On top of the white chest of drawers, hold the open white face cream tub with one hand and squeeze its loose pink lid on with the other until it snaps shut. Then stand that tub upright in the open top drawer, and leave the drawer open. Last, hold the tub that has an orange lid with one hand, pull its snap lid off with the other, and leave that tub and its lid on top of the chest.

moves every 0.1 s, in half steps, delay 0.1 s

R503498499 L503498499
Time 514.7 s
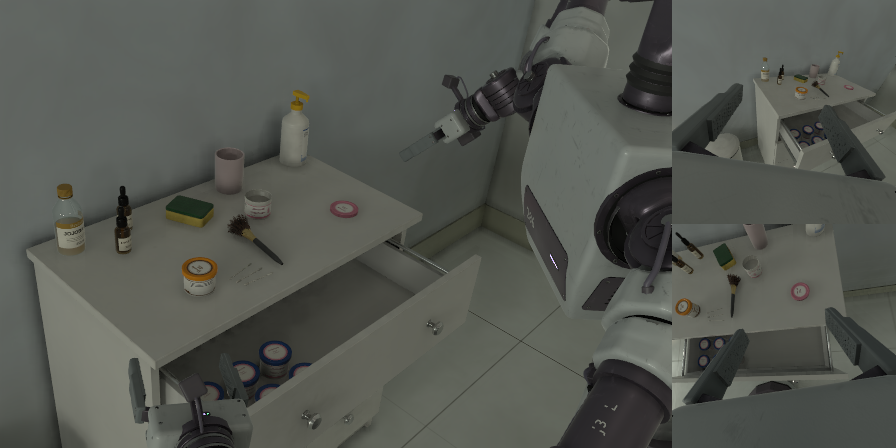C532 R559657582444573539557500582104e621546566 L467661416465507593593515534104e549629325

R489494503500504500500 L503492511500498500500
R467486508498508499500 L503480533499492497500
R441476516495514497500 L502468558499486495500
R420468524493518496500 L501458578498482492500
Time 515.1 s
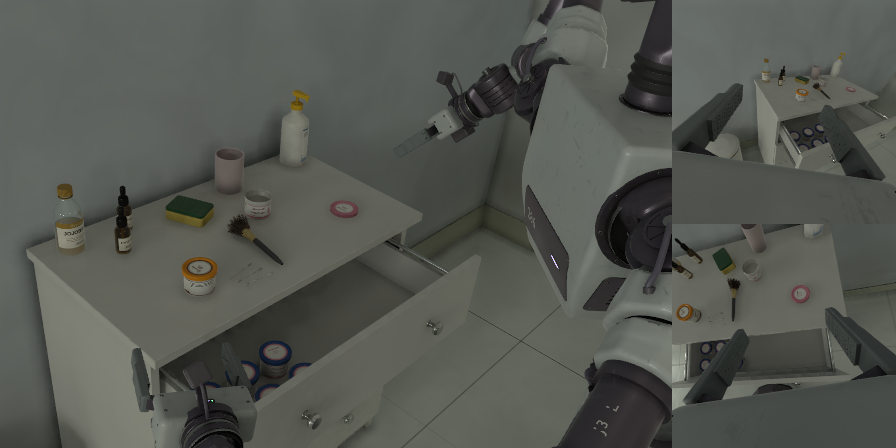C532 R555655584446574541560500580104e617544566 L467658421461508592592514537104e549629325

R404464526493522496500 L501450590496478491500
R400462526495522497496 L504446594496478491500
R397462523493522496500e357450446 L508444594498476492500
R400462521493522496500e399470455 L507446591498476492500
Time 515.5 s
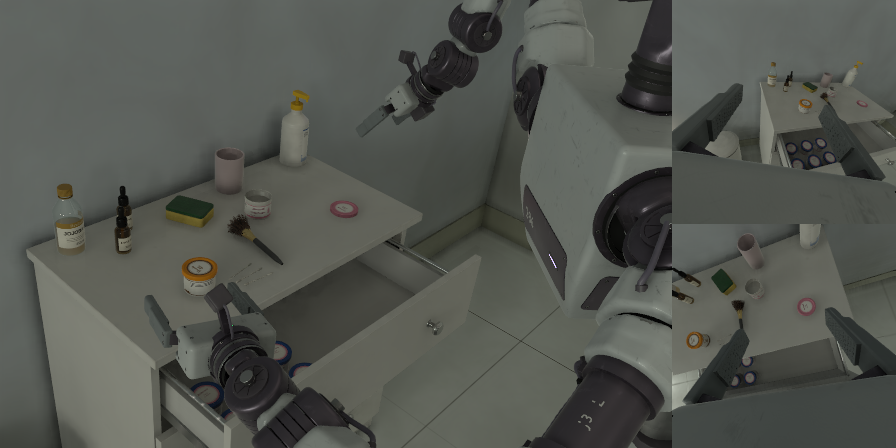C532 R536649590455578545572501570102e588531561 L467649439449513585586509550104e545631329

R402460522493524496500e434488474 L507444591498478492500
R403458525495524497500e454504491 L508444594497478489497
R399458527493524496500e457518504 L507446596497476489500
R400460526493524496500e455530512 L505448595496476491500
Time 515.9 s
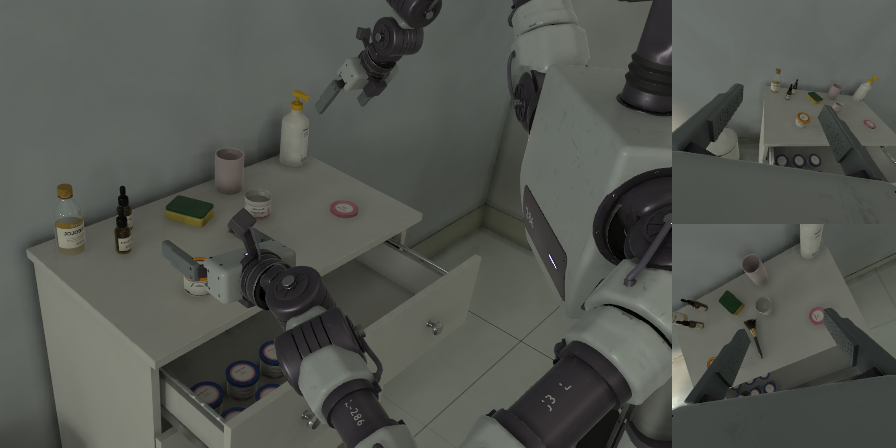C532 R515641595465581547582501557100e573528555 L468638458437518576577504563101e535633341

R398458524493524496497e446538516 L504446594496476491500
R401460524495524497500e434544511 L505450588496478491500
R404460523495522497500e418540492 L507456572498482492500
R409462522495522497500e405534472 L507466554499486495500
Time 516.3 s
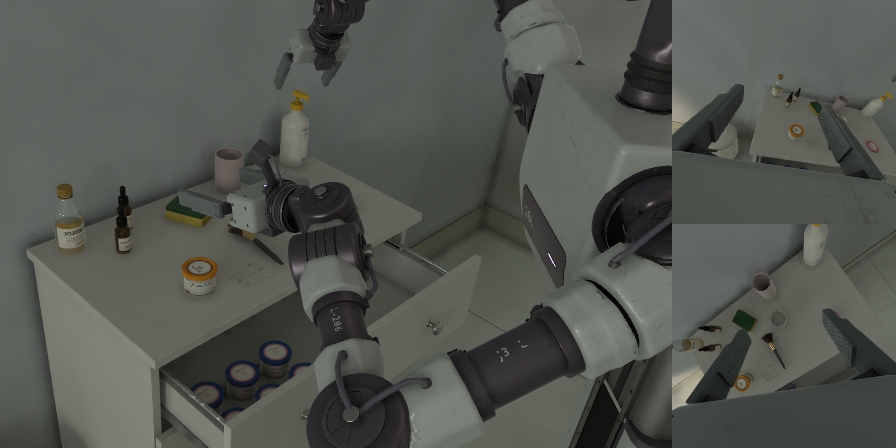C532 R494634601476584548591501542097e563535557 L468628478427524564567501575101e522631364

R420462516495518497500e409534468 L505476531499490497500
R438470509497514498500e427536477 L503488511
R465482504498508499500e452528487
R487490502
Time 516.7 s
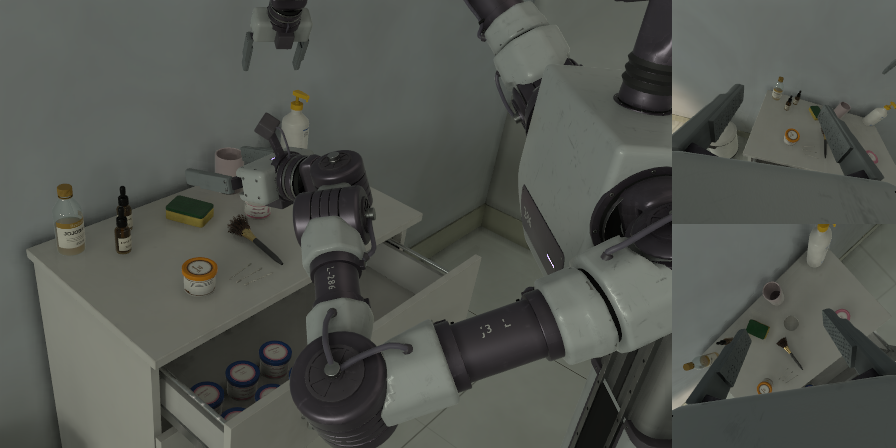C532 R478628604485587547595500531097e547541552 L468624484424526560562500578101e518628376

hold
L505498499
hold
hold
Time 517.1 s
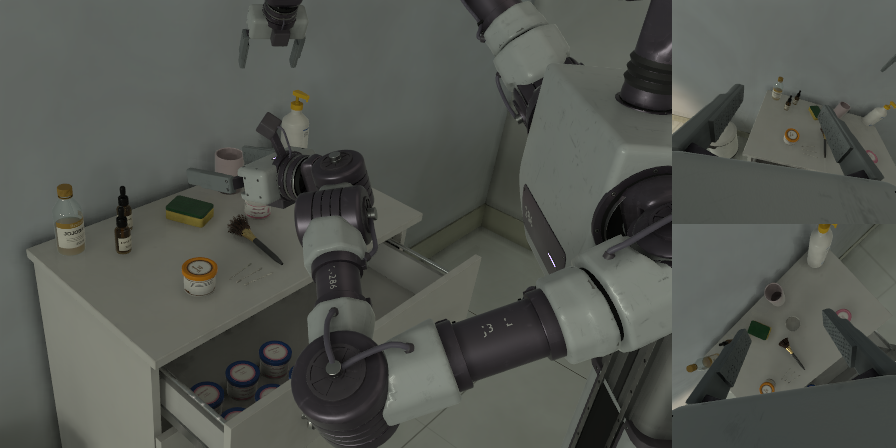C532 R478627605485587547595500531097e544543552 L469624484424526560562500578101e518628376

hold
R503496495
L503496495
R505496496
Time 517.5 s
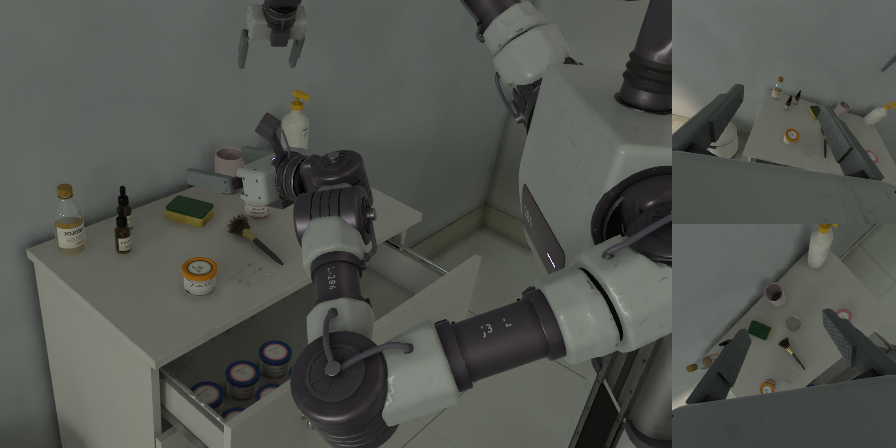C532 R478627604485587547595500531097e544543552 L469624484424526560562500578101e518628376

hold
hold
hold
R504500498 L502502497
R504504498e492514498 L504506498e498508503
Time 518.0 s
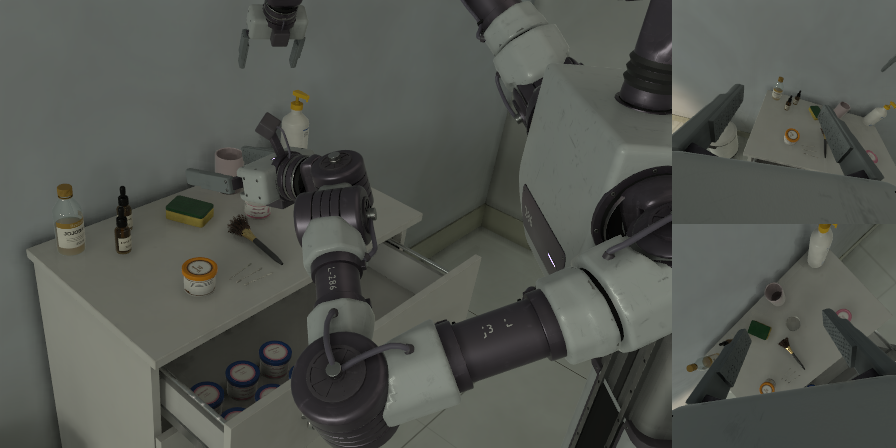C532 R478627604485587547595500531097e545542552 L469624483424526560562500578101e518628375

R504514498e492522498 L504514498e498516503
R502522497e492532498 L503522499e498526503
R502530497e492538498 L501530498e498532503
R504538498e492546498 L501540498e499542502
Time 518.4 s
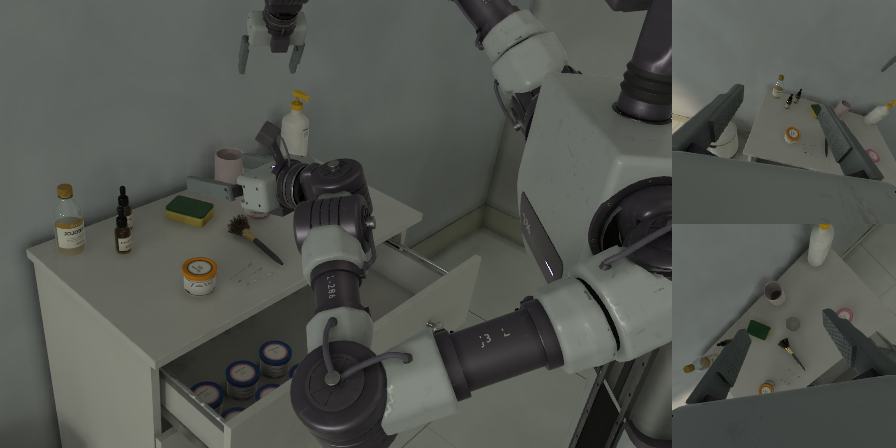C532 R478631604485587547595500531097e545545552 L469628483424526560562500578101e518631375

R504544498e492550498 L502546497e500546500
R504552498e491554499 L504554498e503548499
R504550498e491554499 L504550498e500546500
R504550498e491554499 L504550498e502548501
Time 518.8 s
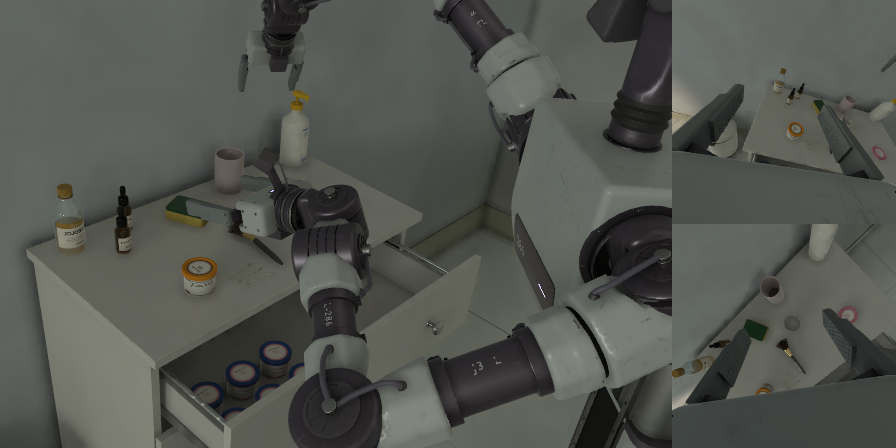C532 R478641604485587547595500531097e544555552 L469638483424526560562500578101e518640375

R502546497e492552498 L502546497e501546503
R502544497e492552498 L502544497e501546503
R502540497e492550498 L501542498e498544503
R504542498e494550499 L503544499e500546504
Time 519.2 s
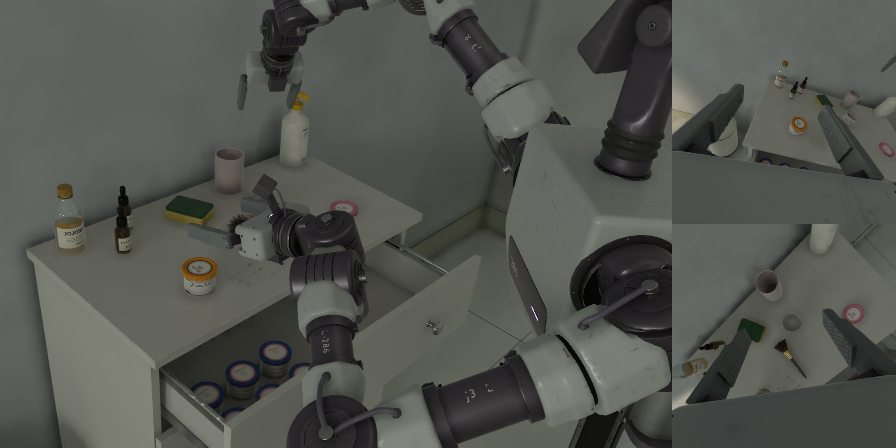C532 R478651604485587548595500531097e544564552 L469648483424526560562500578101e518650375

R504540498e494548499 L503540499e500544504
R503542499e492550498 L504542498e499544502
R503540499e492550498 L502542497e499544502
R504542498e492550498 L502544497e499546502
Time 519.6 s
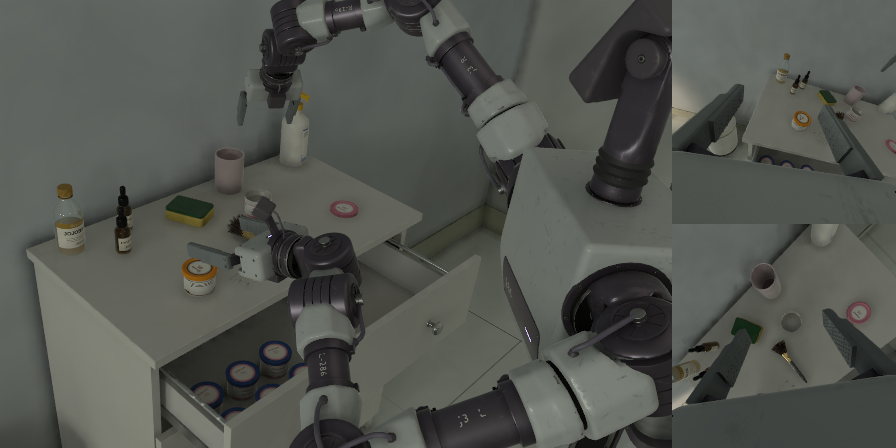C532 R478660604485587547595500531097e544574552 L469657483424526560562500578101e518659375

R502544497e492550498 L501546498e501546503
R502544497e492550498 L503544499e501544503
R503540499e492548498 L503540499e499542502
R504538498e494548499 L502538497e498542503
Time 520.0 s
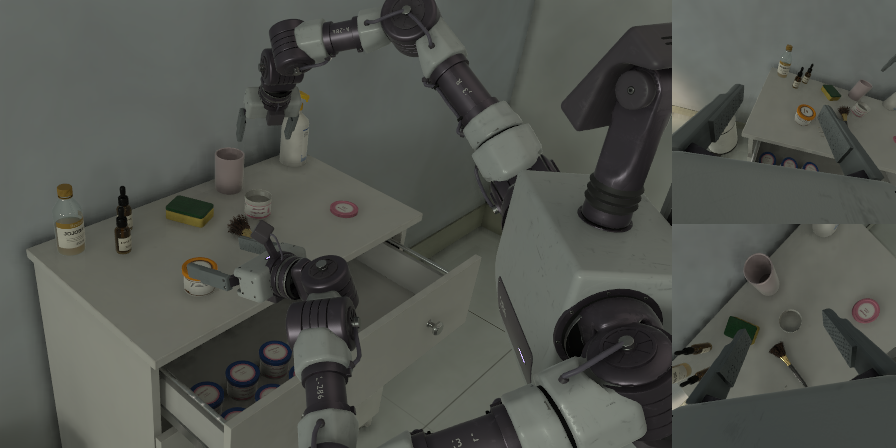C532 R478670604485587548595500531097e544583552 L469667483424526560562500578101e518668375

R504540498e494550499 L502542497e499546502
R502544497e494552499 L502544497e501548503
R501544498e492550498 L503544499e501546503
R503540499e492548498 L503542499e500544504
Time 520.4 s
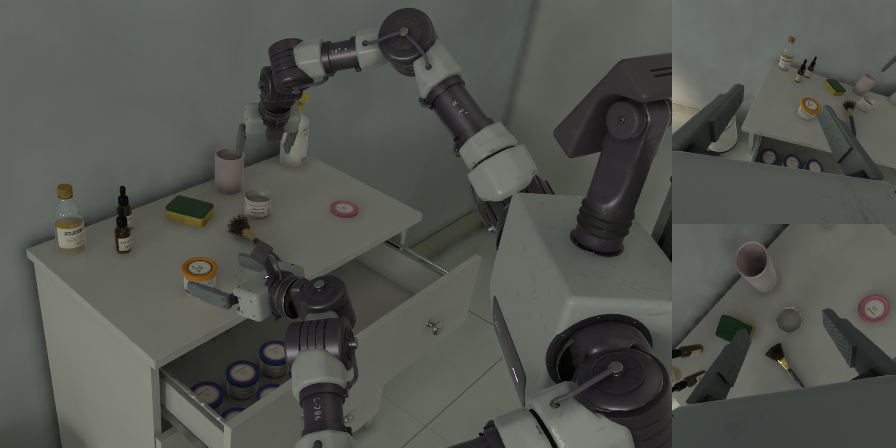C532 R478679604485587548595500531097e544592552 L469675483424526560562500578101e518677375

R504538498e495546497 L503540499e498542503
R504542498e494548499 L502542497e499544502
R502542497e492548498 L502542497e499544502
R501542498e492550498 L501544498e501544503
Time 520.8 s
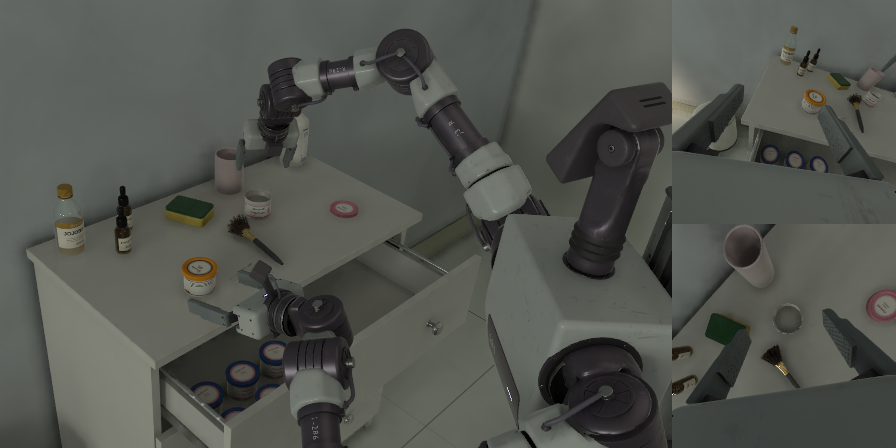C532 R478688604485587547595500531097e544601552 L469684483424526560562500578101e518686375

R501542498e494548499 L503542499e501544503
R504540498e494548499 L503540499e501542503
R504540498e494546499 L504540498e499542502
R504538498e495548497 L502540497e499544502
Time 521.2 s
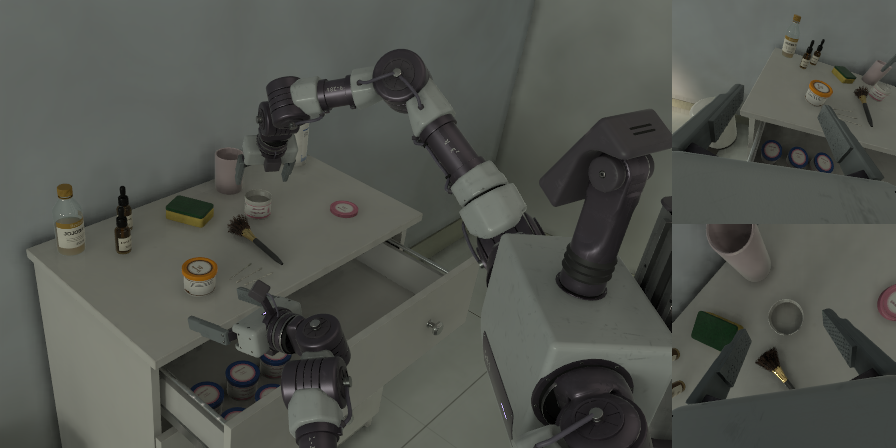C532 R478696604485587548595500531097e544610552 L469693483424526560562500578101e518695375

R503536499e495548497 L501538498e498544503
R501528498e496542495 L501530498e498540508
R501520498e495532497 L503520499e499530506
R504512498e495520497 L504512498e500516504
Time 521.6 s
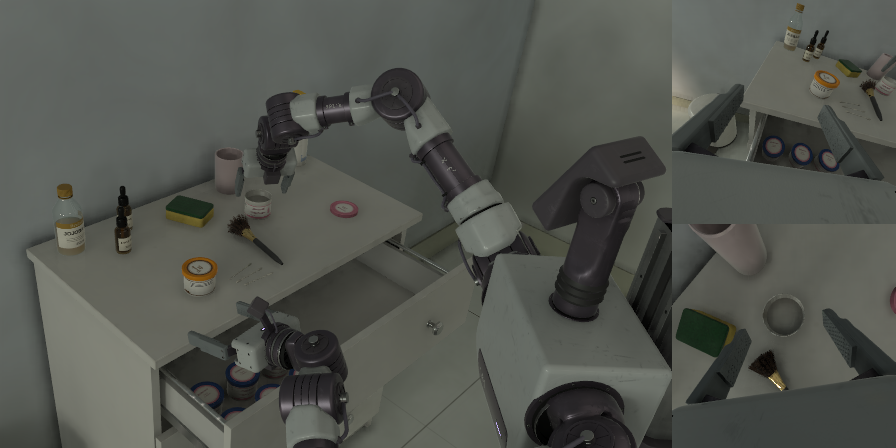C532 R478704604485587547595500531097e544618552 L469701483424526560562500578101e518704375

hold
hold
R501498498
R501498498 L501500498
hold
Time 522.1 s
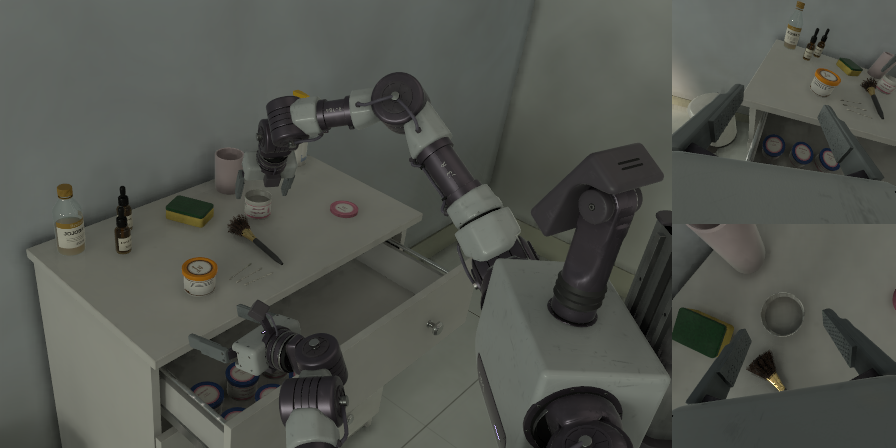C532 R478705604485587547595500531097e545620551 L469702483424526560562500578101e518706375

R501498498500500500495
R501508503
R498524511500500500490
R497536517
R495540520502502501496
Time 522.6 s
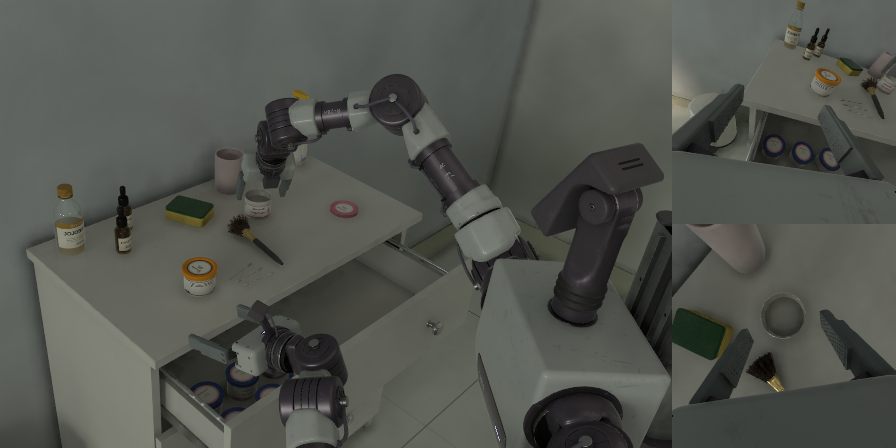C532 R477707605485587547595500531087e543622552 L469702483424526560562500578101e518706375

R494538517
R496528514502500501497
R498522511
R499518509
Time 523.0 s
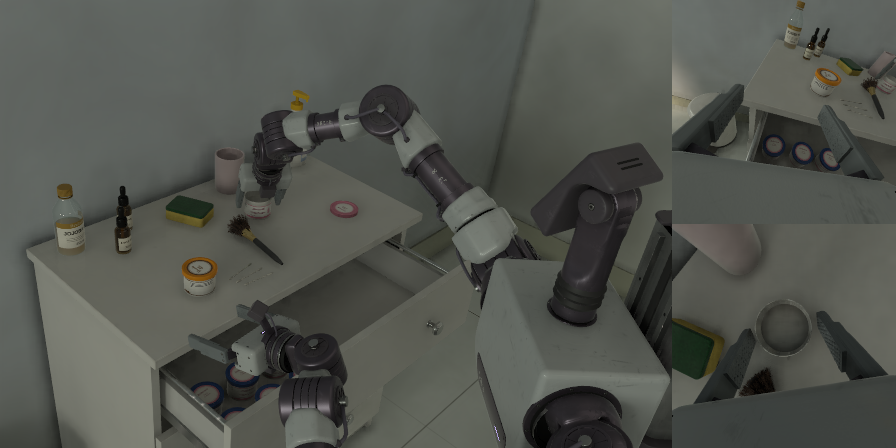C532 R476715609485586548595500530080e540628553 L469702483424526560562500578101e518706375

R500516507
hold
hold
hold
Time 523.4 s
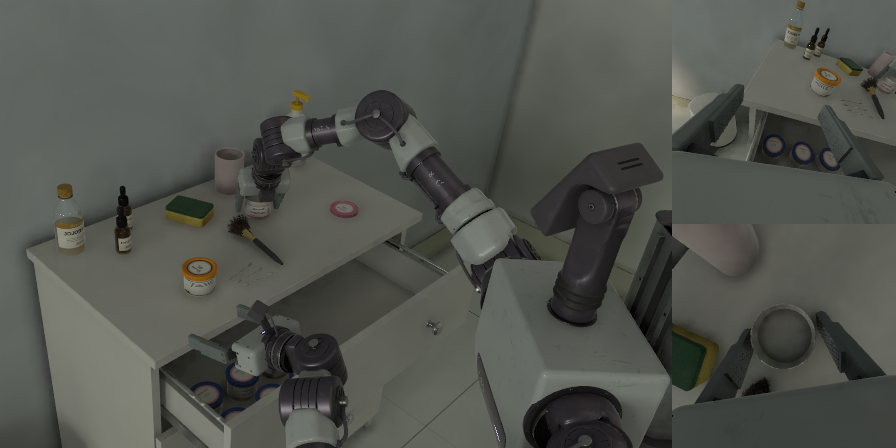C532 R475719611485586548595500530080e539630554 L469702483424526560562500578101e518706375

hold
hold
hold
R503496499
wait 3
R503498499500500500460
R503498499500500500460
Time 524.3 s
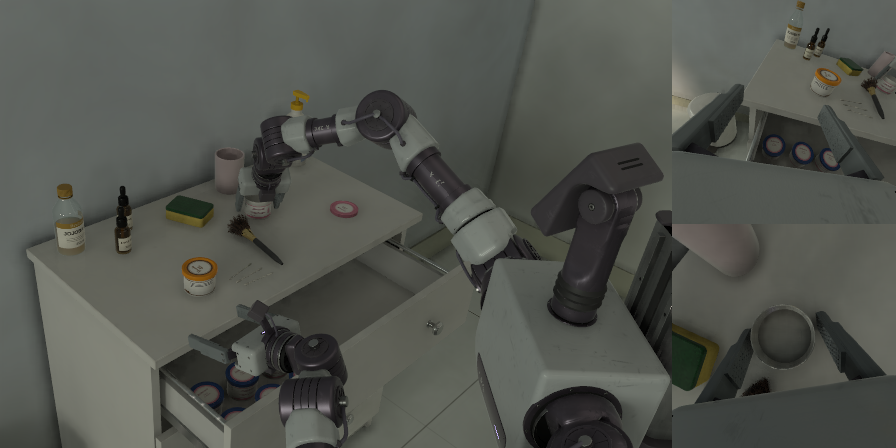C532 R476718611485586548595500530080e539630554 L469702483424526560562500578101e518706375

R502498497500500500460
R502498497499500502460
R502496497499500502460
R503496499500500500490
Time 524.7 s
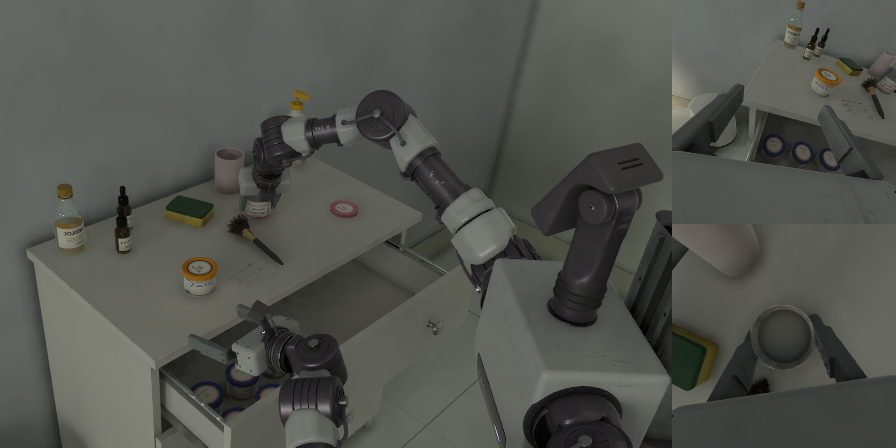C532 R476718611485587548595500530063e539630554 L469702483424526560562500578101e518706375

R502492497500500500490
R498472487500500500490
R496450476
R495432466
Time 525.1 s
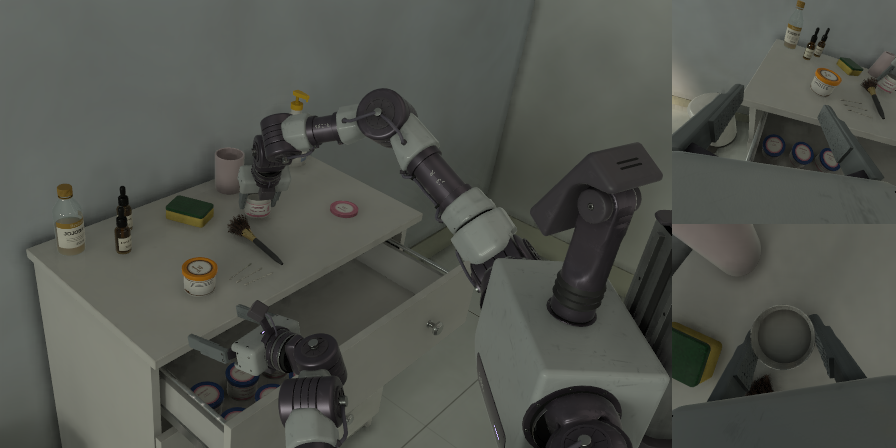C532 R475716610485587547595500530063e540629554 L469702484424526560562500578101e518706375

R493428458500496500500
R489438442500486500500e510470487
R485452425500478500500e519480500
R483472410500470500500e522486506
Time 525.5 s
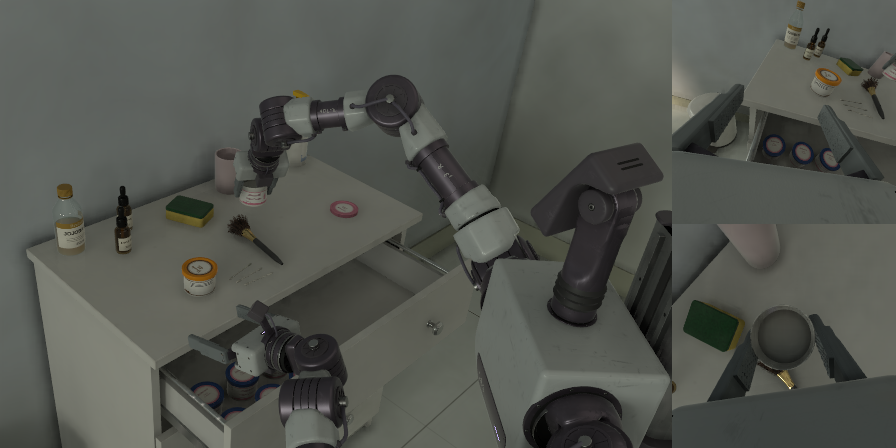C532 R473703600482587547593500536063e542621550 L469702483424526560562500578101e518706375

R479484400500462500500e518484502
R480492399500460500500e512482496
R479494396500460500500e507484493
R479494396500460500500e503494499
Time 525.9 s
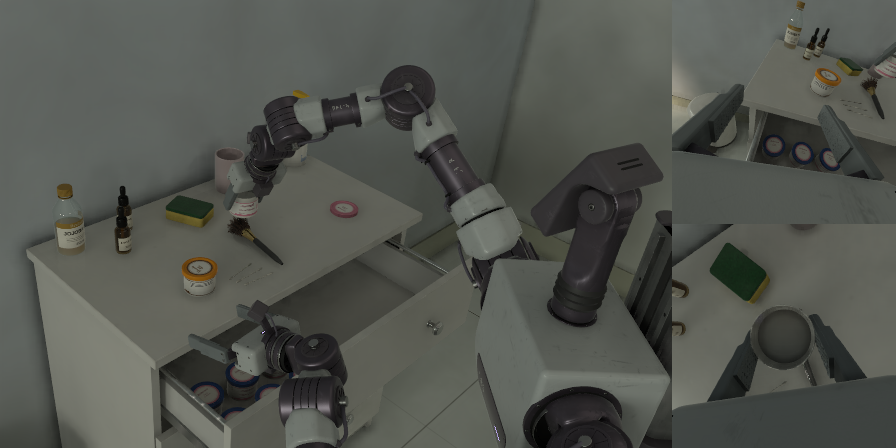C532 R468700581471586541581500559063e547617551 L469702483424526560562500578101e518706375

R479494396500460500500e501502503
R479494396500460500500
R479494396500460500500
R478494395500460500500e488502493
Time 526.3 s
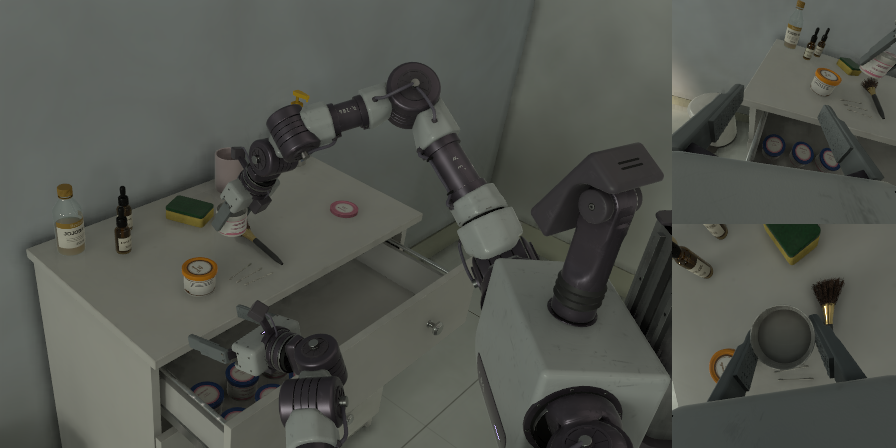C532 R464700560461586531562499579063e548616550 L469702483424526560562500578101e518706375

R478494398500460500500e483510497
R477496399497460501500
R473496399498460499500e475512487
R468496399500458500500e467516485
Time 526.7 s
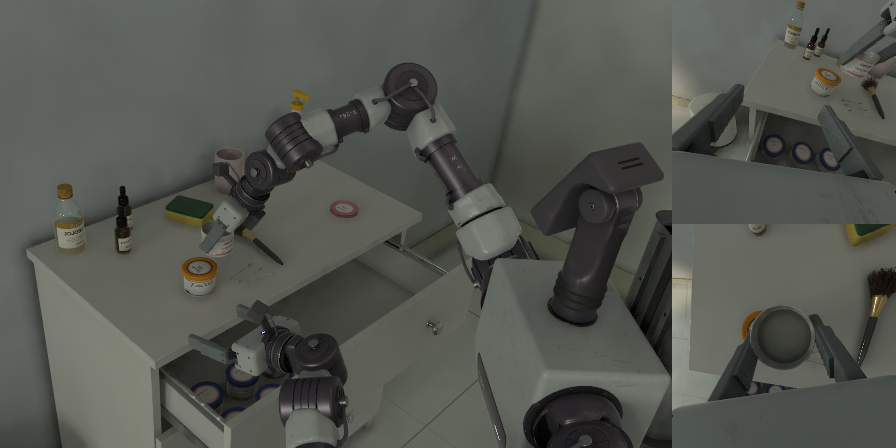C532 R458699539454587519537500593063e546616549 L469702483424526560562500578101e518706375

R466500402500460500500
R462502404499460502500
R461502406499460502500e458522477
R459508409499462502500e454530476
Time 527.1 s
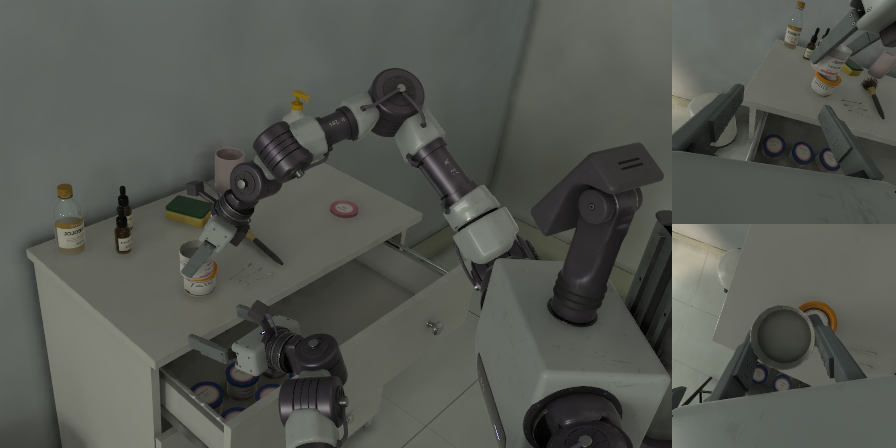C532 R451700520450587505509500600063e539617544 L469702483424526560562500578101e518706375

R463520419500466500500
R473538437500476500500
R483550455499486502500
R492560474499494502500
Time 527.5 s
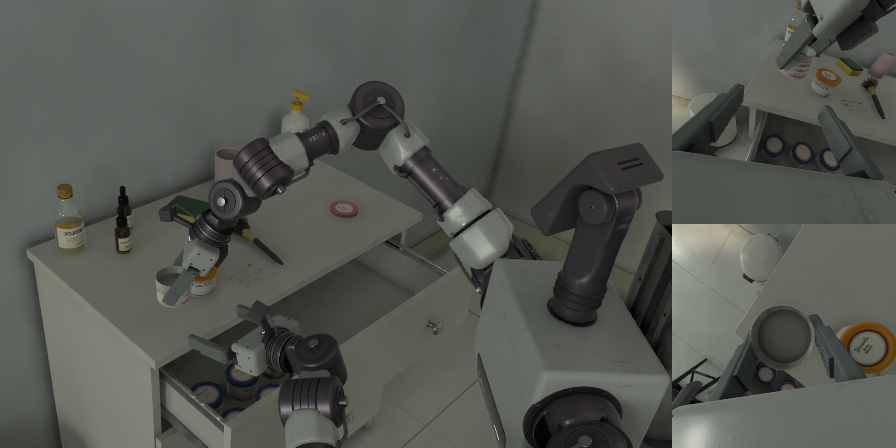C532 R444706505451587495488500599063e531622539 L469702483424526560562500578101e518706375

R498560485
R502548489
R501530494
R504512498
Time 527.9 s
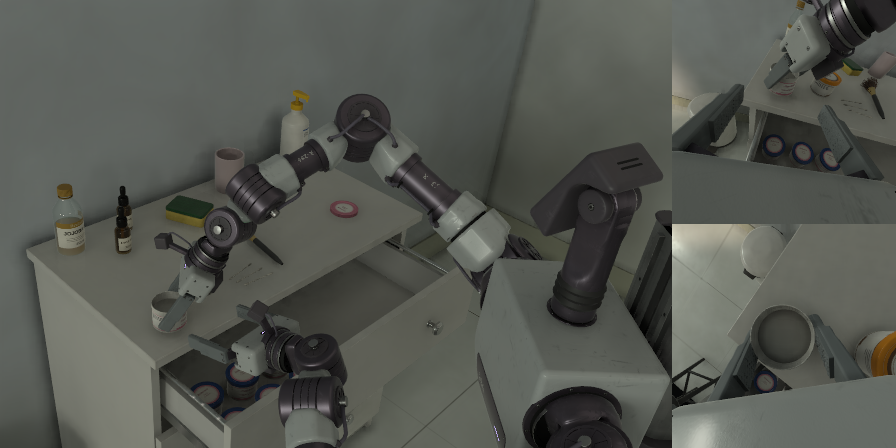C532 R443718502451587493487500599063e526628537 L469702483424526560562500578101e518706376

hold
R503498499
hold
hold
R503498499500500500521
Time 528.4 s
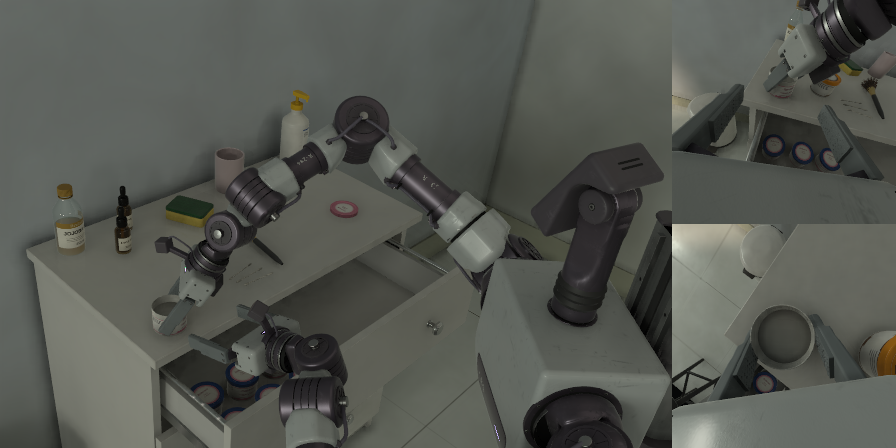C532 R443719502450587493487500599063e525629537 L469702483424526560562500578101e518706375

hold
hold
hold
hold
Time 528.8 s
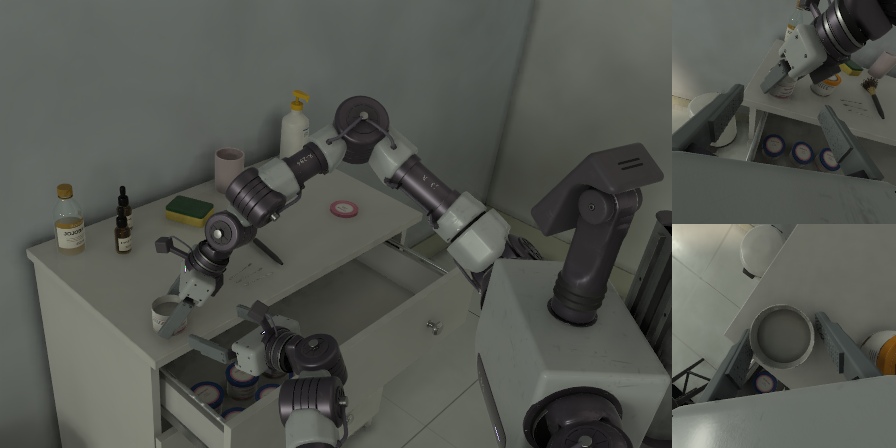C532 R443719502450587493487500599082e525629537 L469702483424526560562500578101e518706375

hold
R504492498
R508472498
R513446501
R520424505e528466508
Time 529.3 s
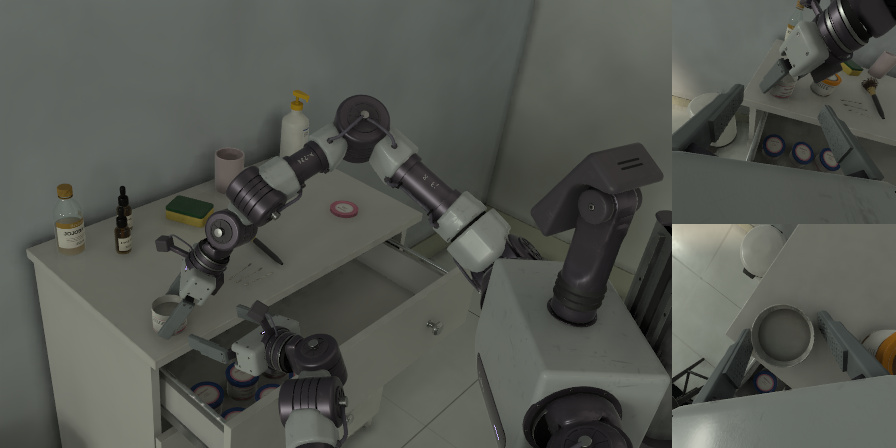C532 R443717502451587493487500599084e526628537 L469702483424526560562500578101e518706375

R530420516500504500500e534468516
R546440544500510500500
R559468572501514498500
R567490590501518498500
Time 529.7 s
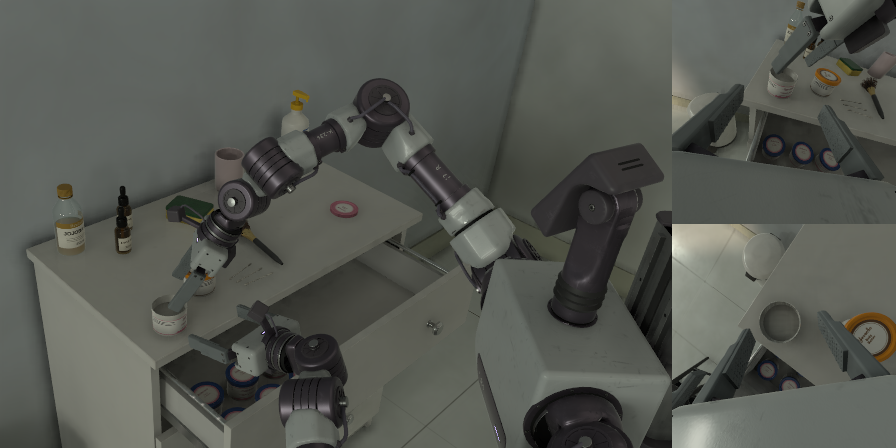C532 R449703506450586495490500599084e534621542 L469702483424526560562500578101e518706376

R570498597501518498500
R570502597500518500500
R570502597500520500500
R571504595499520497500e566532561
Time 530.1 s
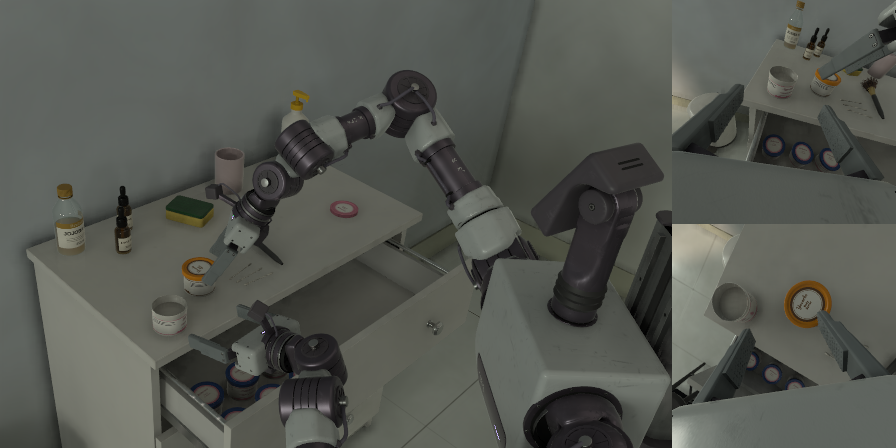C532 R462702525450587501502500600084e548622556 L469702483424526560562500578101e518706375

R572504598499520497500e567540560
R570504597501520498500e569544556
R570502599501520498500e570548550
R572502598501520498500
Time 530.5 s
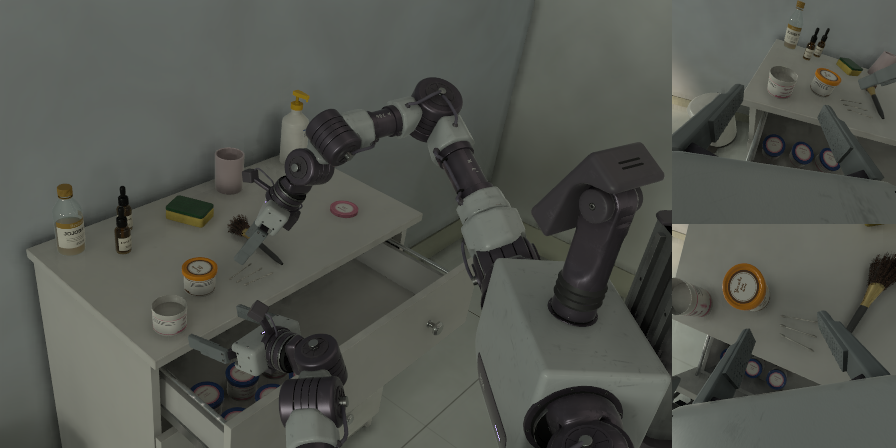C532 R476703545451587507516501599084e564630569 L469702483424526560562500578101e518706375

R573502599501520498500e573548538
R572502598501520498500e569540528
R572502598501520498500e568538523
R567502590501518498500e557542518
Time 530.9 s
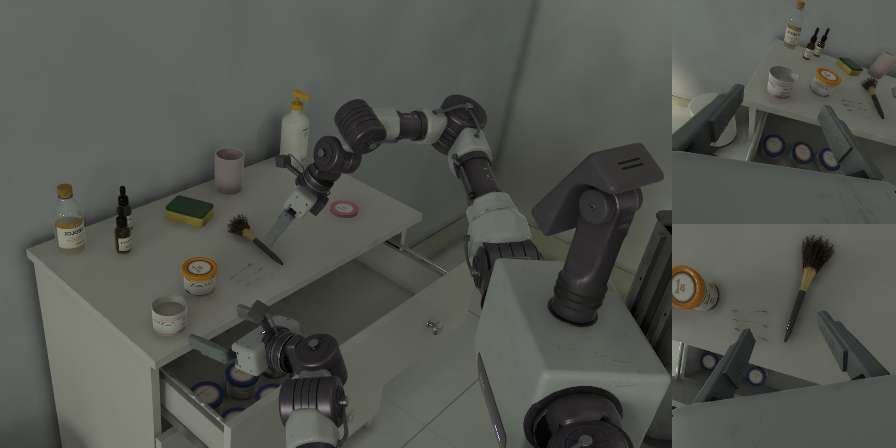C532 R491703565453587513529501596084e579640577 L469702483424526560562500578101e518706375

R562502583502518497500e552524511
R562502583502518497500e562484498
R568502591503518499500e575448485
R576500598503520499500e574454482 L492502505
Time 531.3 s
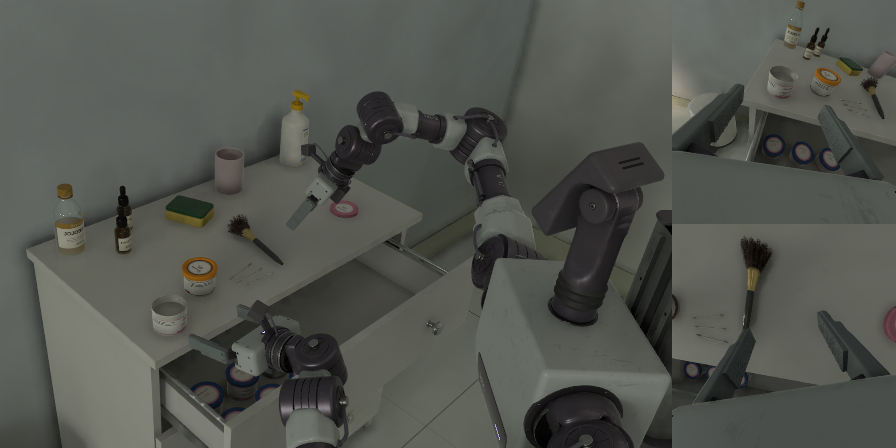C532 R502704582456588518540501592084e592645580 L469702483424526560562500578101e518706375

R576502598501520498503 L478514517
R569508594500518500500 L462526531
R561512584500514500508 L454532537
R555518571501508498500 L451534538
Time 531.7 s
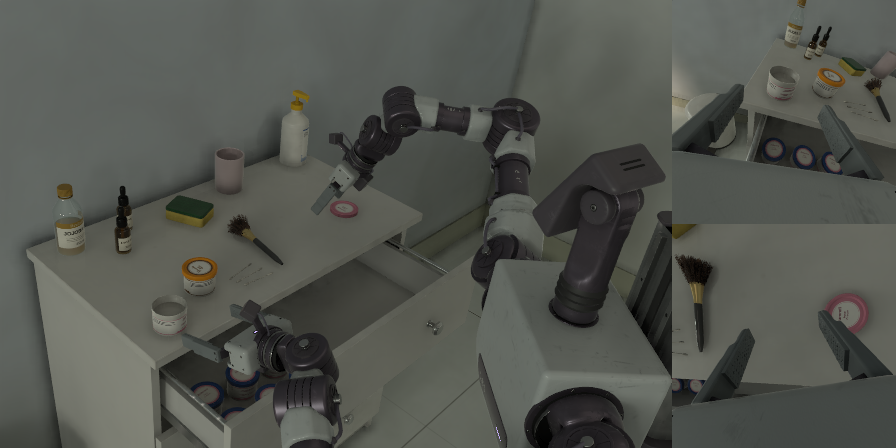C532 R517706602459588524551500586087e606638576 L464705487424526560562500578101e517706378

R551526562501506498505 L449534537500500500500
R543528552 L455530536
R537526544 L462526531
R524518529 L477516519
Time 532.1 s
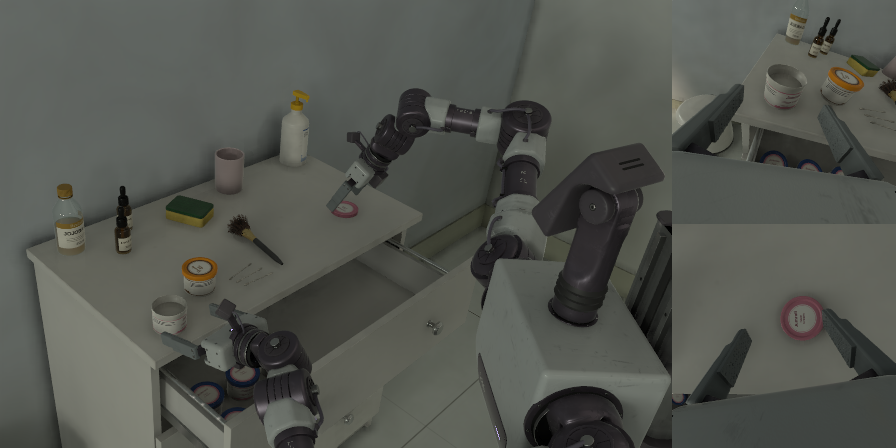C532 R527711615461588526555500583096e612639575 L454712495424526560562500578101e516705386

L490506505
hold
hold
hold
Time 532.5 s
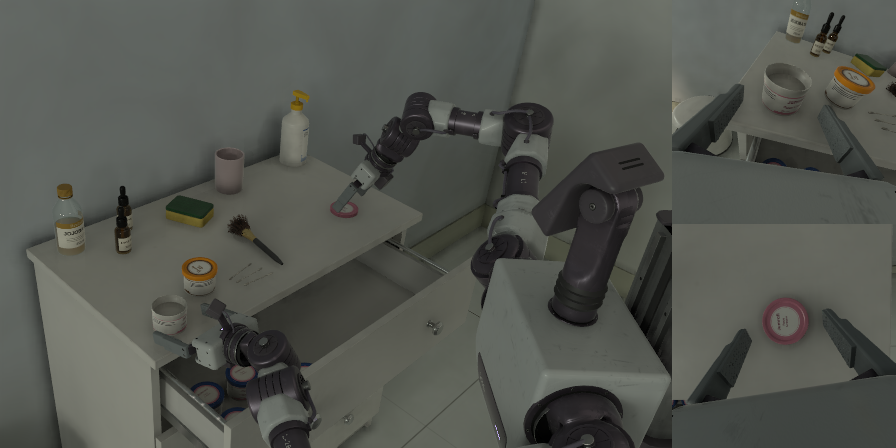C532 R530713619461588526555500583096e613639575 L451714498424526560562500578101e516705389

hold
hold
hold
L504496500
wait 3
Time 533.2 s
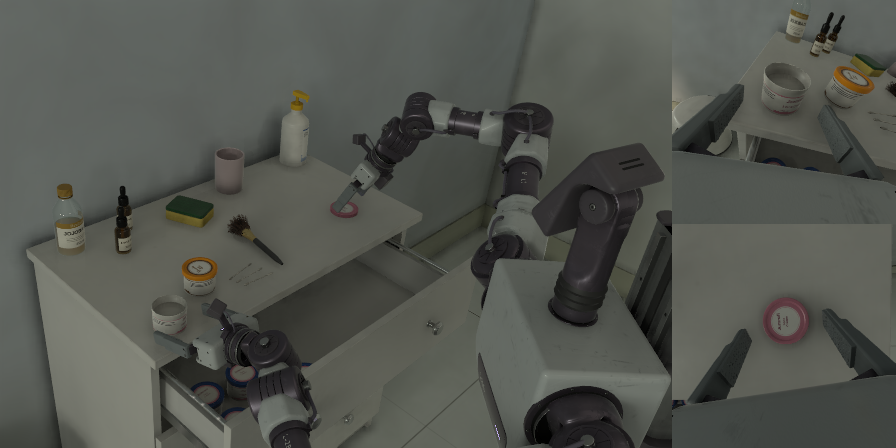C532 R530713619461588526555500583096e613639575 L451714498424526560562500578101e516705389

R496510502500500500492 L485502512500500500494
R491522506500500500489 L469508523500500500489
R490526508 L463510529
R491522506500500500496 L467510524500498500492
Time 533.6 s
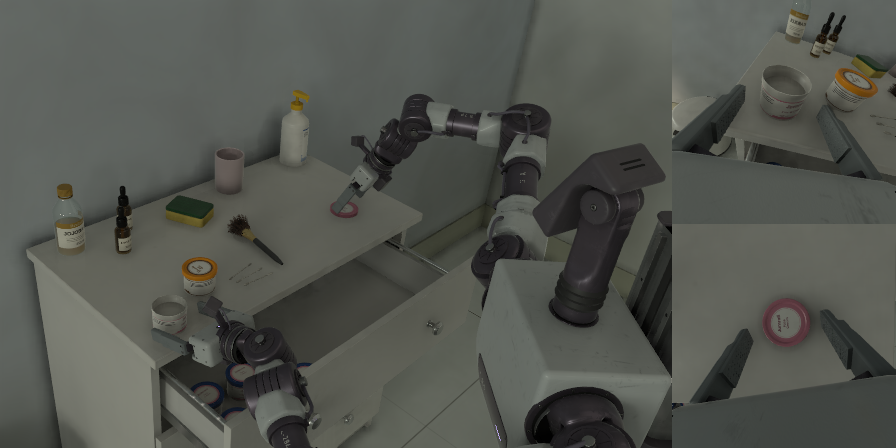C532 R529716620461588526555500583087e612641576 L448715500424526560562500578094e516704393

R493516503 L471506520
R493512503 L478502517
R497506501 L487500511
R500502500
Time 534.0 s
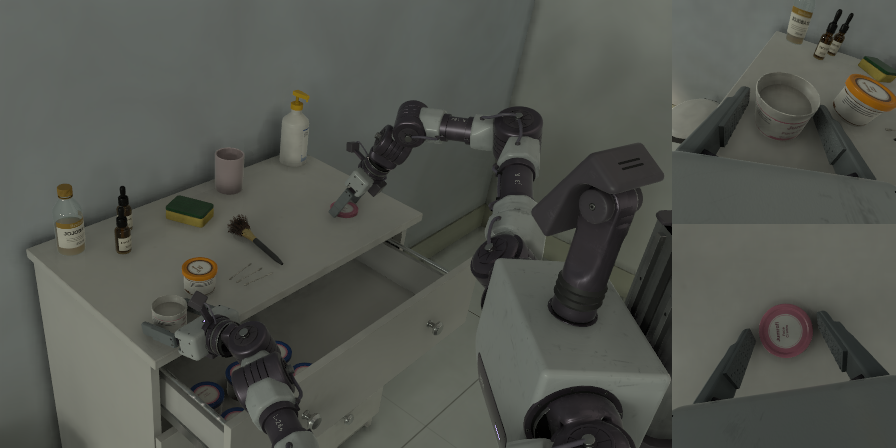C532 R527720621461588526555500583083e609643577 L442717505424526560562500579086e516702400

hold
L504496498
hold
R502498497502500501460 L503498499500500500460
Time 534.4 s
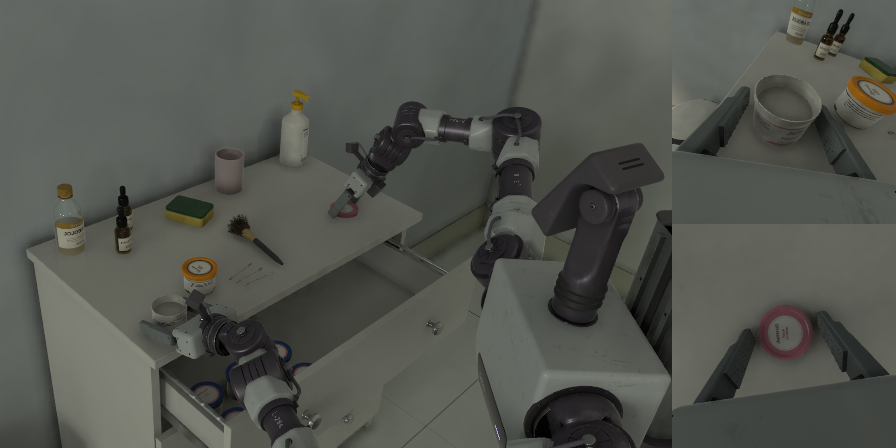C532 R527720622461588526555500583083e609643577 L441717506424526559562500579086e516702401

R502498497502500501460 L501498498500500500460
R503498499500500500460 L501498498502500501460
R503496499500500500460 L502496497502500501460
R501498498500500500490 L504498498500500500460
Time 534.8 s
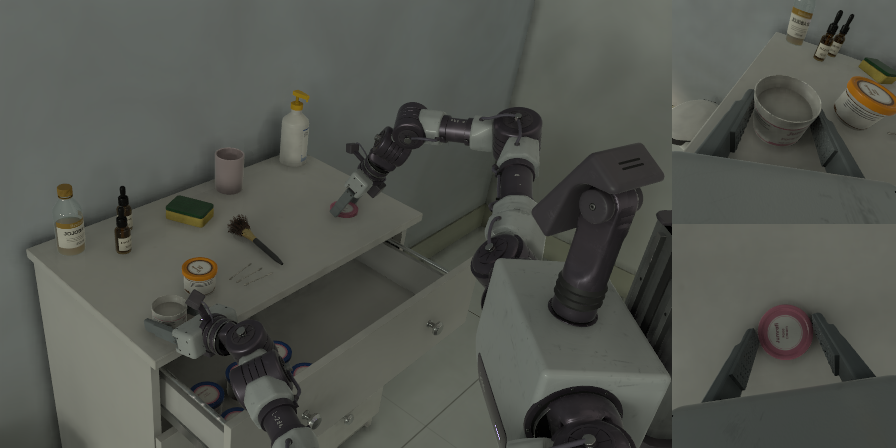C532 R527721622461588526555500583071e609643577 L441717506424526560562500579064e516702401

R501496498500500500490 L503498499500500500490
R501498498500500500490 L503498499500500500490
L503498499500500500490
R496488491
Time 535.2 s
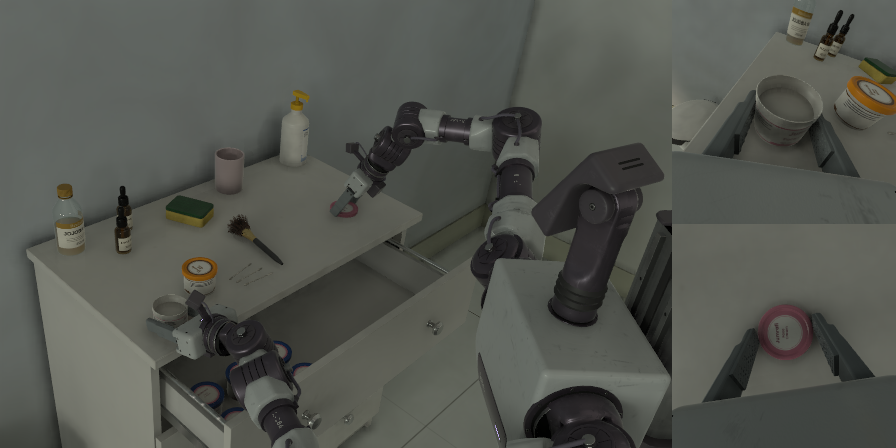C532 R527721621461588526555500583070e609643577 L441717506424526560562500579062e516702401

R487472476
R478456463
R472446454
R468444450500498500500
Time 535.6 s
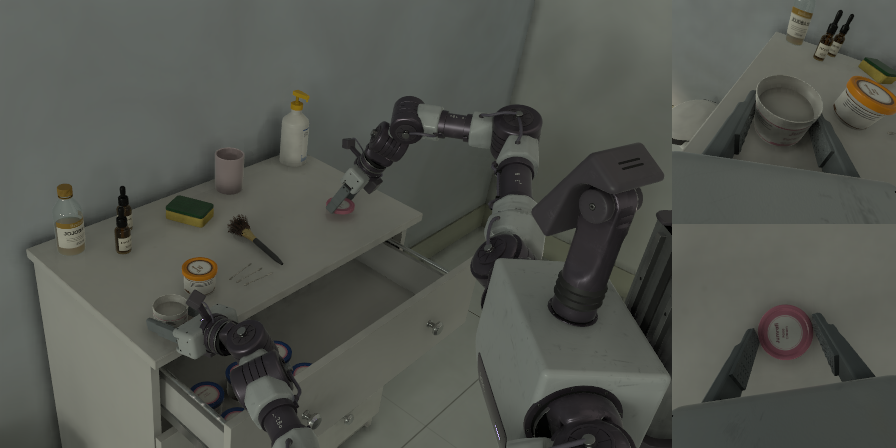C532 R523715617461588526555500583071e608642577 L441717506424526560562500579062e516702401

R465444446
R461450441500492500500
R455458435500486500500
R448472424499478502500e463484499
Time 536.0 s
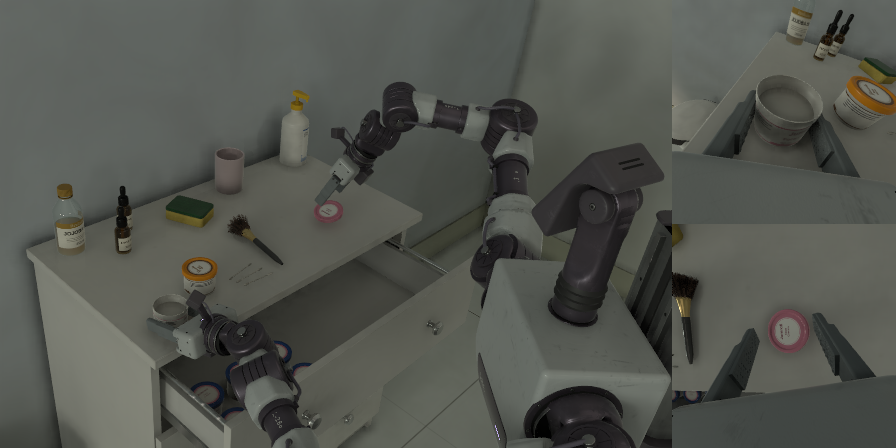C532 R515704605460588525552499585071e604639577 L441717506424526560562500579062e516702401

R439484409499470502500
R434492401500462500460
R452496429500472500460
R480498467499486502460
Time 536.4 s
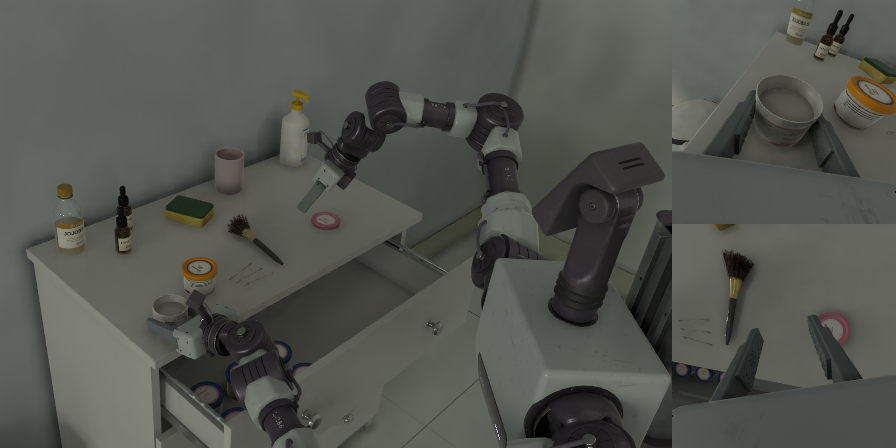C532 R503701588456588516533499594056e596637577 L441717506424526560562500579062e516702401

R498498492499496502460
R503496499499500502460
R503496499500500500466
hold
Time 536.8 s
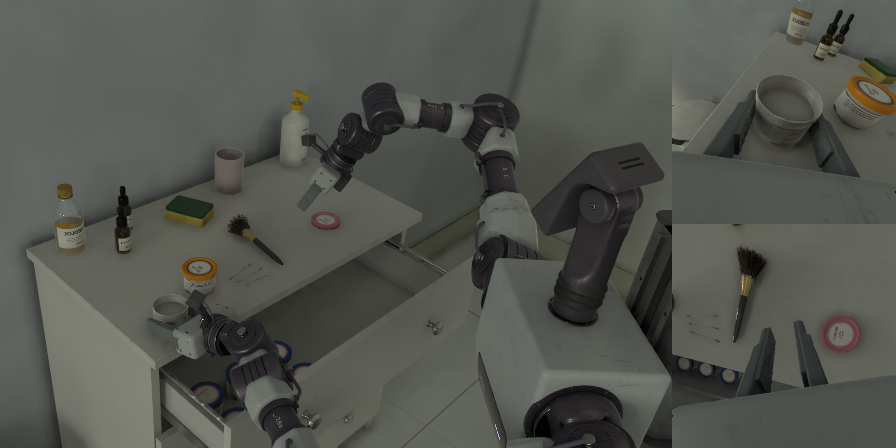C532 R502701586455588514531500595021e594637577 L441717506424526559562500579062e516702401

hold
hold
R514504511500500500540
R528510527500500500540
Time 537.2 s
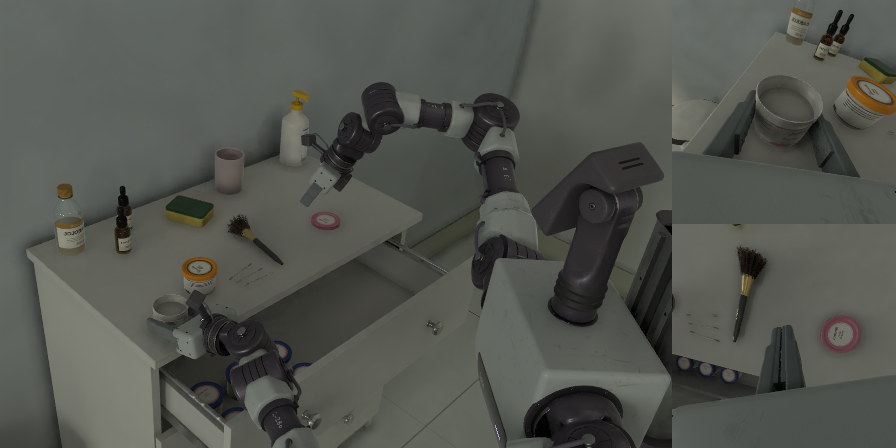C532 R502701586455588514530500595000e594637577 L441717506424526560562500579062e516702401

R540516538500500500540
R546518544500500500540
R547520545500500500540
R547522545500500500540
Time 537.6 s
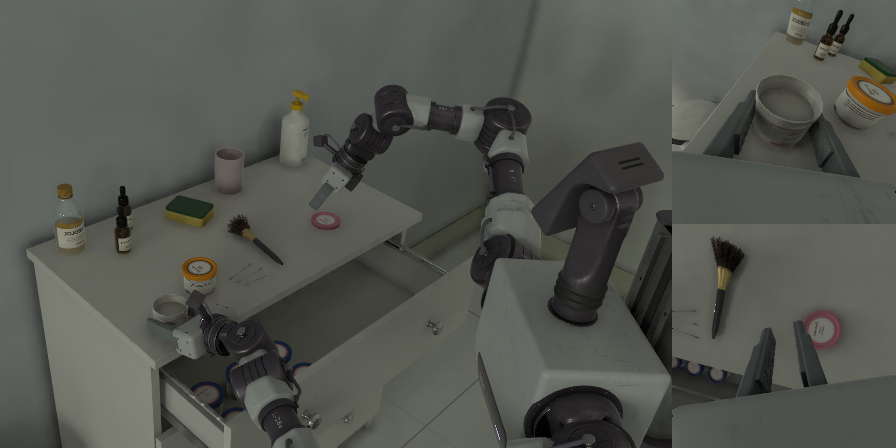C532 R509705594455588514530500595029e601639577 L441717506424526560562500579062e516702401

R543524538500500500540
R534524533500500500540
R526524523500500500540
R522524518503500499533
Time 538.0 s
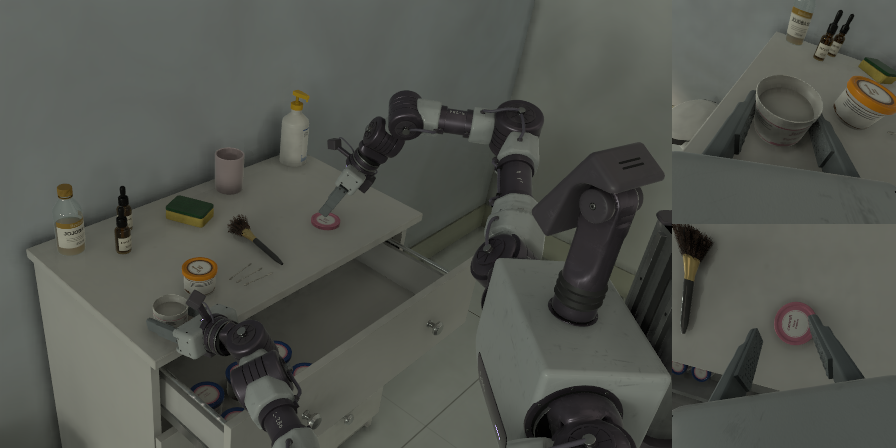C532 R517710602455588513530501595065e608639576 L441717506424526560562500579062e516702401

R514514511
hold
hold
hold
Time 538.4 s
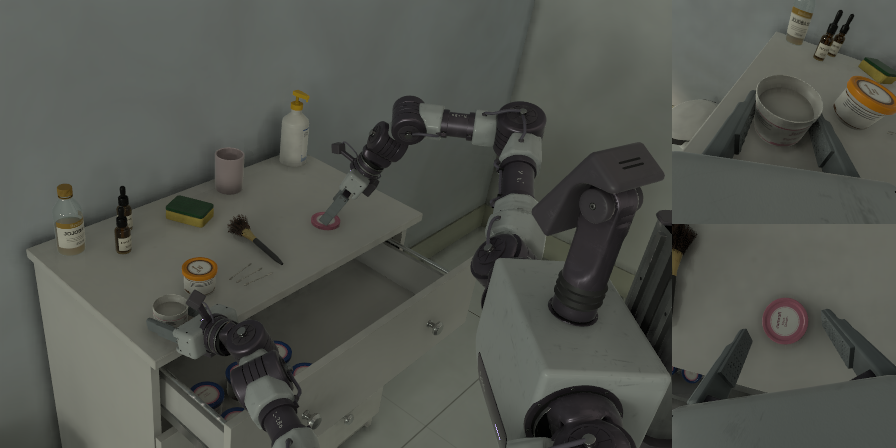C532 R519713604455588515530499595094e609640576 L441717506424526560562500579062e516702401

hold
R496510500499500502491
R489522503497500501487
R486526503
R489522503500500500492
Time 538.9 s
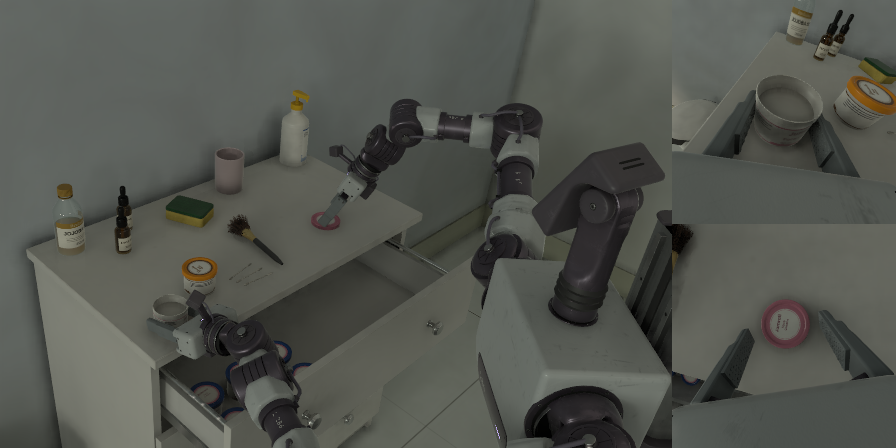C532 R517716605455588513530501595083e608641577 L441717506424526560562500579062e516702401

R490520501
R495516501
R497510501
hold
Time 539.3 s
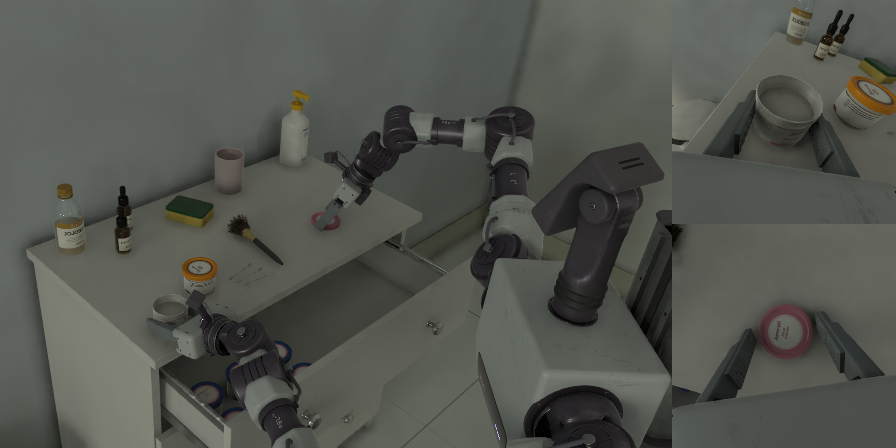C532 R515721605455588514530500595079e606643578 L441717506424526560562500579062e516702401

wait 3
R499498497500500500460
R499498497500500500460
R501498498500500500460
R503498499500500500460
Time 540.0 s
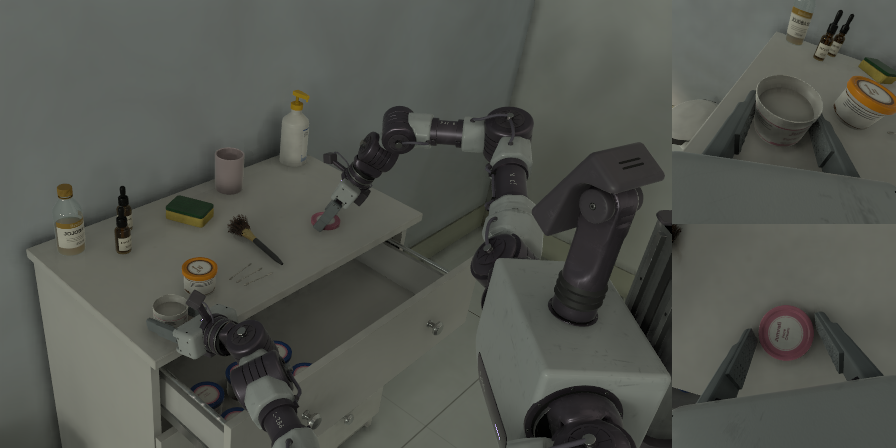C532 R515721605455588514530500595075e605644578 L441717506424526560562500579062e516702401

R503498499500500500490
R504496498500500500490
R498486492500500500490
R492468483
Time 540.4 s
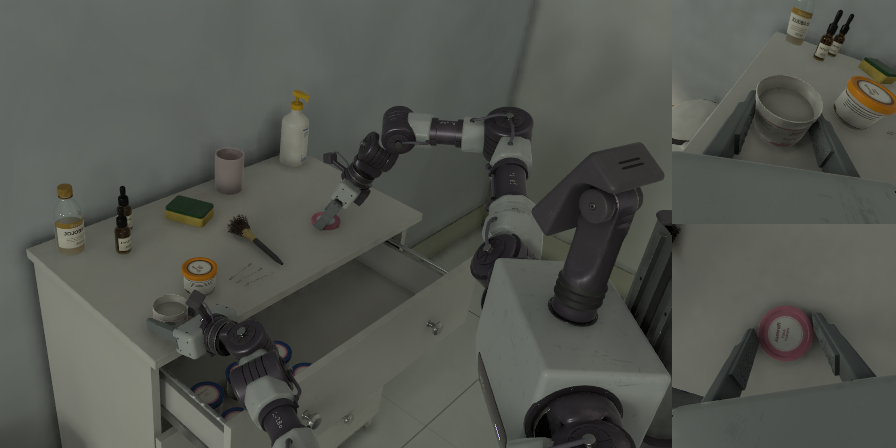C532 R515721605456589514530500595071e605644578 L441717506424526560562500579062e516702401

R487452476
R483440471
R479440466500498500500
R475444461500496500500
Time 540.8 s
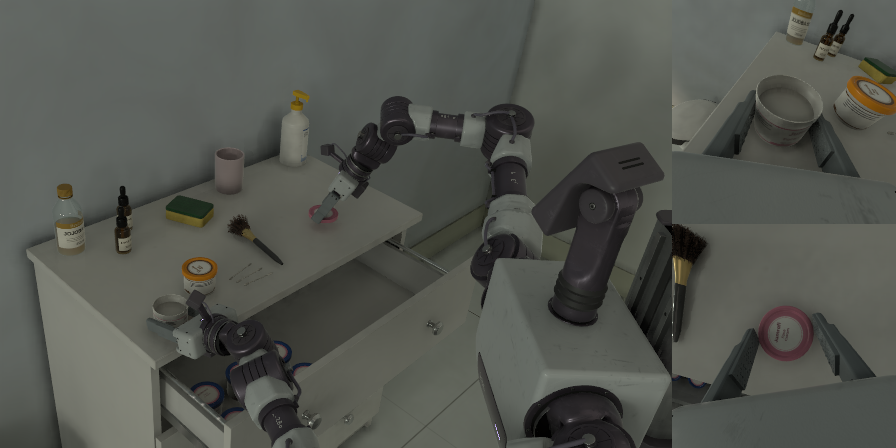C532 R512712601455588514530500595071e604642578 L441717506424526560562500579062e516702401

R468452450499490502500
R459462437499484502500
R449474422500476500500
R440486410500470500500
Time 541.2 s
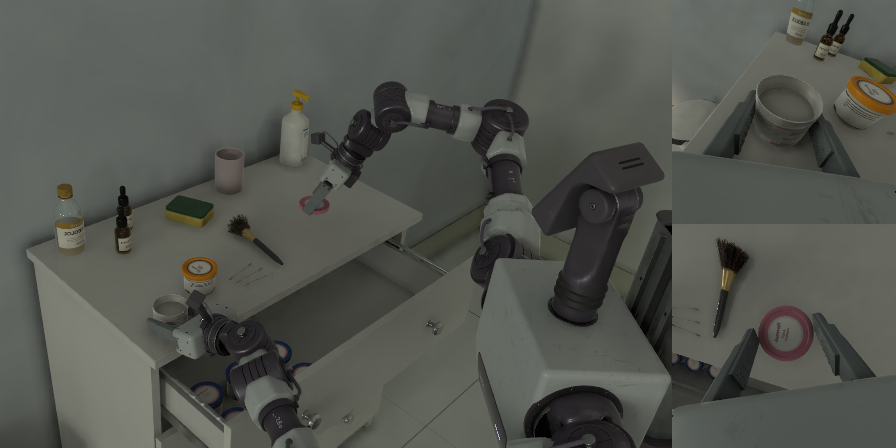C532 R506703592454588511524501597071e599640578 L441717506424526560562500579062e516702401

R437494403500466500500
R439496404499466502500
R439496404499466502500
R439496404499464502500
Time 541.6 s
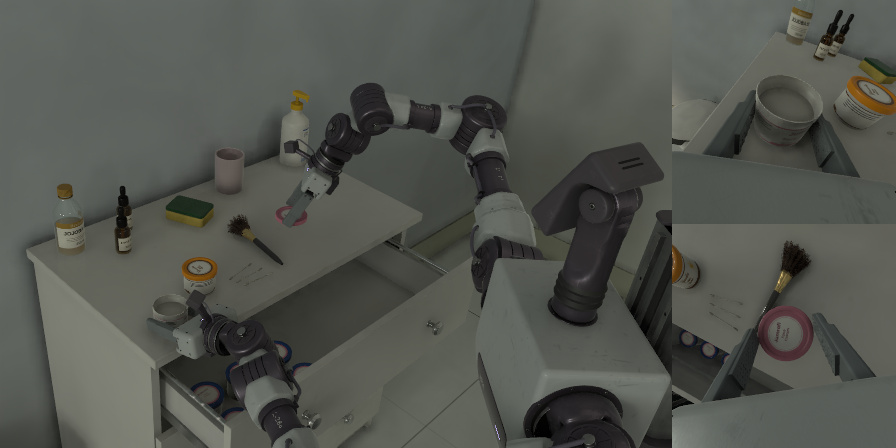C532 R493701573454589501502500600071e587638577 L441717506424526560562500579062e516702401

R437496403501464503500
R438494401501464503500
R438494401499464502500
R438496401499464502500
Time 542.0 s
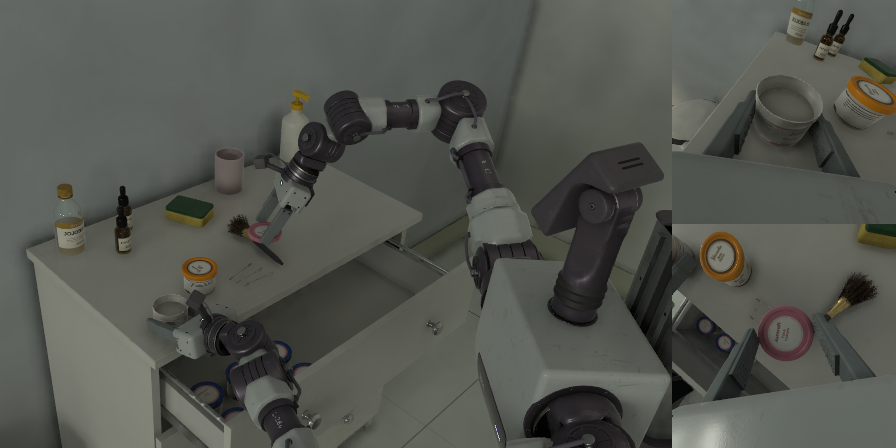C532 R480701554455589490478500598071e574629572 L441717506424526560562500579062e516702401

R439496404499466502500
R439494404498466503500
R441494405499466502500
R440494402499464502500
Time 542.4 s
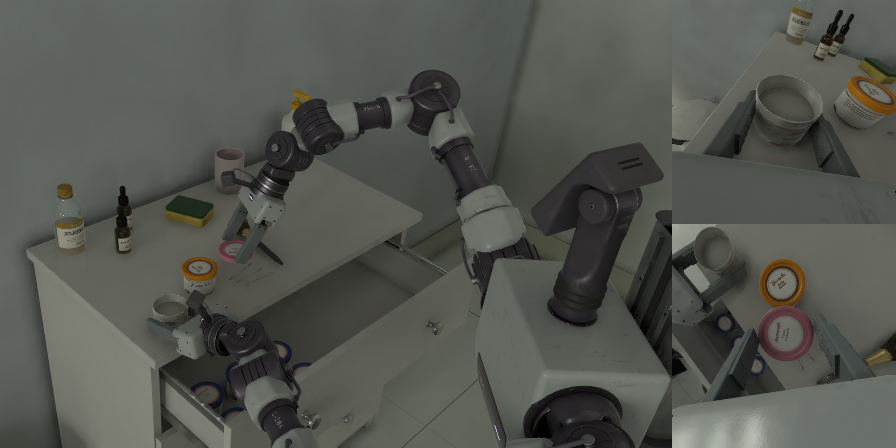C532 R468701535459589479455501589071e558623562 L441717506424526560562500579062e516702401

R441494405501464503500
R443494409501466503500
R449494419501470503500
R460496435499476502500
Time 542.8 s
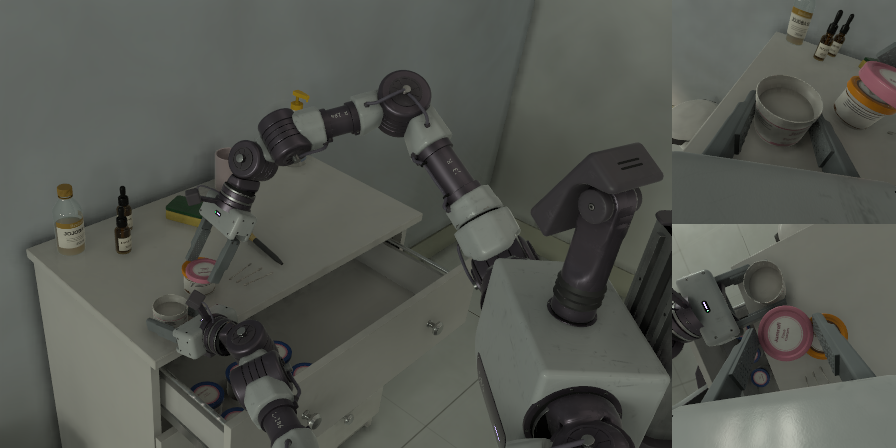C532 R456701516465589469435501576071e543620550 L441717506424526560562500579062e516702401

R476496459499486502500
R491496480499494502500
hold
hold
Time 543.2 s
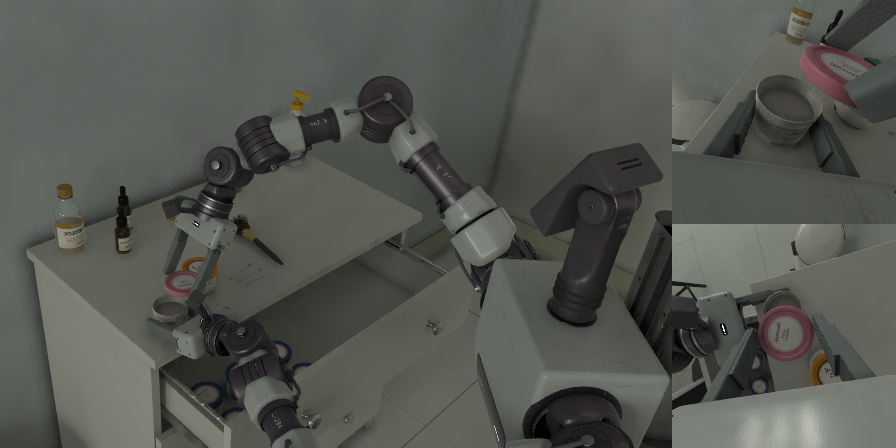C532 R450701506469588465426501567071e536621543 L441717506424526560562500579062e516702401

hold
hold
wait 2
R489502487
R477508472
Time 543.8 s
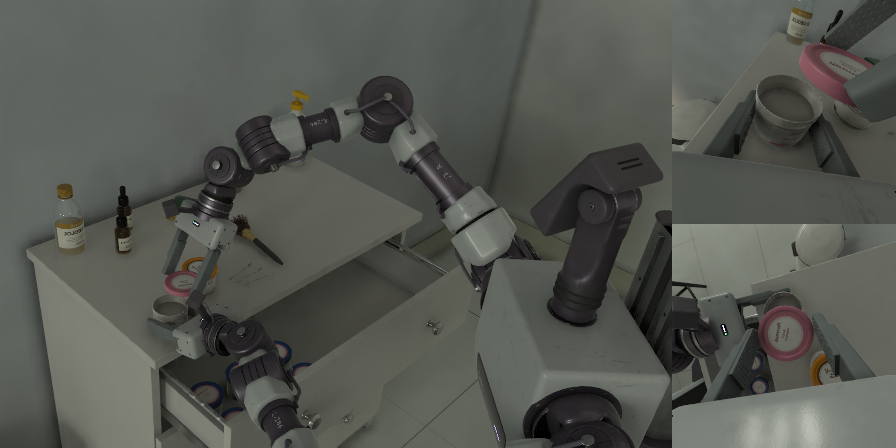C532 R449701506468588465426501567071e536621543 L441717506424526559562500579062e516702401

R475514468
R481516477
R491518488
R499518495
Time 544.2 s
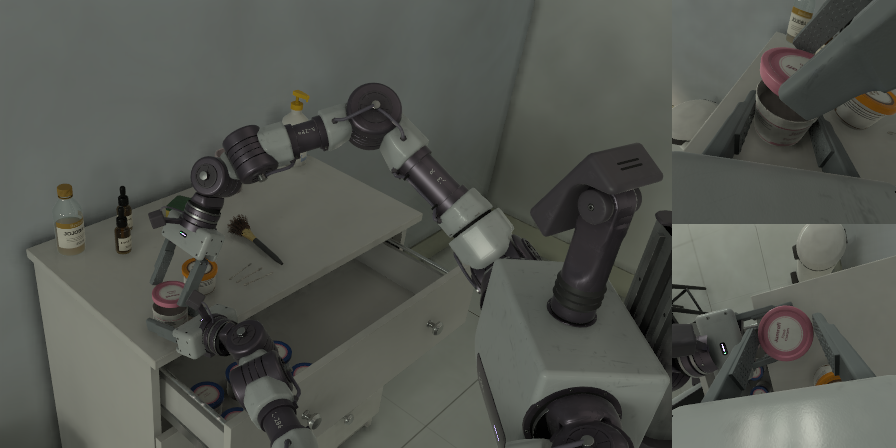C532 R445704501469588465426501567071e531623539 L441717506424526560562500579062e516702401

R502514497
hold
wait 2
R503500499
R503504499
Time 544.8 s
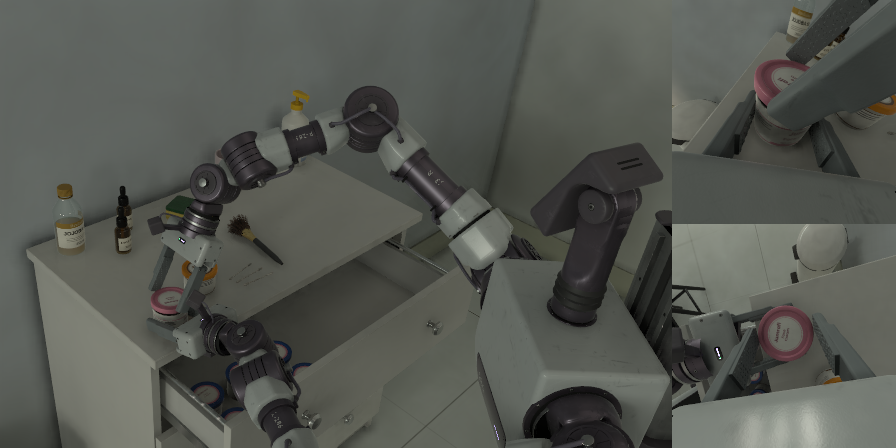C532 R444707501468588465426501567071e530624539 L441717506424526560562500579062e516702401

R503508499
R501510498
R501514498
R501514498
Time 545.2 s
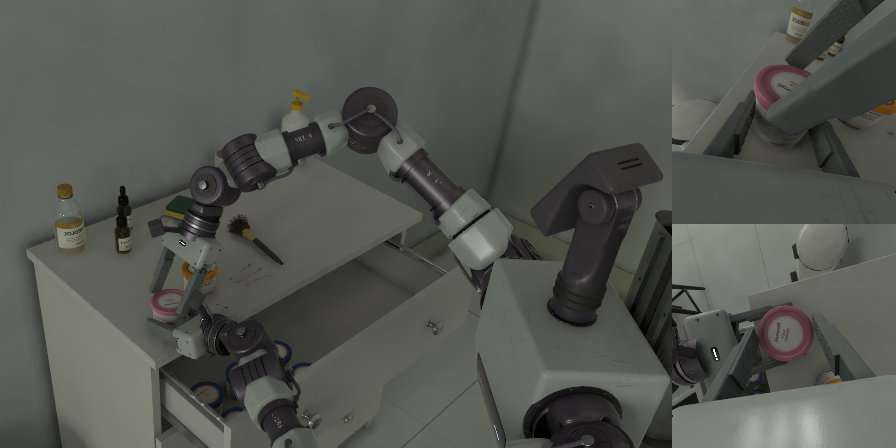C532 R444709501468588465426501567071e529625539 L441717506424526560562500579062e516702401

R503520499e491520504
R503526499
hold
hold
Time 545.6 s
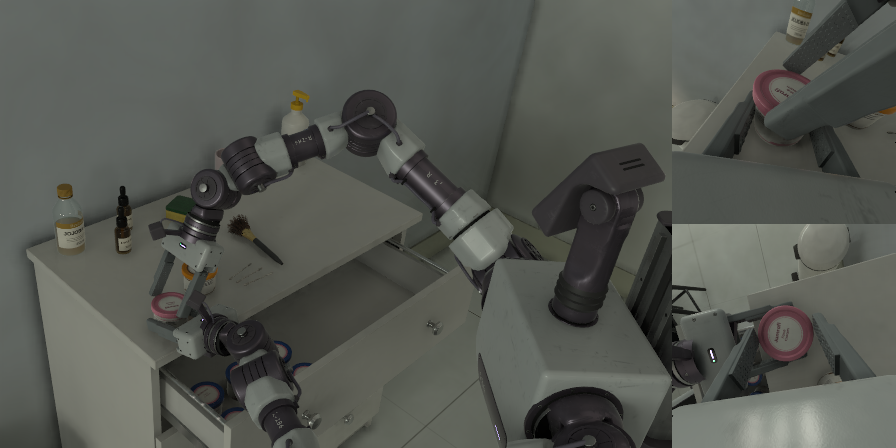C532 R444710501468588464426501567071e529627540 L441717506424526560562500579062e516702401

R502508501
R502500501
R502494501
R503488499
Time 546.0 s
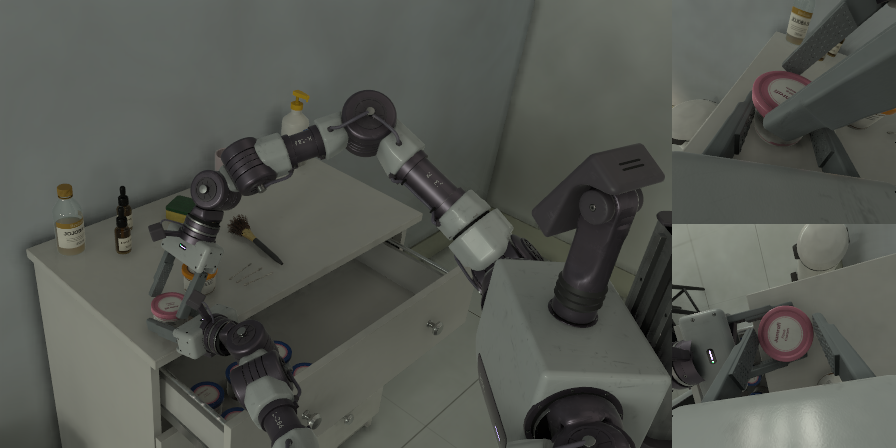C532 R444710501468588464426500567071e529627540 L441717506424526560562500579062e516702401

hold
R504488498
hold
hold
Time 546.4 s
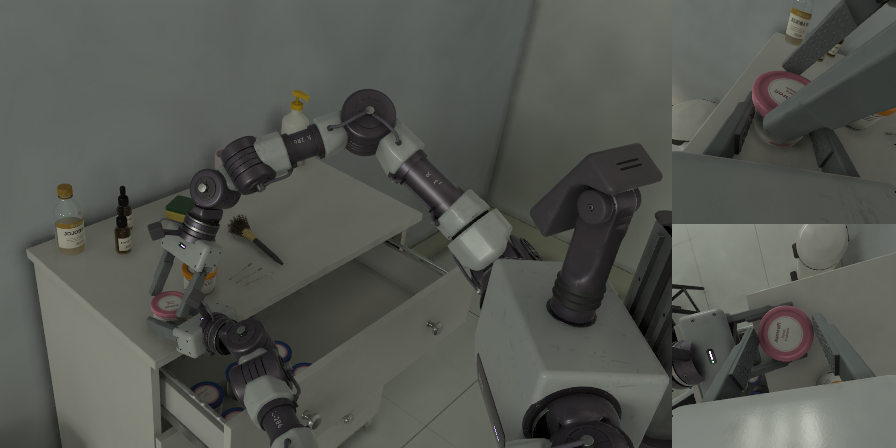C532 R444710501468588465426500567071e529626540 L441717506424526560562499579062e516702401

hold
L502502497500500500524
hold
L502500497
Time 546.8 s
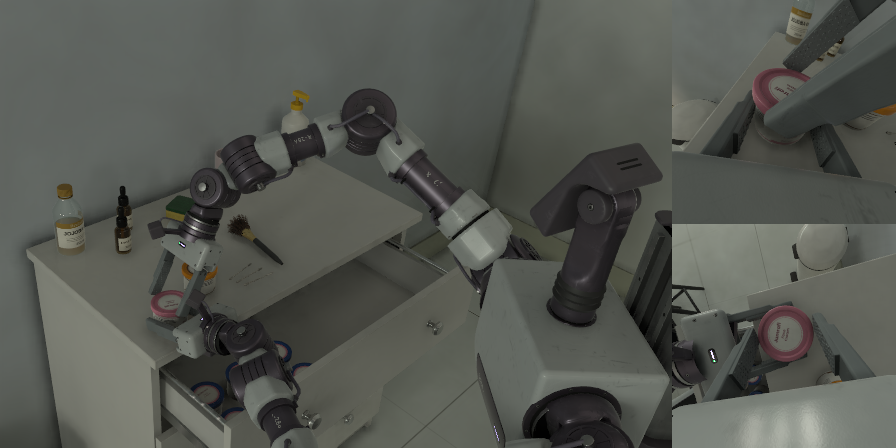C532 R444709501468588465426500567071e529626540 L441717506424526560562500579067e516702401

R503498499
L501498498
hold
L512496491
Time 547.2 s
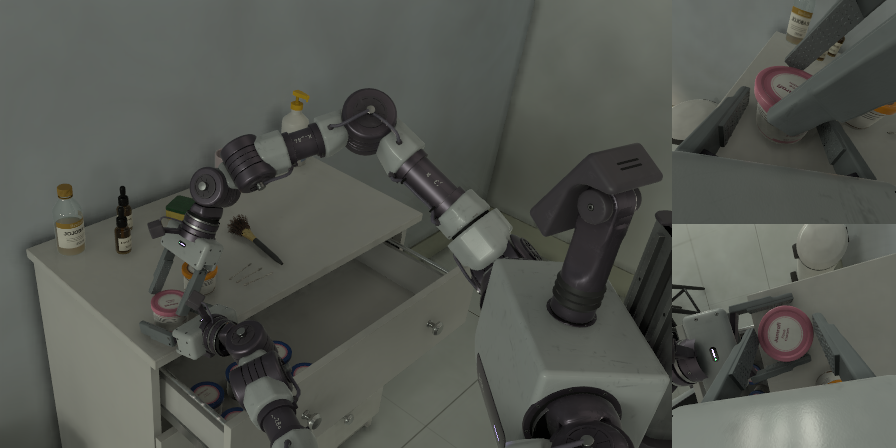C532 R444709501468588465426501567071e529626540 L441717506424526560562499579086e516702401

L530494478
R504488498 L547492461
R504472498 L564488450500502500500
R509460501 L575486443497508498500
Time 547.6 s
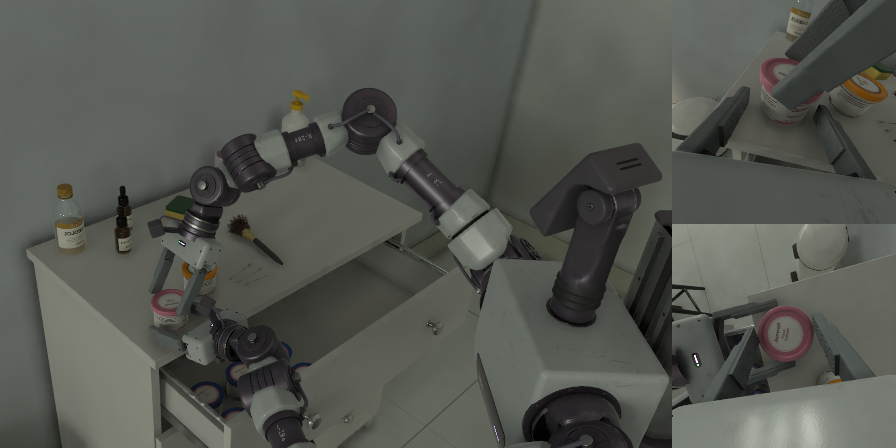C532 R444708501469588465426501567071e529625539 L447716501424526560562500579086e516704395

R519460507 L580482441495514497500
R541470518 L573482446496516495500
R564486530 L557486460496516495500
R580496537 L537492478
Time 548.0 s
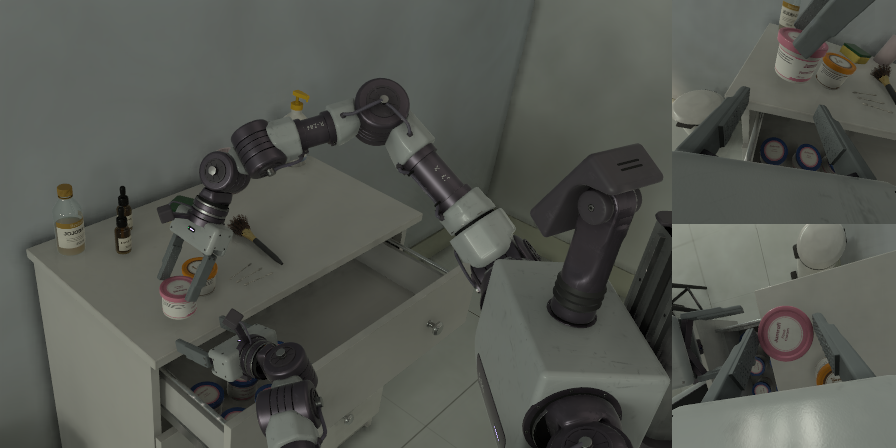C532 R450701503468588465426500568071e534621542 L462713490430529566569500573086e517705379

R592498542 L518494490498506499500
R593498543e570504562
R593498540e571510560
R593498540e573514557
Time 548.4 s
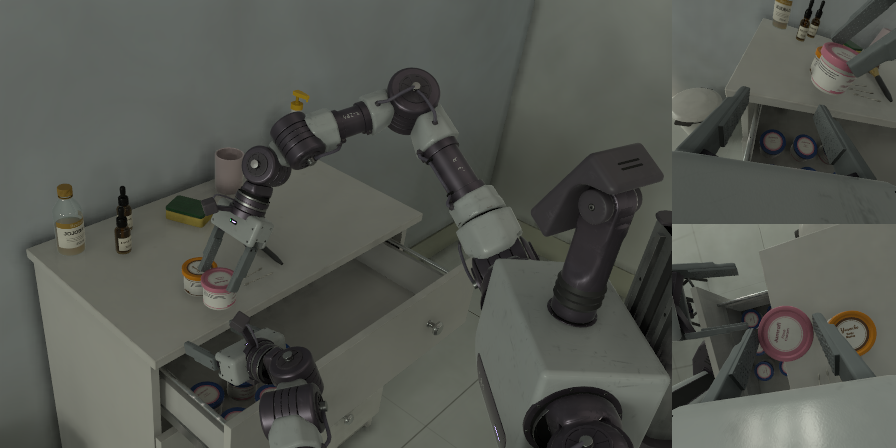C532 R467701512468588465426500568071e549620554 L465713488433531568571500570086e518705375

R594500541e577520554
R593498543 L503498511500502500503
R593498543503500499500 L501494533498506499500
R592498545 L499490563497514498508
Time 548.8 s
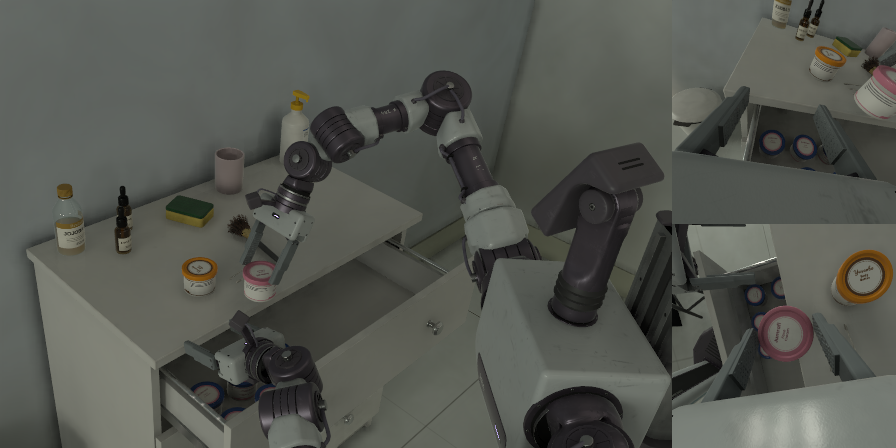C532 R486701521468588465426500568071e566624566 L465713490434531569572500569088e518705375

R593500543 L499488586497518498500
R585500541 L499490591498520496507
R573500533e555576536 L498492581497516498500
R565498528e542576528 L495494565497514498500
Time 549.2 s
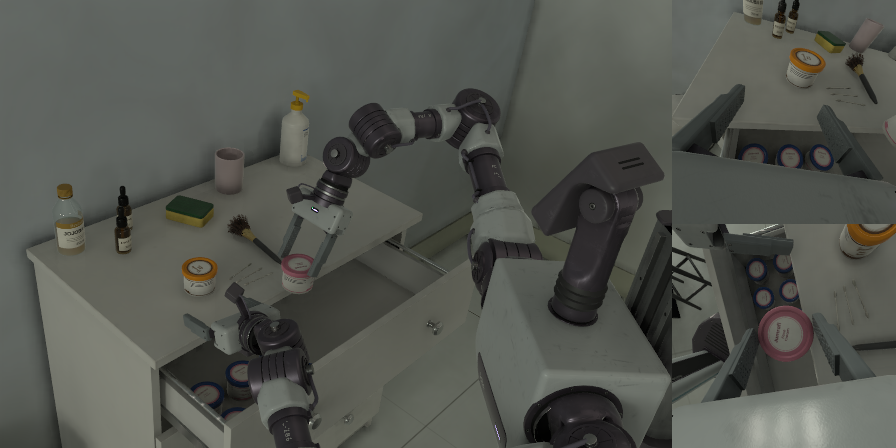C532 R503702529467588465426499568071e583635576 L464711507443534575580500560100e514700388

R562498526e544548515 L493500557498510499500
R563498527e563504501 L489504549499506497500
R567498529e578478491 L488508547500504500500
R572502532e588474486 L484510542500504500500
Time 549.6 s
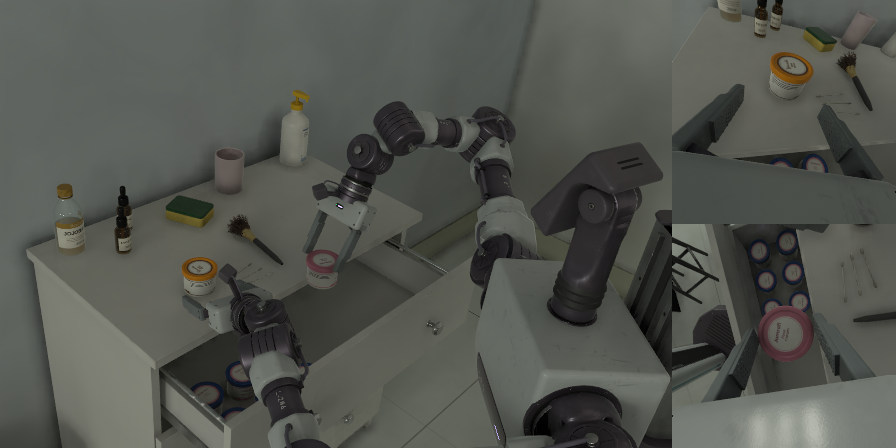C532 R515702535468588465426500567071e594645580 L462712519449536578584500555100e514696399

R579508536 L480514540
R574530536 L482512529
R554564523 L493506515
R530594512
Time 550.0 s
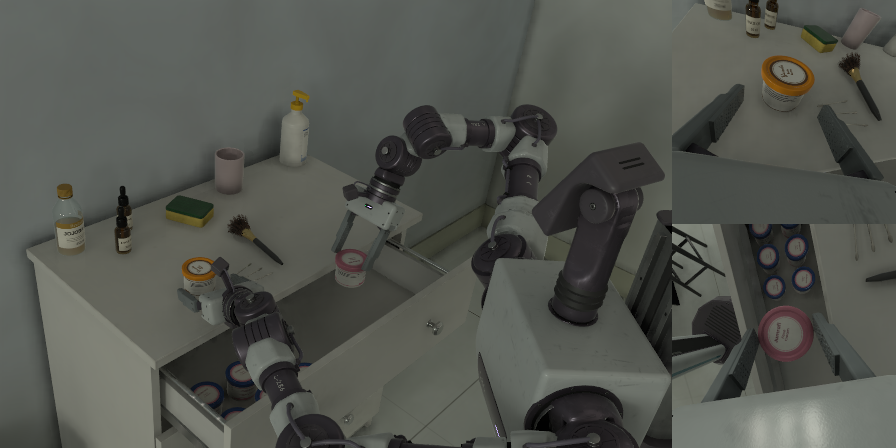C532 R530706542468588465426499568071e613641576 L458714526450536579584500554100e515694409

R511608505
R504610500 L499500497
R503612499
R503610499
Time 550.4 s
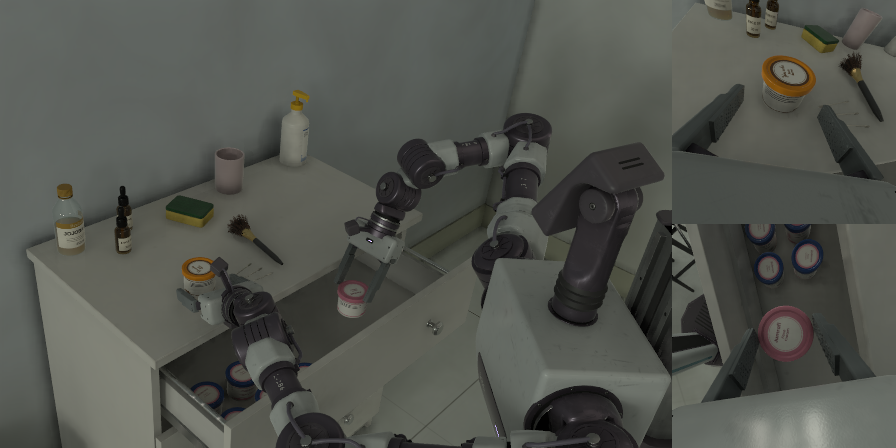C532 R532729543468588465426500567071e614646577 L458715526450536579584500554100e515694409

R502602501
R502586501
R503564499
R501544498
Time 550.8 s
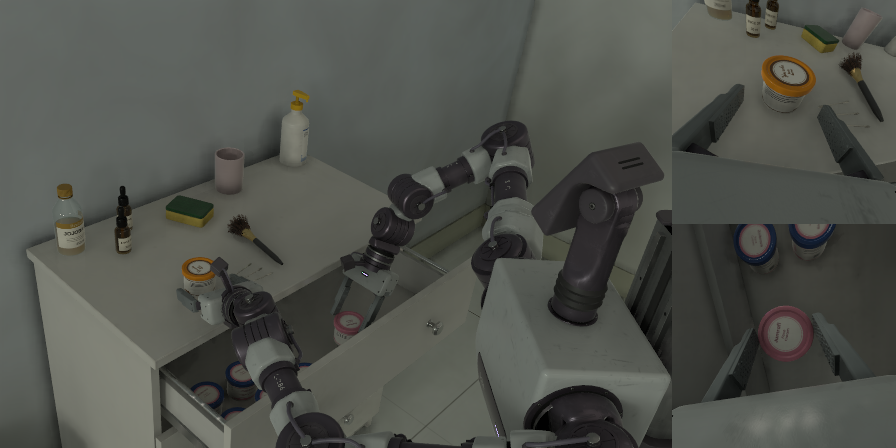C532 R532749543468588465426500567071e607652580 L458715526450536579584500554100e515694409

R501532498
R502528501
R503526499
R501520498
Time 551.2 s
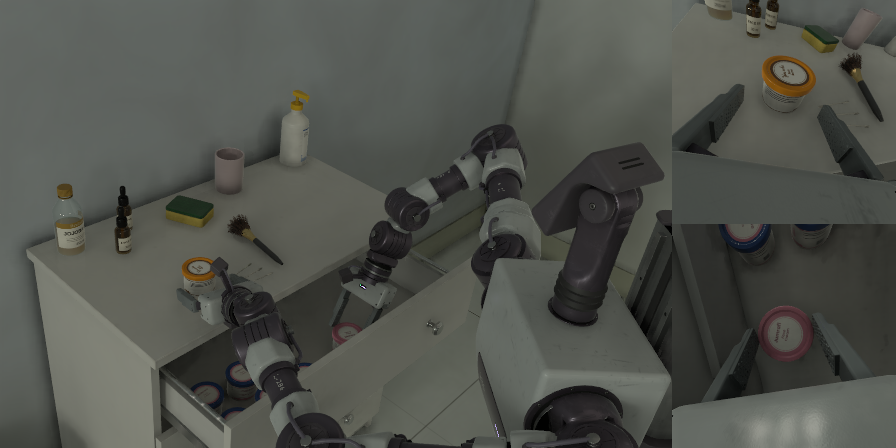C532 R532756543468588465426500567071e604655581 L458715526450536579584500554100e515694409

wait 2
R503498499
hold
R503500499500500500513
hold
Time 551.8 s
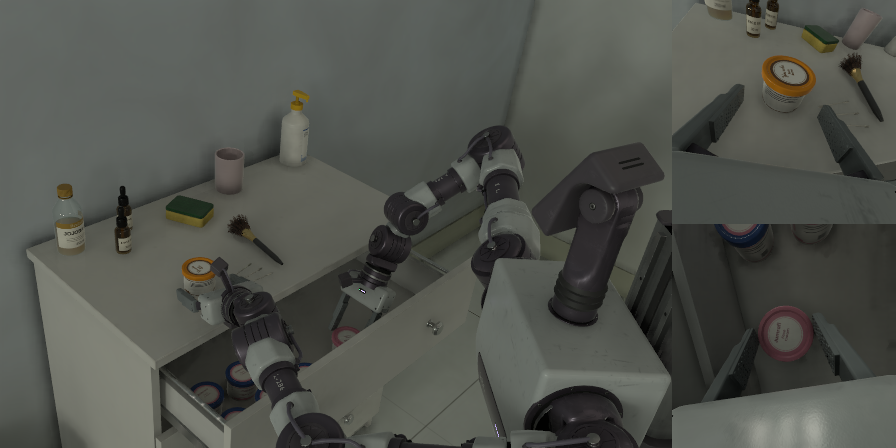C532 R532758543468588465426500568071e602656581 L458715526450536579584500554100e515694409

hold
hold
R501496498 L503498499500500500491
R501478498 L493502512
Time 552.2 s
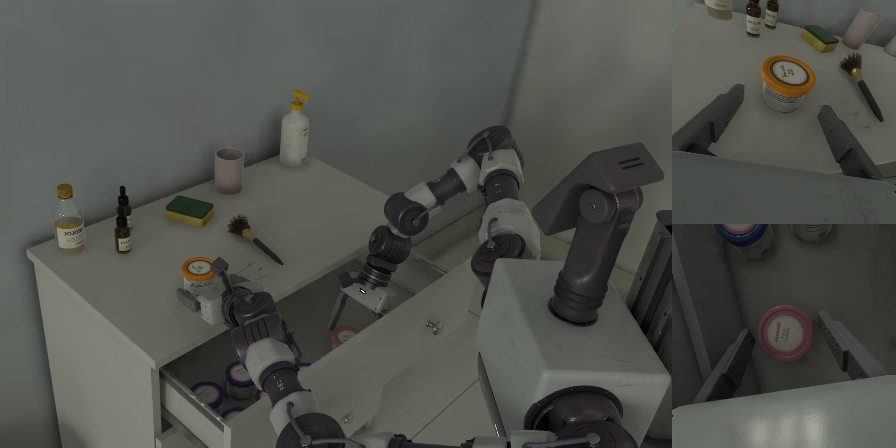C532 R532759543468588465426500568084e602656581 L458715526450536579584500554100e515694409

R501454498 L482508526499500502484
R501430498e532482494 L478508536
R502412497 L479506534500500500490
R501400498 L482504529
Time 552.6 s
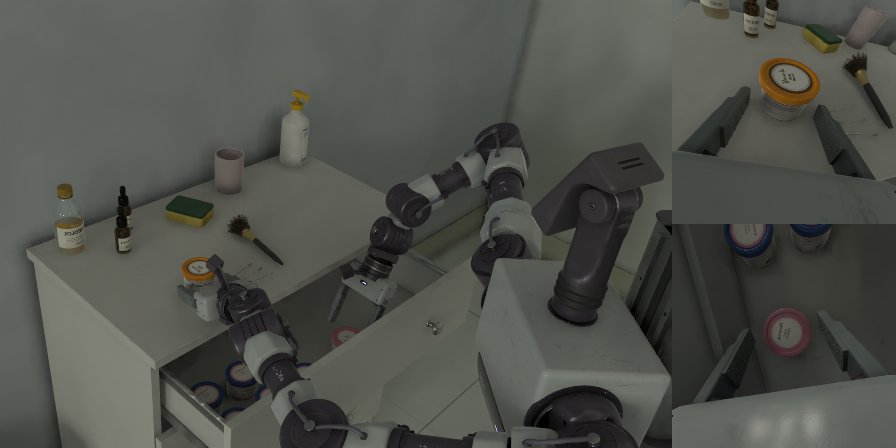C532 R532751543468588465426500568084e606653580 L455716531450536579584500554084e516693416

R501392498 L484502523
R501390498 L492500514
R499388497
R491390495
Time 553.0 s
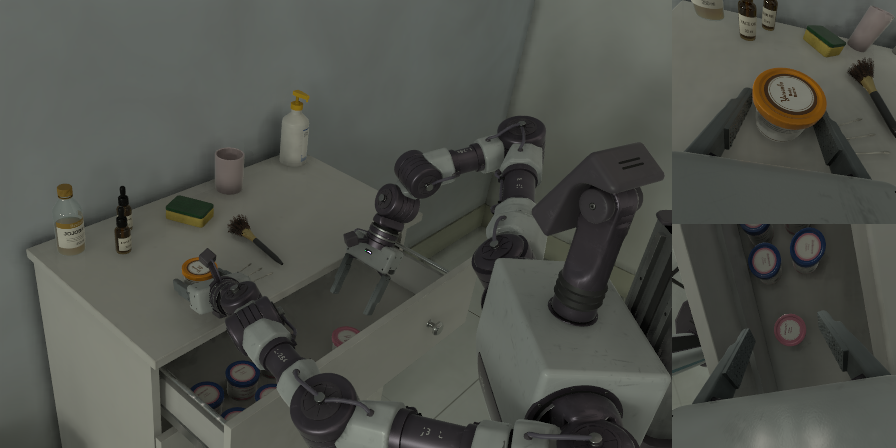C532 R532730543468588466426500568084e614647577 L451718536450536579584500554078e519690424

R480392495
R456404494500500500500e453502511
R435418495e422514520
R426444495e408520521
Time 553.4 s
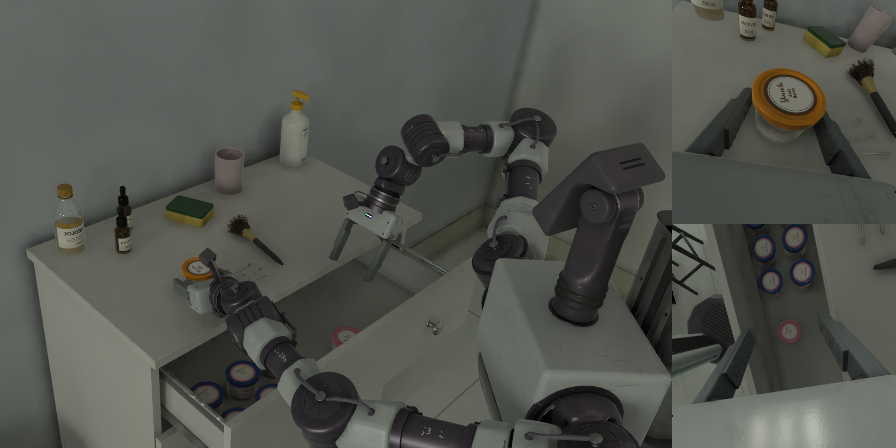C532 R528709543468588466426499568084e612643577 L452717536450536579584500554078e519690425

R427468493500502500500e403524516
R431482493500502500503e411524511
R435488495500502500503e427494500
R438492495e447456486
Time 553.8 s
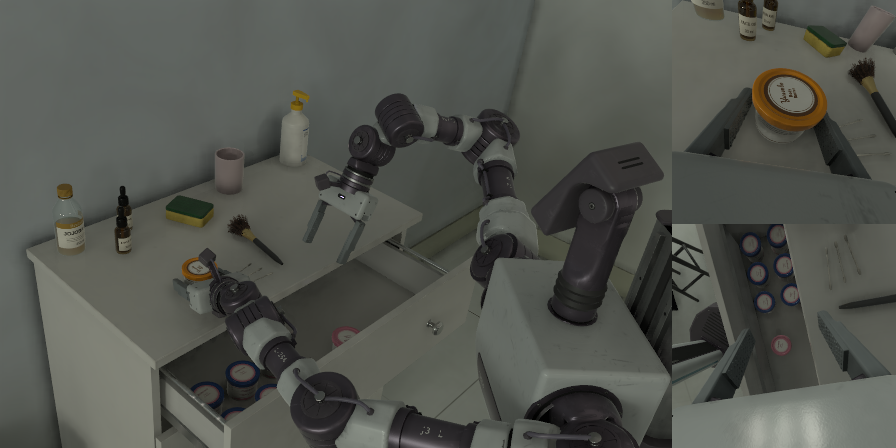C532 R513701542468589466427499568086e594647580 L451718536450536579584500554078e519690425

R436494494499502502500e458432477
R429494494e448430470
R412492495501502503500
R398494494501502503500
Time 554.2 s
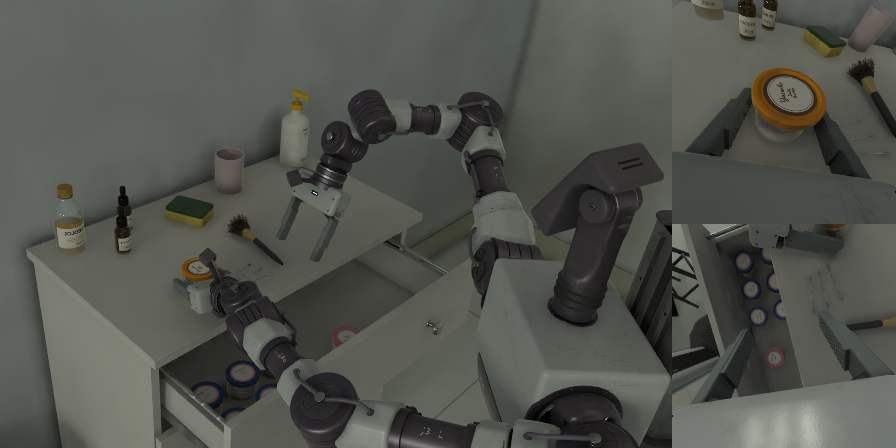C532 R499700542468589466428501569087e584635576 L452717536450536579584500554078e519690424

R389494493501504503500
R389494493
R390492491
R398496487501502503500
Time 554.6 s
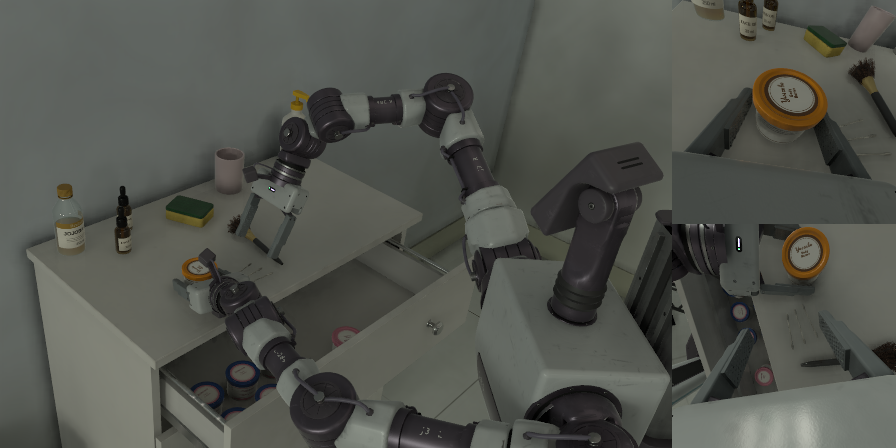C532 R478699541468589467429500570087e565625567 L451718536450536579584500554078e519690425

R410502478
R431508472
R452510468
R470508472
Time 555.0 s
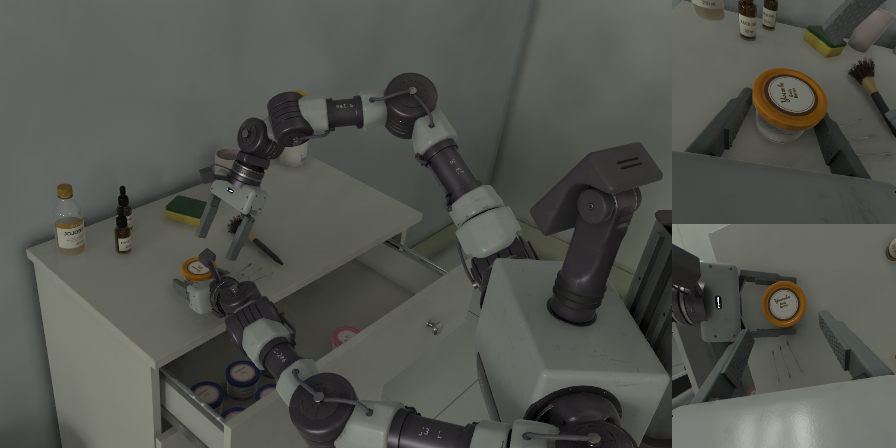C532 R459701537468589467429500571087e548624557 L451718536450536579584500554078e519690424

hold
R499498495
hold
hold
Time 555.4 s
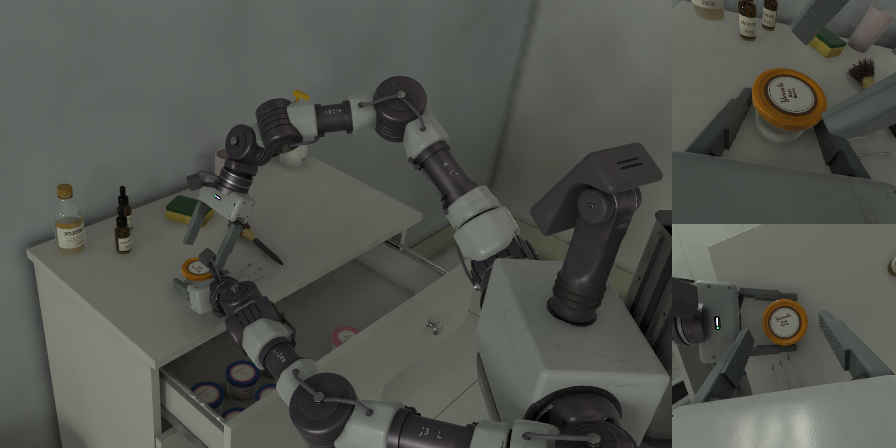C532 R455702533467589467429500571087e544624555 L451718536450536579584500554078e519690424

hold
R499510495499502502497 L502498497500498500460
R495522490499502502495 L502498497500498500460
R493526489 L503498499500500500460
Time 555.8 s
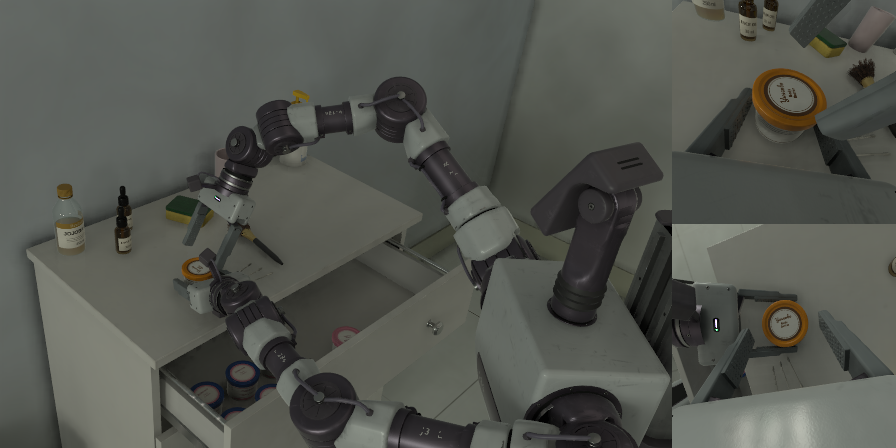C532 R455704533466588467430500571084e544625555 L451717536449536578584500554075e519690424

R495524490 L503498499500500500460
R495518490500500500500 L504496498502500501460
R496514491 L504496498502500501490
R499508495 L502496497500500500490
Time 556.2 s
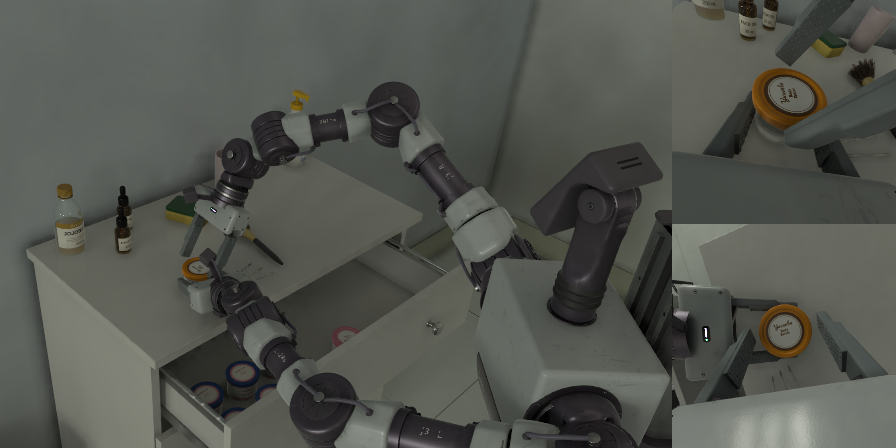C532 R453709531466588467430500571082e542627555 L452718537449536578584500554062e519690425

R501502498500500500497 L502496497500500500490
R503498499500500500497
hold
hold
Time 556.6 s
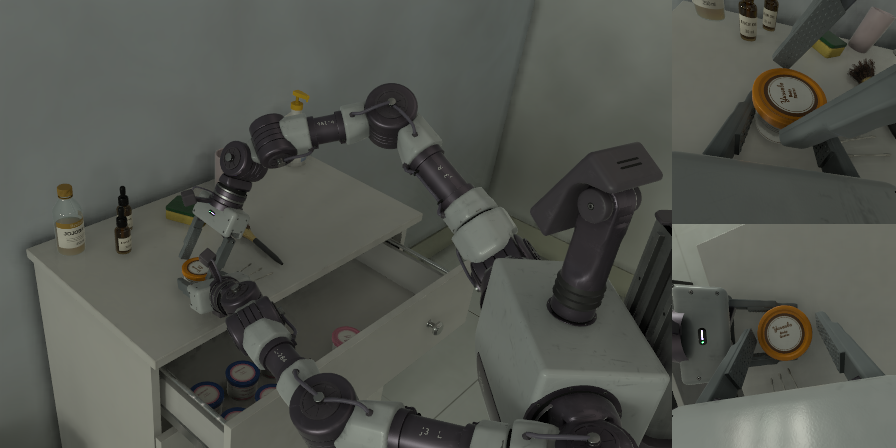C532 R453710531466588467430500571079e541628554 L451718536449536578584500554062e519690424

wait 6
R502498497500500500460
R502498497500500500460
R503498499500500500460
R503498499500500500460
R503496499500500500490
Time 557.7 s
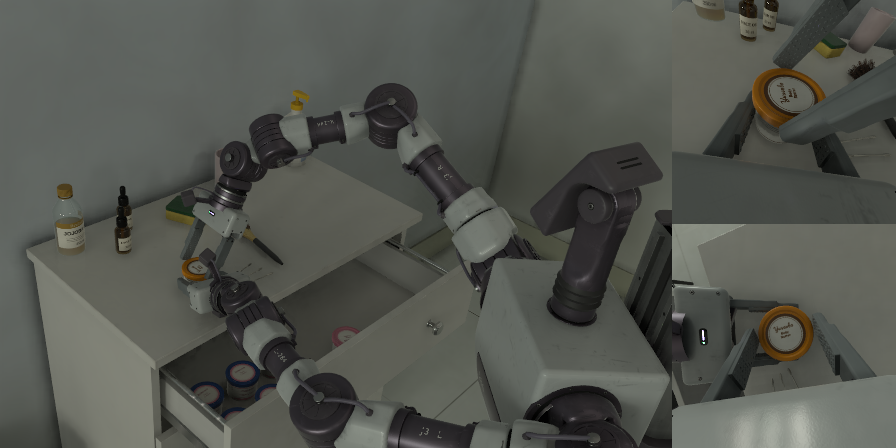C532 R453710531467588467430500571072e541628554 L451718536449536578584500554062e519690425

R503496499500500500490
R503492499502500501490
R501486498
R501480498
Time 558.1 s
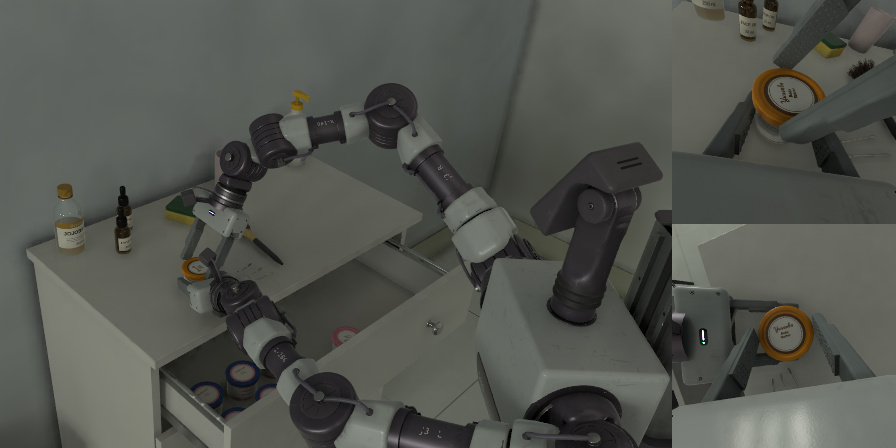C532 R453710531467588467430500571071e541628554 L451717537449536578584500554062e519690425

R501476498
R503476499
R503470499 L504496498
R504474498
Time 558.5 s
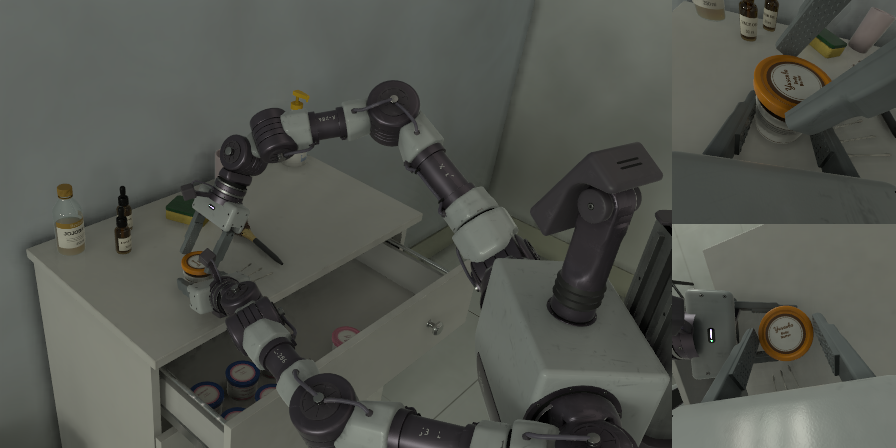C532 R453706531466588467430500571071e542626554 L451718536449536578584500554062e519690424

R504484498
hold
hold
hold
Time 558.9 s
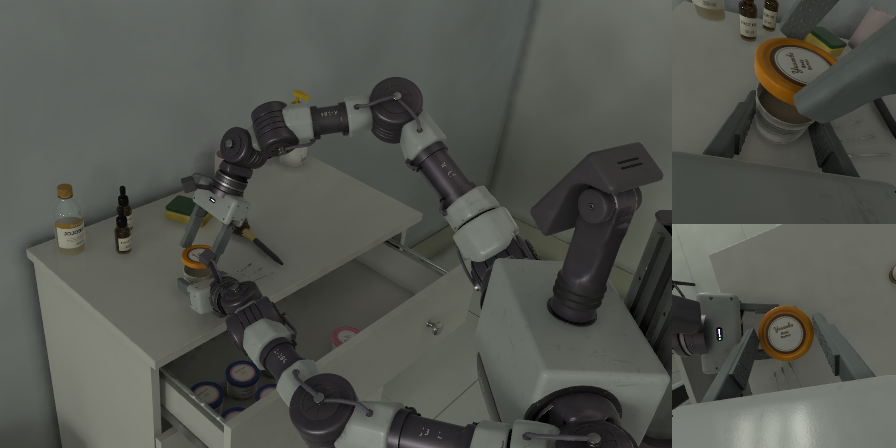C532 R453703531466588467430500571071e542624553 L451718536449536578584500554062e519690424

hold
R500498516
R495498539
R490500562
R487500574
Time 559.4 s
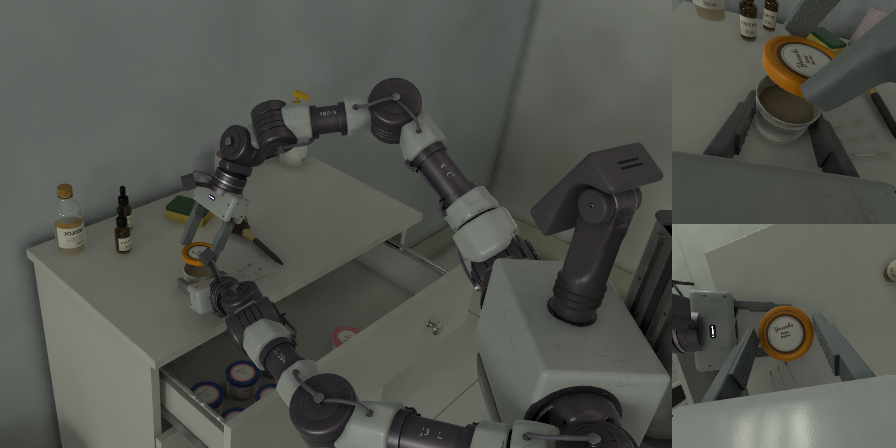C532 R452703535467588467430500571071e542625553 L451717536449536578584500554062e519690424

R487502579
R485504578
R487520572
R489538564
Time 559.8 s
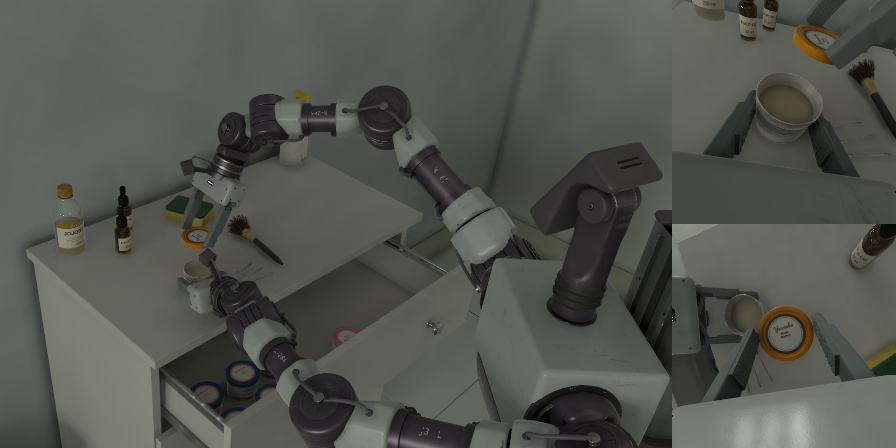C532 R449703550467588467430500571071e538629553 L451718536449536578584500554062e519690424

R495556539
R500560516
R502548501
R502532497
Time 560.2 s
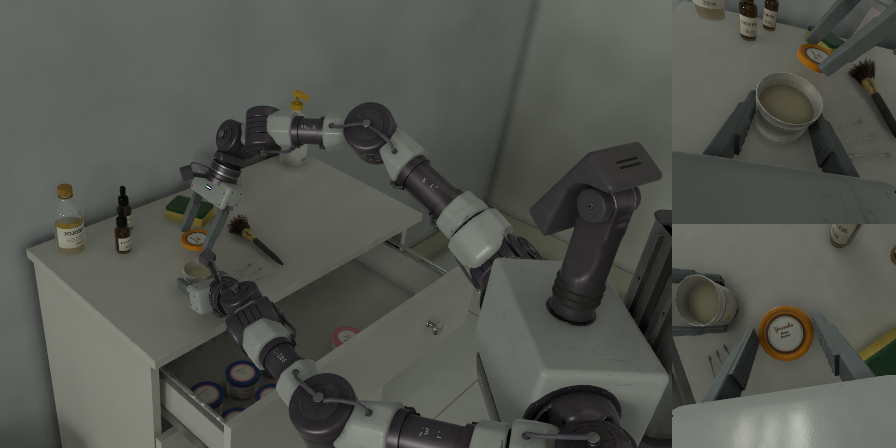C532 R447714560467588467430500571071e534638553 L451718536449536578584500554062e519690424

R504522498
R504518498
R504510498
hold
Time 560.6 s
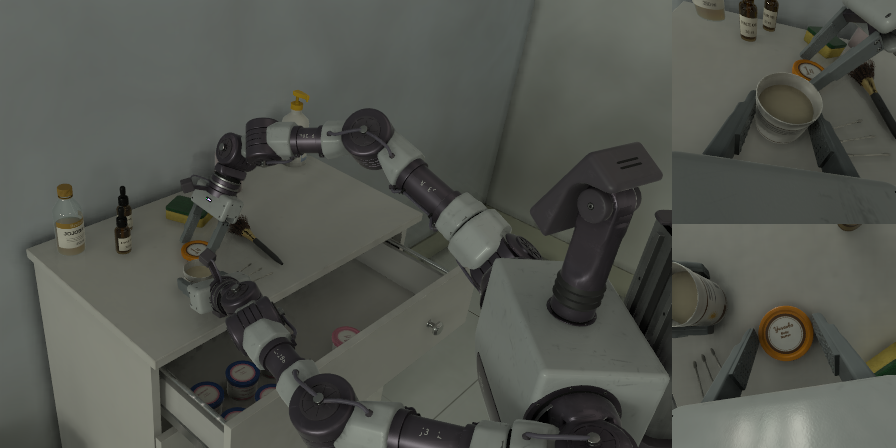C532 R447720560466588467430500571071e533641554 L451717536449536578584500554062e519690424

hold
hold
hold
R502496497500500500510 L504496498499500502518
R502496497500500500509
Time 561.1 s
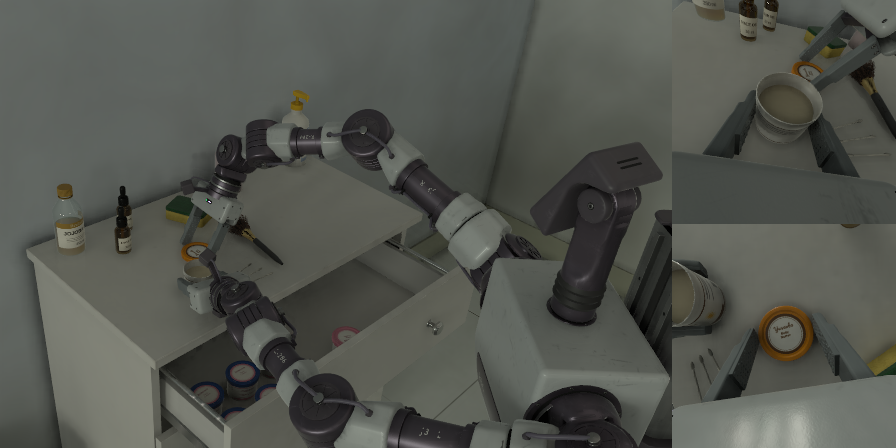C532 R447721560466588467430500571071e534641555 L451718536449536578584500554062e519690424

hold
hold
hold
hold
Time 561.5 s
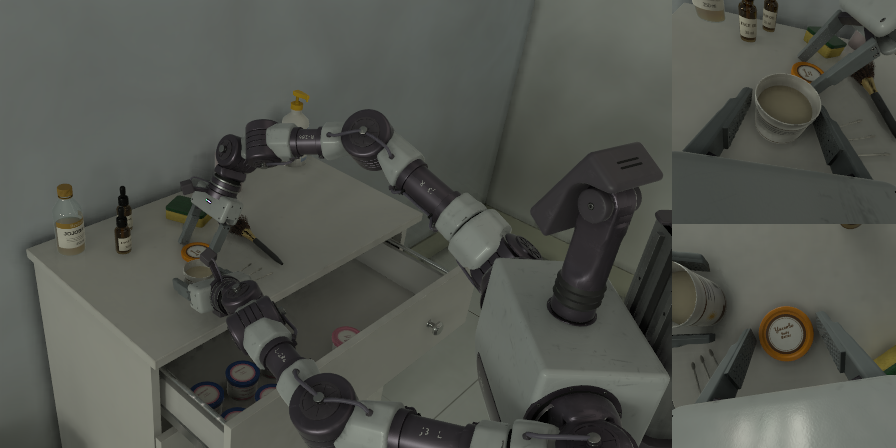C532 R447720559467588467430500571080e533641554 L452717536449536578584501554080e519690424

R504488500 L507496488
R506470501 L521492470
R511450505 L531486453
R517434510 L538478441
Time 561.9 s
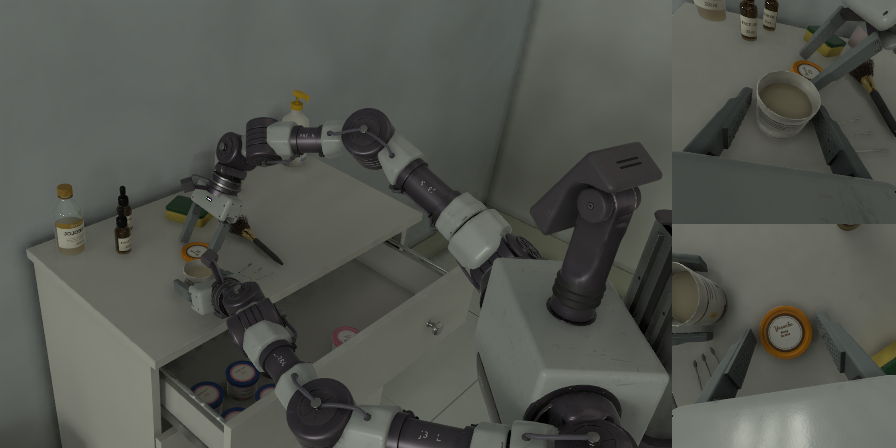C532 R447718560466588467430500571080e534640554 L453717534449536578584501554080e518691420

R525424517 L538462441
R529418522e511476497 L537442448
R527422521e509478496 L529434457
R523438516 L523444467
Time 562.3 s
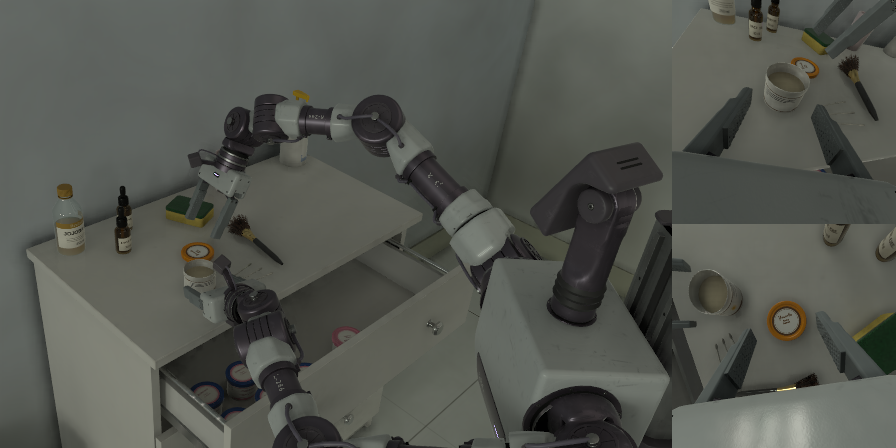C532 R451704563466588467430500571080e538633554 L460710523449536578584501554080e514693406

R515462509 L514464478e495492485
R508482502 L506480490
hold
L503496499
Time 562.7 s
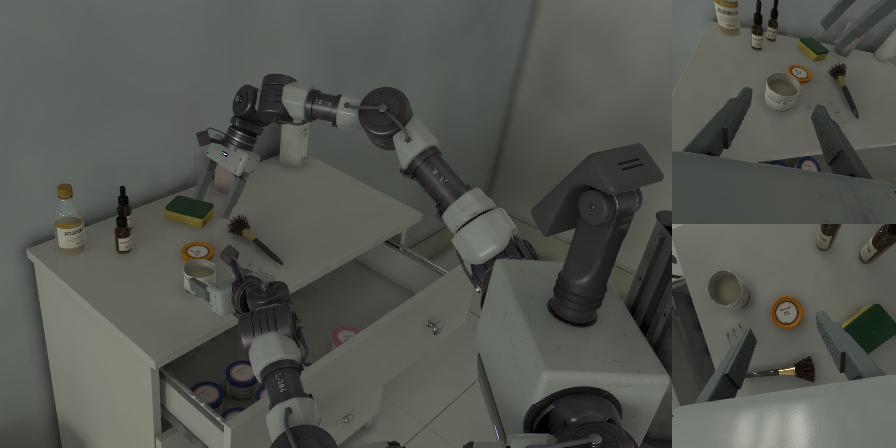C532 R454695566466588467430500571080e539629554 L463703518449536578584501554080e512691401

hold
hold
hold
hold
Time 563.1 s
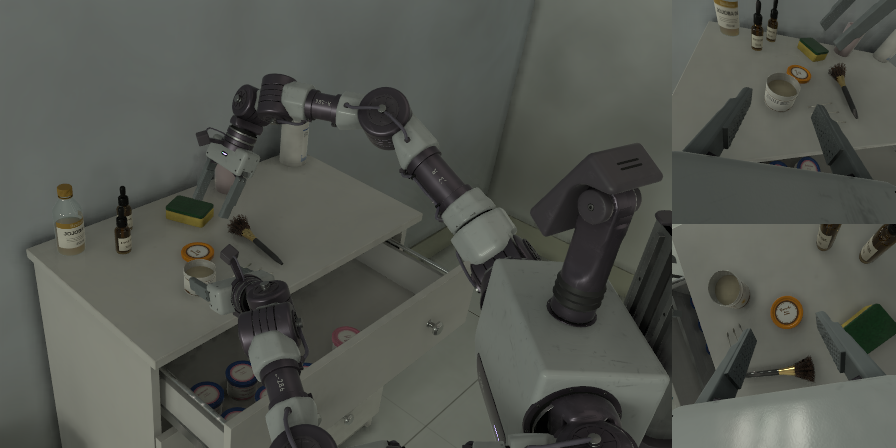C532 R454695566466588467430500571080e539629553 L463702518449536578584501554080e512690401

hold
hold
hold
hold
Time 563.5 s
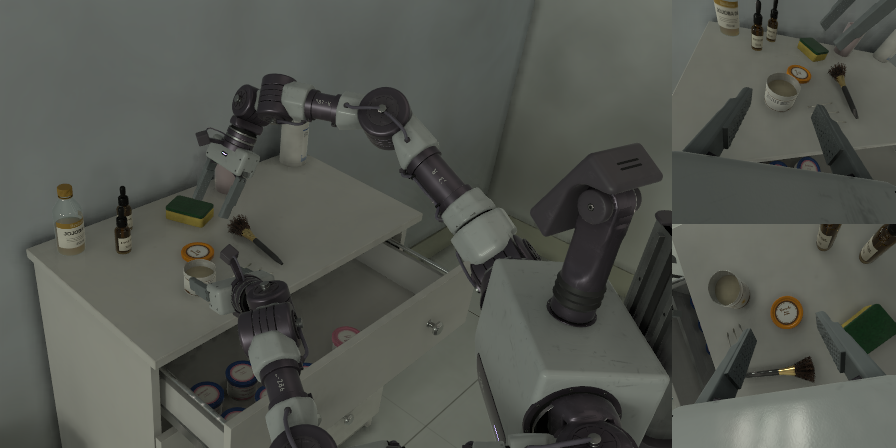C532 R454695566466588467430500571080e539629553 L463702518449536578584501554080e512690401

done
